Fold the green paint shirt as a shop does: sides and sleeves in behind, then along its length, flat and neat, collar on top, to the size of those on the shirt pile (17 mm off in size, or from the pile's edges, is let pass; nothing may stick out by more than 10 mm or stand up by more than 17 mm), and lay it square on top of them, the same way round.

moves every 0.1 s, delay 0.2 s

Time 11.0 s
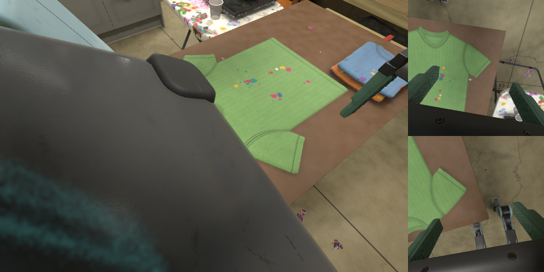C562 R557547272500600500549500413110e586504201 L479522361499600500452499588110e412480324 E562560

hold
E491494
E469480
E437459
E404438
E378421
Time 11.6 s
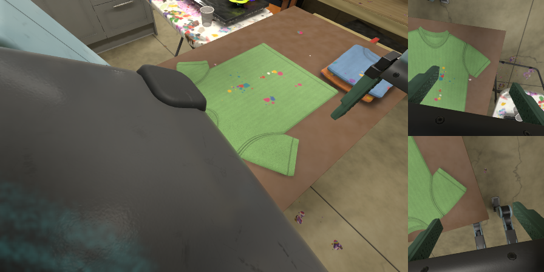C558 R552549276500600500558500419110e589506209 L464524356499600500442499582110e402482312 E555556

E363411
E361409
E371416
E394431
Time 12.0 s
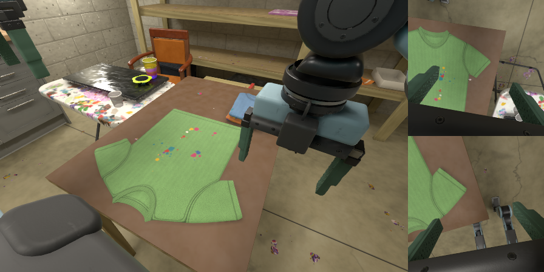C537 R518558291500600500592500462110e585515254 L401533312499600500408499539110e372491242 E523535

E426452
hold
hold
hold
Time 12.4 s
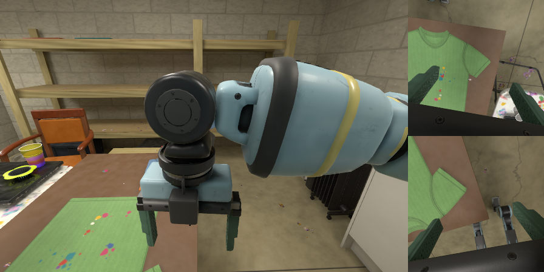C523 R491565292500600500600500499110e567522282 L375540268499600499400499502110e374498192 E501521

hold
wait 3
E500506
E500527
E500559
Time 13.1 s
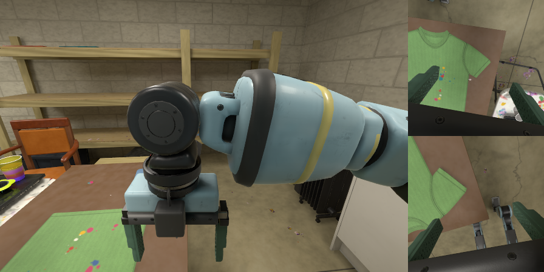C522 R490565292500600500600500501110e566522283 L374541265499600499400499500110e374498189 E500520

E500592
E500617
E500627
E500621
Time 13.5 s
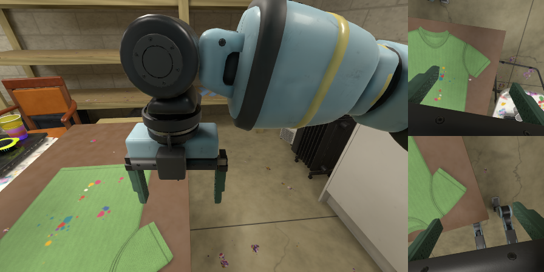C541 R490556294500600500600500501110e566513286 L374531267499600499400499499110e374489191 E500540

E500599
E500565
hold
hold
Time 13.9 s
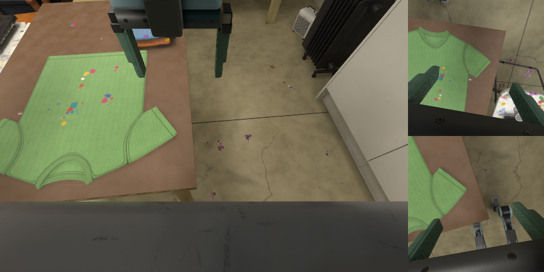C568 R489545302500600500600500502110e565502294 L374520275499600499400499499110e374478199 E500566

hold
hold
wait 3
E490496
E466486
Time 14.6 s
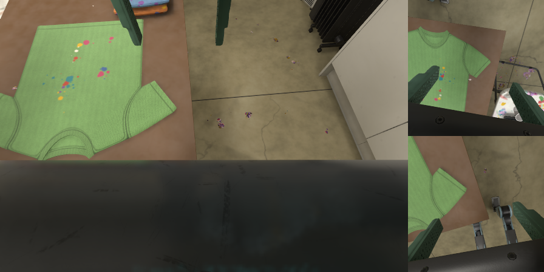C570 R489544303500600500600500502110e565501295 L374519276499600499400499499110e374477200 E500569

E433472
E401459
E375449
E361443
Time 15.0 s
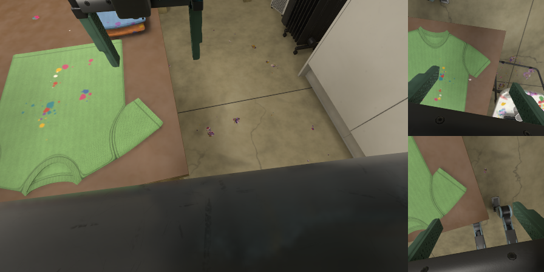C565 R473546297500600500597500525110e549503307 L367521243499600499403499476110e385479170 E486563

E359442
E370447
E393457
E426470
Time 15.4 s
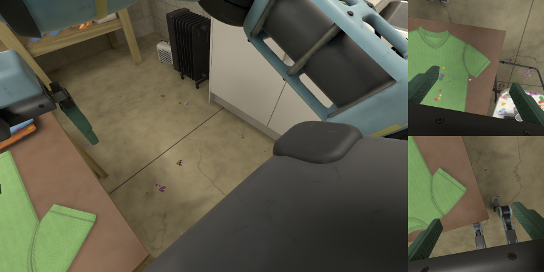C551 R440551265500600500566500575110e497509316 L383527161500600499434499425110e440484111 E452549

hold
hold
hold
hold
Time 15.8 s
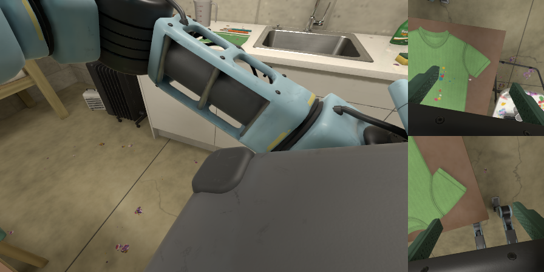C545 R432554247500600500545500589110e474511311 L402529132500600499455499411110e470487098 E437543

hold
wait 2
R503500507500496500460 L499502504500504500460
R506500515500492500460 L498505509500508500460
R507501521500490500460 L497506512500510500460
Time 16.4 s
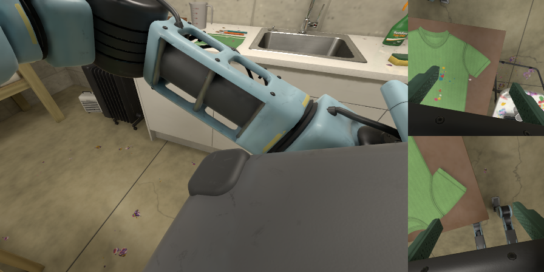C545 R432554248499600500542500591100e474512312 L403530132500600499453499412109e470487098 E437543

R508501522500489500460 L496506514500511500460
R510501524500488500473 L496507515500512500464
R510501526500487500500 L496508515500513500500
R511501529500486499500 L495509517500514500500
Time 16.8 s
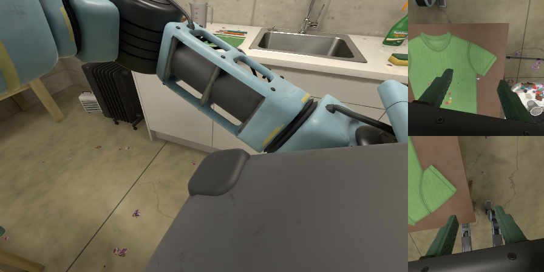C545 R436554258499600500526500596044e479514321 L401533138500600499439499421070e466488098 E437543

R511501530500485499500 L495509518500515500500
R512501531500484500500e521504523 L495510519500516500500
R513500532500484500500 L495510519501517500500
R513500534500483500500 L495510520501517500500
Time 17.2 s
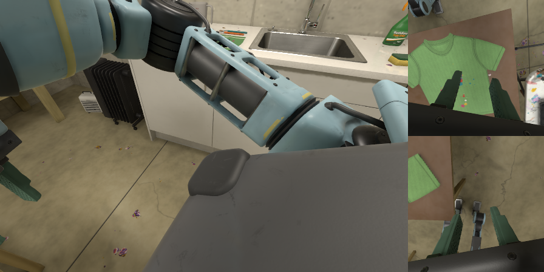C545 R441555271499600500503500600044e487517331 L399537146500600499422499437044e460489099 E437543

R513501535500483500500e526503521 L494510520500517500500
R513501535500483499500e529499520 L494510521500517500500
R514500535500482499500e528501518 L494511521500518501500
R514501535500482500500e527507517 L494511521500518501500
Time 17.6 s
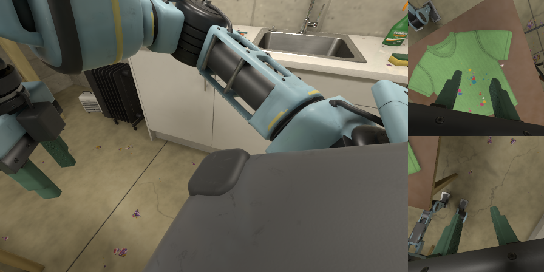C545 R447555286500600499477500597044e499519341 L397541155501600499408500460044e453490102 E437543

R513501535500482500500e527508516 L494510521500518500500
R513501536501482500500e528505514 L494510521501518500500
R513501535501482500500e529501512 L494510521501517500500
R514501534500483500500e527503510 L495511520500517500500
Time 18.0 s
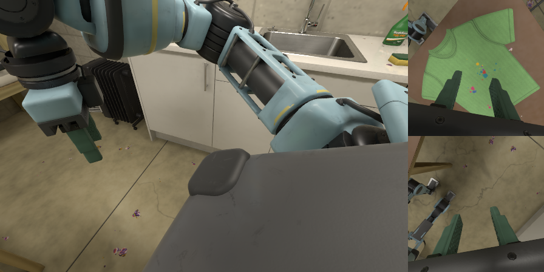C545 R452555302500600500451500587044e511522348 L394546164500600499401500487044e446489107 E437543

R513500533500483500500e526504509 L495510520500516500500
R512501532500484500500 L495509519500516500500
R511501530500485500500 L495509518500515500500
R511501529500485500500 L495509517501514500500
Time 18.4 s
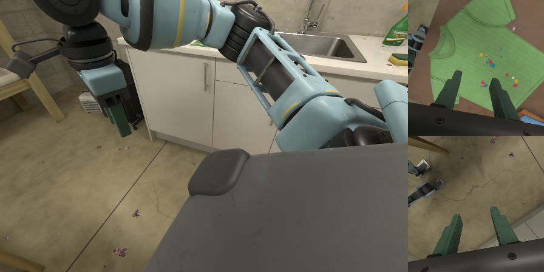C545 R458556317500600500431500572044e523524352 L392551173500600499401500513044e440489113 E437543

R510501527500486500500 L496508516501514500500
R509501524500488500500 L496507515500513501500
R509500523501489500500 L496507513500511501500
R508500521501490500500 L497506512500510500500
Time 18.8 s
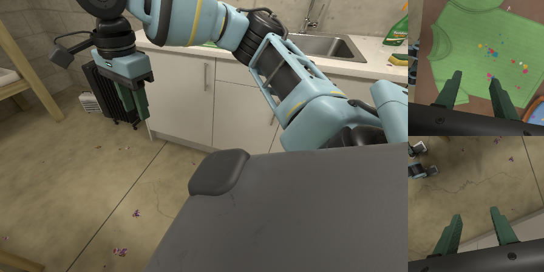C545 R462556329500600499417500556044e531527355 L390554180500600500406500534044e435489119 E437543

R506500516500491500500 L497505510501509500500
R503501509 L498503506
R501500503 L500501501500501500500
hold
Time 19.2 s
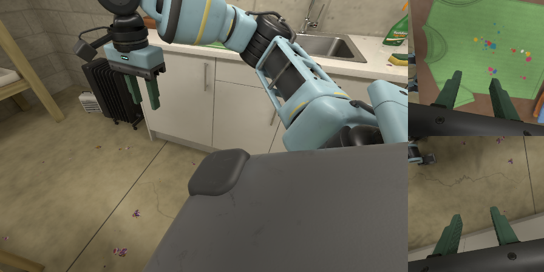C545 R465556336500600500411500545044e535529355 L389556185500600500411500545044e432490121 E437543

R500500500
L500500500 E502500
R500500500500499500500 E516503
E543508
E577514
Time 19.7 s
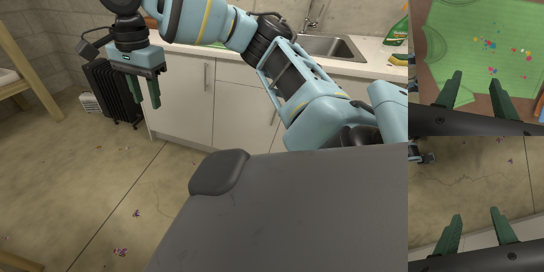C545 R466556337500600500411500546044e536529355 L389556185500600500411500545044e431489122 E437543

E608519
E630523
E641526
E639525
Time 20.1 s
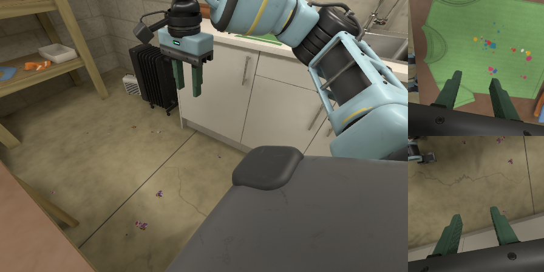C548 R506555342500600500431500573044e578527336 L382555226500600500431500573044e401488152 E457547

E625523
E598518
E563511
hold
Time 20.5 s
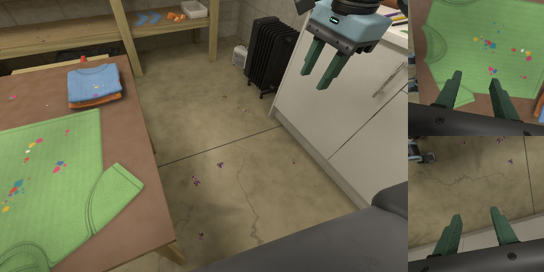C554 R570552321500600500483500599044e627524276 L402552293500600500483500599044e377485220 E491553

hold
hold
hold
hold
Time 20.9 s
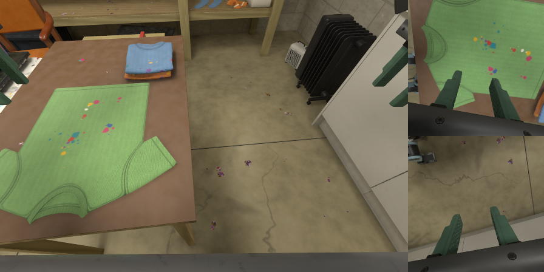C556 R584551309500600500499500600044e633524255 L414551308500600500499500600044e378485240 E500554

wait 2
B500499502
B500497506
B500494511
B500492516
B500489521
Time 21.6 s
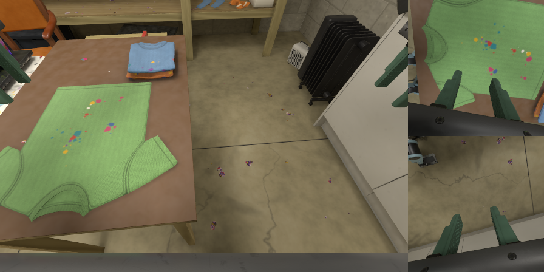C556 R584551309500600500499500600044e633524256 L414552308500600500499500600044e378485240 E500554

B500486526
B501483531
B501481535
B501479540
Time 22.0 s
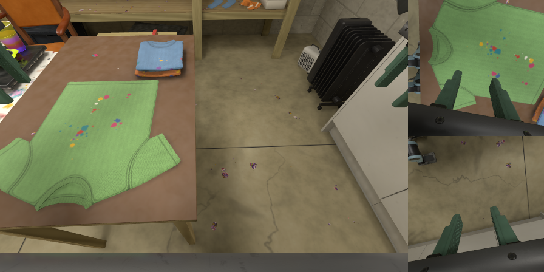C556 R584551309500600500499500600044e633524257 L414552308500600500499500600044e378485239 E500554

B501477544
B501475549
B501473552
B501471556
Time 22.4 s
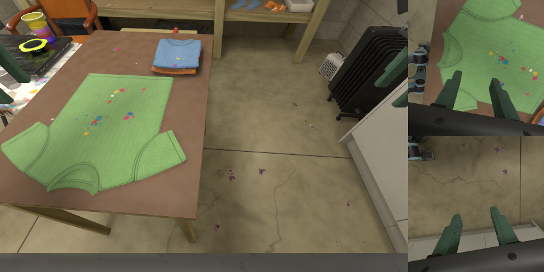C556 R584551309500600500499500600044e633524258 L414552308500600500499500600044e378485238 E500554

B502469559
B502467562
B502466565
B502465567
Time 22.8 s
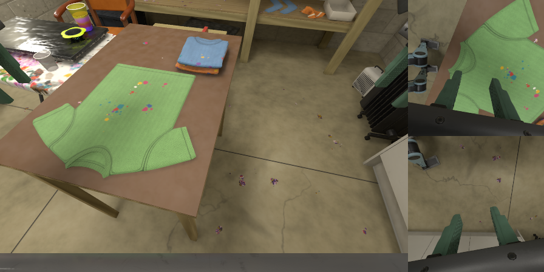C556 R584551309500600500499500600044e633524259 L414551308500600500499500600044e379485238 E500554

B502464569
B503463571
B503462572
B503462573
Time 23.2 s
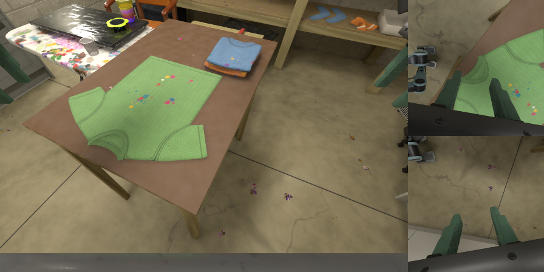C556 R584551309500600500499500600044e633524259 L414551308500600500499500600044e379485237 E500554

B502461574
B502461575
B503461575
B503462574
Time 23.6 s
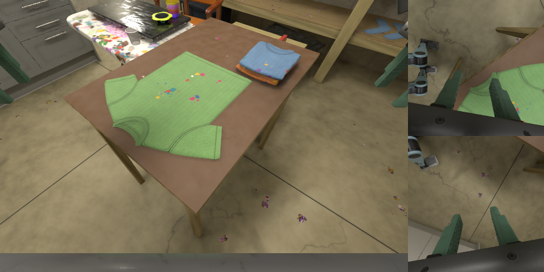C556 R584551309500600500499500600044e633524259 L414552308500600500499500600044e379485237 E500554

B503462573
B502462572
B502463570
B502464568
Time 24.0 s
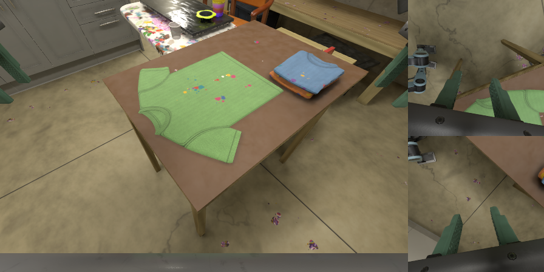C556 R584551309500600500499500600044e633524259 L414552308500600500499500600044e379485237 E500554

B502465566
B502467564
B502468562
B502469559
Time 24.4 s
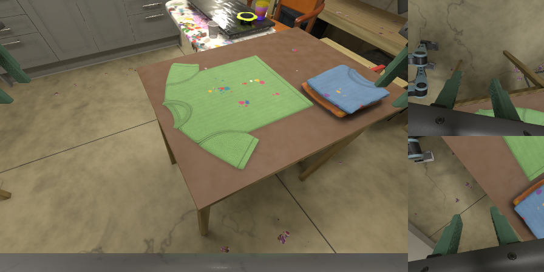C556 R584551309500600500499500600044e633524259 L414551308500600500499500600044e378485238 E500554

B502471555
B501474551
B501476547
B501477543
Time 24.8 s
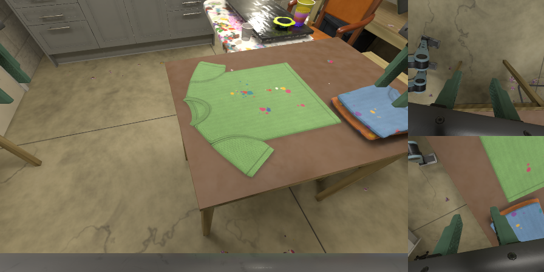C556 R584551309500600500499500600044e633524258 L414551308500600500499500600044e378485238 E500554

B501479539
B501482534
B500485529
B500487525
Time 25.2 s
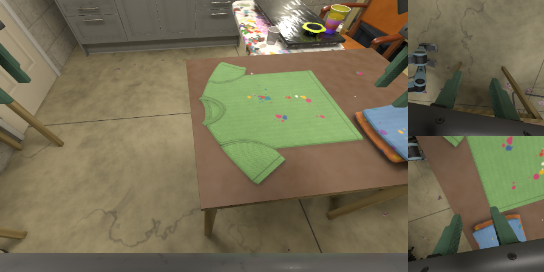C556 R584551309500600500499500600044e633524257 L414551308500600500499500600044e378485239 E500554

B500490520
B500492515
B500495510
hold
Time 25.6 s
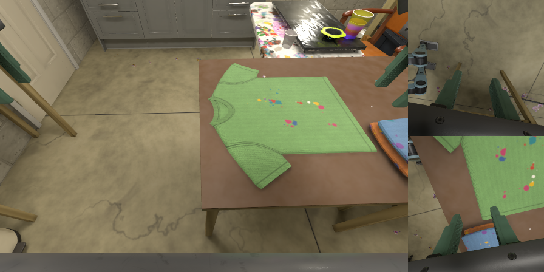C556 R584551309500600500499500600044e633524256 L414551308500600500499500600044e378485240 E500554

B500498501
B501495500
B502490500
B503486500
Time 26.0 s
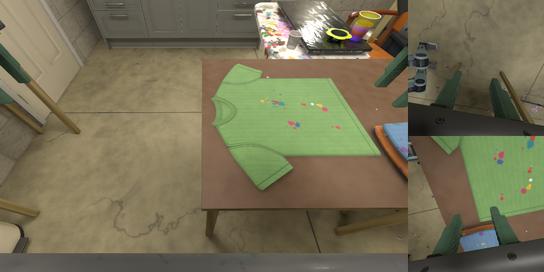C556 R584551309500600500499500600044e634524255 L414552308500600500499500600044e379485241 E500554

B504481500
B505477500
B506474500
R501501500 B506472500
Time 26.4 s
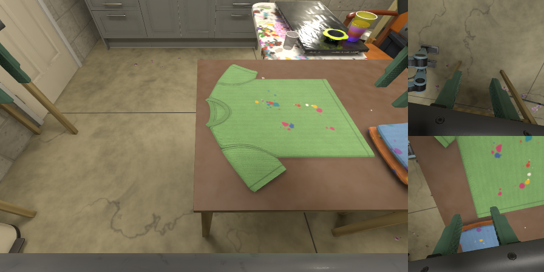C556 R584551309500600500499500600044e635524256 L414552308500600500499500600044e380485241 E500554

B506469500
B507467500
B508465500
B508464500
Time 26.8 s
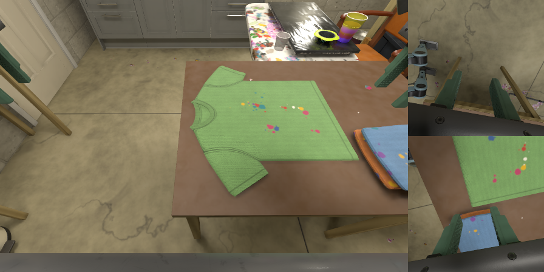C556 R584551309500600500499500600044e635524256 L414552308500600500499500600044e380485241 E500554

B507463500
B507463500
B508464500
B508465500
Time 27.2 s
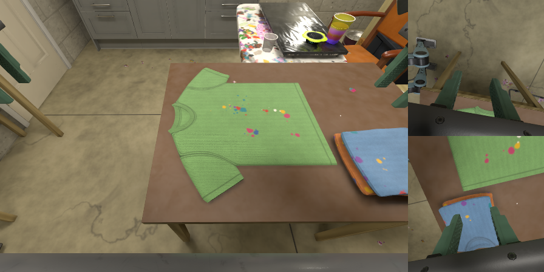C556 R584552309500600500499500600044e635524256 L414552308500600500499500600044e380485241 E500554

B507467501
B506469501
B506472500
B505475500
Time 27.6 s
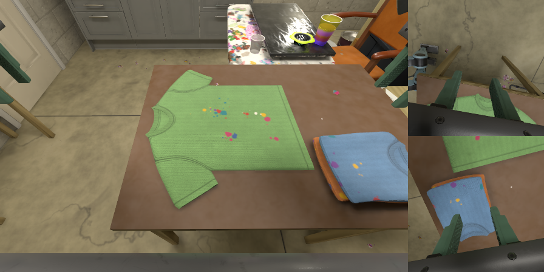C556 R584552309500600500499500600044e634524255 L414551308500600500499500600044e379485241 E500554

B505479500
B504483500
B503487500
B502491500
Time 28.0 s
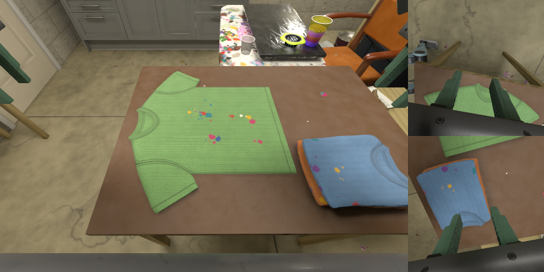C556 R584552309500600500499500600044e634524255 L414551308500600500499500600044e378485241 E500554

hold
hold
hold
hold
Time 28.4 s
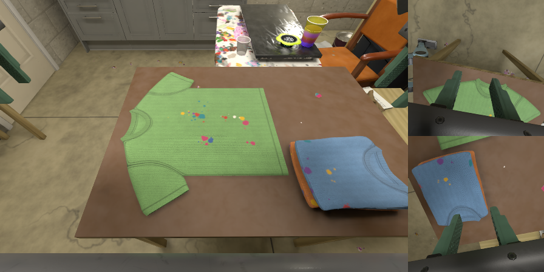C556 R584552309500600500499500600044e633524255 L414551308500600500499500600044e377485240 E500554

hold
hold
hold
hold
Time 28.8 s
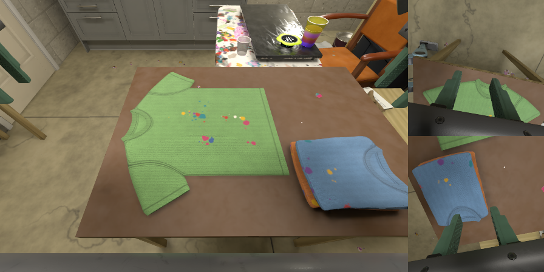C556 R584552309500600500499500600044e633524255 L414551308500600500499500600044e378485241 E500554

E490502
E465504
E434508
E414510
E413510
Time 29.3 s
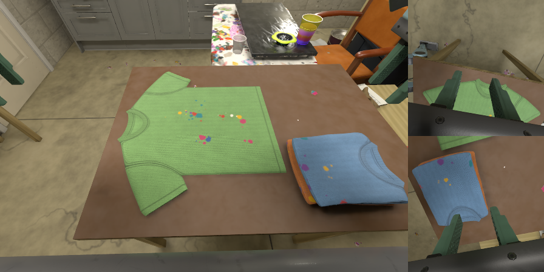C557 R577551316500600500491500600044e630524266 L408551301500600500491500600044e377484231 E495555

E435507
hold
hold
hold
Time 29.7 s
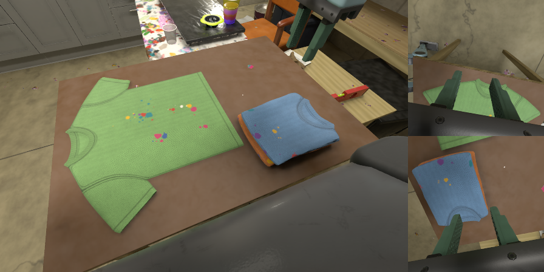C559 R543550337500600500458500591044e610523308 L389550267500600500458500591044e383483190 E476557

hold
hold
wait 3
L498499499501499500500
L496498498501498500500
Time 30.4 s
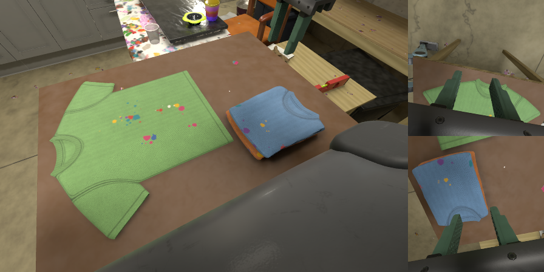C559 R540550339500600500456500590044e607523312 L388550263500600500456500590044e384483187 E474557

L493497497502497499500
L491496496503496498500
L488495495504495498500e498503486
L486494493505494498500e499503483
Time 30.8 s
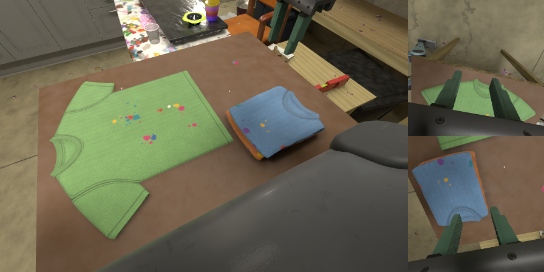C559 R540550339500600500456500590044e607523312 L385549262501600503452498588044e383485183 E474557

L484494492506493498500e497506481
L483494491506492497500e496509479
L482495490507492496500e496511478
L481496490508491495500e496514476
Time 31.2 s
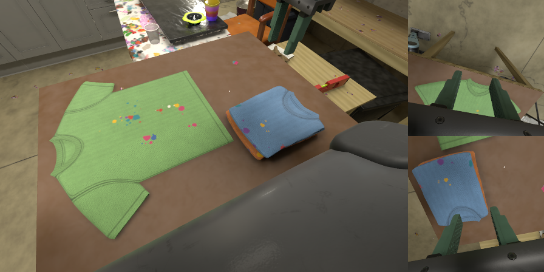C559 R540550339500600500456500590044e607523312 L378546259504599512443492581044e382488175 E474557

L481496489508491495500e495517475
L481497489509491494500e495520475
L481500490510491493500e495523476
L483502491510491492500e494526478
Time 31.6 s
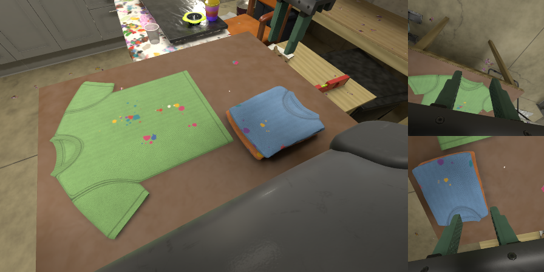C559 R540550339500600500456500590044e607523312 L370545254510596526431487571044e380495164 E474557

L485503493510491491500e494529480
L487506496510492491500e494532483
L489508500510493490500e493534488
L492509504511494489500e493536491
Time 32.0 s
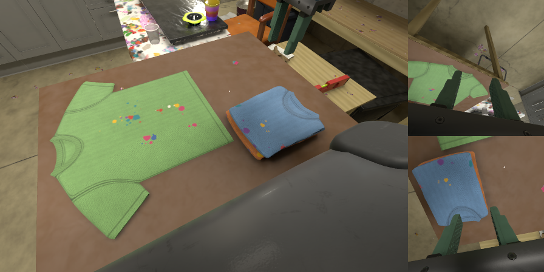C559 R540550339500600500455500590044e607523312 L363546251517589543421487559044e377508155 E474557

L496510509511496489500e493539495
L500510514511497489500e493537501
L504510519510498488500e492537508
L508508524510500488500e491539513
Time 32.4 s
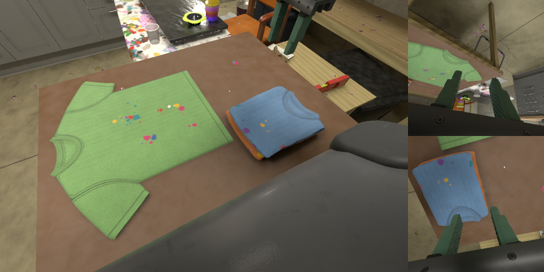C559 R540550339500600500456500590044e607523312 L361550255528576559415492552044e374525153 E474557

L513507529510502489500e492535519
L517504534509503490500e493530524
L522502536507505491500e493527531
L524505536505507493500e494524535
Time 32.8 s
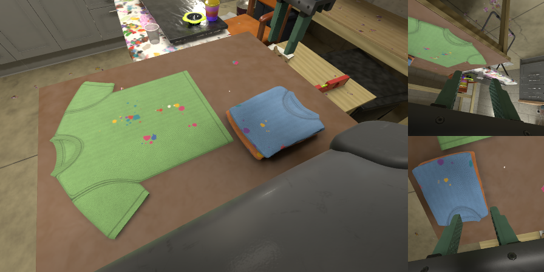C559 R540550339500600500456500590044e607523312 L367553268541561568415499553044e371540161 E474557

L526509535501508495500e496520536
L527515533497509498500e497514539
L527520530494510501500e498508540
L527522527492511504500e500504540
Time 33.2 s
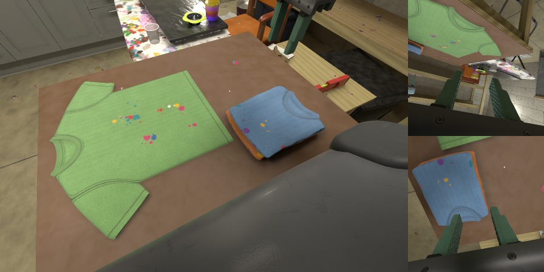C559 R540550339500600500456500590044e607523312 L378557283554556563422504563044e369549178 E474557

L527521524491512507500e501498542
L526518522490512509500e502492542
L524515520490511510500e504490541
L521511518490510512500e506487539
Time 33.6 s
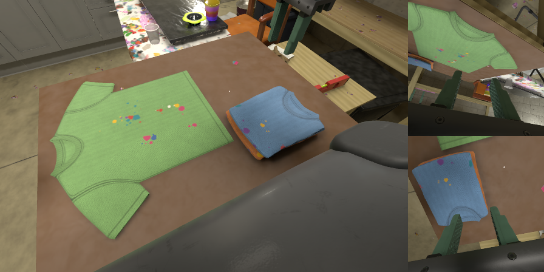C559 R540550339500600500455500590044e607523312 L390566294558568544434507575044e369549197 E474557

L519509516491510513500e507483537
L515506514491509514500e508480533
L511503512492508515500e509479531
L508501510492507515500e510478527
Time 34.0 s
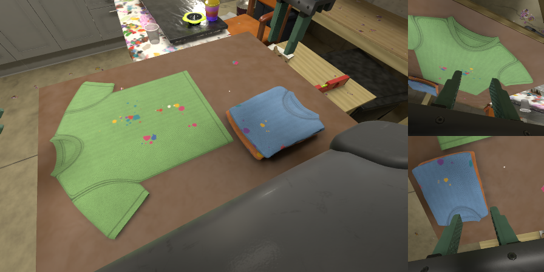C559 R540550339500600500456500590044e607523312 L398570302549584525445507583044e372542213 E474557

L506499509493506515500e511479526
L502496508494505515500e511479522
L500495506494504514500e511479519
L498494505495503513500e510481515
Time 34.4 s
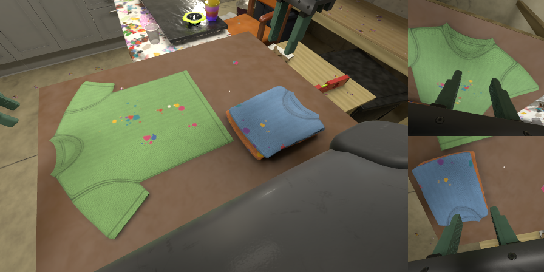C559 R540550339500600500456500590044e607523312 L400570306530595511452505588044e376532224 E474557

L498493504496502512500e509482512
L497492504496501511500e509482510
L496492503497501510500
L497493502498501508500
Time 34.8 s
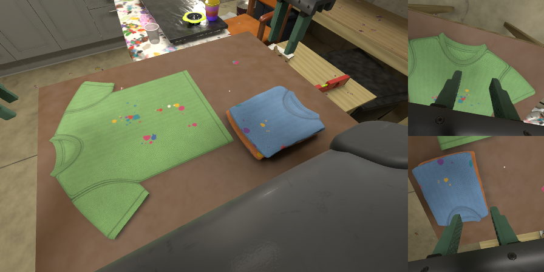C559 R540550339500600500455500590044e607523312 L399567308512599503454502589044e381524231 E474557

L497495502498500507500
L498496502498500505500e505492503
L499497501
L499498500500500501500
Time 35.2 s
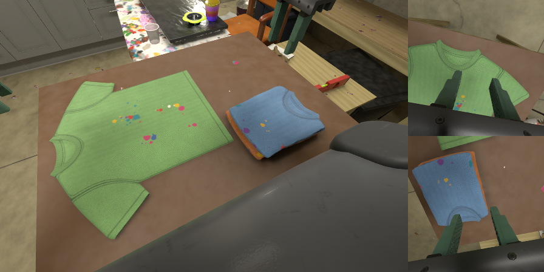C559 R540550339500600500456500590044e607523312 L398564309501600500455500589044e383520234 E474557

hold
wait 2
E505499
E524495
E554488
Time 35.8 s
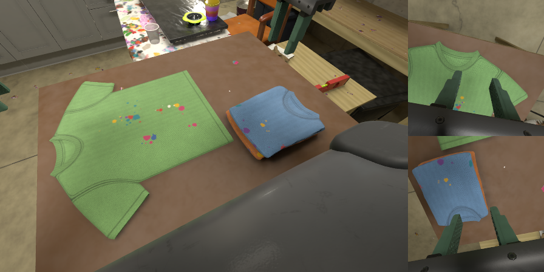C559 R540550339500600500456500590044e607523311 L398564309500600500455500589044e384519234 E474557

E580482
E589480
E576483
hold
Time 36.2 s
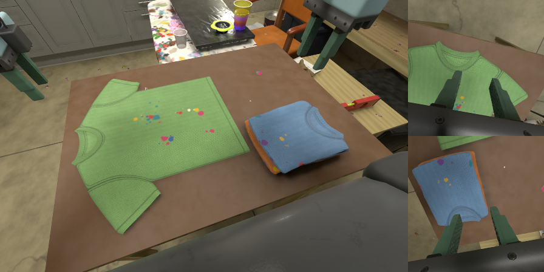C556 R565551325500600500478500598044e624524283 L420565330500600500477500597044e388520260 E488554

hold
hold
hold
hold
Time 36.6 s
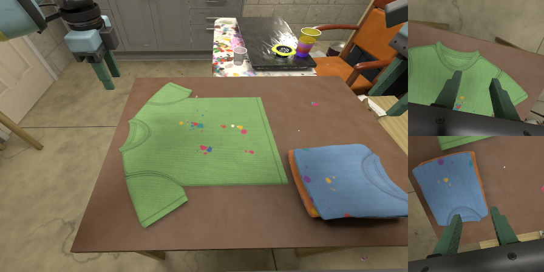C553 R584552309500600500499500600044e633525255 L443566343500600500498500600044e397522281 E500552

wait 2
R497501503 L501502501
R495503507 L501505501
R492505511 L501508502
R489506514 L501509503
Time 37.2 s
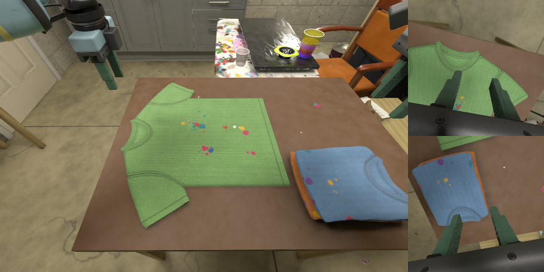C553 R583553309500600500499500600044e632525256 L443567344500600500498500600044e398522282 E500552

R487508516 L502511504
R486510519 L502513504
R484513521 L503514504
R482515523 L503515505
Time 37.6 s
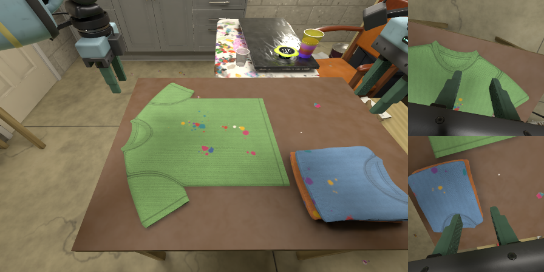C553 R578556316500600500499500600044e627526263 L444571345500600500498500600044e399525283 E500552

R481518524 L502516505
R481519525e481501520 L502517505
R480521525 L503517505
R480523525 L504518505
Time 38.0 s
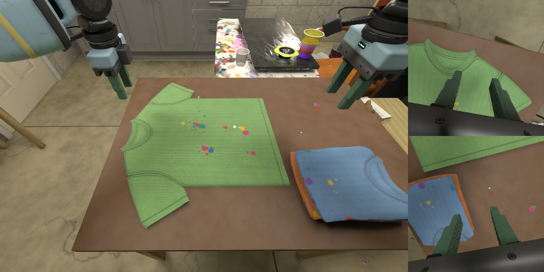C553 R570563326500600500499500600044e619527271 L445578347500600500499500600044e401528284 E500552

R480526525 L503518505
R481527525 L503517505e505506503
R481527525 L503516505e506504503
R482527523501500499500 L503514505
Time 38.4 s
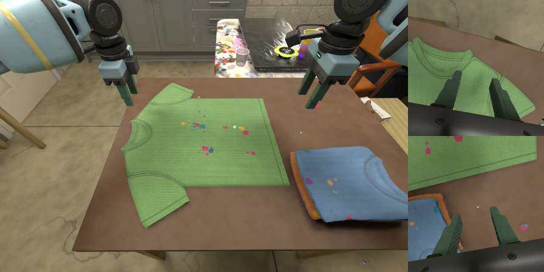C553 R561574337499600500499500600044e609531280 L447586349500600500499500600044e403532286 E500552

R484525521 L502513504
R485526519 L502514503
R486523517 L502512504
R489520515 L502510503
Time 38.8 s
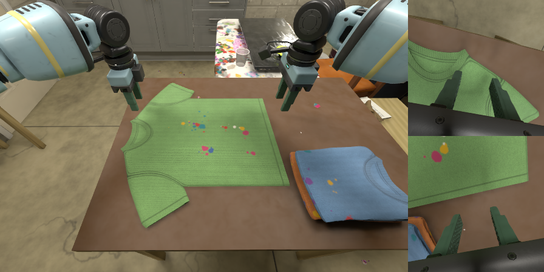C553 R553586347500600500499500600044e598536286 L448593351500600500499500600044e405535287 E500552

R492515512 L502507502
R494511508 L501505502
R496506504
hold
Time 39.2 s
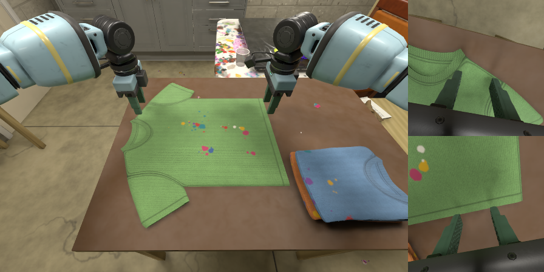C553 R549594353500600500499500600044e591540289 L449597352500600500499500600044e407536288 E500552

hold
L500500500
hold
R500501500 L500501500
R500503500 L501503500
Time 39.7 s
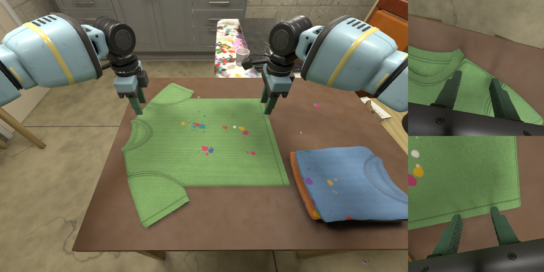C553 R548595354500600500499500600044e591540289 L449597352500600500499500600044e407537288 E500552

R500505500 L501505500
R499506501 L502507501
R499508501 L502508501
R499509500 L502508501
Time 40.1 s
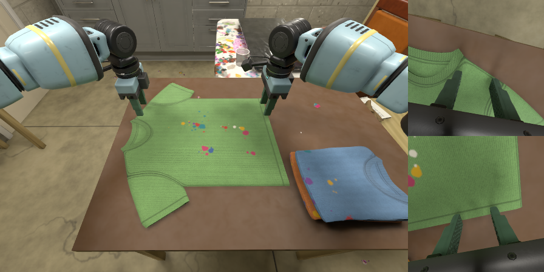C553 R548597354500600500499500600044e590541289 L449599353500600500499500600044e407538288 E500552

R500508500 L501508501
R500507500 L501507501
R500506500e499499501 L501505501
R499504501 L501503500
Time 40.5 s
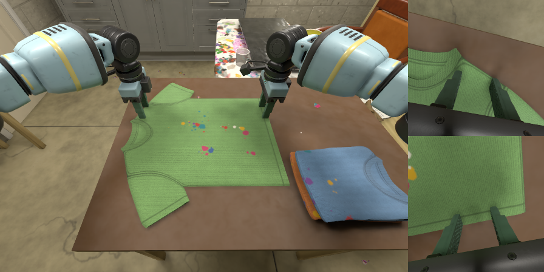C553 R548600354500600500499500600044e590543289 L450603353500600500499500600044e409540288 E500552

L501502500
R500502500
hold
hold
R500502500499500500492 L500502500500501500492
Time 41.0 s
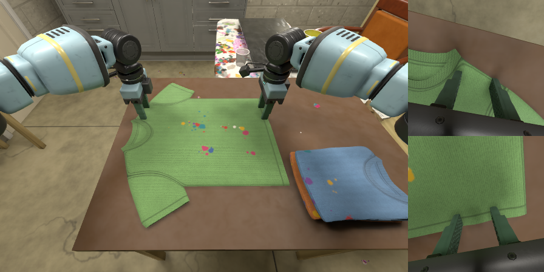C553 R547601354500600500499500600044e590542290 L450603353500600500499500600044e409540288 E500552

hold
hold
hold
R500502500500500500495 L500502500500499500495
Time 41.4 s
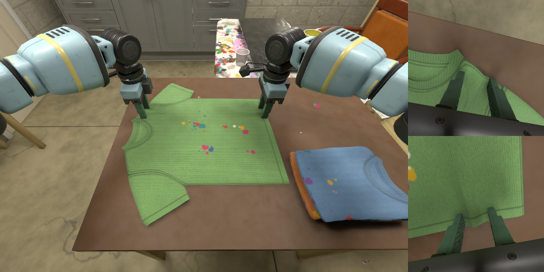C553 R547601354500600500499500600037e589542290 L450603353500600500500500600036e409540288 E500552

hold
hold
hold
R501502500500500500494 L500502500500500500494
hold
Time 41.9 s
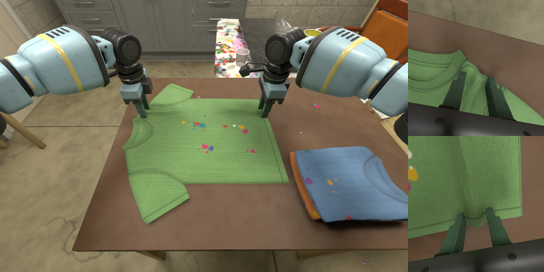C553 R547601354500600500499500600032e589542290 L450603353500600500499500600032e409540288 E500552

hold
hold
R501502500500500500494 L499502500500500501495
hold
hold
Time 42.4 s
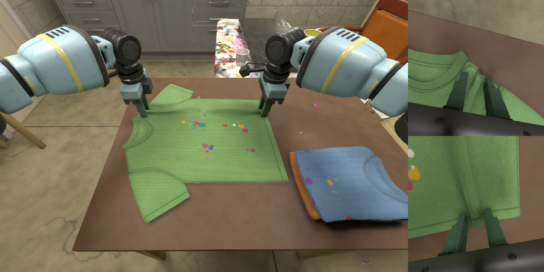C553 R547601354500600500499500600020e590542290 L450603353500600500499500600021e409540288 E500552

hold
R500502500499500500495 L500502501500500500494
hold
hold
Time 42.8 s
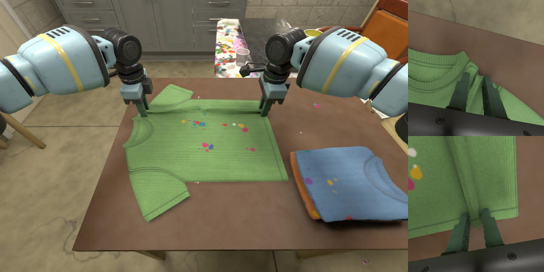C553 R547601355500600500499500600015e589543290 L450603353500600500499500600015e409540288 E500552

hold
R500502500500500500494 L500502500500500500495
hold
hold
hold
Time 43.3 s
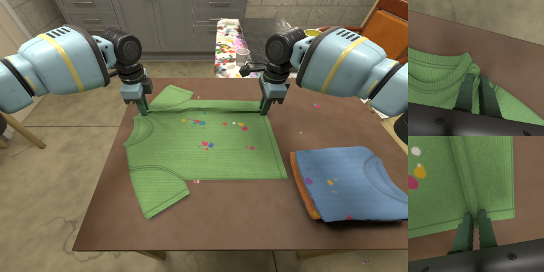C553 R547601355500600500499500600009e589543290 L450603353500600500499500600011e409540288 E500552

R501502499500500500497 L499502500500500500496
R501502499500500500504
L499502500500500500503
hold
R500502500499500500490 L499502500500500500495
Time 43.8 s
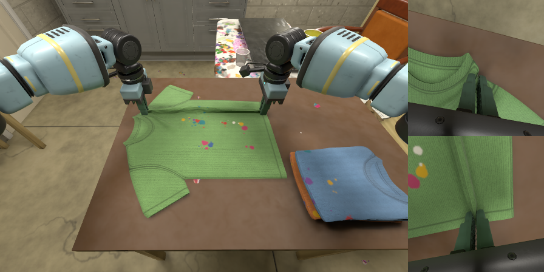C553 R547601354500600501499499600005e590543290 L450603353500600500499500600006e409540288 E500552

hold
hold
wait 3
R501497500 L500497501
R500492500 L499492501
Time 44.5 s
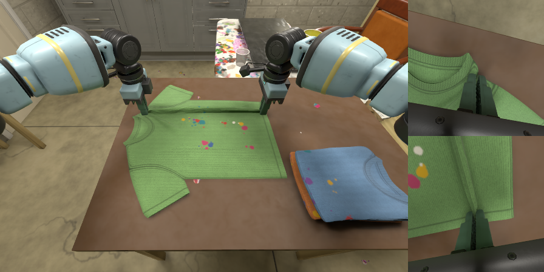C553 R547601354500600500499500600003e589543290 L450603353500600500499500600003e409540288 E500552

R500488500501500500500 L499488500
R500486500 L499486499
R500484500 L500484500e499489499
R499483500 L500483500501500500500
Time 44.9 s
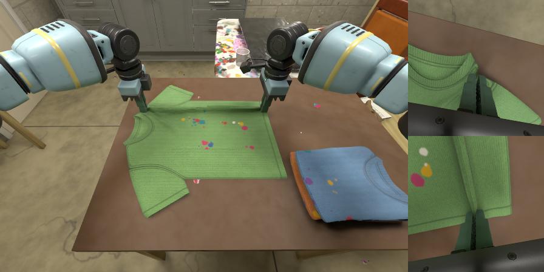C553 R547596354500600501499499600003e590541289 L450598353500600501499499600003e408538288 E500552

R499481500501500500500 L499481500
R498480500502500500500 L498480500501500500500
R499479500 L499479500501500500500
R499479501502500500500 L499479500502500500500
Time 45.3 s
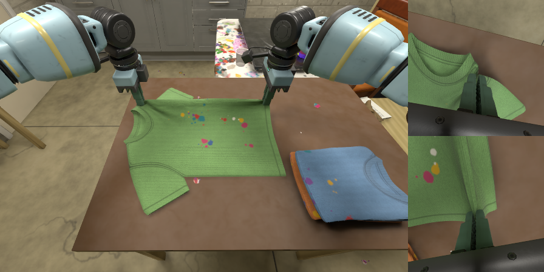C553 R547588354500600502499498600003e591537289 L450590353500600502499498600003e407533288 E500552

R497477502 L498478500502500500500
R497477501503500500500e501485499 L497476501503500500500
R496476502504500500500 L496476502504500500500
R496475503504500500500 L495475502504500500500e494485496
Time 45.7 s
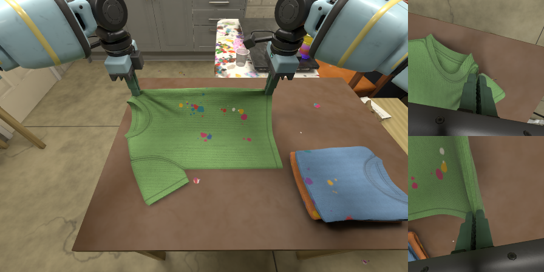C553 R546578354500600505499495600003e591531289 L449580353500600505499495600003e405529286 E500552

R494475504505500500500 L495475503505500500500
R494475504506500500500 L494475504505500500500
R494474504506500500500 L493474505506500500500
R493474505506500500500 L493474505506500501500
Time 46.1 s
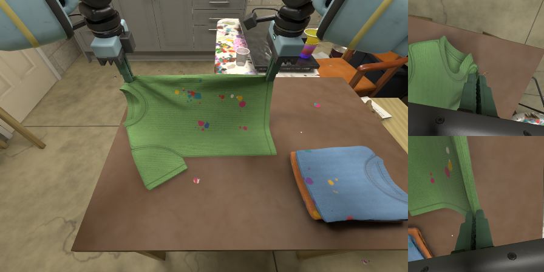C553 R544566356500599513499487599003e590526289 L447568355500599513499487599003e403522284 E500552

R493474506506500500500 L494474505506500501500
R494474506506500500500 L494474505506500500500
R494474506506500500500e496486498 L494474505506500500500
R494474506506500500500e495484498 L493475505506500500500
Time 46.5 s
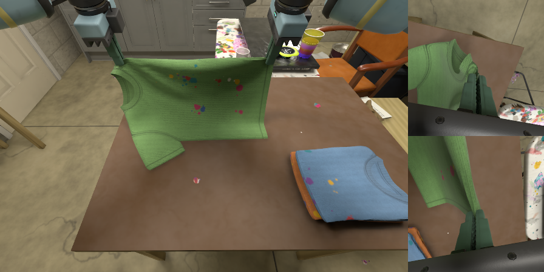C553 R541555358499598522499478598003e589521288 L444557357500598522499478598003e401518283 E500552

R494474506506500500500 L494474506506500500500
R494475506506500500500 L494475507506500500500
R494476507506500500500 L495475507506500500500e499488495
R495476508506500500500 L494476507506500500500e499488495
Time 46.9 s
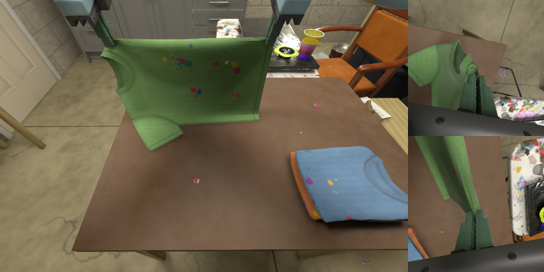C553 R538544361499595530499470595003e586515288 L441546360500595530499470595003e400514281 E500552

R495476508506500500500 L494476507506500500500
R494476508507500500500 L494477508506500500500
R494478509506500499500 L495478508506500500500
R495479509506500499500 L495479508506500500500
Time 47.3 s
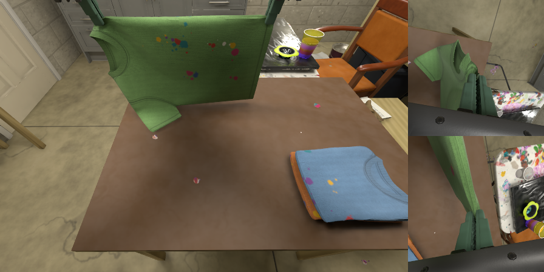C553 R535533364499592539499461592003e582510287 L438535363500592539499461592003e400509279 E500552

R495480508506500500500 L495480509506500500500
R496480508505500500500 L495480509505500500500
R496481509505500500500 L496482508505500500500
R495483508505500500500 L495483507505499500500
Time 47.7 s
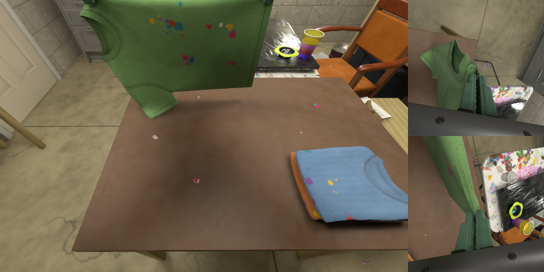C553 R533524368500589546499454589003e577506287 L436526367500589546500454589003e401506279 E500552

R496484508505500500500 L495484507505499500500
R496484507505500500500 L496484507505500500500
R497486507504500500500 L497486507504500500500
R497488506504500500500 L497488506503500500500e504493498
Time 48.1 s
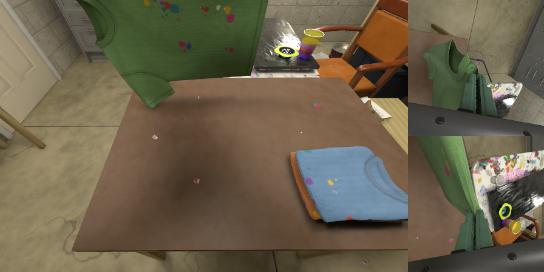C553 R531516371500585552499448585003e573503287 L434519370500585552499448585003e403504279 E500552

R497489505504500500500 L497490505503500501500
R498491504503500500500 L497491504503500500500
R499495503 L498495503502500500500
hold
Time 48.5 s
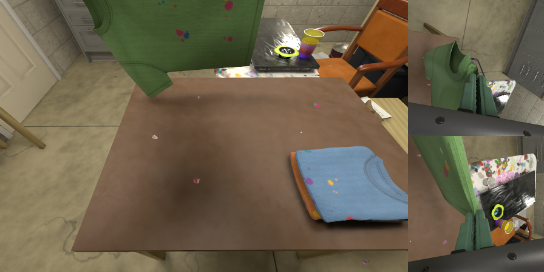C553 R530511373499583556499444583003e570501286 L433514372499583556499444583003e404502278 E500552

hold
R500500500
hold
hold
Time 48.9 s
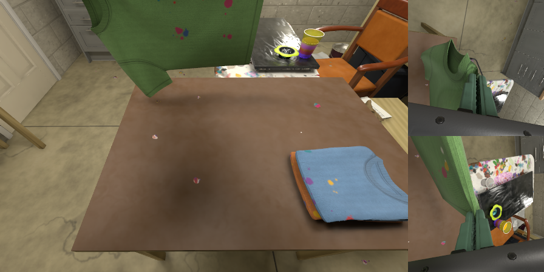C553 R530511374499582557499443582003e569501286 L433513373499582557499443582003e404502278 E500552

hold
hold
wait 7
R500500503502500500500 L500500503502500500500
R500500507504500500500e503499499 L500500507504500500500
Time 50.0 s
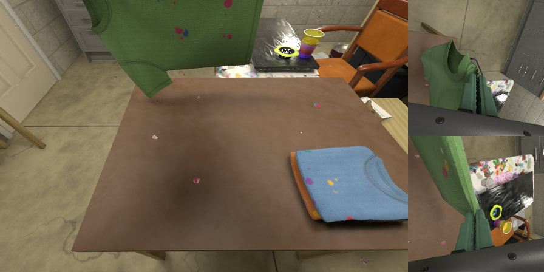C553 R530511374499583557499443582003e569501286 L433514373499582557499443582003e404502278 E500552

R500501512507500500500 L500501512507500500500
R500501515509500500500 L499502515509500500500
R500504517509500500500 L499503517509500500500
R500505516509500500500 L500504517508500500500
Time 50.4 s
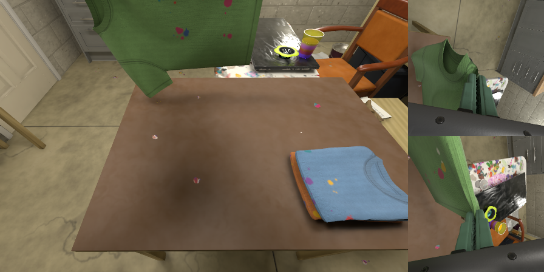C553 R530512378499577564499436577003e571502286 L433514377499577564500436577003e403504279 E500552

R500504513507500500500 L500505513507500500500
R500504508504500500500 L500503508505500500500
R500504500 L499503500
R501504492 L500504492500499500500
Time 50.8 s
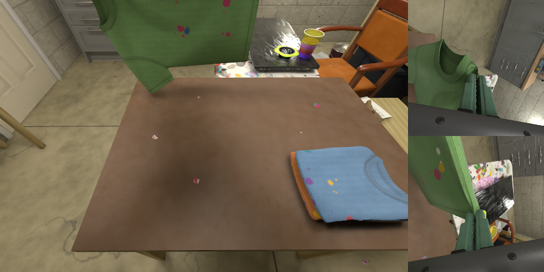C553 R530514384499570571499429570003e572505287 L433516383499570571500429570003e402507279 E500552

R501504489499500500500 L500505489499499500500
R500505488498500500500 L500505488498500500500
R499506487498500500500 L500506487
R500507486498500500500 L500507486498500500500
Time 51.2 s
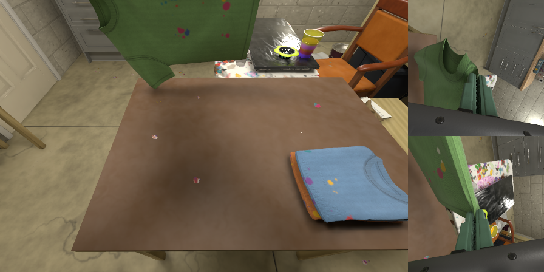C553 R530516380499571570499430571003e577506287 L433518379499571571499429571003e398507277 E500552

R501507485498500500500 L500507485498500500500e489498493
R500508485498500500500 L500508485498500500500
R500509484498500500500e513499496 L500508484497500500500
R500509483497500500500 L500509483
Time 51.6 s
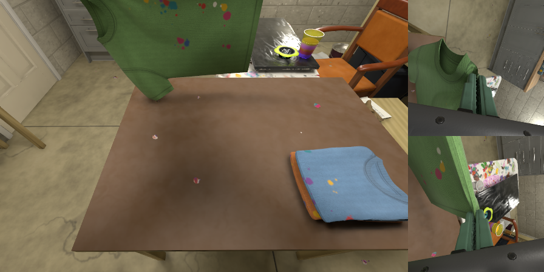C553 R530519373499573569499431573003e582507286 L433521372499573569499431573003e393508274 E500552

R500509482497500500500 L500509483498500500500
R500510482498500500500 L500510482497500500500
R500511482497500500500 L501511482497500500500
R500512482497500500500 L500512482497500500500
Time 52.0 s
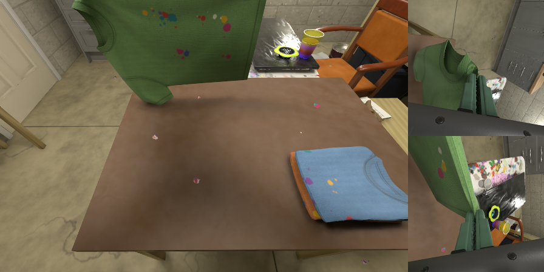C553 R530524366499575566499434575003e588507285 L433526365499575566500434575003e388509271 E500552

R500513481497500500500 L500513481497500500500
R500513481496500500500 L500513481496500500500
R500514481496500500500 L500514481496500500500
R500515480496500500500 L500515481496500500500
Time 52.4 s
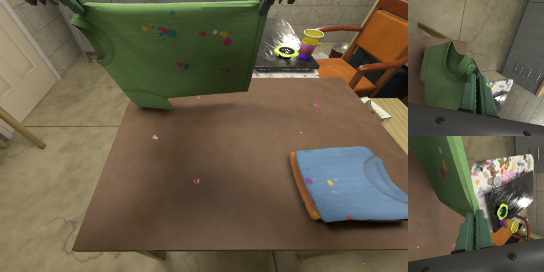C553 R530529357499578562499438578003e593509284 L433531356499578562499438578003e383512268 E500552

R500515480496500500500e509502496 L500516480496500500500e490503492
R500515480496500500500e509501496 L500516480496500500500e490502491
R500516479497500500500 L500515480497500500500
R500516480497500500500 L500516480496500500500
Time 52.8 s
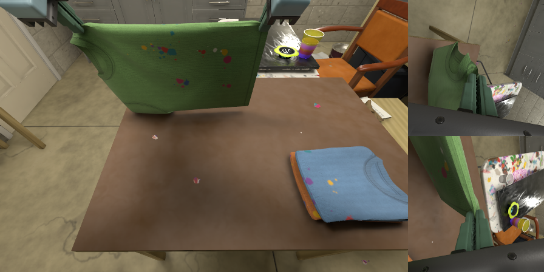C553 R530536348499582558499442582003e597511282 L433538347499582558499442582003e379513265 E500552

R500517480496500500500 L500517480496500500500
R500517480496500500500 L501517480496500500500
R500517479496500500500 L500518480496500500500
R500518479496500500500 L500518480496500500500
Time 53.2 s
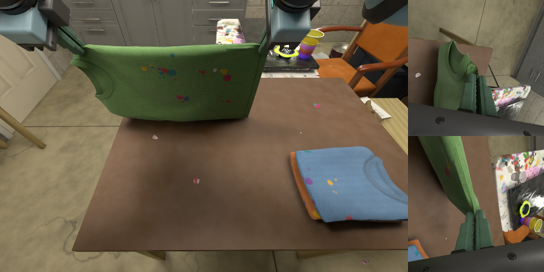C553 R530543339500584554499446584003e601513281 L433546338499585553499447585003e375516262 E500552

R500518479496500500500 L500518479496500500500
R500518480496500500500 L501518479496500500500
R500518480496500500500e505504498 L500519480496500500500
R500519480495500500500e505503498 L500519480496500500500e493504492
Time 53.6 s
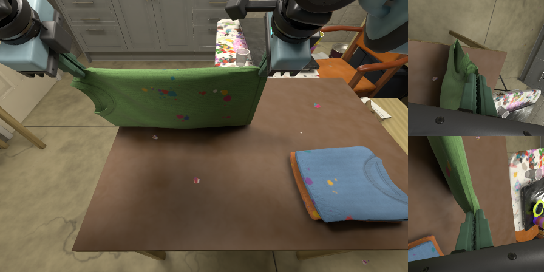C553 R530551330499587549499451587003e604517281 L433554329499587549499451587003e371519259 E500552

R500518480495500500500 L500518480496500500500e494501492
R500518479496500500500 L501517481496500500500e495503494
R500518480496500500500 L500519481496500500500
R500518481496500500500 L500519481495500500500
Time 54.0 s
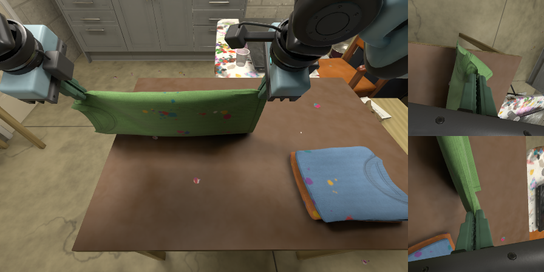C553 R531560321500590543499457590003e606519280 L433562320499590544499456590003e369521255 E500552

R500518481496500500500 L500518481495500500500
R500518481495500500500 L500518481496500500500
R500518481495500500500 L500518482496500500500
R500518481495500500500 L500518482496500500500
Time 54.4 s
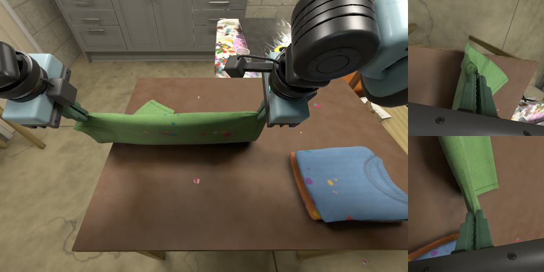C553 R531568313500593538499462593003e607522280 L433570311499593538499462593003e367524253 E500552

R500517482495500500500 L500518482495500500500
R500517482495500500500 L500517483495500500500
R500517483496500500500 L500517483495500500500
R500516483496500500500 L500517483496500500500
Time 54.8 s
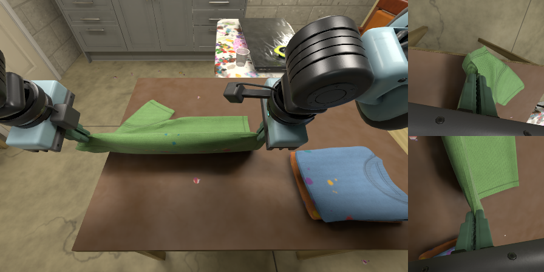C553 R531575305500595531499469595003e608526280 L434578304499595531499469595003e365527251 E500552

R500516483495500500500e501504500 L500516484496500500500
R500516484495500500500 L500515485495500500500
R500515485496500500500 L500515486495500500500
R500514486496500500500 L500515486496500500500
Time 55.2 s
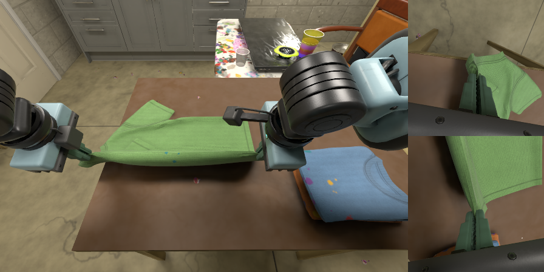C553 R531583297500597525499475597003e608529280 L434585296499597525499475597003e364530250 E500552

R500514486496500500500 L500515486496500500500
R500514487496500500500 L500514486496500500500e500501499
R500513488496500500500 L500513488496500500500
R500512488496500500500 L500512489496500500500
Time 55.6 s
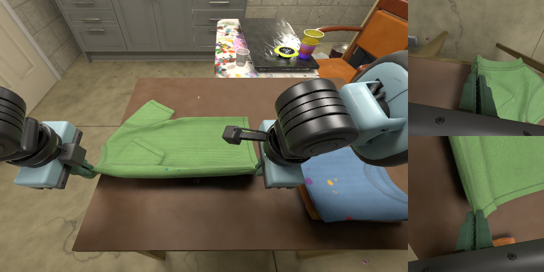C553 R531589291500598519499481598003e608533281 L434592290499598519499481598003e363532249 E500552

R500511488496500500500 L500511488496500500500
R500511489496500500500 L500511489497500500500
R500510490497500500500 L501510490497500500500
R500509490497500500500 L501509491497500500500
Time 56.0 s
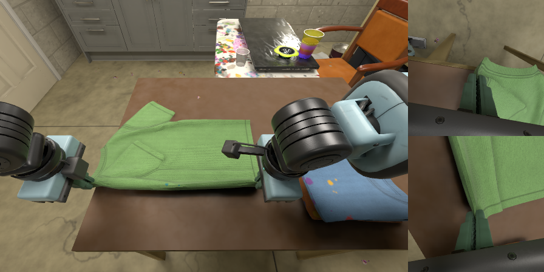C553 R531594286500599514499486599003e608536281 L434597285500599514499486599003e363533248 E500552

R500508491 L500509491497500500500
R500507493498500500500 L499507492
R500504496 L500504496499500500500
hold
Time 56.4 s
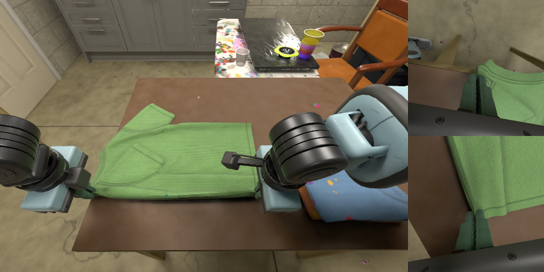C553 R531598282500599511499489599003e608538281 L434600281500599510499489599003e363535248 E500552

L500500500
hold
R500500499500500500510 L500500500500500500510
R500500498500500500509 L500500499500500500509
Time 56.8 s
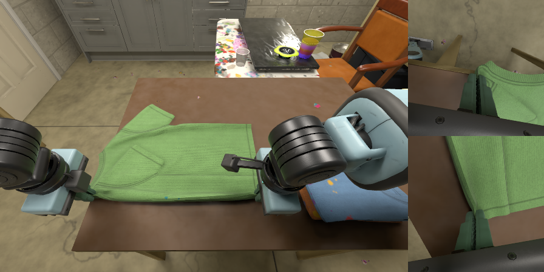C553 R531598282500599510499490599003e608539281 L434601281500599510499490599003e363535248 E500552

R500500497500500500512 L500500497500500500509
R500500496 L500500496
R500499496500500500517 L500499496500500500510
R500498496 L500498496
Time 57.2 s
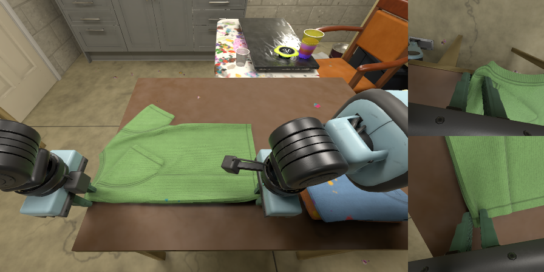C553 R531598281500599510499490599022e608539281 L434601280500599510499490599022e362535247 E500552

R500498496500500500506 L500498497500500500506
R500496496
R500493498
R500495499
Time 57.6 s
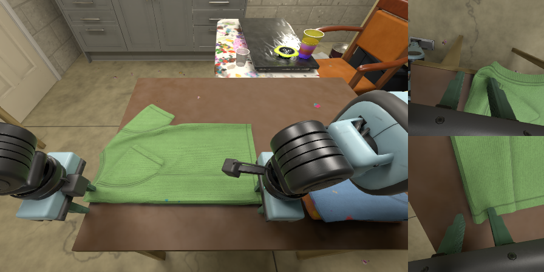C553 R531597279500599510499490599036e608538281 L434600279500599510499490599036e362535247 E500552

hold
hold
hold
R500495500498500500500 L500493500498500499500
R500490501496500500500 L500486500496500499500
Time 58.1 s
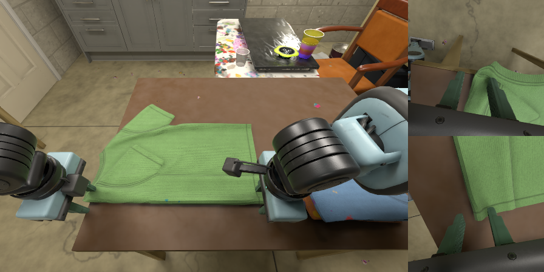C553 R531596279500599510499490599036e608538281 L434600279500599510499490599036e362535247 E500552

R500487502496500500500e502489499 L500481500494500500500
R500485503495500500500 L501478501494500500500
R500484504495500500500 L501480502495500499500
R500485505496500500500 L500483504497500500500
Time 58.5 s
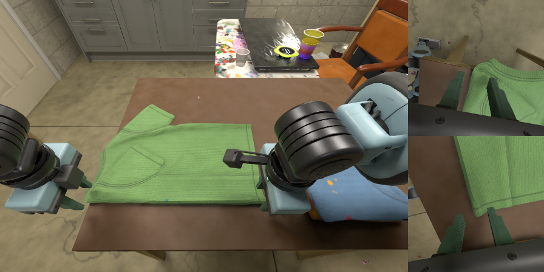C553 R531591279500600504499496600036e608534281 L434593279500600503499497600036e363532248 E500552

R500486508 L502486510
R500488512 L504487517
R501489518 L506489525e510491515
R501489523 L509489532e513490520
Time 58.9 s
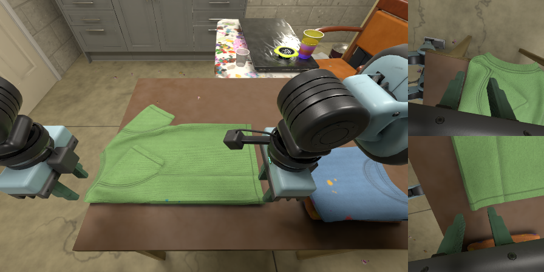C553 R531585283500600500499500600036e608531281 L435586283500600500499500600036e365530251 E500552

R501490528 L511490540e518492525
R501491531 L512492545e521493527
R501493533 L512494548500500499500
R500494534 L513495548
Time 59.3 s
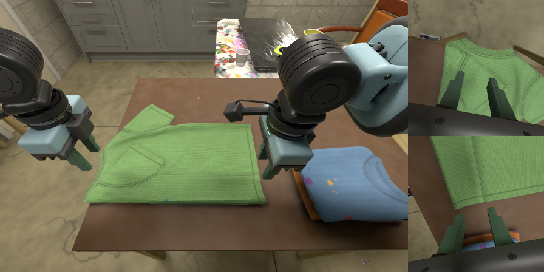C553 R531580295500600500499500600036e607529281 L439581300500600500499500600036e372525262 E500552

R501497533 L512497545
R501499531 L511499542
R501502528e491497505 L510502539e524499521
R501505527e491498505 L509505537e524499520
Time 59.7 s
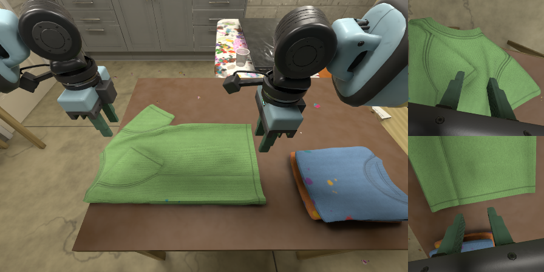C553 R531578309500600500499500600036e604530283 L444580321501600499499501600036e383525273 E500552

R501507526 L509507536
R501509525 L509509535
R501510524 L508511533
R500511522 L507512531
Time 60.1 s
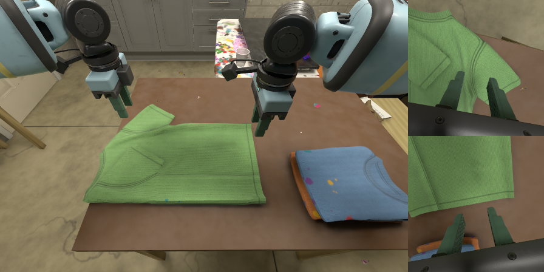C553 R532580321500600500499500600036e600530285 L448583337501600499499501600036e395526281 E500552

R500512520 L507512529
R500512519 L507512526
R501512517 L506512523e524506510
R501511514 L505510520e522504508
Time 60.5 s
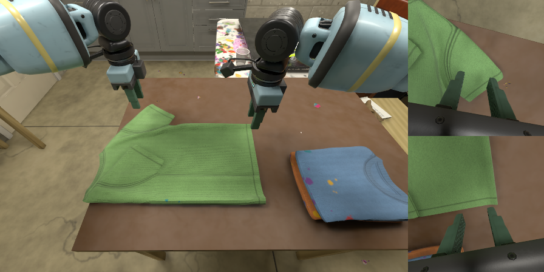C553 R532586330500600500499500600036e596533287 L452588350500600499499501600036e406530287 E500552

R500509511 L504509516e519504506
R500507509 L503508513500500500500
R500504505 L502504508
hold
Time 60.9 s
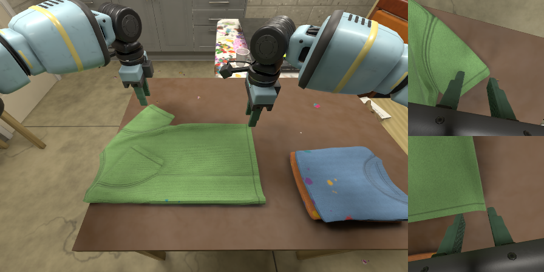C553 R532590336500600500499500600036e593536289 L453592357500600499499501600036e416533290 E500552

R500500500
hold
hold
L500501500
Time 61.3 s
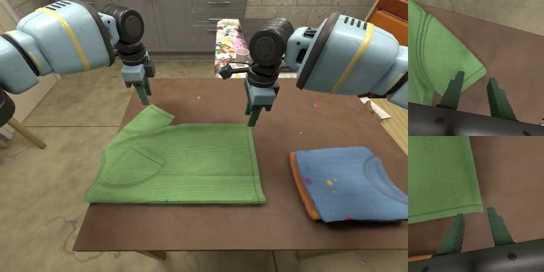C553 R532591336500600500499500600036e593536289 L454593358500600499499501600036e417533291 E500552

R500501501 L500502499
R500504501 L500504498
R500506502 L499506498
R500508502 L499508498
R499509502 L500509498
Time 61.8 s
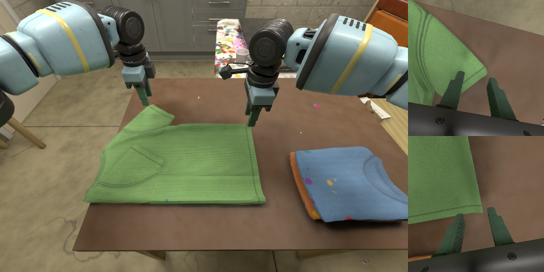C553 R532592337500600500499500600036e593537289 L454594357500600499499501600036e416534290 E500552

R499512503 L500511498
R500513503 L500513498
R500513502 L500514498
R500512502 L500512498
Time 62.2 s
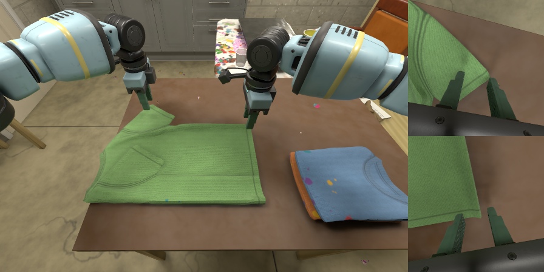C553 R532596338500600500499500600036e592539289 L453598357500600500499500600036e415536290 E500552

R500510501 L500509499
R500506501 L500506499
R500503501
L500502500
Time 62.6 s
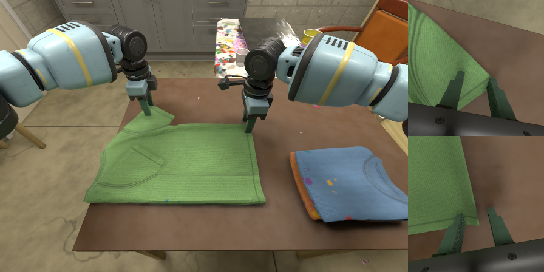C553 R532601338500600500499500600036e591542289 L453603356500600499499501600036e414539290 E500552

L500502500
hold
R500501500500500499495 L500501500500500500492
R500501499 L500501499
R500501498500500500494 L500502498500500500490
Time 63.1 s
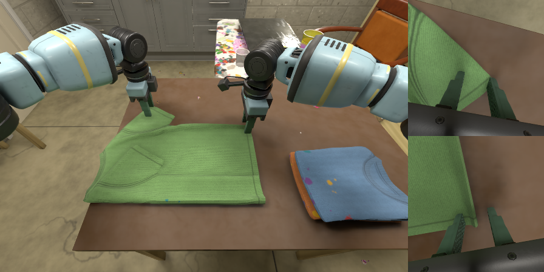C553 R532601339500600500499500600036e591542289 L454603356501600500499500600036e414539290 E500552

R500501497 L500501497
R500501497500500500495 L500501497500500500493
R500501497 L500502497
R500501497500500500495 L500501497499500500495
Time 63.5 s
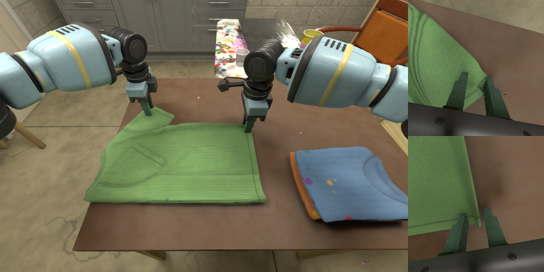C553 R532601338500600500499500600021e591542289 L454603355501600500499500600020e413538290 E500552

R500501497 L500501497
R500501498500500500494 L500502497500500500496
R500501498e503497499 L500502497
R500501497500500500497 L500501497500500500497e498496500
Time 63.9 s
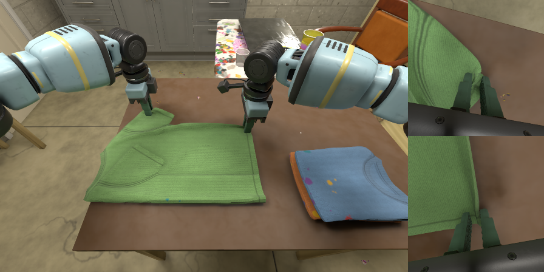C553 R531601336500600500499500600010e592542289 L454603354501600499499501600010e411538289 E500552

R500501497 L500501497e498497500
R501502497500500500495 L499502497500500500495
R501501497
L500501499
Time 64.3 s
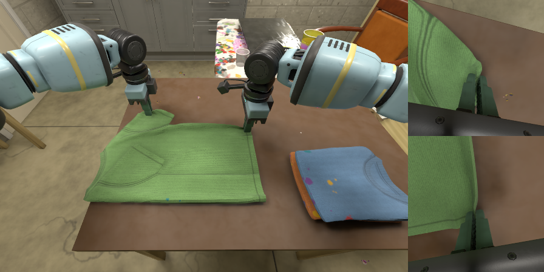C553 R531601335500600500499500600002e593540288 L454603352501600500499500600003e410537289 E500552

hold
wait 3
R499500500 L500499499
R499499500 L500495499
R500497499 L500492499
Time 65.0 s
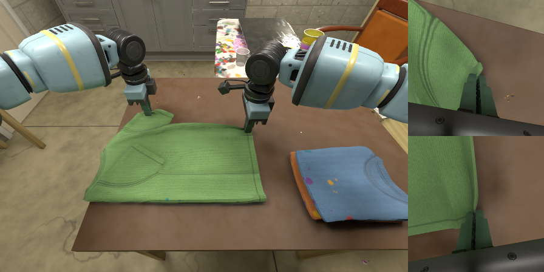C553 R532600334500600500499500600002e593540288 L454603351501600500499500600003e410537289 E500552

R500496499 L500490499
R500496499 L500490498
R500495499 L500489498
R500495499 L500488497
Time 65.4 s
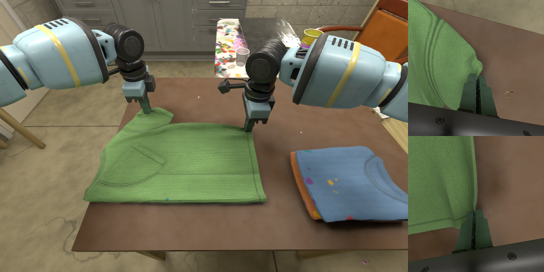C553 R532599334500600500499500600002e594540288 L454599351501600500499500600003e409535288 E500552

R500494499 L500487495
R500494498 L500487494
R500494497 L500487492
R500494496 L500487491
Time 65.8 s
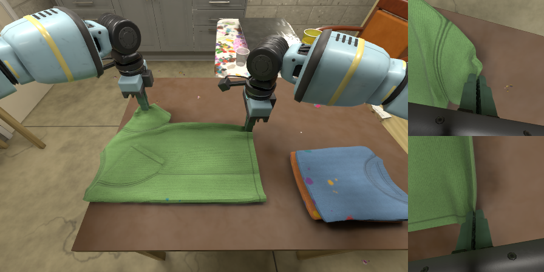C553 R532597333500600500499500600002e594539288 L454593349501600500499500600003e407532287 E500552

R500494496 L499486490e492490496
R500494495501500500500 L500487488e491490495
R500494495502500500500 L500487486e489492494
R500495494503500500500 L500488484501500500500e487493493
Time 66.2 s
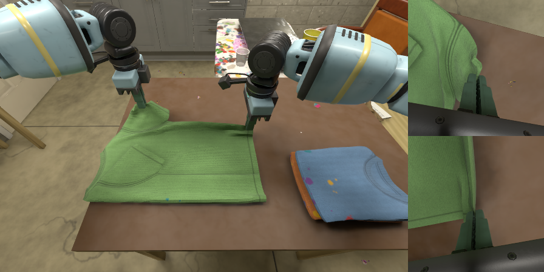C553 R532594331500600501499499600002e595537288 L453587344501600500499500600003e403529285 E500552

R499494493505500500500 L499488483502500501500e485492491
R499494493506500500500 L499488482503500500500e485490492
R500496492506500500500 L499491480503500500500e484493490
R500495492506500501500 L500492479503500500500
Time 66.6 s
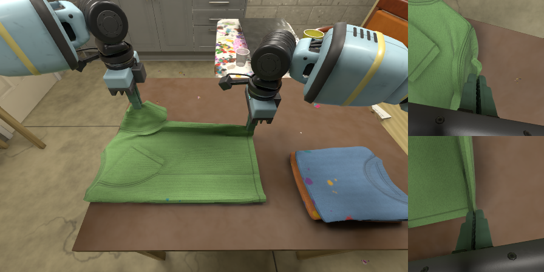C553 R531592329500600508499492600002e599536286 L453582337500600503499497600003e397525282 E500552

R500495492506500501500 L500493479503500500500
R500497491505500500500 L499494479503500500500
R500497491506500499500 L499495478502500500500
R500497491506500500500 L500498477502500500500
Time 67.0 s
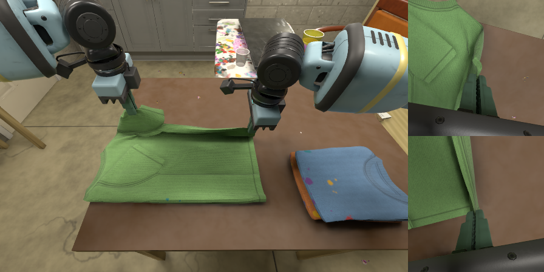C553 R531590325499599517499483599002e602535284 L453579327500600509499491600003e390523277 E500552

R500498491506500500500 L500500477503500500500
R500499491506500500500 L499501478503500500500
R499500492506500500500 L499502479503500500500
R499500492506500500500e504497497 L500505480503500501500e492499492
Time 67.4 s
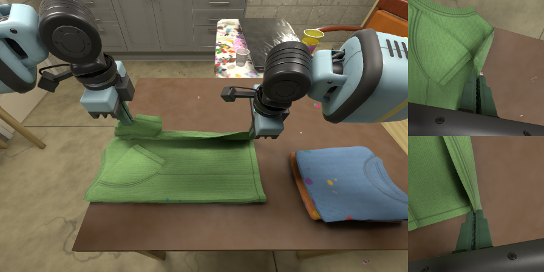C553 R532589321500597526499474597002e605534283 L453578317501599513499487599003e384523273 E500552

R500501492506500500500e504497497 L500506480503500501500e494498493
R500502493506500500500 L500507481502500500500e492499493
R500503493505500500500 L499509483502500500500e492504494
R500503494505500500500 L499510485503500500500e493506495
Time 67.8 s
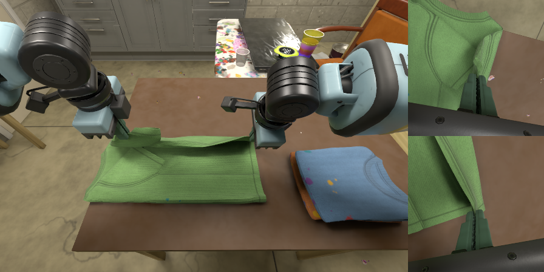C553 R531589317500594535499465594002e607534282 L453581308500599517499483599003e381523270 E500552

R500503494505500500500 L500510486503500500500e495503496
R500504495505499500500 L500511487502500500500
R500504495505500500500 L500512489502500500500
R500504496505500500500 L499512491503500500500
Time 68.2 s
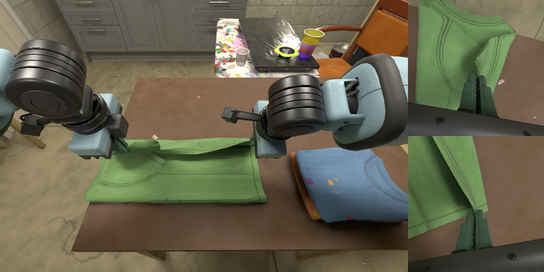C553 R531591315499591542499458591002e608535281 L453585301500598521499479598003e379525268 E500552

R500504497505500500500 L499512492503500500500
R500504498505500500500 L500512493502500500500
R500505498504500500500 L500512495502500501500
R500505498504500500500 L500511496502500501500
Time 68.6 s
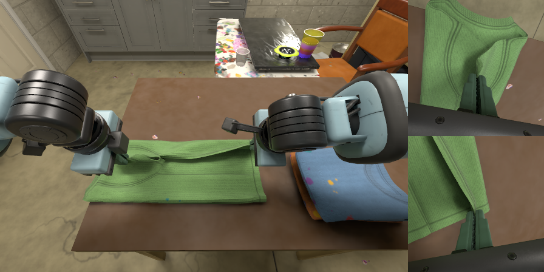C553 R531592313499587549499451587002e609536281 L453590298501597525499475597003e377527268 E500552

R500504498504500500500 L500510497502500500500
R500503499503500500500 L499510498502500500500
R500503500503500499500 L499510499
R500504500503500499500 L500508500501500500500
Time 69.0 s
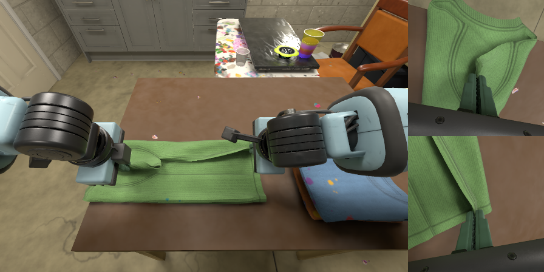C553 R531594313499584554499446584002e609538281 L452595296500596528499472596003e377530268 E500552

R500503500502500500500 L500506500502500500500
L500504500
R500500499501500500500
L500500500
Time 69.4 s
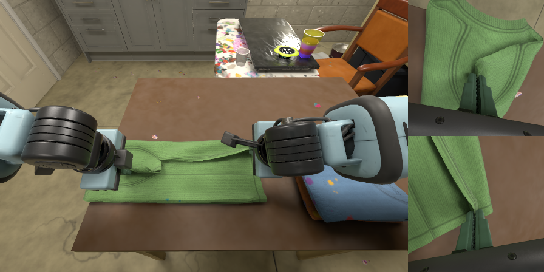C553 R531595313500583556499444583002e608539281 L452598296500596529499471596003e377532268 E500552

hold
hold
R500501499500500500510 L500500498498500500510
R500501497500500500513 L500500496496500500519
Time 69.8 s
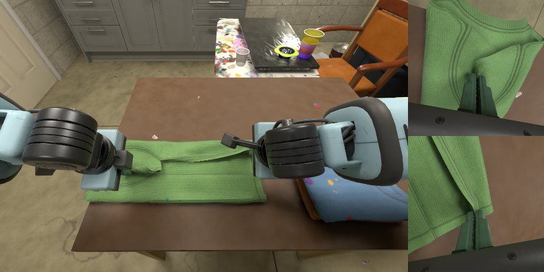C553 R531595312500582557499443582002e608539281 L452598296500596529499471596003e377532268 E500552

R500501495 L500499495495500500500
R500501495500500500509 L501498494494500500516
R500500495 L501497493493500500500
R500498495500500500506 L500497493493500499510
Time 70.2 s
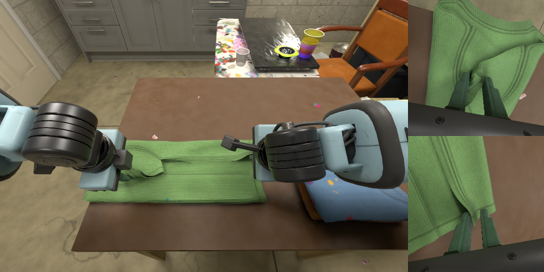C553 R531596311500582557499443582024e608540281 L453597294500598522499478598034e378531268 E500552

R500494493498500500500 L500496493492500499500
R500491491496500500506e502491499 L500494493492500500500e500493502
R500491492495500500500e500489500 L500491495494500500500
R500491493495500500500 L500489498496500500500
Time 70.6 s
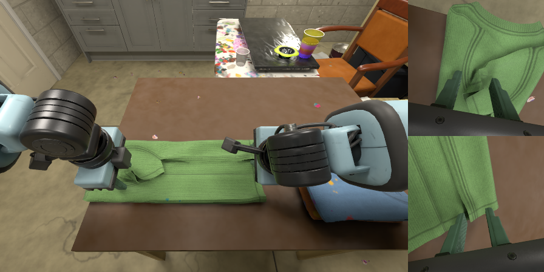C553 R531594307500584554499446584036e608538281 L453596291500599510499490599044e378530268 E500552

R500489492493500500500 L499486499497500500500
R501486492492500500500 L499482499497500500500
R502483495491500500500 L498480499496500500500
R502482497490500500500 L497480501497500500500
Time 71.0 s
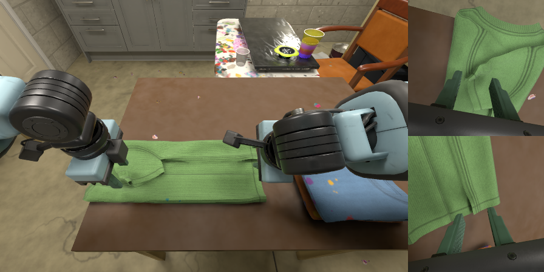C553 R532588304500589546499454589036e609534280 L452589290500600505499495600044e378527268 E500552

R503481499489500500500 L494480503498500500500
R506481501489500500500 L491481505498500500500e497490494
R509481503490500500500 L488482509498500500500
R510481505491500500500 L486483511
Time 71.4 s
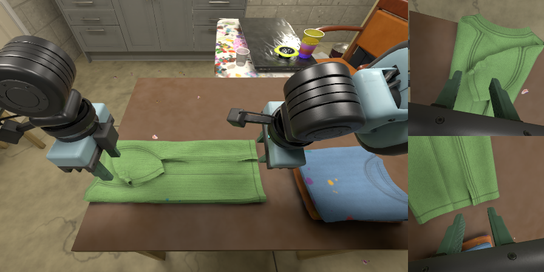C553 R533580303500595531499469595036e611529279 L450580291500600501499499600044e376523266 E500552

R510483507492500500500 L486485512
R510485507493500500500 L486488512499500500500
R510488507495500500500 L487491511
R508491506496500500500 L490494508
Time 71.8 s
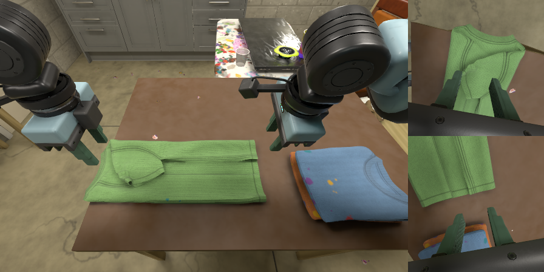C553 R538573306500598518498482598036e613526277 L443574297500600500499500600044e374522263 E500552

R504495503 L495497504
hold
hold
hold
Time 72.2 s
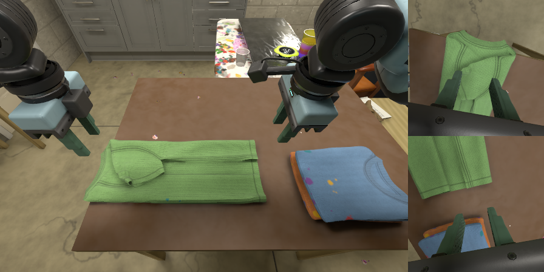C553 R540570307500599515498485599036e613525276 L441572299500600499499501600044e373522262 E500552

B499502498
B498506490
B496512479
L499500500 B494518469
B492523461
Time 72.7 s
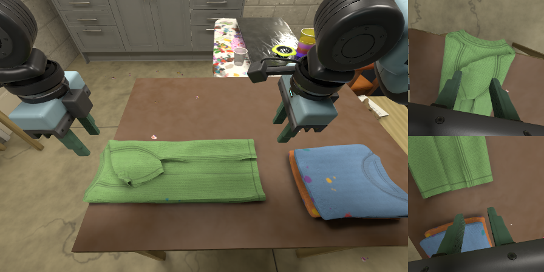C553 R540570307500599515498485599036e613525276 L441572299500600499499501600044e373522261 E500552

B490528453
B489532447
B489534443
B489535441
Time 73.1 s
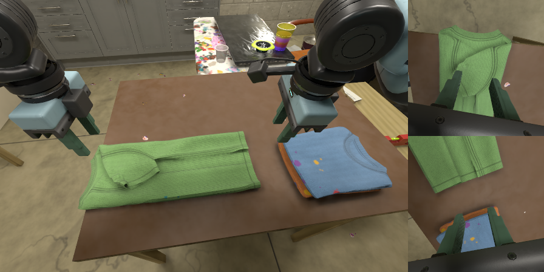C553 R540570307500599515498485599036e613525276 L441572299500600499499501600044e373522262 E500552

R500500501 B489534442
B490533444
B490531448
B491527454
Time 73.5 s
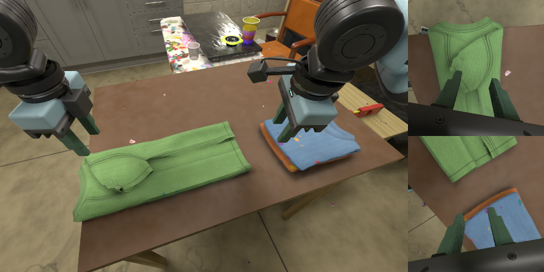C553 R540570308500599515498485599036e613525276 L441572299500600499499501600044e373522262 E500552

B493522462
B494517471
L501500501 B496511481
B498505491
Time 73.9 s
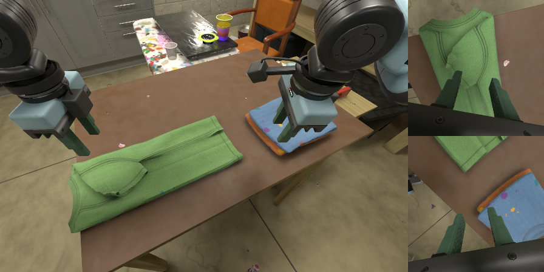C553 R540570308500599515498485599036e613525276 L441572299500600499499501600044e373522262 E500552

hold
hold
hold
hold
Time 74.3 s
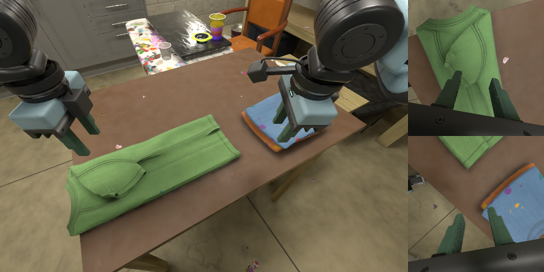C553 R540570308500599515498485599036e613525276 L441572299500600499499501600044e373522262 E500552

R499500500500501500504 L502500502500501500496
R498500501500503500500 L506500504500503500500
R498500501499504501500 L509499505499504500500
R497499501499505501500 L511499507499505500500
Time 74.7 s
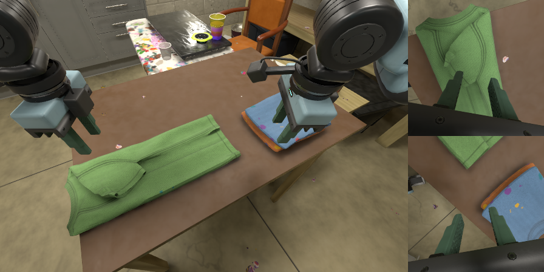C553 R539570308500599515500485599040e613525277 L442572300500600499501501600040e374522263 E500552

R496499502499506501500 L513500508500506500500
R495499502499507501500 L514500510500507500500
R494500502498508502500 L517500511499508500500
R494501502498509502500 L519500512499509500500
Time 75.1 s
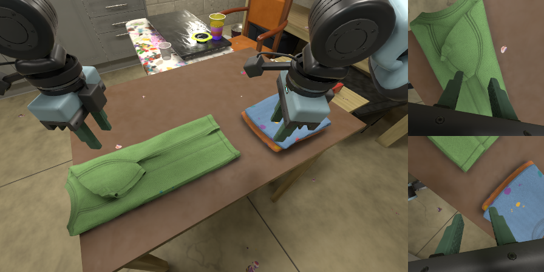C553 R538570308500599513510487599040e611525278 L447572303500600498510502599040e379521268 E500552

R494501502499510501500 L520501513499509500500
R494502502499510501500 L521502514499510500500
R493502503498510502500 L522502514499511499500e523498516
R493503503498511502500 L523503515499511499500e523498515
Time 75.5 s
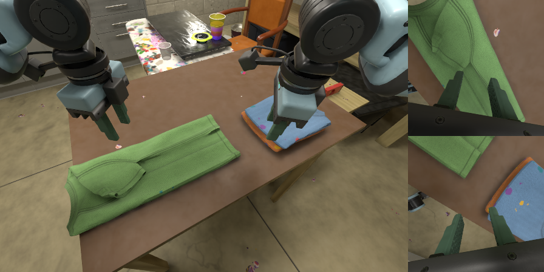C553 R535570309499599511524490596040e609525280 L456572309499600496524504597040e388521276 E500552

R492504502498511502500 L524504516499511500500e524501515
R492505502498511502500 L524505516499511500500e528502516
R492506503498512502500 L524506516499512500500
R492507503498512502500 L525506516499512500500
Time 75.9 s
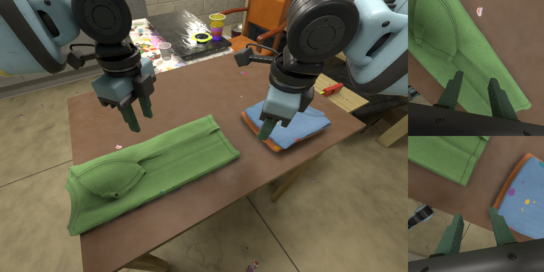C553 R532572310498600508541494591040e606526282 L467574316499600494540506591040e399521283 E500552

R492508503498512502500 L525507517499512499500
R492508503498512502500 L526508517499512499500
R492509503498512502500e495501503 L525509516499512500500
R492510503498512503500 L525509516500512500500
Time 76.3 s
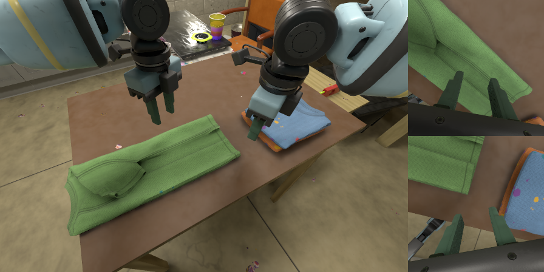C553 R528575312496600505557498582040e603528283 L478577324498600492557508582040e412524288 E500552

R492510503498511503500 L524510516500511500500
R492511502498511502500 L523511515499511499500e531505506
R493510503498511501500 L522511514499510499500
R493511503498510502500 L521511514500510500500
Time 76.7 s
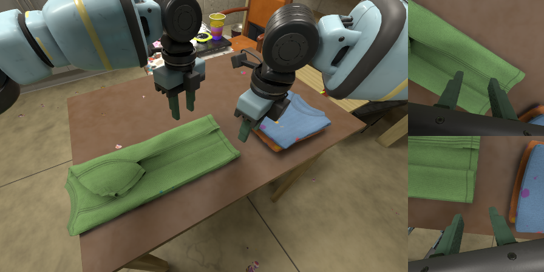C553 R524579313493600503571503571040e601530285 L489582331497600491571509570040e427527292 E500552

R493511502499509502500 L520511513500510500500
R494510502499509501500 L519511512499509500500
R494510502499508501500 L517510512499508500500
R495510502499507502500 L515509510500507500500
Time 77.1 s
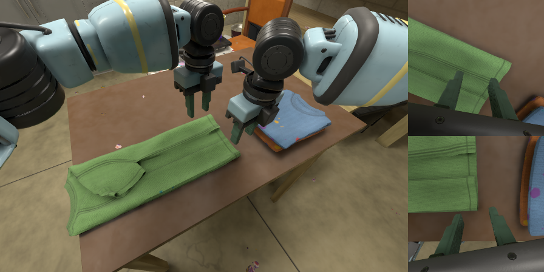C553 R521584314491600501580507559040e599533286 L498586336495599490580510559040e440530293 E500552

R496508501499506502500 L513508509500506499500
R496506501499506501500 L511507508500505499500
R497506501499505500500 L509506506500504500500
R498505501500503500500 L506505504500503500500
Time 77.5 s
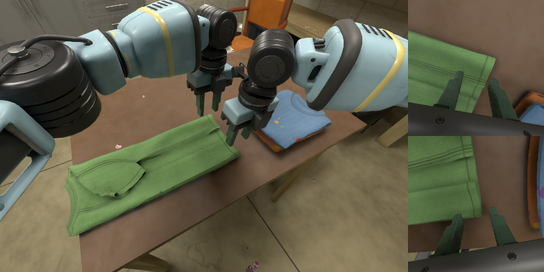C553 R519588315489599501586509550040e598535287 L503590341495599490586510551040e452533292 E500552

L503502502
L501500501
R500500500
hold
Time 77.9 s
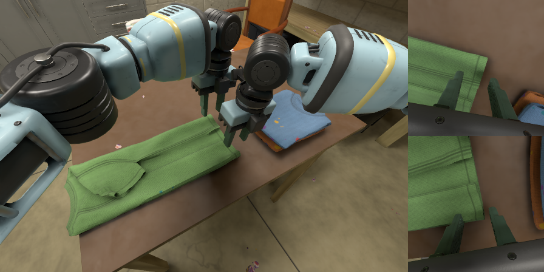C553 R519589315489599501587509548040e597536287 L505591342495599490587510548040e456534291 E500552

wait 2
R500501500 L500501500
R500503500 L500503500
R500505500 L500506500
R500507500 L500508500
R500509500 L500509500
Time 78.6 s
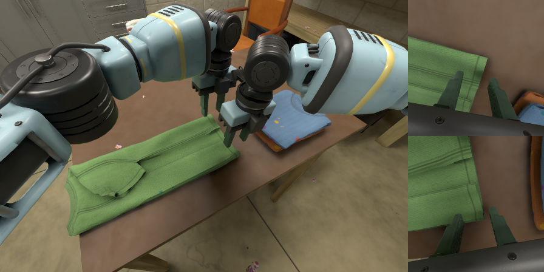C553 R519590315489599501587509548040e597537287 L505592342495599490587510548040e456535291 E500552

R499510500 L500510500
R499511499 L500511500
R500511499e499503500 L500511500
R500511500e499503500 L500511500
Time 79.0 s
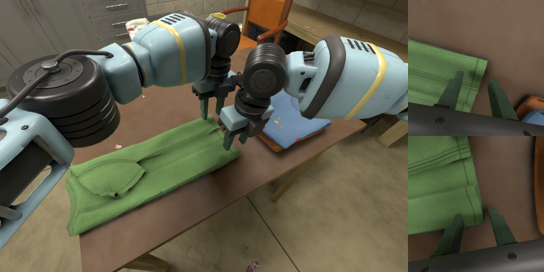C553 R518594315489599501587509548040e597539287 L505596342495599490587510548040e456538291 E500552

R500510500e500504500 L500510500
R500510499e500504500 L500510500
R500508500 L500508501
R499505500 L500505500
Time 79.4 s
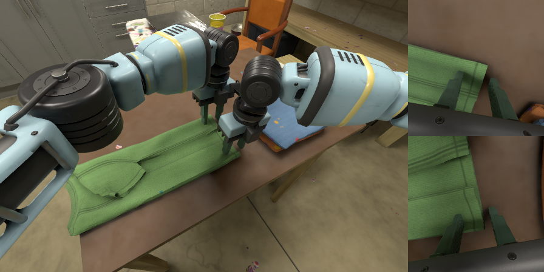C553 R518599315489599501587509548040e597540287 L505601342495599490587510548040e456540291 E500552

R499503500 L500504500
R500502500
hold
hold
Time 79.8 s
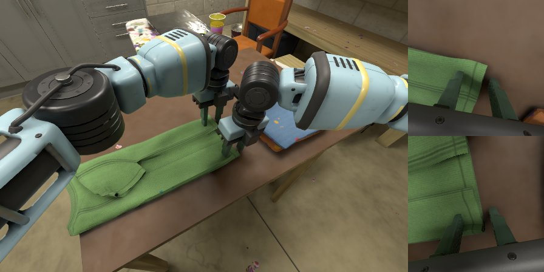C553 R518601315489599501587509548040e597541287 L505603342495599490587509548040e456541291 E500552

R499502500 L499503499
R497502499499500501495 L498502498500501501496
R497501498 L497502498
R496501498500500500494 L497502498499500500490
R496501498500500500500 L496502497
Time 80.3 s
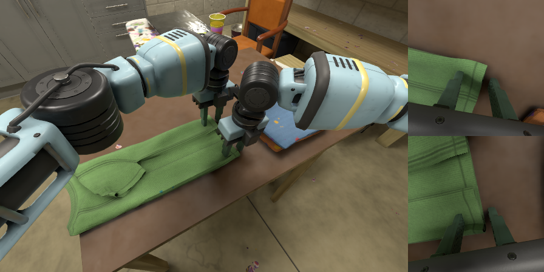C553 R518601315488599501587510548036e596541287 L505603342494599491587509548040e455540291 E500552

R497501499500500500493 L495502497499500501485
R497501499 L497501498
R498501499500500500495 L498501499500500500493
R497501498 L497501499
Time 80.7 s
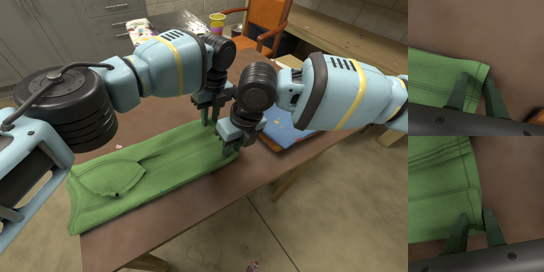C553 R517601314489599501587510548023e595542288 L504603341494599490587510548025e453541292 E500552

R497501499500500500495 L496502499500500500495
R497501499 L497502499e496497501
R498501499500500500496 L497502499500500500496
R498501499 L497502499
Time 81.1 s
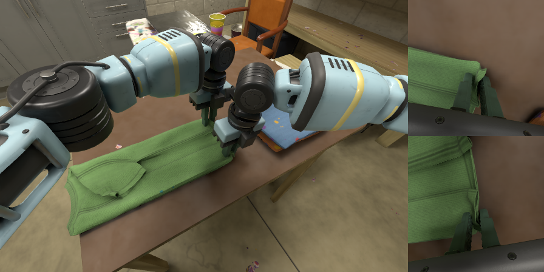C553 R515600313488599501587510548014e595542288 L503603341494599490587510548014e451540292 E500552

R498501499 L497502499
hold
hold
hold
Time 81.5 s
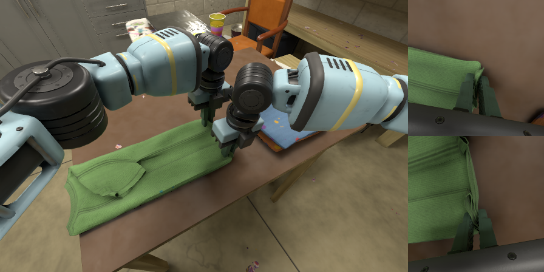C553 R514600313488599501587510548010e594542288 L502602340494599490587510548010e449539292 E500552

R500501500500500500497 L499502500499500500497
hold
L499502500
hold
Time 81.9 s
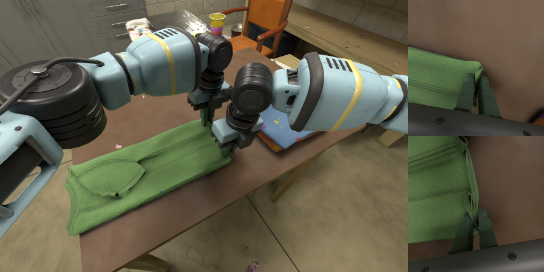C553 R514600313488599501587510548006e594542288 L502602340494599490587510548007e449539292 E500552

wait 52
R499498500500500499500 L499498500
R498494499 L498494499501500499500
R498490499501500498500 L497491499
R497487499 L497488499501500498500
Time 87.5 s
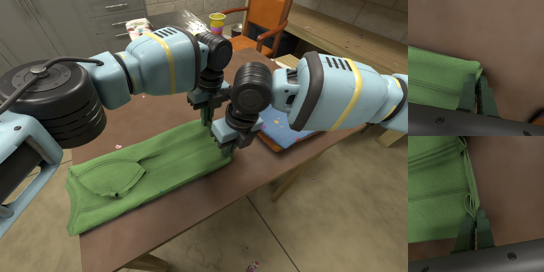C553 R514599312489599501587509548005e594541288 L501601339495599490587509548006e448538292 E500552

R497486499501500498500 L497486498501500497500
R497486498502500497500 L497485498502500497500
R495485497502500496500 L495485498502500496500
R494484497502500495500e487483504 L494485497502500495500
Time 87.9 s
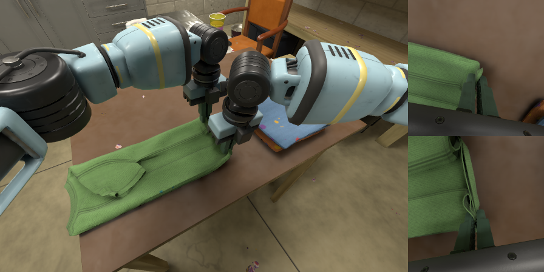C553 R513593312492600503588505548005e591537289 L500595339499600493588505548005e442535293 E500552

R493484497503500495500e486484504 L493485497503500495500
R493485497503500494500e484485504 L493485496503500495500
R492486496503500494500e483488504 L493485496503500494500
R492485496503500494500e484487503 L492485496503500494500
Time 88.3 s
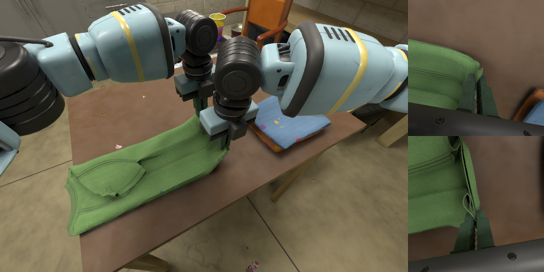C553 R510586310501600507588496548005e585531291 L497589337506600497588496548005e432532293 E500552

R492486495503500494500 L491487495503500495500
R492486496503500494500 L492487495503500495500
R491488496503500495500 L492488496503500494500e479493496
R491489496502500495500 L492489496502500495500e480495495
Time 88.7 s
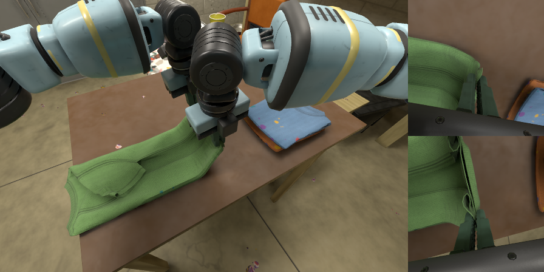C553 R506580308510599512587486547005e578525292 L493582335515599502587486548005e421530291 E500552

R493490496502500495500 L492490496502500496500e482497495
R493491496502500496500 L493492496502500496500
R494493496502500497500 L494493497502500496500
R495495498502500498500 L495495498501500497500
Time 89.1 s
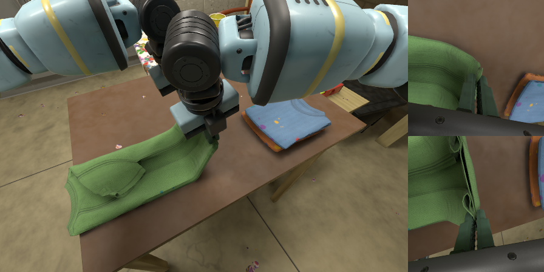C553 R503576306517597516586478547005e571521292 L490578333522597505586478547005e413529289 E500552

R497497499 L497497499
R500499500500500499500
hold
hold
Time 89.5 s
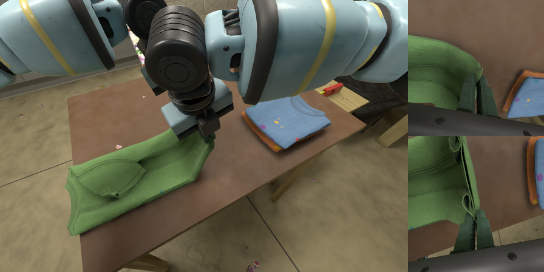C553 R502574306519597517585475546005e569520292 L489577333525597506585476547005e410529288 E500552

hold
R497497498499500501500 L498497498
R495494497499500502500 L495493497500500501500
R493491496499500502500 L492490496499500503500
R491489495499500503500 L492489495498500503500
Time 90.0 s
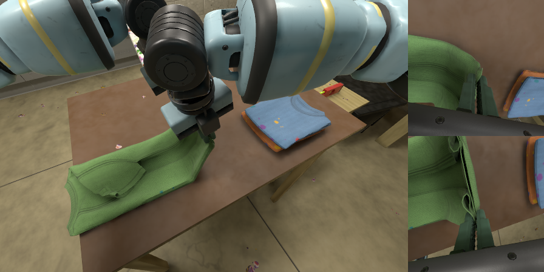C553 R501573305518597516585476547005e568519292 L488576332524597506585476547005e409528288 E500552

R489487495498500504500 L490488494498500503500
R488487494498500504500 L489488494498500504500
R488487494498500504500 L488487494498500504500
R488488494498500504500 L488488493497500504500
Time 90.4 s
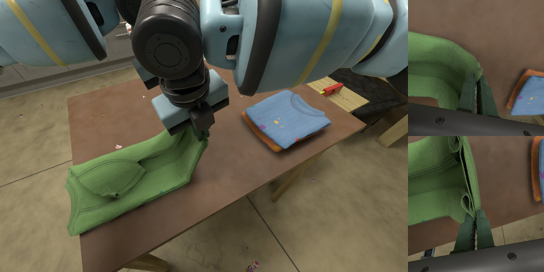C553 R497568303513598514586482547005e566518292 L484571330519598504586481547005e408525287 E500552

R488490494498500504500 L489489493497500504500
R489491494498500504500 L490491494498500504500
R491492495498500503500 L491493495498500503500
R493495496498500502500 L492495496499500503500
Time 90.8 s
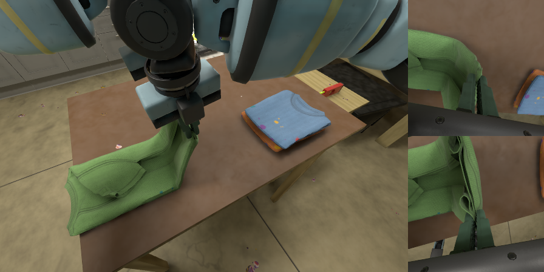C553 R492563300507599511587488548005e564517292 L479565327513599500587488548005e407522286 E500552

R496498498499500502500 L496497498
L499499500
hold
hold
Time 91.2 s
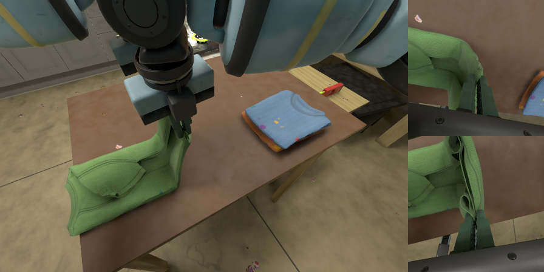C553 R489561299504600509587492548005e564517292 L476564326510600499587492548005e406521286 E500552

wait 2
B499502500
B497507500
B493513500
B489520500
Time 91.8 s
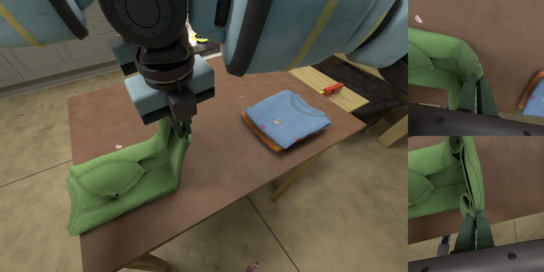C553 R489561299504600509587492548005e563517291 L476564326510600499587492548005e405520285 E500552

B486526500
R499499499 B484530500
B483532500
B482533500
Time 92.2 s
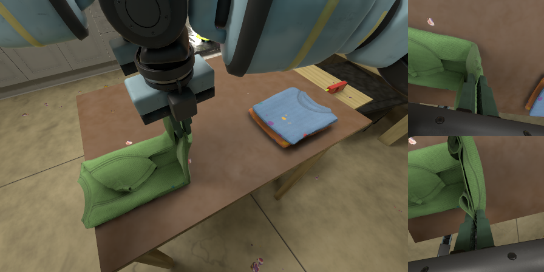C553 R489561299504600509587492548005e562517291 L476564326510600499587492548005e404521285 E500552

B482533500
B484531500
B486528500
B487523500
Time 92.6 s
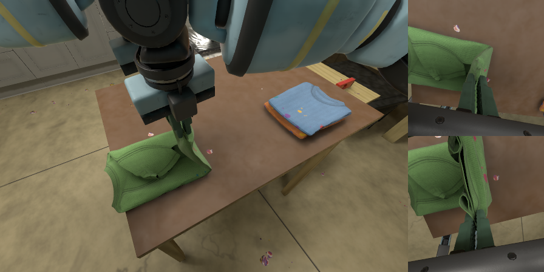C553 R489561299504600509587492548005e562517291 L476564326510599499587492548005e405521285 E500552

B490518500
B494512500
B497505500
hold
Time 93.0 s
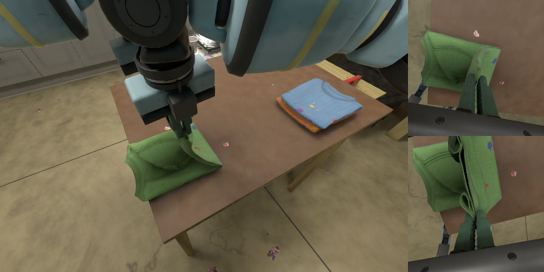C553 R489561299504599509587492548005e564517292 L476564326510599499587492548005e406521286 E500552

hold
hold
hold
hold
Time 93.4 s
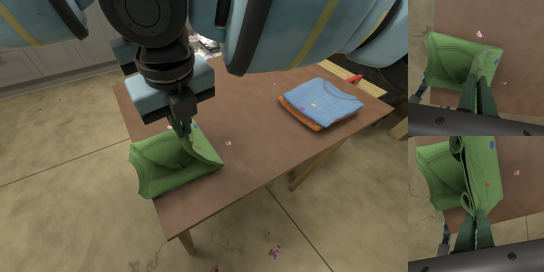C553 R489561299504600509587492548005e564517292 L476564326510600499587492548005e406521286 E500552

hold
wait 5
R501500500 L501500500
R502500501 L502500500 B500502499
R503500501 L503500501 B499504499
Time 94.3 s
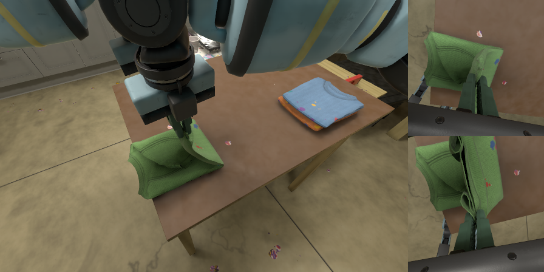C553 R489561299504600509587492548005e564517292 L476564326510600499587492548005e406521286 E500552

R503500501 L503500501 B499505499
R504500500 L504500501 B499505499
R506500501500499500500 L506500501 B499506498
R507500502 L506500501500499500500 B498508498
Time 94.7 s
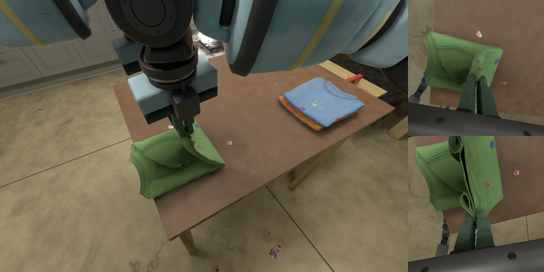C553 R491561299504600509587492548005e565517292 L478564326510599499587492548005e408521286 E500552

R506500502 L506500501 B498509498
R506500501 L506500501 B498509497
R508500502 L508500502 B498510497
R510500503500499500500 L509500503500499500500 B498511497
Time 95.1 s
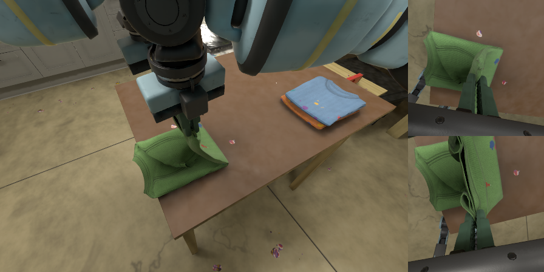C553 R493561300504599509587492549005e568517292 L480564327510599499587492549005e410521287 E500552

R509500502 L508500502 B498512497
R509500502 L509500502 B497512497
R511500503500499500500 L510500502 B497513497
R512500503 L510500502500499500500 B497514496
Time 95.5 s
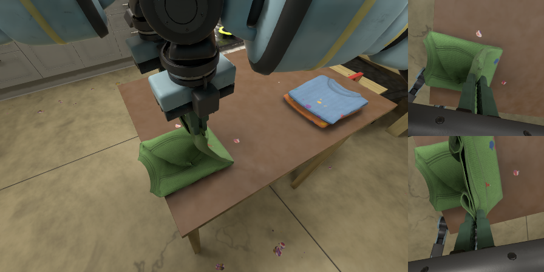C553 R497561301504599509587492549005e572518291 L484564328510599499586492550005e414521288 E500552

R511500503 L511500503 B497514496
R511500503 L511500503500499500500 B497515496
R512500503500499500500 L512500503 B497515496
R513500503 L511500503500499500500 B497516496
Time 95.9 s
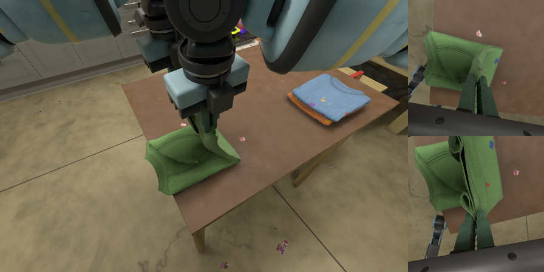C553 R502561302503599510586492550005e577519291 L489564329510599499586492551005e418521290 E500552

R513500503500499500500 L512500503 B497516496
R512500504 L512500503500499500500e512496501 B497516496
R513500504500499500500 L512500503 B497516496
R514500504 L512499503501499500500 B497516495
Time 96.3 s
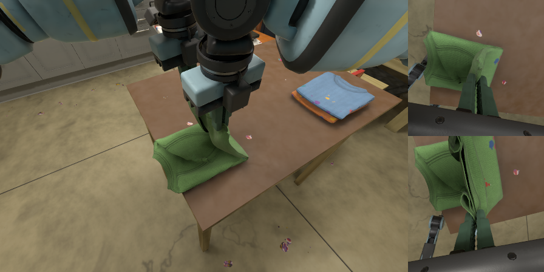C553 R508561304503599510585492551005e582520290 L494564330510599499585492552005e424520290 E500552

R513500504500499500500 L512500504 B496517495
R513499504 L512500504500499500500 B496517496
R512499503500499499500 L512500503 B497516496
R512500503 L512500503500499500500 B497516496
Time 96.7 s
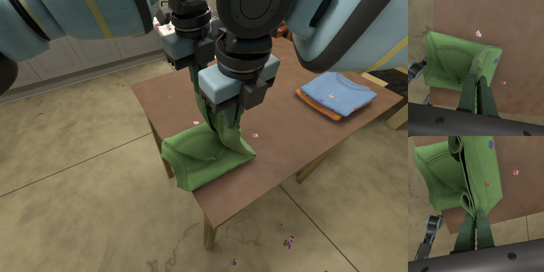C553 R514562306503599510585492553005e587521288 L499564332510600500584492553005e429520291 E500552

R513501504499499500500e510499496 L512500504500499500500 B497516496
R513500504 L511500503 B497516496
R512499504500499500500 L511500503500499500500 B497515496
R511500504 L511500504 B497514496
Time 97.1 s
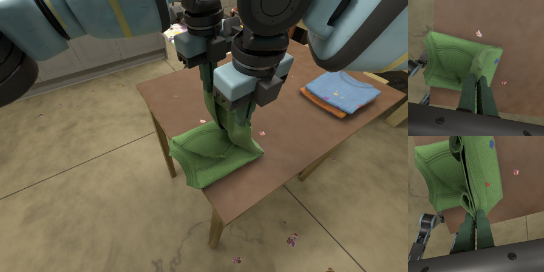C553 R519562307503600509584492554005e592521287 L505564334510600500584492554005e435520291 E500552

R511500503500499500500 L511500504 B497514496
R511500503 L510500503501499500500 B497514496
R510500503 L509500502 B497513497
R510500503500499500500 L508500503 B497512497
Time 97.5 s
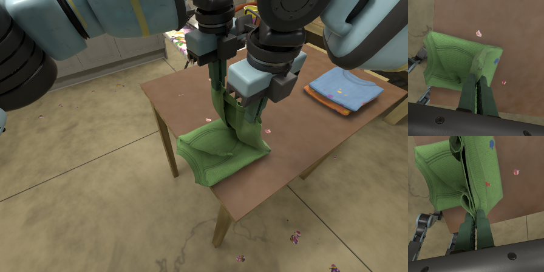C553 R524561309503600509583492555005e596521285 L509564335510600500583492555005e441520291 E500552

R510500503 L509500503 B498511497
R509500503 L509500502500499500500 B498511497
R507500503 L507500502 B498510497
R506500502500499500500 L506500502 B498509498
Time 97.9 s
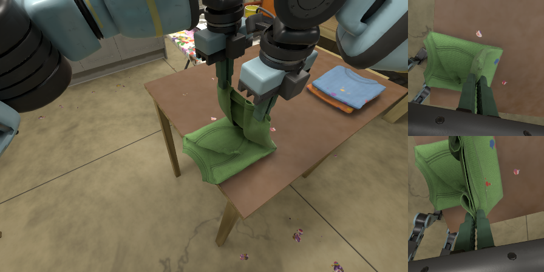C553 R529561310503600509583492556005e600522284 L513564336510600500583492556005e446520291 E500552

R506500502 L506500502 B498508498
R506500502 L506500502 B499507498
R505500501 L504500502500499500500 B499506498
R504501501 L503500502 B499505499
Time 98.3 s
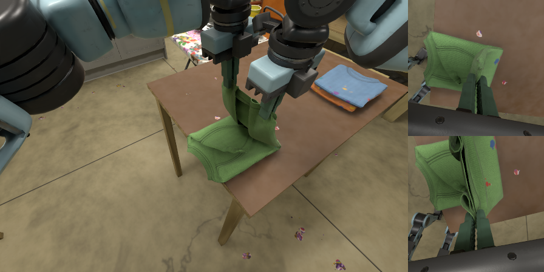C553 R532561311503600509582492556005e602523283 L516564337510600500582492556005e450521290 E500552

R503500501 L503500501 B499504499
R503500501 L503500500 B499503499
hold
B500501500
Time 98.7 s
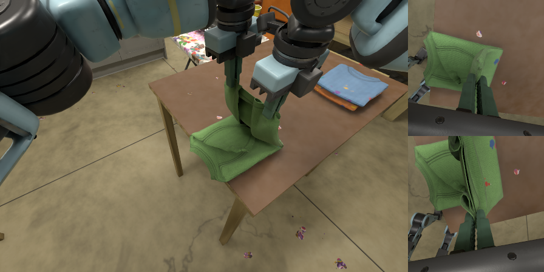C553 R533561312503600509582492556005e603523282 L518564338510600500582492557005e452521290 E500552

hold
hold
L500500500
hold
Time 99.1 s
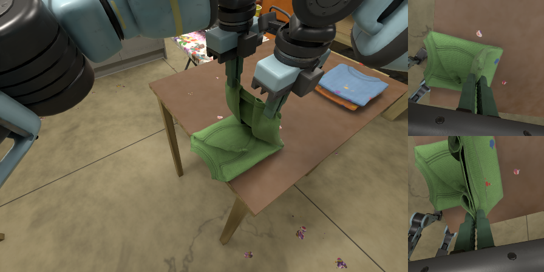C553 R534562312503600509582492556005e604523282 L518564338510600500582492557005e453521290 E500552

hold
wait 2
R498501499501500499500 L498501499500500499500
R497503498501500498500 L496503498500500498500
R495505497501499497500 L494505497501500498500
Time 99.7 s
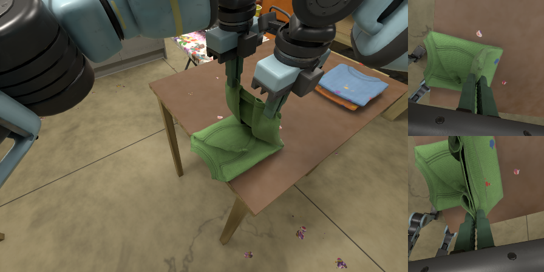C553 R534562312503599510582492556005e603523282 L518564338510599501582491557005e452521290 E500552

R494506496502499497500 L494506496502500497500
R493507495503500497500 L493507495502500496500
R492509495503500496500 L491508495503500496500
R491510495503500495500 L491509494503500496500
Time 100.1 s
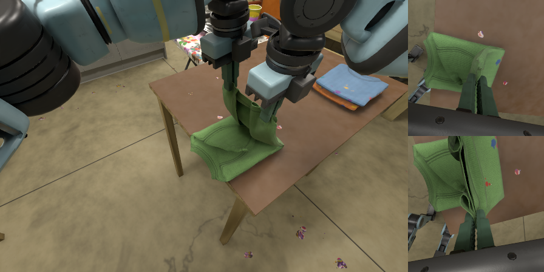C553 R531564310507599512581487557005e600523284 L515566336514599503581487557005e443523292 E500552

R491510494503500495500e488491504 L490510494503500496500
R491511494503500495500e488487503 L490512494503500495500
R491512494504500495500e486491504 L490512494503500495500
R491514493504500495500 L490514494503500495500
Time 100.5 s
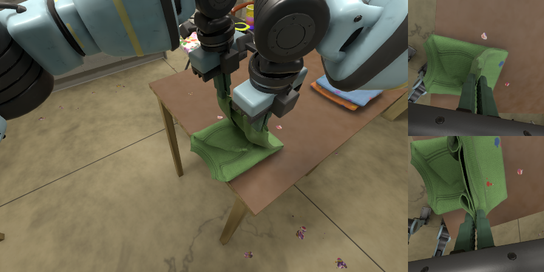C553 R527568308514597517580478556005e595520286 L511570333521598507580479556005e431526292 E500552

R491514494503500495500 L490514494504500495500
R491515494503500494500 L490515494504500494500
R490515493504500494500 L491516494504500494500e477510496
R491515494504500495500e479497505 L491516494504500495500
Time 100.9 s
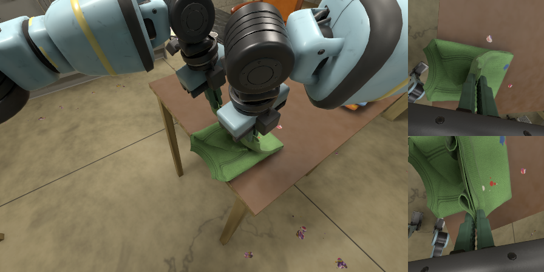C553 R523574305522595522578469554005e587520289 L507576330529595513578469554005e420531291 E500552

R492515495504500495500e480490503 L492517495503500495500
R493516495503500495500e479494503 L493517496503500495500
R493516495503500496500 L493516496503500496500
R495515496503500496500 L494516496503500496500
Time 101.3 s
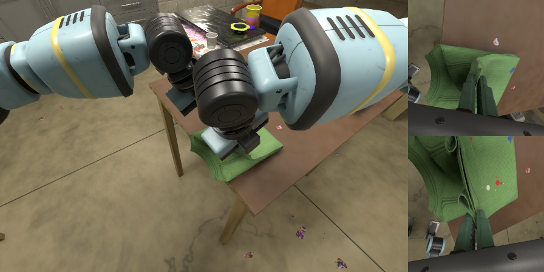C553 R520581303530591528575459552005e578518291 L503584328537591518575460552005e410537289 E500552

R496514497502500496500 L495515497503500496500
R496514497502500497500 L495514498503500497500
R495513497502500497500 L495514498502500497500
R497511497502500497500 L497512498502500497500e491505495
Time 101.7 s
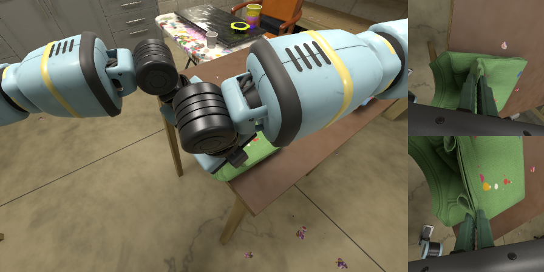C553 R517588301535588532573453550005e571520292 L501590326542588522572453550005e405542286 E500552

R497510498502500498500 L497511498502500498500
R498508499501500498500 L498508499501500498500
R499507499 L498508499
L499503500501500499500
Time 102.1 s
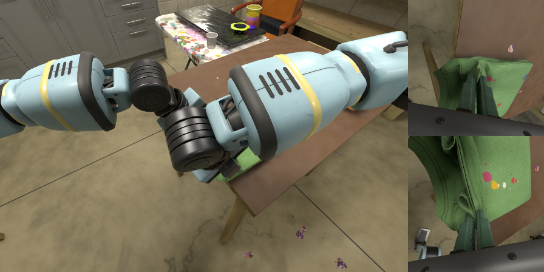C553 R516593300539586534571449548005e567523293 L499596325546586524571449549005e402545285 E500552

R500501500 L500501500501500500500
hold
hold
hold
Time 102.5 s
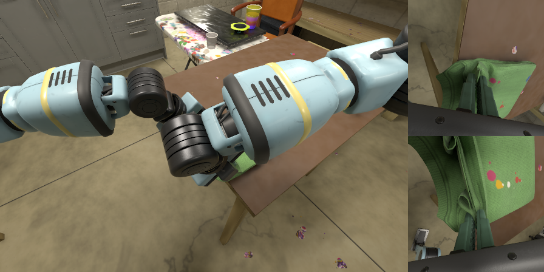C553 R516595300539585534570448549005e566524293 L499597325546585525570448548005e401546285 E500552

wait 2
R499500499 L499500500
R498501499501500500506 L498501499500500500506
R497502498 L498501498
R497502498500500500507 L498502498500500500507
R498500498500500499500e495496500 L497501498
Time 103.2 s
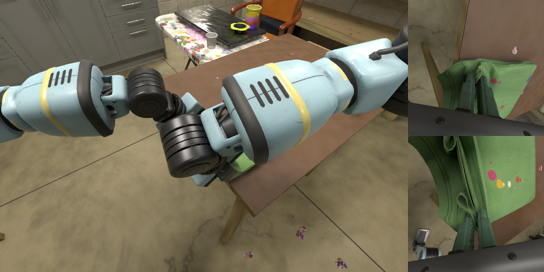C553 R515595300539585535570448548011e565524293 L498597325546585525570448548011e400546284 E500552

R497499498500500499505e493492499 L497499498501500499505
R495495497501500499500e490489498 L496496497501500498500
R494492496502500498503e486486497 L494493496501500498503
R493490495502500497500e485487497 L492490495502500497500
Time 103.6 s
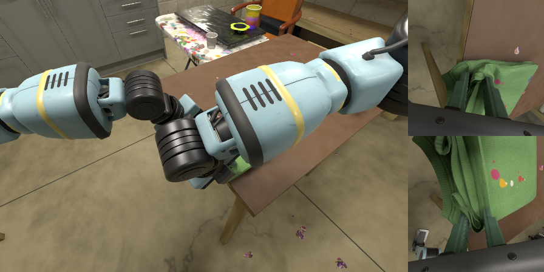C553 R514595299540585535570447548023e562522293 L497597324547584526570446548023e398546283 E500552

R492489495502500496510e480484495 L492488495503500496510
R491490494503500495500e476484494 L492490495504500495500
R491491494504500494514e474486493 L491492494504500494514
R492493495505500493500e473487492 L492494495504500493500
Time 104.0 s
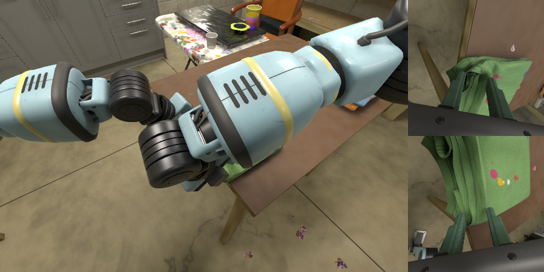C553 R510590296545581538567442546036e554515291 L494592322552581529567441546036e392546279 E500552

R494497496505500492514e474493493 L494498496505500493514
R496500498505500492500e480504497 L496501497505500493500
R498503499505500493500e488516502 L497503498505500493500
R499503499503500496500e497521505 L499503500503500495500
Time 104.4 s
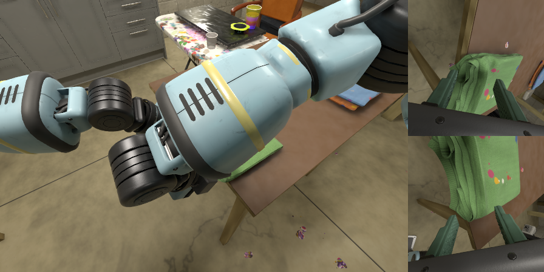C553 R507588294553572544560431541064e543512288 L491590319560573534560431541064e385549274 E500552

Re505518506 L500501500
Re508517506
R501502500501500499514 L500501500501500499514
R501504500502500496500 L500505501502500497500
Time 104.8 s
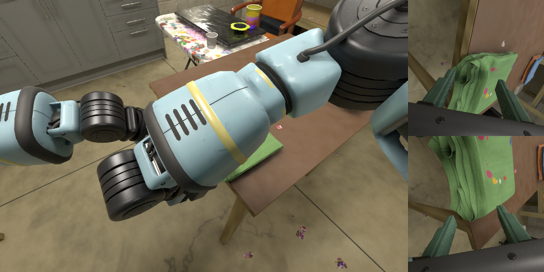C553 R507589294557568546556427539064e543521290 L490591319564568537556427539064e383550272 E500552

R500503501503500496500 L500504501503500497500
R499502500e494498498 L500502500
L501500500500500499500
hold
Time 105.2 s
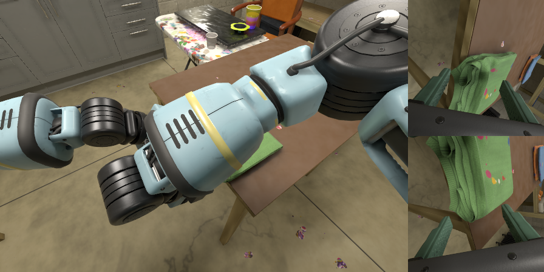C553 R507590294559564548553424536078e541522290 L491592319566565539553424536078e382553271 E500552

hold
hold
hold
R501505500 L500505500
R501510500 L500510500
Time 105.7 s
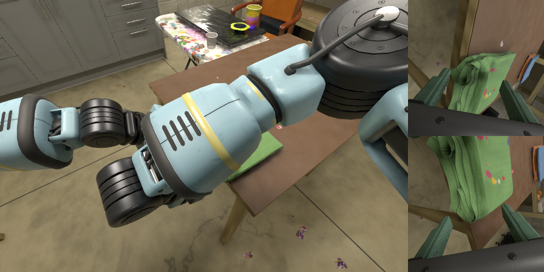C553 R507590294559564548553424536078e540521290 L491592319566564538553423537078e382553271 E500552

R499513500 L500513500
R499514500 L501514501
R500515500 L502515501
R502515501 L503515502
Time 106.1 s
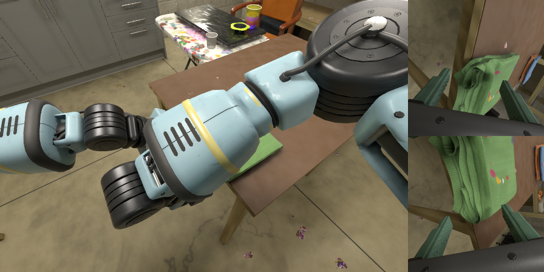C553 R507594294559564548553424536078e539525290 L491597319566564538553423537078e383555270 E500552

R503513502e499502500 L504514503
R505512503e498497499 L505512503
R504510503 L504510503
R503508502500500500494 L503509502500500500494
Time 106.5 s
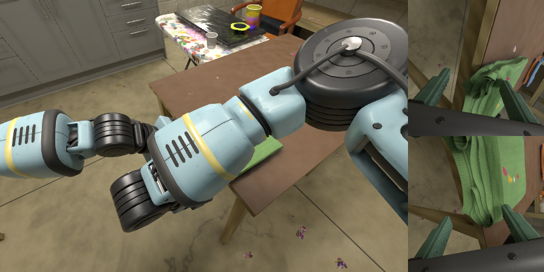C553 R508601295559564548553424536078e538527290 L492603320566564538553423537078e385559271 E500552

R503507502 L502508502
R503507502500500500496 L502506502500500500496
R502506501 L502505501
R501504500500500500497 L501505501500500501497
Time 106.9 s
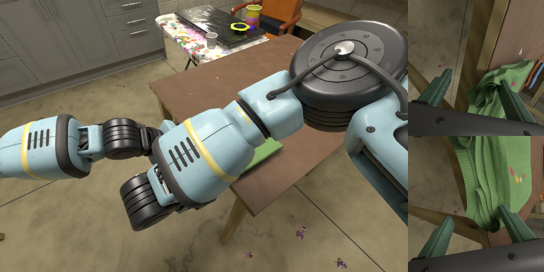C553 R509605296559564548553424536068e539529290 L494607321567564538553423537068e386561272 E500552

L501504501
R500501500500500500497 L501505500499500501497
R499501500 L499505499
R498501499 L498505498
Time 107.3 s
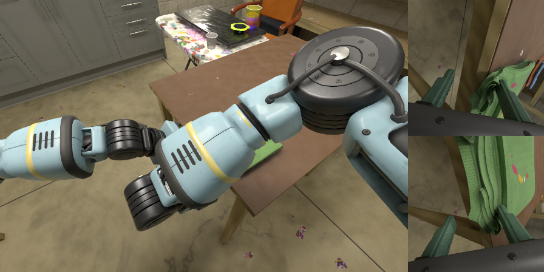C553 R510606296560564548553423536062e539529290 L494607322567564539553423536063e387562272 E500552

R497501498 L497505497
R496501498 L495505496
R495501497 L494505496
R495501497e498507500 L494505496
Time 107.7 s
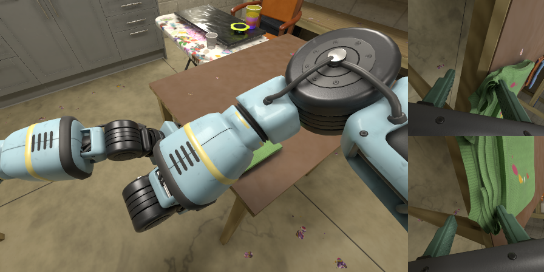C553 R509606295560564548553423536062e537530290 L494607321567563539552423536064e386562271 E500552

R496500497e501507501 L495505496
R497500498 L495505497
L496505498
R498501500 L497505498
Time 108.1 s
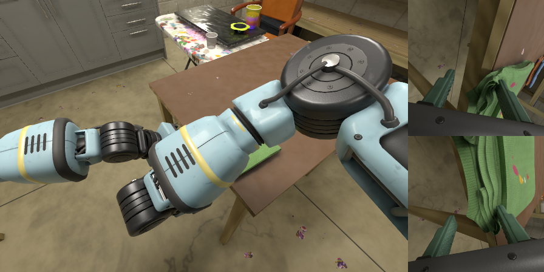C553 R507606294560564548553423536062e537531290 L492607320567563539552423536064e384561270 E500552

hold
hold
hold
hold
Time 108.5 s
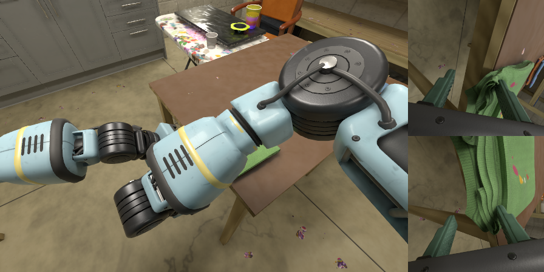C553 R507606294560564548553423536062e536532290 L491607320567563539552423536064e384561269 E500552

hold
R501499501 L500502500
R502497502499500500493 L501499501499499501491
R503497502 L502498501
R503497502500500500492 L502498501499500501486
R502497502e499493499 L501499501
R501498501500500500490e499491499 L501500501499500501490
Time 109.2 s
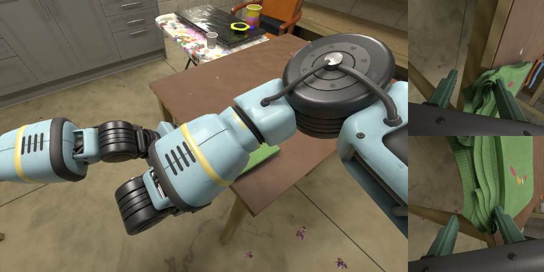C553 R508605294560564548553423537049e538530290 L492605320567563539552423536050e385561270 E500552

R502498501500500500490e499494499 L502499501499500500490
R502498502500499500494 L502500501499500501493
R502497502 L502499501
R502498501500500501492 L501500501499500501492
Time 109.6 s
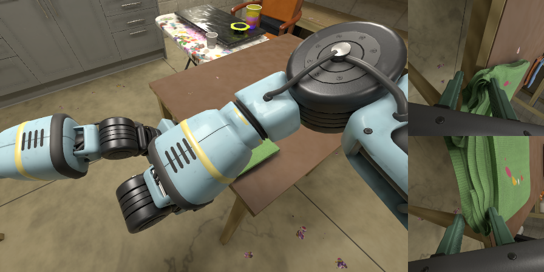C553 R508603295560564548553423536033e538528290 L493604321567563539552423536034e385560271 E500552

R502498502 L502499502
R503498502499500500493 L502500501499500501492
R503498502 L502499501
R502498502500500500491 L502501501499500500491
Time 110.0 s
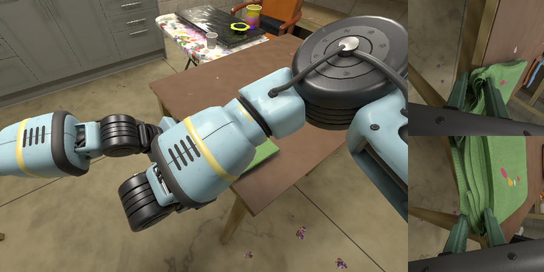C553 R509602296559564549553423536019e539526290 L494603322567564539553423536020e386559272 E500552

R501498502500500500491 L501500501500500500491
R501500501 L500502501
hold
hold
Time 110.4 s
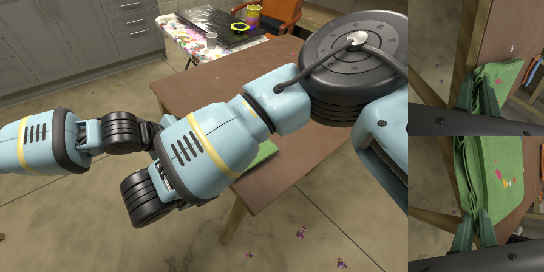C553 R510601296560564549553423537011e540526290 L495602322567563539552423536011e386559273 E500552

R500501500500500501495 L500502500499500501495
R500501500500500501495 L500502500499500501495
hold
R500502500499500500500
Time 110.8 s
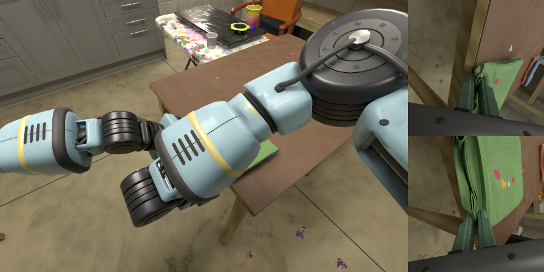C553 R510600297559564549553423536008e540525290 L495601322567563539552423535008e387559273 E500552

hold
hold
R500499500499500501500e499494500 L499501500
R500495500e500489498 L499498500498499502500
R500492500499500502500e502486498 L500494500
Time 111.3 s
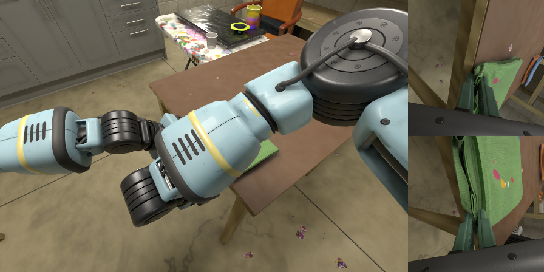C553 R510600297560564548553423536008e540524290 L495601322567563539552423535008e387559273 E500552

R500490501498500502500e504484498 L501490500498500502500
R501487501498500502500e506484498 L501487500498500502500
R502485501499500502500e509486499 L501484501498500503500
R502484501498500502500e508481497 L502484501498500503500
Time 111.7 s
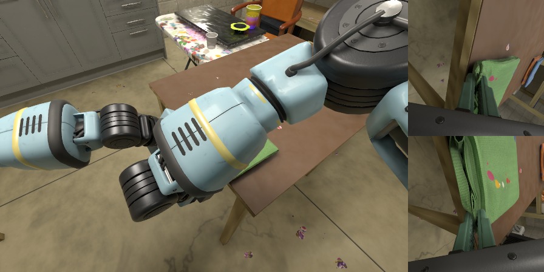C553 R511595297558567547555426538007e542518289 L495597322565566538554425538007e387555274 E500552

R502483502498500503500e506475494 L503482501498500503500
R502482502498500504500e511477495 L503481501498500503500
R503481502497500504500 L503481502497500504500
R504481503497500504500 L504481503496500504500
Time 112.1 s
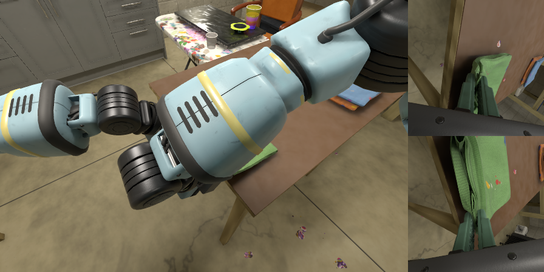C553 R512588297554571545558429540007e546509287 L496589323562570536558429540007e390549277 E500552

R506480504497500505500 L505479503496500505500e512480510
R506479504496500505500 L506479503496501505500e513479510
R506479504496501506500 L507479504496500506500e515480510
R506480504496501506500 L507479504496500506500e517481510
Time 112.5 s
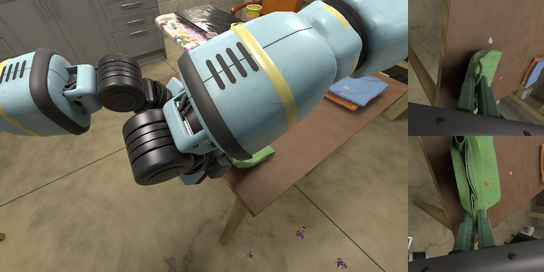C553 R514579299549577541563436544007e555503287 L498580324556577531563436544007e394541281 E500552

R507479505496500506500 L507478504496500506500
R507479505495500506500 L507478504495500507500
R507479505495500507500 L507478504495500507500
R507480505495500507500e527499497 L507479505495500507500
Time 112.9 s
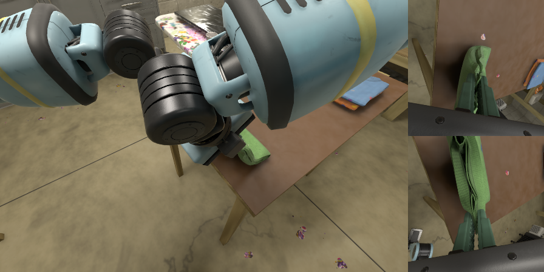C553 R517569301542584536569445548007e567499285 L501571326548584526569446548007e403532286 E500552

R507480505496500507500e526501497 L507479505495500507500
R507481505496500507500 L508480504496500507500
R508481505495500507500 L508481504496500507500
R507481505495500507500 L507481504495500507500
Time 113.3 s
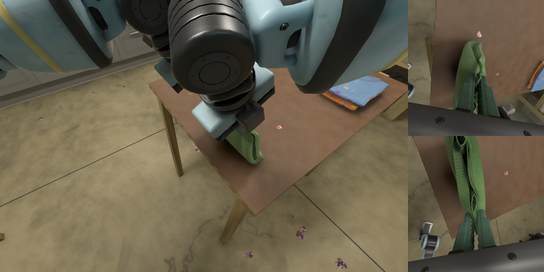C553 R520560303532590530574457551007e579499283 L504562329539590520574457551007e413525289 E500552

R507482505495500507500 L506481504495500507500
R506482504495500507500 L506482504495500506500
R505483504496500506500 L506483503496500506500
R505484503496500506500 L505484503496500506500e524484499
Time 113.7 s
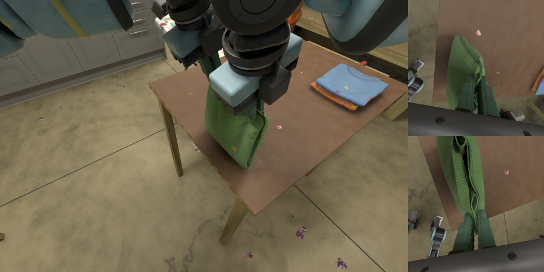C553 R523552305522595522578469554007e587499281 L507553331529595513578469554007e424518290 E500552

R505485503496500506500 L505484503496500506500
R504486503497501505500 L504486502496500505500
R503488503497501505500 L504488502497500505500
R503489502497500504500 L503489502497500504500
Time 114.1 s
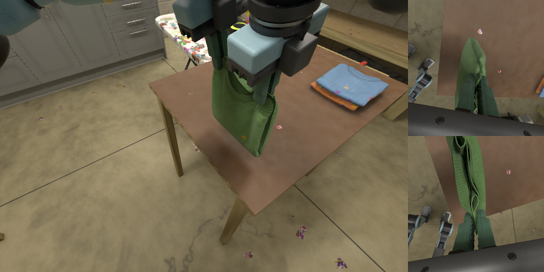C553 R525545306514598517581479555007e592499279 L509546332520598507580479556007e434512289 E500552

R503490501497500504500 L503490501497501504500
R502491502498500504500 L502492501498500503500
R501494502498500503500e503497497 L501493501499500503500
R500497501e501497498
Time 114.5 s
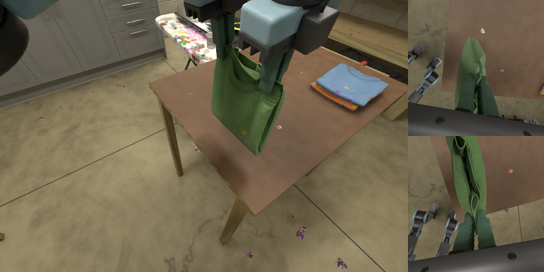C553 R526541307507599513582487556007e595499278 L510542333515599503581486556007e442509288 E500552

L500499500
hold
hold
hold
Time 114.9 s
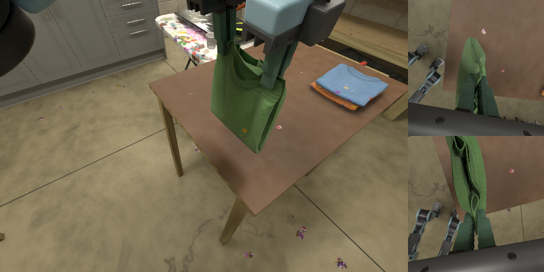C553 R526540307506599512582488556007e595499278 L511541333513599502582488556007e444509288 E500552

hold
hold
hold
hold
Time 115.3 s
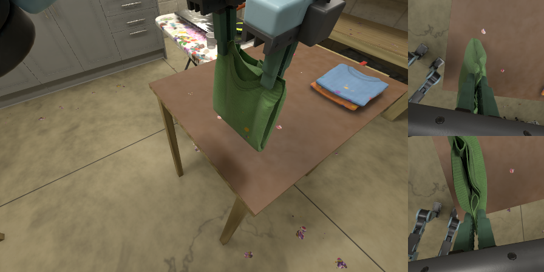C553 R526540307506599512582488556007e595499278 L511541333513599502582488556007e443509288 E500552

hold
hold
L500500500499500500500
hold
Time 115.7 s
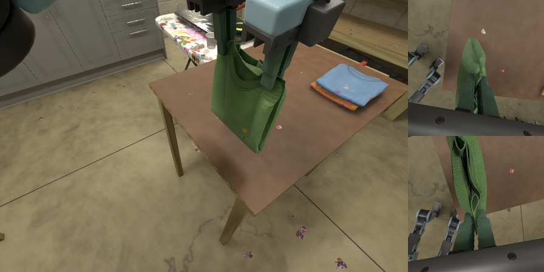C553 R526540307506599512582488556007e595499278 L511541333513599502582488556007e443509288 E500552

hold
hold
hold
hold
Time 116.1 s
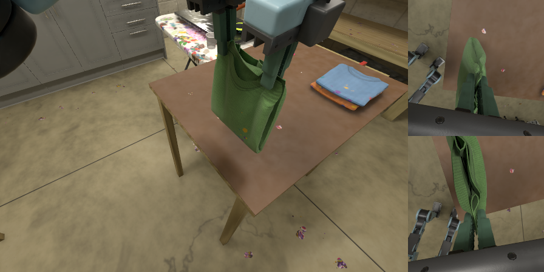C553 R526540307506599512582488556007e595499278 L511541333513599502582488556007e444509288 E500552

hold
R499500499 L499500500 B500499500
R498500499 L498500500 B501498500
R497500499 L497500499 B501497500
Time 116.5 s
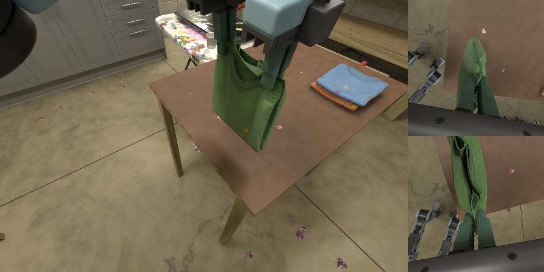C553 R526540307506599512582488556007e595499278 L511541333513599502582488556007e444509288 E500552

R496500500 L496500499 B501496500
R495500499 L494500499 B501495500
R494500498 L494499499 B501494500
R493500498 L493500498 B502493500
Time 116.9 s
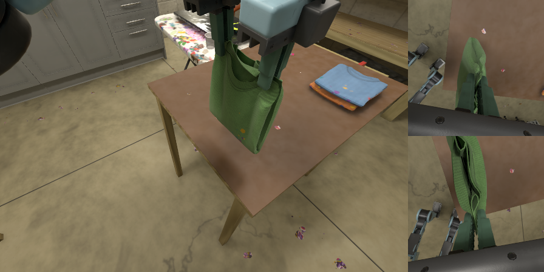C553 R524540307506599512582488556007e594499278 L509541332513599502582488556007e441509288 E500552

R492500498 L492500498 B502492500
R492500498 L491500498 B502492500
R491500497 L491499497 B503491500
R489499497 L490499497 B503490500
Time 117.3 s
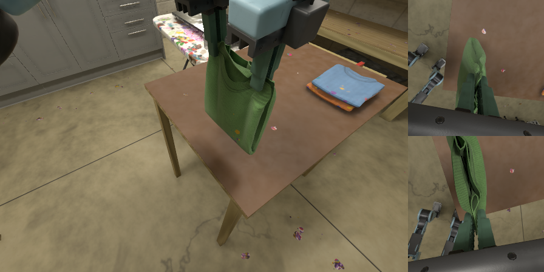C553 R521540306506599512582488556007e591498279 L505541332513599502582488557007e437509288 E500552

R489500498 L489500498e486498498 B503489500
R488500497 L488501497 B503488500
R487500496 L487500496 B503487500
R487500497 L487500496 B503487500
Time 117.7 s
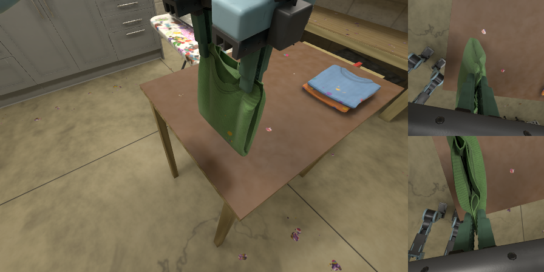C553 R516540304507599512582488556007e587497280 L500541330513599502582488556007e431509288 E500552

R486500497 L487500496 B504486500
R486500496e488495501 L485500496 B504486500
R486500496 L485500497 B504485500
R484499496 L485499496 B504485500
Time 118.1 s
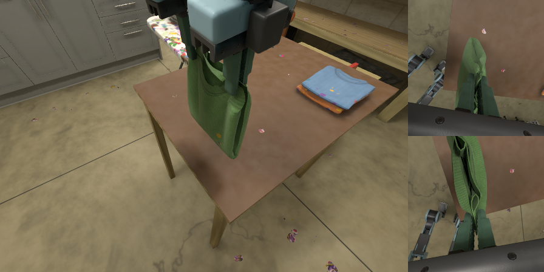C553 R510540303507599512582488556007e581496281 L494541328513599502582488557007e425510288 E500552

R484500496 L485500496 B504485500
R484500496 L484500496 B504484500
R484500496 L483500496 B504484500
R484500496 L484500495e482499494 B504484500
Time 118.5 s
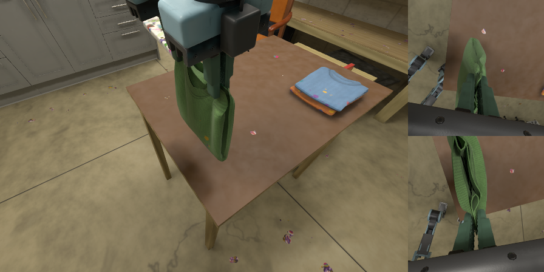C553 R503540301507599512582488556007e575495282 L487541327514599502582488556007e418511287 E500552

R484500496 L484500495 B504484500
R483500495 L483500496 B504484500
R484500495 L484500496 B504484500
R484500496e485496498 L484500496 B505483500
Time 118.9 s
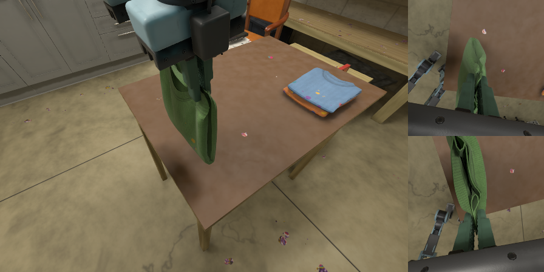C553 R496540299507599512582488556007e568495283 L480541325513599502582488556007e411511285 E500552

R484500496 L484500495 B505484500
R485500496 L484499496 B504484500
R484499496 L484500496 B504485500
R484499496 L485500495 B504485500
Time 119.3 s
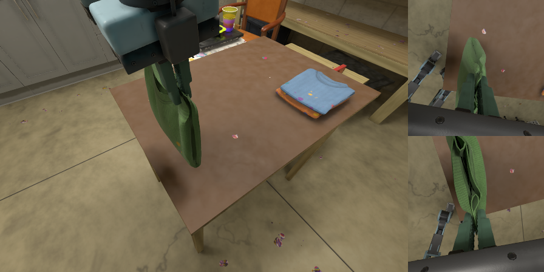C553 R489540297507599511582488556007e561493282 L473541323513599502582488557007e404512282 E500552

R485500497 L486500496 B504485500
R486500497 L486500497e487500493 B503486500
R487500496 L486500496e488498493 B503486500
R486500496 L486499496 B503487500
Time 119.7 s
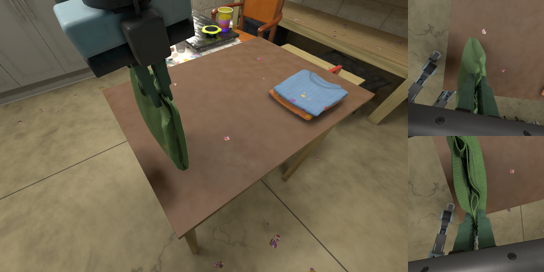C553 R482540295507599511582488556007e555493281 L466541321513599501582488556007e398512280 E500552

R487500497 L488500497 B504488500
R488500497 L488500497 B504488500
R489500497 L489500497 B503489500
R490500497 L490500497 B502490500
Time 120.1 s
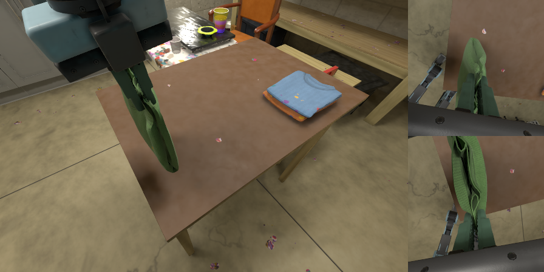C553 R476540294507599511582488556007e549494281 L461541320513599501582488557007e394513277 E500552

R491500497 L490500497 B502491500
R491500498 L491500498 B502491500
R492500499 L493500498500500500500 B502492500
R494500498 L494500498 B502493500
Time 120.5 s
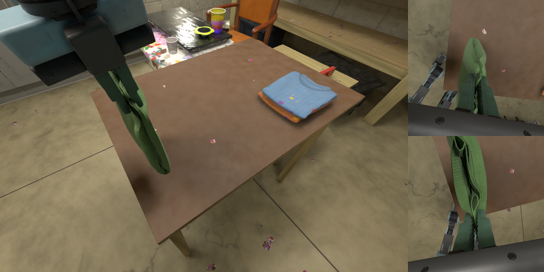C553 R472540293507599511582488556007e545494280 L456541318513599502582488557007e391514275 E500552

R494500498 L494500498 B502494500
R494500499 L495500499 B501495500
R496500499 L496500499 B501496500
R498499499e498496497 L497500499
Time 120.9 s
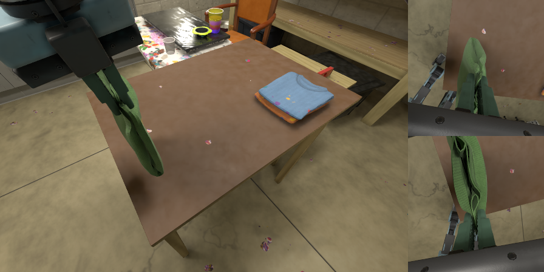C553 R469540292507599511582488556007e542494280 L454541318513599502582488556007e388514274 E500552

R498499500 L498500500 B501499500
hold
L499500500
hold
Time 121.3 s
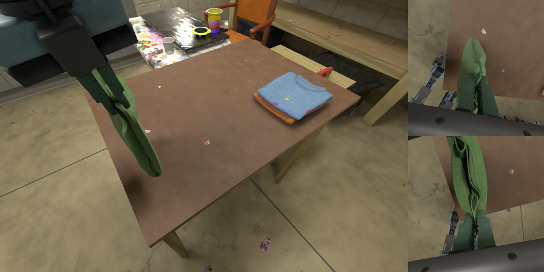C553 R469540292507599511582488556007e542493279 L453541318513599502582488556007e388515274 E500552

R500500499
hold
hold
hold
R499500498499500501500 L499500498499500501500
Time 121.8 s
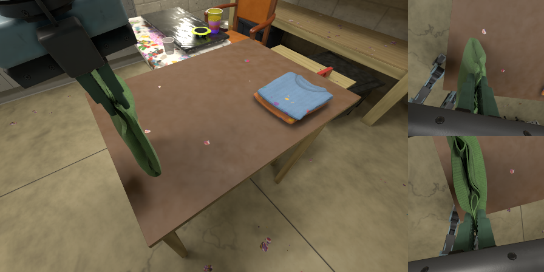C553 R469540292506599511582488556007e542493279 L453541317513599502582488556007e388515274 E500552

R497500495499500502500 L497500495499500502500
R495501493498500503500 L495500492498500503500
R494501490497500504500 L494500490497500504500e497493495
R493501488497500505500 L493501488497500505500e497488493
R491500486496500506500 L491501486496500506500e497491494
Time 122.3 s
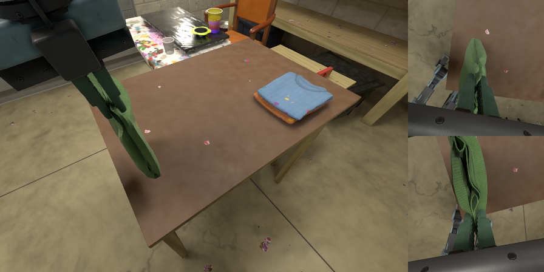C553 R467540289503600509582492557007e542494279 L451541315510599499582492557007e387513273 E500552

R490500484495500507500 L490501484495500507500e498494496
R489501483495500507500 L490501483495500507500
R489501483495500507500 L489500483495500507500e496494494
R489501483495500507500 L489500482495500507500e497489492
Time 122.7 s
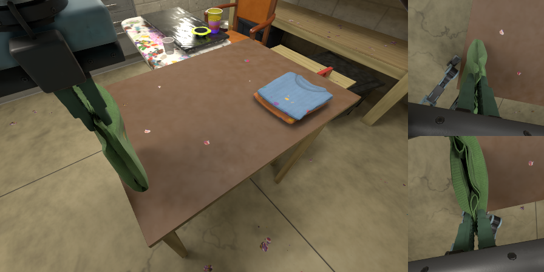C553 R463541283494600503582503557007e543495281 L447542308501600493582503557007e386510270 E500552

R489501482495500507500 L489500482495500507500e497491493
R490501482495500507500 L489501482495500507500e497497496
R490500484496500507500 L490501484495500507500e498497497
R490500486496500507500 L491501485496501506500
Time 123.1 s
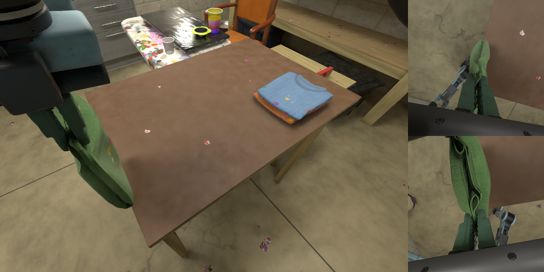C553 R458541275484599495581516556007e544497282 L442542300490599486581516556007e384507268 E500552

R492500488496500506500 L492500487496501505500
R493501489497500504500 L493500489497500505500
R495500492498500503500 L495500492498499504500e500495497
R497500494498500503500 L497500495498500502500e500493496
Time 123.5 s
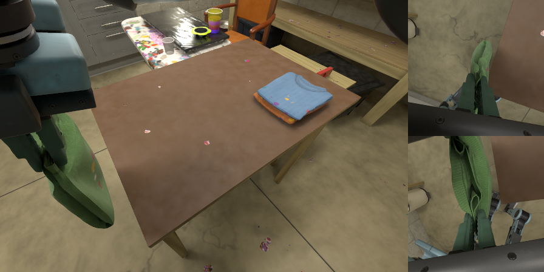C553 R455541269475596490579526555007e544499283 L438543294482596480580526554007e384506266 E500552

R498500497 Le500498499
L500500499
hold
hold
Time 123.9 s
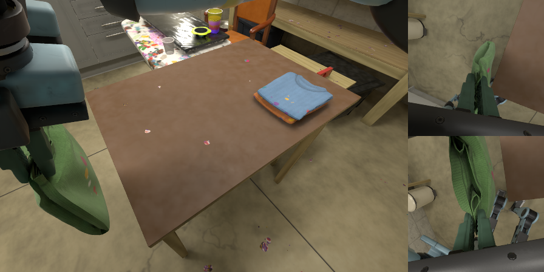C553 R453541267472595488579530554007e544500283 L437542292479595478579529554007e383505265 E500552

hold
hold
B501499500
B502497500
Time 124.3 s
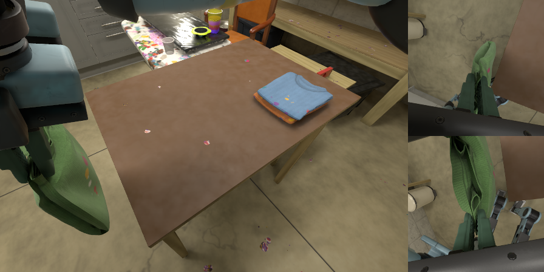C553 R453541267472595488579530554007e544500283 L437543292479595478579529554007e383505265 E500552

B504494500
B506491500
B508488500
B510485500
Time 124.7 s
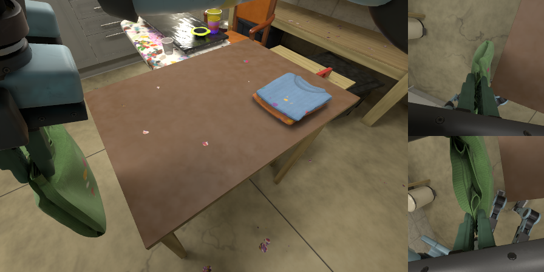C553 R453541267472595488579530554007e545500284 L437543292479595478579529554007e383505266 E500552

B512482500
B513480500
B515478500
B517475500
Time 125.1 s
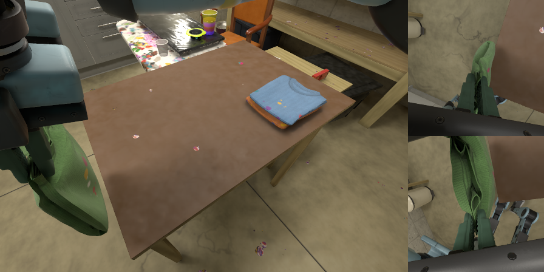C553 R453541267472595488579530554007e544500283 L437543292479595478579529554007e383505265 E500552

L500500501 B518472500
B520470500
B521469500
B522468500
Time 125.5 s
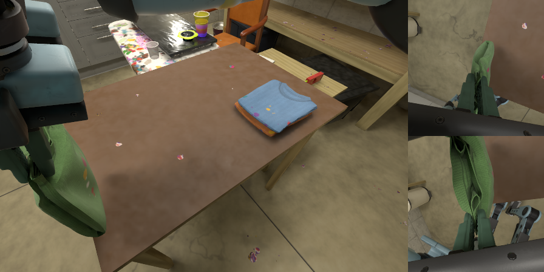C553 R453541267472595488579530554007e544500284 L437543292479595478579529554007e383505266 E500552

B523466500
B524464500
B524463500
B525462500
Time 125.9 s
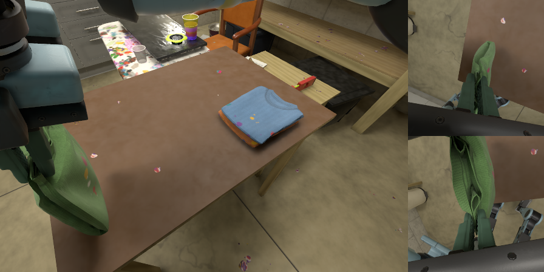C553 R453541267472595488579530554007e545500283 L437543292479595478579529554007e383505266 E500552

R500500500 B525462500
B526462500
B526462500
B526461500
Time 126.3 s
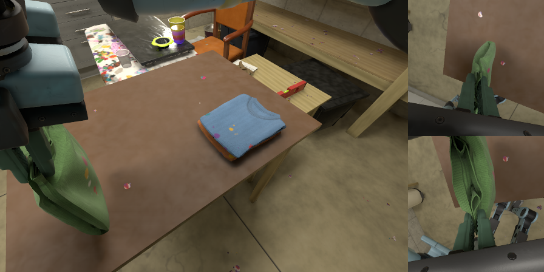C553 R453541267472595488579530554007e544500284 L437543292479595478579529554007e383505266 E500552

B525461500
B525462500
B525463499
B524464500
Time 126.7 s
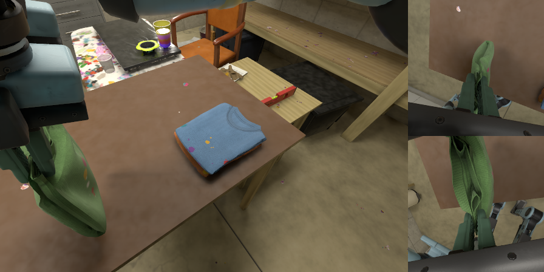C553 R453541267472595488579530554007e544500284 L437542292479595478579529554007e383505265 E500552

B523466500
B522467500
B521469500
B520470500
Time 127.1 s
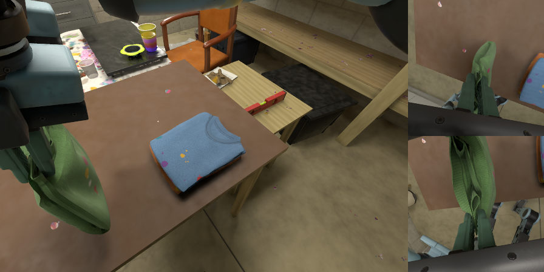C553 R453541267472595488579530554007e544500283 L437543292479595478579529554007e383505265 E500552

B519472500
B517474500
B515477500
B514480500
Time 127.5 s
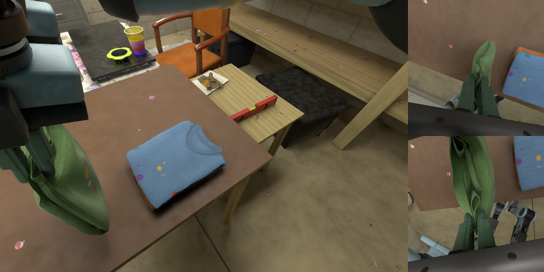C553 R453541267472595488579530554007e544500283 L437543292479595478579529554007e383505265 E500552

B512482500
B510484500
B508487500
B507490500
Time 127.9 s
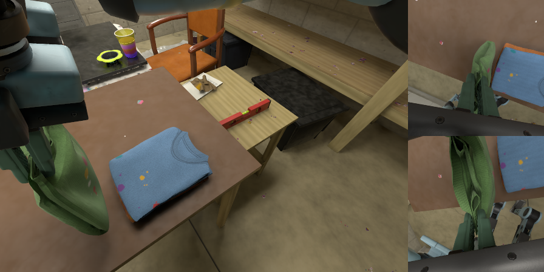C553 R453541267472595488579530554007e544500283 L437543292479595478579529554007e383505265 E500552

B505494500
B503497500
hold
hold
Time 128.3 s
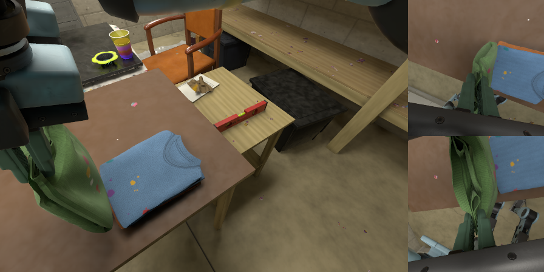C553 R453541267472595488579530554007e544500283 L437543292479595478579529554007e383505265 E500552

hold
hold
hold
hold
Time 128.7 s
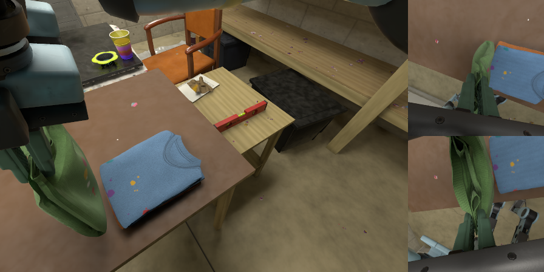C553 R453541267472595488579530554007e545500283 L437543292479595478579529554007e383505265 E500552

hold
hold
hold
hold
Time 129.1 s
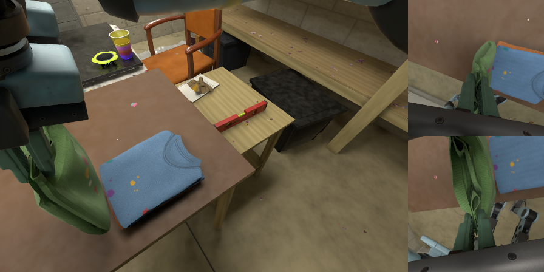C553 R453541267472595488579530554007e544500283 L437543292479595478579529554007e383505265 E500552

hold
R500502500 L500503500
R500505500 L500505500
R500507501 L500506501
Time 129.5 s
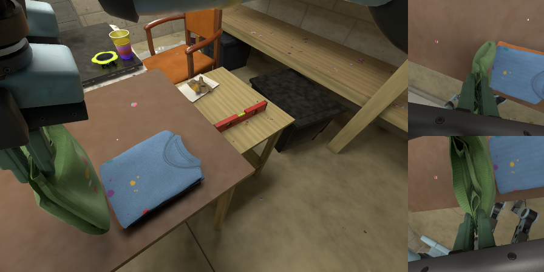C553 R453542267472595488579530554007e544500284 L437543292479595478579529554007e383505266 E500552

R500507501 L501507501
R501507501 L501508501
R502508502 L501508501
R502509502 L501509502
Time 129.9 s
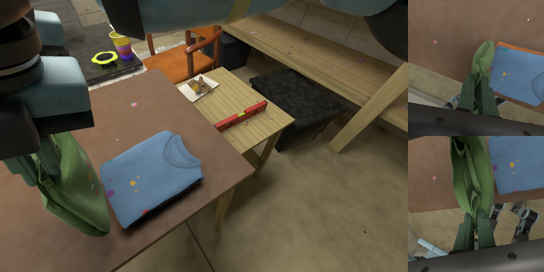C553 R453545267472595488579530554007e545502284 L437546293479595478579529554007e383507266 E500552

R503509502 L502509503
R504509503 L504508503500500501500
R506508504500500501500 L506508504
R507506505499500501500 L508506505499499501500
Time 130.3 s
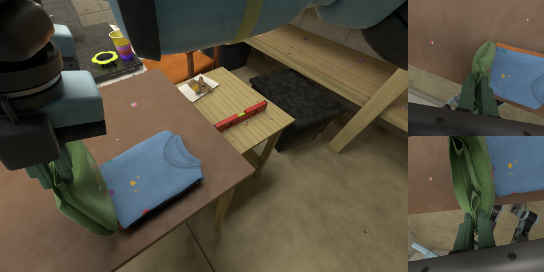C553 R455549268472595488579530554007e546504286 L438550294479595478579530554007e384508268 E500552

R508504506499500501500 L508504506499499502500
R510502507499500502500 L509503506499500502500
R511502507499500502500 L511502507499500502500e513495508
R511502507498500502500 L512502507498500502500e514490506
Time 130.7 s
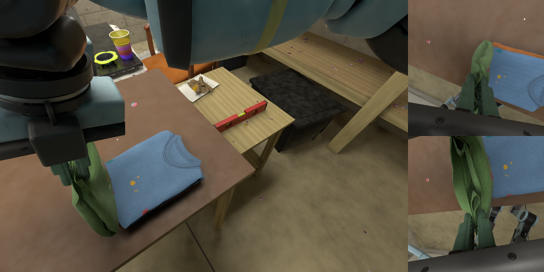C553 R458551271470595487578532554007e551507288 L442552296477595477578532554007e388509271 E500552

R511503507498500502500 L511502508e515488505
R511504508498500502500 L511504508499500502500e515492506
R511505507499500502500 L511505507499500503500
R511505507499500503500 L511505508498500502500
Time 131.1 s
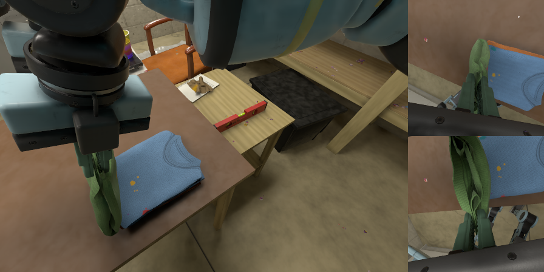C553 R463552274467593485577536553007e558510290 L447553299474593475577536553007e395505274 E500552

R510505508498500503500e516505502 L510505508498500502500
R510506508498500502500e515507502 L510506507498501503500
R511507507498500502500e515509502 L511506507e517496507
R511507507498500502500 L511507508499500502500e518492505
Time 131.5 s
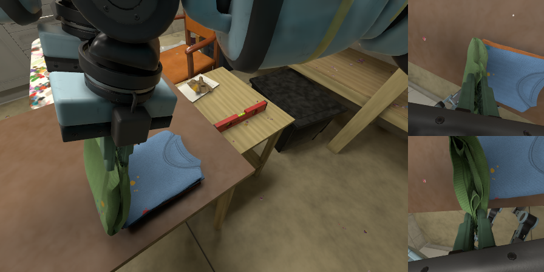C553 R468554278464592483576540552007e564513291 L452556303471591472576540552007e401505278 E500552

R511507507498500503500 L511507508499500503500e519495506
R511508507498500503500 L511508507498500503500e517503508
R510509507498500502500 L510509507498500502500e516504508
R509509507499500502500 L510509507498500502500
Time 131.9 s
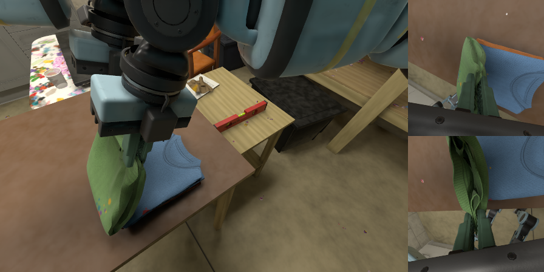C553 R473558281460590480574544551007e571517292 L456559306467590470574544551007e409504281 E500552

R509510506499500503500 L510509506498500503500e519500506
R510510506498500503500 L509510506499500503500e519497504
R509511506498500503500 L509510506499500502500e517499504
R508511506498500503500 L508511506498500502500
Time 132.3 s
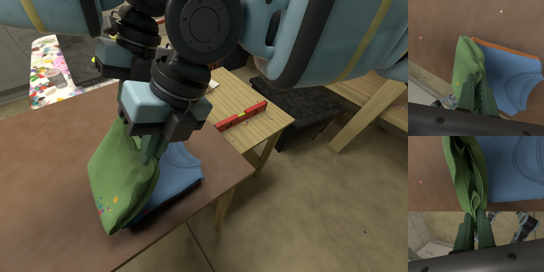C553 R477562284457588478572548550007e577523292 L461563309464587468572548550007e417504284 E500552

R508511505498500502500 L508511506498500503500
R508512505498500502500 L508512505498500503500
R507511504498500503500 L507511505499500503500
R506511504498500503500 L506511505499500503500
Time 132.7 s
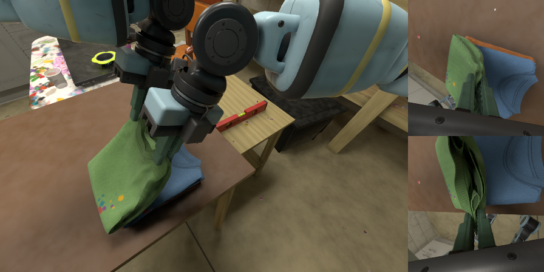C553 R480567286454585475570552548007e582528291 L464568312460585465570552548007e424507287 E500552

R506512504499500503500 L506511504498500502500e516503503
R506512505499500502500 L506512504498500502500e517499501
R506511504498500502500 L506511504499500502500e516502502
R504511503498500502500 L505512503499500502500
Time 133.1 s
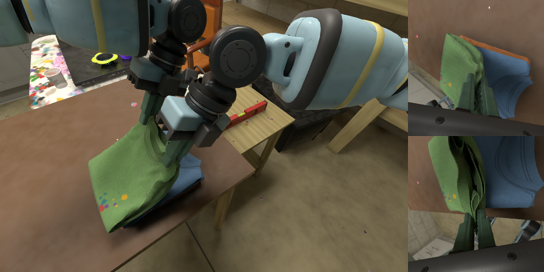C553 R483572288451583473568556547007e586534291 L467574314457583463568556547007e431509288 E500552

R504512503498500502500 L504512503498500502500
R504511503499500502500 L503511503499500502500
R504511502499500502500 L503511502499500502500
R503510502499500502500 L503510502499500502500
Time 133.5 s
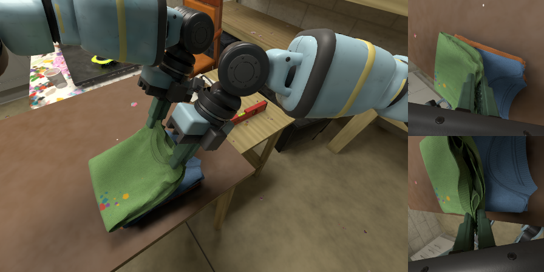C553 R485577290448580471566559546007e589538290 L469579315455580462566559546007e436513290 E500552

R502510502499500502500 L503510502499500502500
R502510501499500502500 L503510502499500502500
R502510501 L502509502
R502509501499500501500 L501508501499500501500
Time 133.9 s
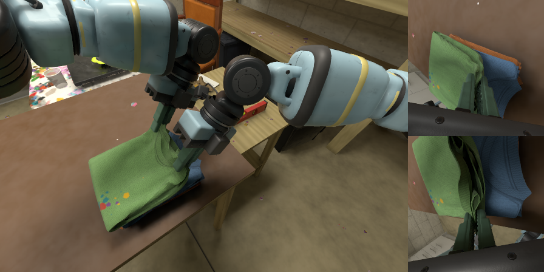C553 R486582290446578470565562545007e591543289 L470583316453578460565562545007e439517291 E500552

R502508501499500501500 L501509501499500501500
R502508501499500501500e504503498 L502508501499500501500
R501507501499500501500 L502507500499500501500
R500506501 L500506500
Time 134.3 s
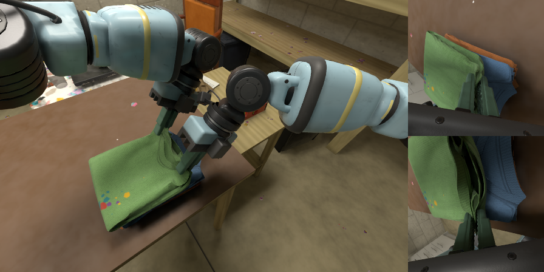C553 R487586291445577469564563544007e592545288 L471587316451577459564563544007e441520291 E500552

R500506500499500501500 L500506501499500501500
hold
hold
hold
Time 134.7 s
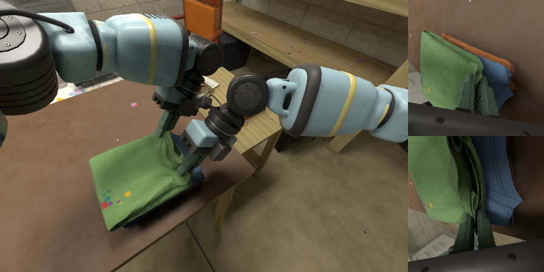C553 R487588291444576468563565544007e592547288 L471589317451576458563565543007e443523292 E500552

R500501500
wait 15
R501501501 L500501500
R501501502 L501501501
R502501503 L501501503
R502502504 L501502503e506499499
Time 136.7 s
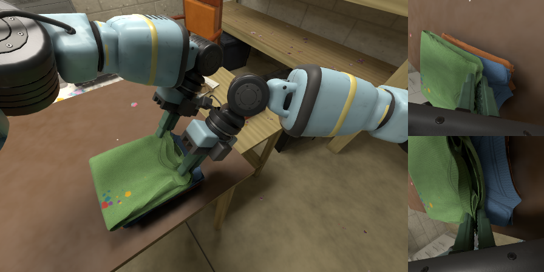C553 R487588292444576468563565543007e593547288 L471589317451576458563565543007e443523292 E500552

R502502504 L501502503e506498499
R503502504 L502501504e503502500
R503502504 L501501503
L501501502
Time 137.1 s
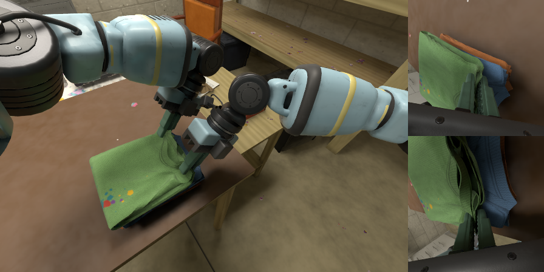C553 R488588293444576468563565543007e593548288 L472590318451576458563565543007e445523292 E500552

R501501502
hold
L500501501
hold
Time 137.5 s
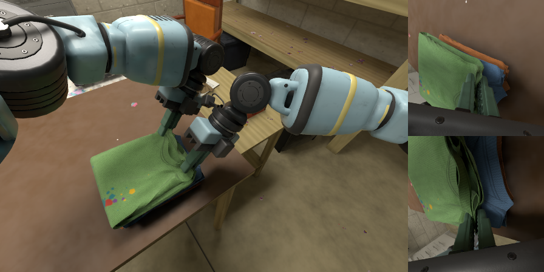C553 R489588294444576468562565543007e593548288 L472590319450576458563565543007e446524292 E500552

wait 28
R500500501 L500499500501500500505
R499499500501500499506 L499498500501500500506
R498498500 L498498499
R498498499500500500508 L498498499500500500507
R498497499 L499497499
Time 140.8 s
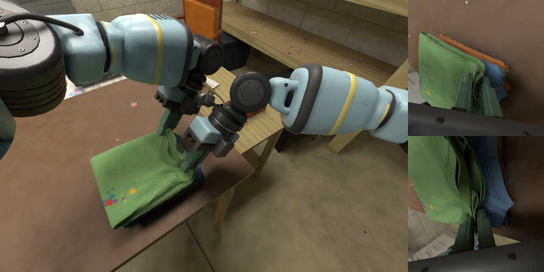C553 R488588294444576468563564544013e593547288 L472589319450576459563564544013e445523292 E500552

R500496500500500500507 L500496500499500500507
R503496502 L503496502
R506496504500500500505 L506496503500500499505
R508495505501500499500 L508496505501500499500
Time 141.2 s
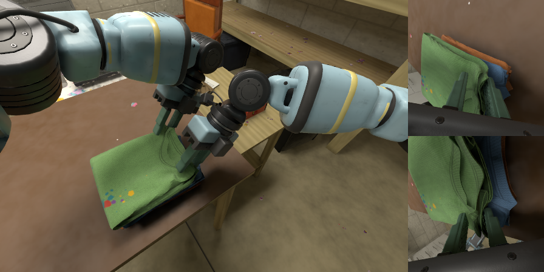C553 R488586293444576468563564544027e593547288 L471588319450576458563565544027e445522292 E500552

R509494506502500498504 L509495506501500498504
R510493507502500498500 L510493507502500498500
R510492508502500497504 L510492507503500497504
R510490508503500496500 L510490507503500496500
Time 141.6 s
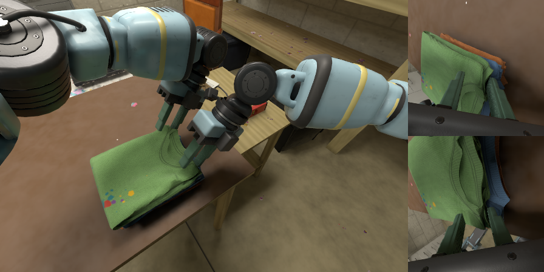C553 R492584296445578469564562545036e595544287 L475586321452578459564563544036e448523291 E500552

R510487507503500495500 L510487507503500495500
R510483506504500493500e500478501 L510483507505500493500e498484497
R509481505506500492504e498473501 L508481506506500492504
R507478501506500491500 L504479506506500491500
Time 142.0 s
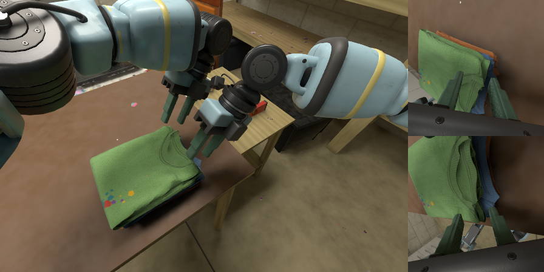C553 R496579299451583473568556547040e596538287 L480581324458583463568556547040e449519290 E500552

R506476498506500490504 L500478507506500490504
R506476495506500490500 L496478508506500491500
R506478492506500491500 L495479509506500492500
R505482490505500493500 L494482509505500492500
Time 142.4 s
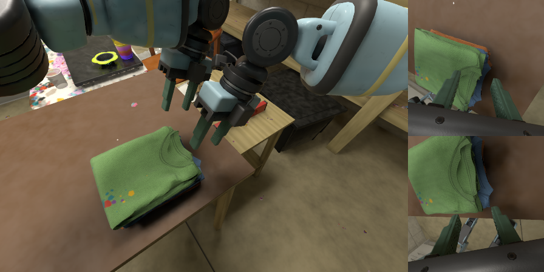C553 R500569299463591482575541552048e594526288 L481571327470591472575541552048e442511289 E500552

R505485490504500494500 L493485508505500493500
R503489493503500495500 L493490506504500495500
R502493495503500496500 L495493504502500497503
R501497497 L498497502501500498500
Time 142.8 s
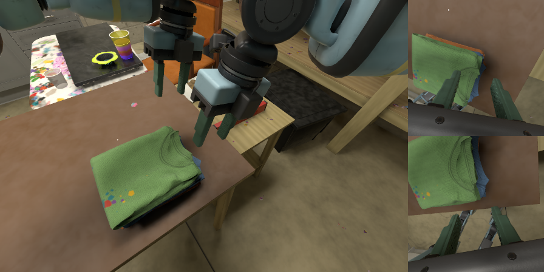C553 R502562295473596489579529554048e592519287 L478564331480596479579528555048e434507288 E500552

L500499501
R500500500
hold
hold
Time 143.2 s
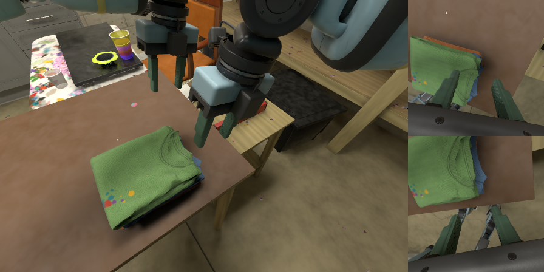C553 R502561294475597491580525555048e592517287 L477563332483597481579525555051e432506287 E500552

hold
R497501499500500499476
R493502497501500498500
R490504495501500497500
R488505493501500496500e484492503
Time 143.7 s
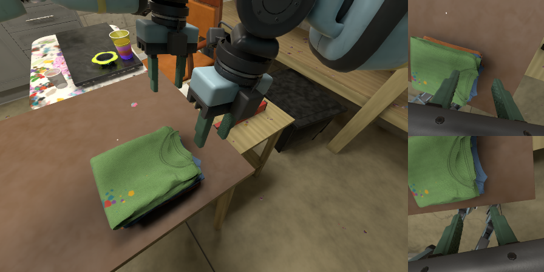C553 R501561294477597491580524555028e590517287 L477563332483597481579525555051e432506287 E500552

R487506493502500496500
R485507493502499496500
R484510492502499495500
R484512492502500495500
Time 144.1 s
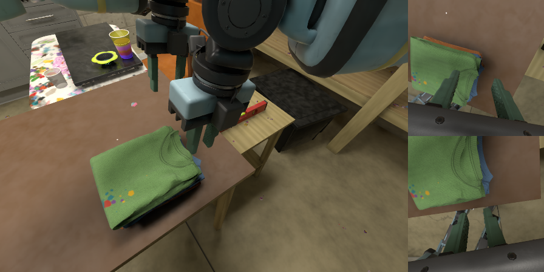C553 R495563290483598493581518556024e582514289 L477562332483597481579525555051e433506287 E500552

R484513491502500495500
R484514491502500495500
R484515492502500495500
R485515492502500495500
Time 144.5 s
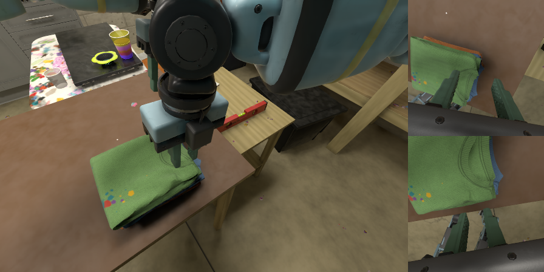C553 R488569286491600496582509557024e570513290 L477562332483597481579525555051e433506287 E500552

R487515493502500496500
R488514494502500497500e481500500
R490512495501500497500e483498499
R492510496501500497500
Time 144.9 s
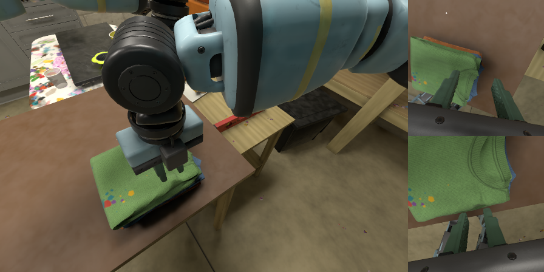C553 R482576283498600499582502557024e560514291 L477562332483597481579525555051e433506287 E500552

R496513497
R499517499
R500516500
R500515500
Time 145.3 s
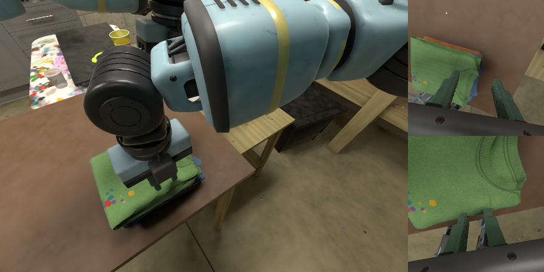C553 R480582282500600500582500557024e556515291 L477562332483597481579525555051e433506287 E500552

R500513500
R500510500
R500508500
R500506499
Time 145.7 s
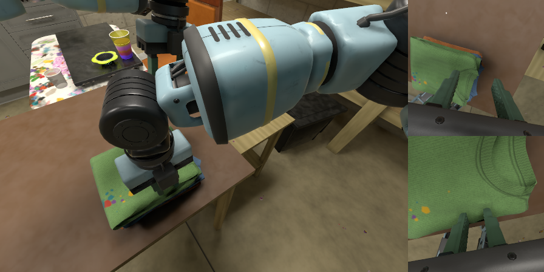C553 R480588282500600500582500557024e555519292 L477562332483597481579525555051e433506287 E500552

R500505499
R501504500
hold
hold
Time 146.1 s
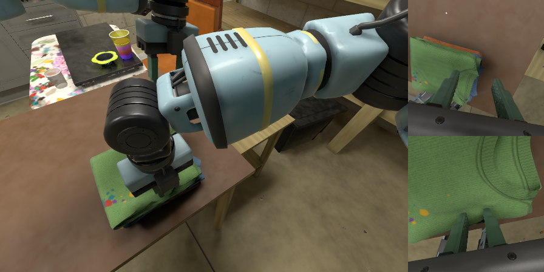C553 R480589282500600500582500557024e555520292 L477562332483597481579525555051e433506287 E500552

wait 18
R500499500
R500495500
R500491500
R500487500500500500490
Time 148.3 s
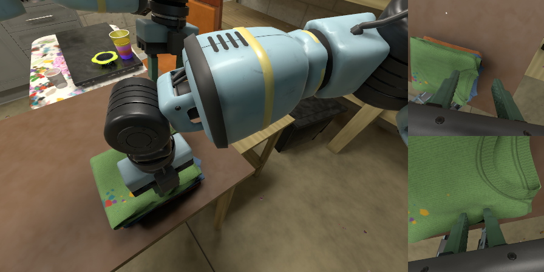C553 R480588282500600500582500557024e555519292 L477562332483597481579525555051e433506287 E500552

R501485502500500500490
R501485504500500500490
R501488506500500500493e503491498
R502491508
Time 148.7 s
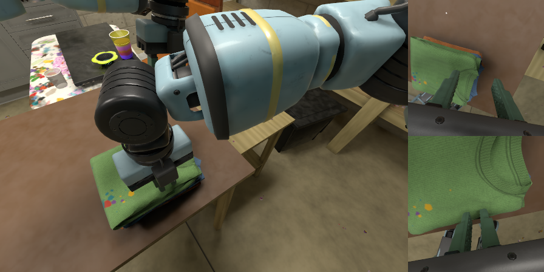C553 R480582283500600500582500557013e556517291 L477562332483597481579525555051e433506287 E500552

R502493512499500501500
R503496516
R504498518499500502500
R504499519498500503500
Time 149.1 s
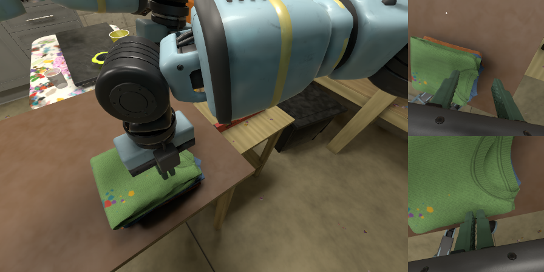C553 R481579288499600499582501557005e558515291 L477562332483597481579525555051e433506287 E500552

R504499519
R505501516499500502500
R505504514499500502500
R505507513498500502500
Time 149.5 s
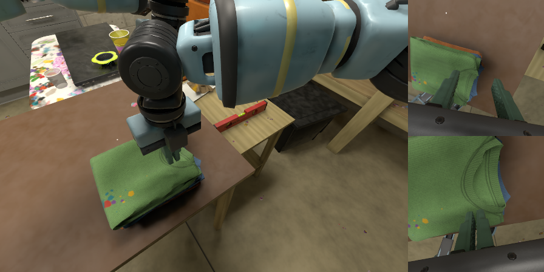C553 R483579296495600497582506557005e562518292 L477562332483597481579525555051e433506287 E500552

R505509512498500502500
R506510510499500502500
R506510505
R507511501e507503500
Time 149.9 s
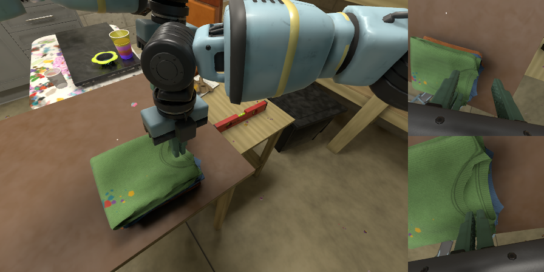C553 R485582301492600494582510556005e566522293 L477562332483597481579525555051e433506287 E500552

R508511499e508502500
R509509498e508504500
R510507497e510502500 Le502498500
R511504498500500500497
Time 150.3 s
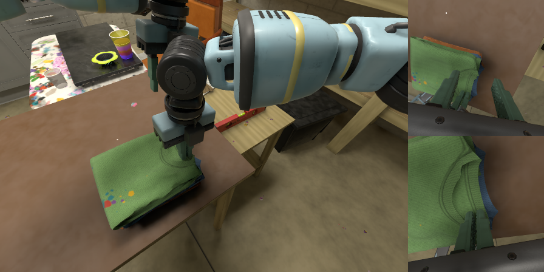C553 R489587301492600495582510557005e569524293 L477562332483597481579525555051e433506287 E500552

R511502498
R511503498500500500507
R511502498
R510501498
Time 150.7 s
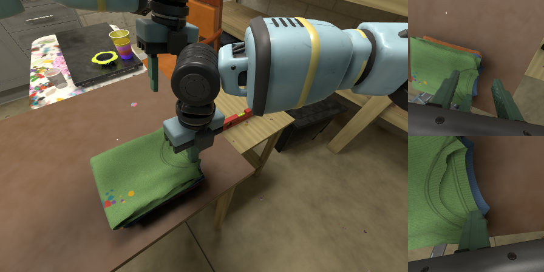C553 R493588300492600495582510556000e574524293 L477562332483597481579525555051e433506287 E500552

R510499499
R510498500
R509494500
R507492500
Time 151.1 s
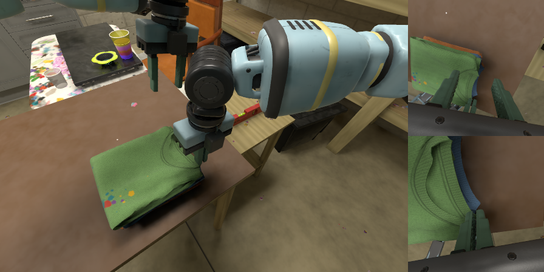C553 R498588300492600495582510556004e578524292 L477562332483597481579525555051e433506287 E500552

R504494500
hold
hold
hold
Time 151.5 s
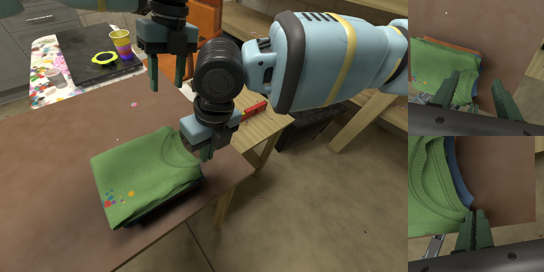C553 R500586300492600495582510556004e580523291 L477562332483597481579525555051e433506287 E500552

R502496500499500501540
R503491501499500501540
R505486501499500501539
R505484500499500502500e509491496
R505482499499500502500
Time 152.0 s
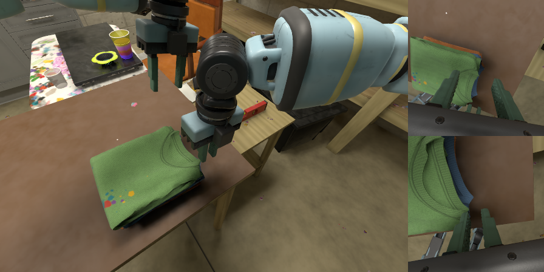C553 R501583300491599494582511556032e582522291 L477562332483597481579525555051e433506287 E500552

R505480497498500502500
R504479496498500503500
R504479495498500503500
R503479494498500503500
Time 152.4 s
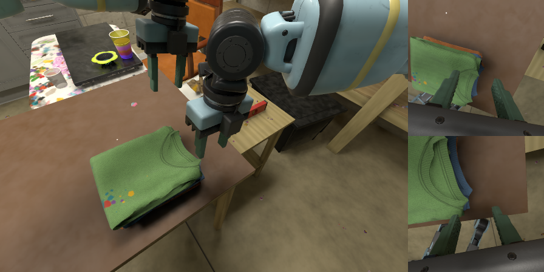C553 R503575299488599492581515556050e586518289 L477562332483597481579525555051e433506287 E500552

R503480494498500503500
R503482493498500502500
R503484493498500502500e506493496
R502487494498500502500e506493496
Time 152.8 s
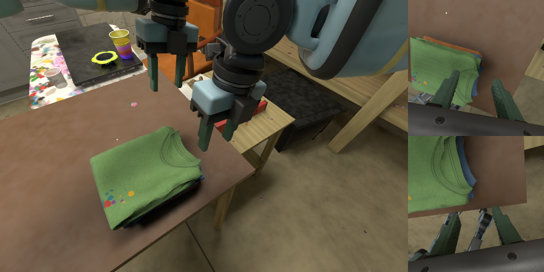C553 R505566297483598489581520556050e590516287 L477562332483597481579525555051e433506287 E500552

R501490496499500502500
R500494498
hold
hold
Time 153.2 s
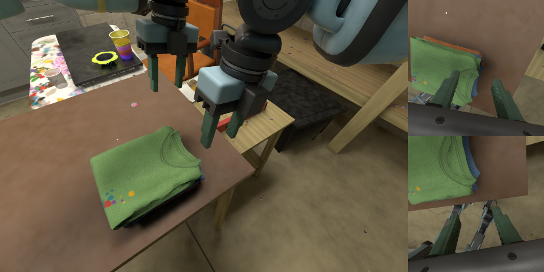C553 R506561294480597487580524555050e592514286 L477563332483597481579525555051e433506287 E500552

hold
L498503495501500500460
L495507489501500499460
L493509486502500498460
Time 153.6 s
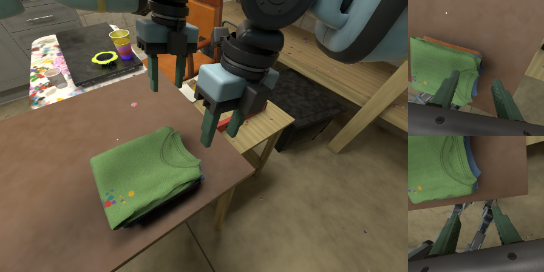C553 R506560294480597487580524555050e592514286 L477563331483597481579525555050e431506287 E500552

L493510486503500498471
L493512485503500498500e480495495
L494515485503500498500
L494516485503500498500
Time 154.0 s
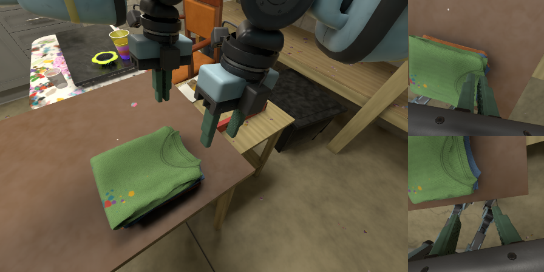C553 R506560294480597487580524555050e592514286 L474568324485598485580521556003e422504285 E500552

L495517487503501498500
L496518489502501498500
L497518490502500498500
L498517492503500498500
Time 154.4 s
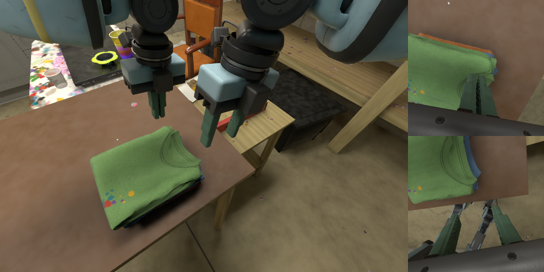C553 R506560294480597487580524555050e592514286 L472575318488599489581516556003e414505284 E500552

L499516494503500498500e494502499
L500515495502500499500
L501513497502500499500
L500514500
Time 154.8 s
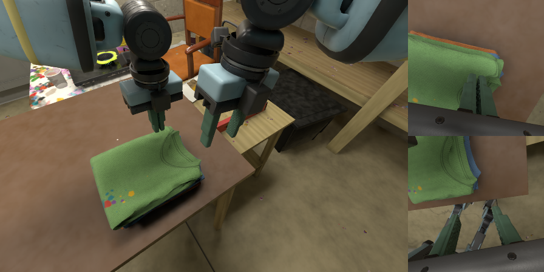C553 R506560294480597487580524555050e592514286 L472582315491599493582511556003e411507283 E500552

L500514502
L501513505
L502511506
L502508506
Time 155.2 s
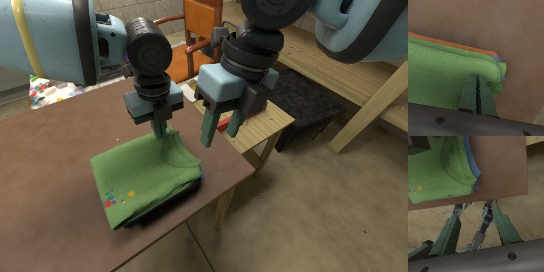C553 R506560294480597487580524555050e592514286 L472589316492599494582510557003e411510285 E500552

L502506506
L503504507
L504502508
L504501509e508499502
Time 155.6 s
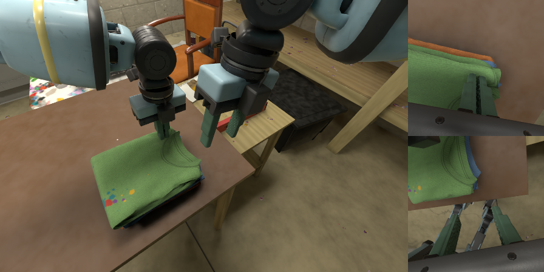C553 R506560294481597487580523555050e592514286 L473591319492599494582510557003e413512286 E500552

L504501509
L504501509
R500500500 L503501508
L503499507
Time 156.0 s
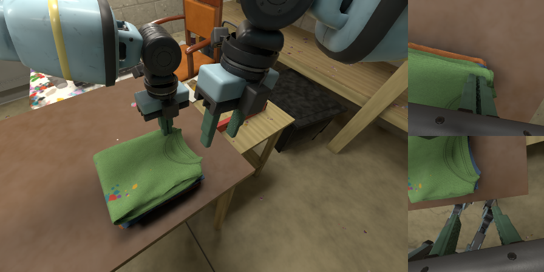C553 R506560294480597487580523555050e592514286 L474591322492599494582510557003e416513287 E500552

L503497507
L503494506
L502491505
L501493503
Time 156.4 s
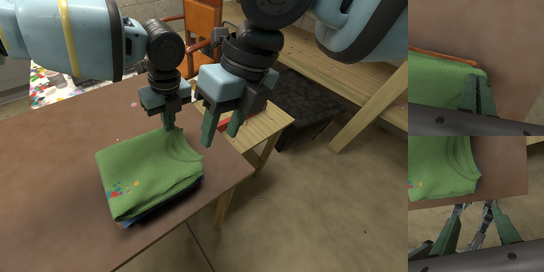C553 R506560294480597487580524555050e592514286 L476590325492599494582510557003e418513288 E500552

hold
hold
hold
L500496501499500500540
L501491503499500501540
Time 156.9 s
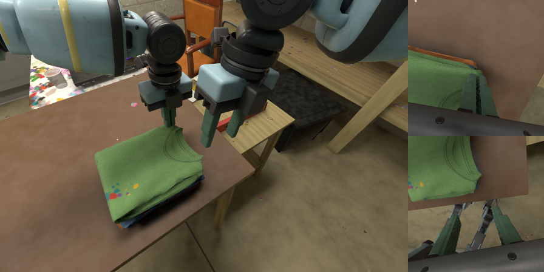C553 R506560294480597487580524555050e592514286 L476588326492599495582510557003e419513288 E500552

L502487504499500501540
L502484504499500502500
L501481505499500502500e509491499
L501480506499500502500e509490498
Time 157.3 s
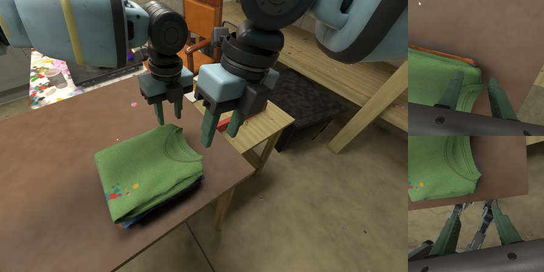C553 R506560294480597487580524555050e592514286 L476583328490599493582513556050e421511288 E500552

L501479506498500502500e510491498
L501479505498500503500
L500479505498500503500
L500480505498500503500
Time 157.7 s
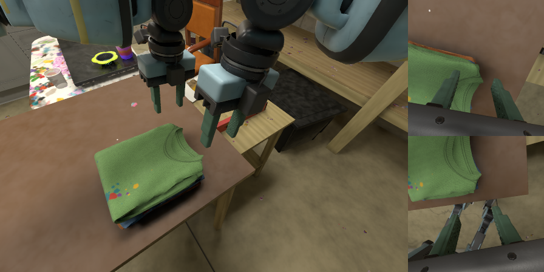C553 R506560294481597487580524555050e592514286 L477574330486599490581517556050e425507287 E500552

L499482505498500503500
L500484504498500502500
L499486504499500502500
L499489503499500502500
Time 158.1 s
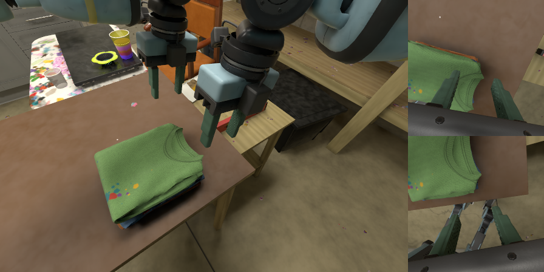C553 R506560294480597487580523555050e592514286 L477565332482598487580522556050e430506287 E500552

L500494501
hold
hold
hold
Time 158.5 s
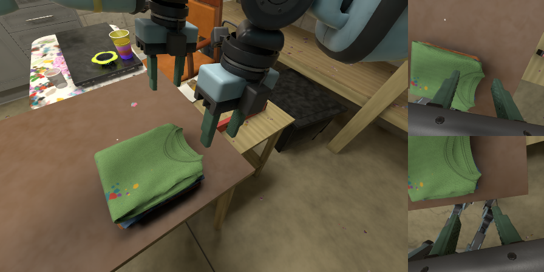C553 R506560294480597487580524555050e592514286 L476562333480597486580524556050e432505287 E500552

L494501498501500499460
L488501495501500499460e483494496
L484501493501500498461e479493495
L483503492501500498500
L481504491502500498500
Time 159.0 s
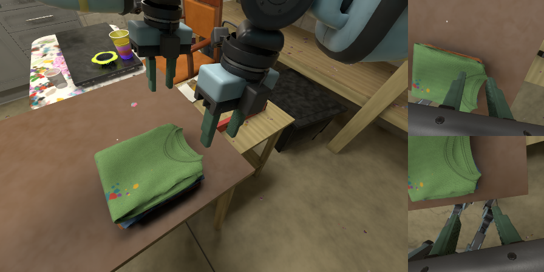C553 R506560294480597487580524555050e592514286 L472563331482598488580522556017e426503285 E500552

L479504491502500497500
L477505489502500497500
L476506488502500497500e468498488
L475507488502500497500e468498486
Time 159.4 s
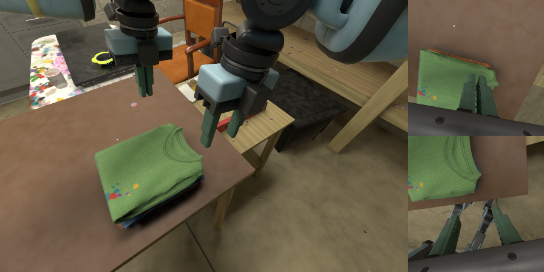C553 R506560294480597487580524555050e592514286 L463565327486599491581517556004e412503282 E500552

L474508487502500497500
L473509486502500497500
L472510486502500497500e463516485
L472512486502500497500
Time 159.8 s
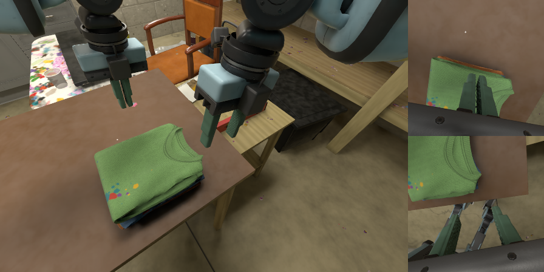C553 R506560294480597487580524555050e592514286 L452568321491599494582511557004e397503275 E500552

R500500500 L472515486502500497500
L475516487502500497500
L478517487501500497500
L482518489501500498500
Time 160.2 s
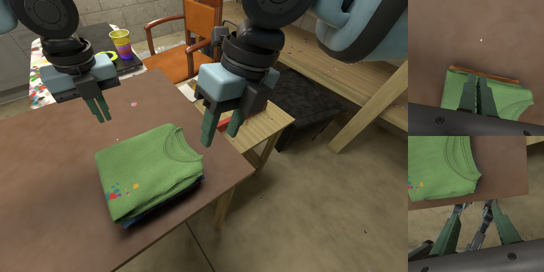C553 R506560294480597487580524555050e592514286 L440574314496600498582504557004e382510267 E500552

L486520491501500498500
L489522493e488510491
L491523494501500499500e492509494
L495522496e495508497
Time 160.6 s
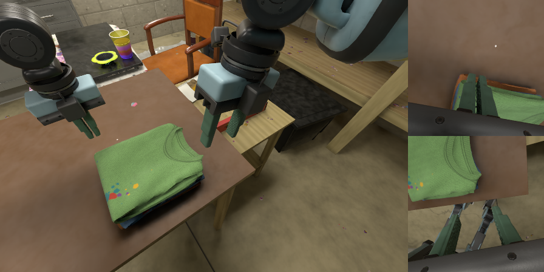C553 R506560294480597487580524555050e592514286 L433583310499600499582501557004e375516262 E500552

L498521497e498507500
L500517498
L501513497
L502508496
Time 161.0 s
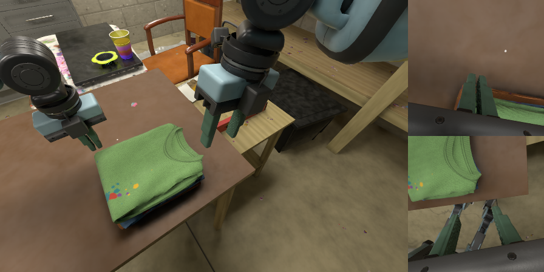C553 R506560294480597487580524555050e592514286 L432592308500600500582500557004e373519261 E500552

L504504495
L504501495
L504500495
L503500496
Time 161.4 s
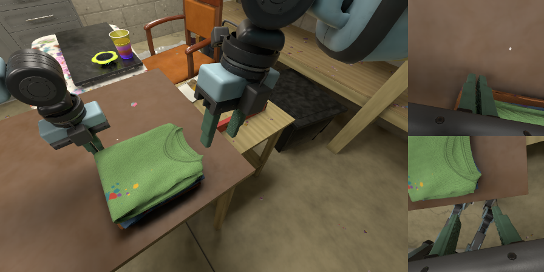C553 R506560294480597487580524555050e592514286 L433594306500600500582500557004e373520261 E500552

L502500497
L502500497
L502500497
L502500498
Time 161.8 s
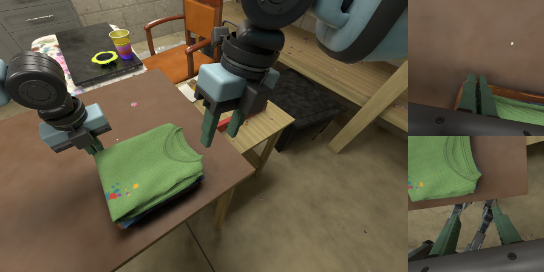C553 R506560294480597487580524555050e592514286 L434594305500600500582500557004e373520261 E500552

L501500498
hold
L500500500
hold
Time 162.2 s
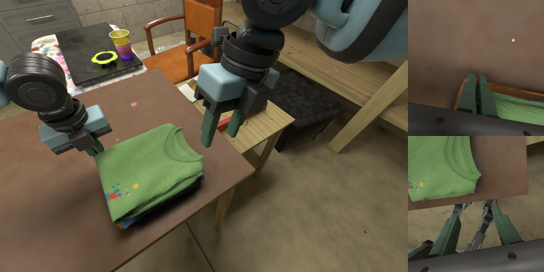C553 R506560294480597487580524555050e592514286 L435594304500600500582500557004e373520261 E500552

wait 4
L499499502
L497498505
L495496507
L494492507500500500540
L496488506500500500540
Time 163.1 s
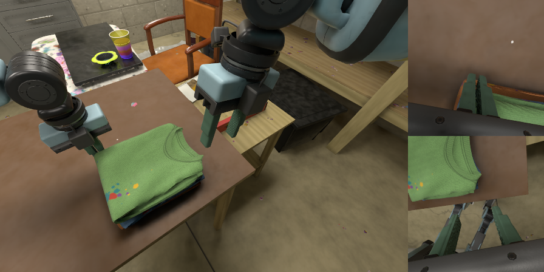C553 R506560294480597487580524555050e592514286 L434594305500600500582500557004e373520261 E500552

L498485504500500500540
L499482504500500500535
L499479505e501490498
L499477506e503488499
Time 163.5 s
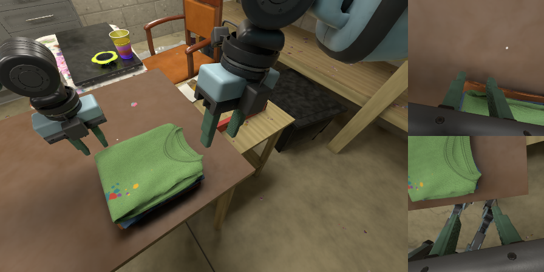C553 R506560294480597487580524555050e592514286 L432588308500600500582500557047e373518260 E500552

L500476506e503488499
L501476506
L503476507
L506476509499500501500
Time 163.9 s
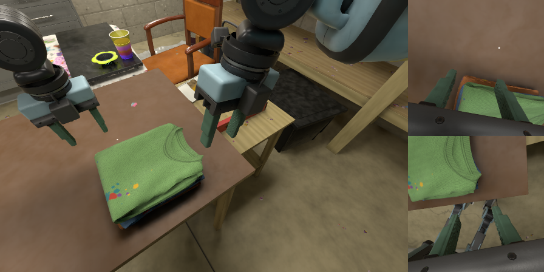C553 R506560294480597487580524555050e592514286 L432578311500600500582500557060e375513260 E500552

L507477510
L508479511499500502500e512498512
L508482510499500502500
L508485509499500502500
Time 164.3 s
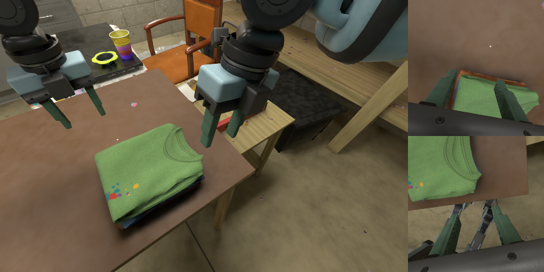C553 R506560294480597487580524555050e592514286 L434568315499600499582502557060e379510264 E500552

L507487507499500501500
L505493504
hold
hold
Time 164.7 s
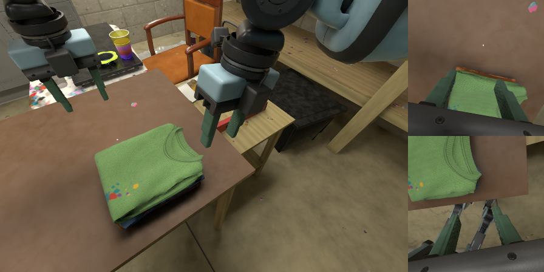C553 R506560294480597487580524555050e592514286 L438561319496600497582505557060e383508267 E500552

hold
hold
L501502495500500500460
L503505489501500499460
L505508485501500499460
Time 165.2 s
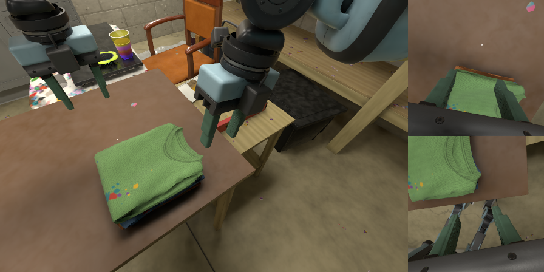C553 R506560294480597487580524555050e592514286 L438561318496600497582505557060e383508267 E500552

L505510483501500499464
L506512482501500498500
L506513480501500498500e492503493
L506515479e493501493
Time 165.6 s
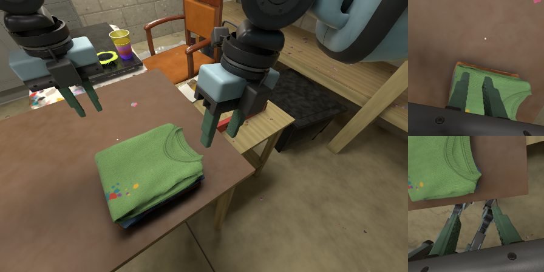C553 R506560294480597487580524555050e592514286 L440565311498600499582502557007e379511264 E500552

L507516478
L507517478
L506518478
L505518479
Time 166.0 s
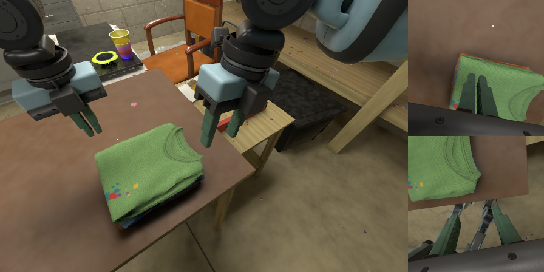C553 R506560294480597487580524555050e592514286 L443572302500600500582501557005e377512262 E500552

L505519482
L503519487
L502518492501500500500
L501516496e501503502
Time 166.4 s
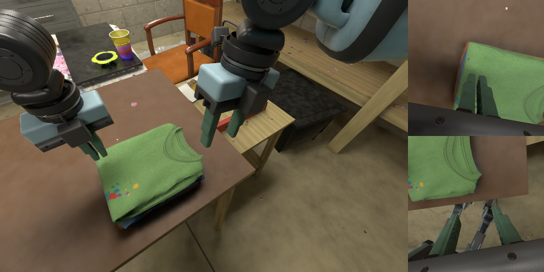C553 R506560294480597487580524555050e592514286 L445580293500600500582501557005e375515262 E500552

L500514498
L500512499
L500512500499500500497
L500510501
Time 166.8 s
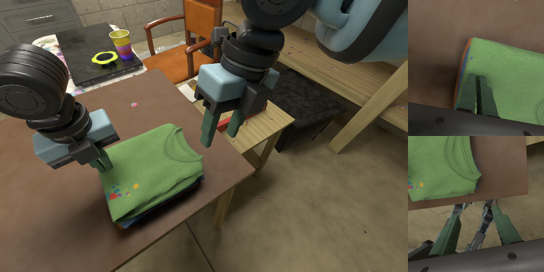C553 R506560294480597487580524555050e592514286 L446587291500600500582500557005e375517263 E500552

L500508500500500500507
L500505499
L500503499
L501502498
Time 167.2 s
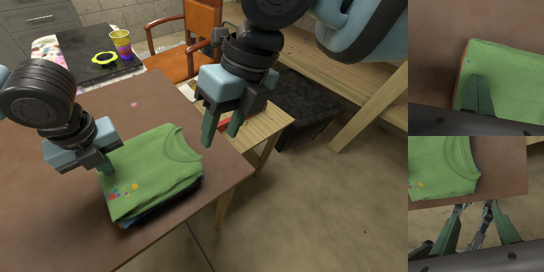C553 R506560294480597487580524555050e592514286 L446591291500600500582500557004e376519264 E500552

L501502496
L501502495
L501501496
L501501496
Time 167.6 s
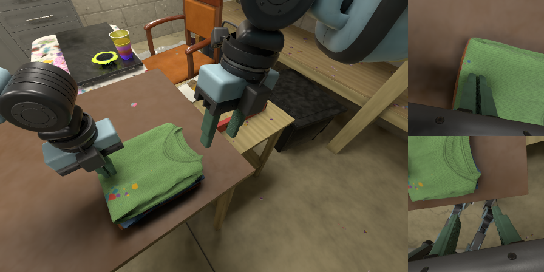C553 R506560294480597487580524555050e592514286 L446591290500600500582500557004e375519264 E500552

L501502495
L501502496
L501501497
hold
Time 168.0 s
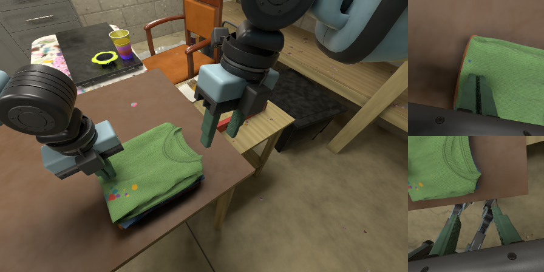C553 R506560294480597487580524555050e592514286 L446591289500600500582500557004e375519263 E500552

hold
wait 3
L500498499
L500494499
L500489499
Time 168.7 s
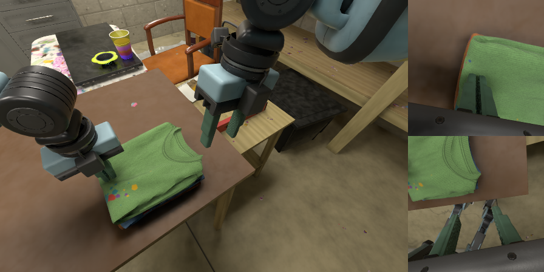C553 R506560294480597487580524555050e592514286 L447591289500600500582500557004e375519263 E500552

L500485500500500500540
L499483503500500500540e499490496
L499481506500500500540
L499480507500500500540
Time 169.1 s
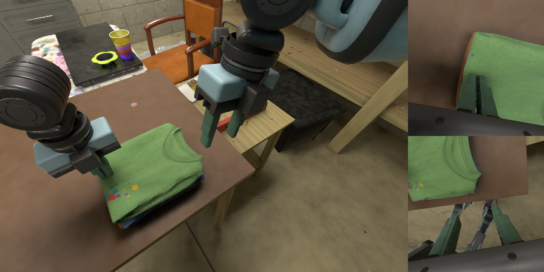C553 R506560294480597487580524555050e592514286 L446586289500600500582500557012e375516262 E500552

L498479510500500500536
L498479513
L498479515
L498480518
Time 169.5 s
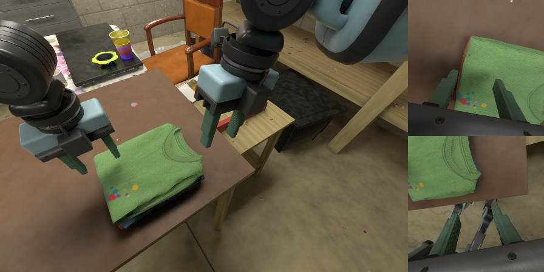C553 R506560294480597487580524555050e592514286 L446577293500600500582500557069e376513261 E500552

L498481521e507490503
L498482523499500500500
L499482525499500501500
L499484527
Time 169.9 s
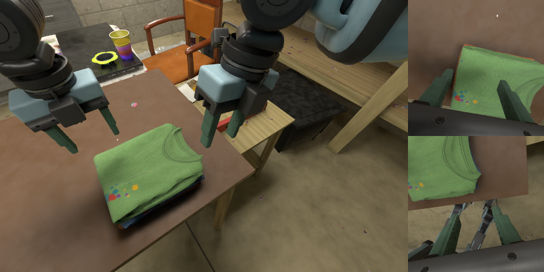C553 R506560294481597487580523555050e592514286 L445568301499600500582501557070e379509263 E500552

L499487527499500501500
L499490526499500501500
L500492526499500502500e516494511
L500494524e515495510
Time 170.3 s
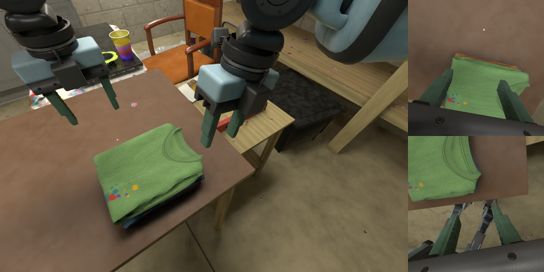C553 R506560294481597487580523555050e592514286 L444561313498600498582503557070e384508268 E500552

L500495520e512497508
L499498511
hold
hold
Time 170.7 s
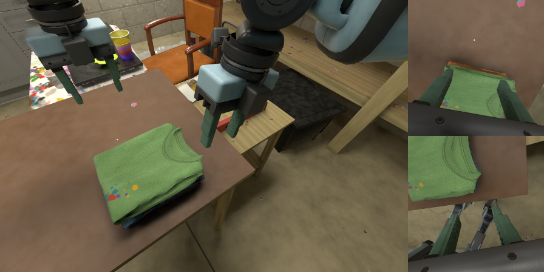C553 R506560294481597487580523555050e592514286 L444559323496600497582505557070e390506271 E500552

hold
hold
hold
hold
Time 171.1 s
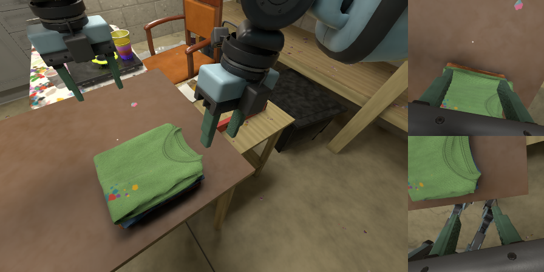C553 R506560294480597487580524555050e592514286 L444559323496600497582505557070e390506271 E500552

hold
hold
hold
hold
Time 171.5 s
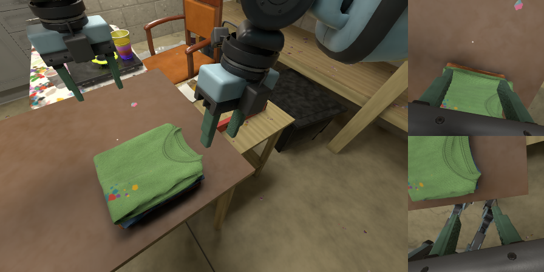C553 R506560294480597487580524555050e592514286 L444559323496600497582505557070e389506271 E500552

hold
hold
hold
hold
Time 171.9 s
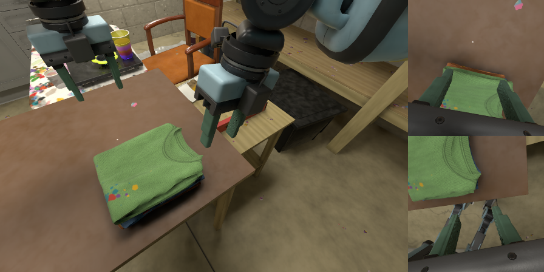C553 R506560294480597487580524555050e592514286 L444559323496600497582505557070e389506271 E500552

done
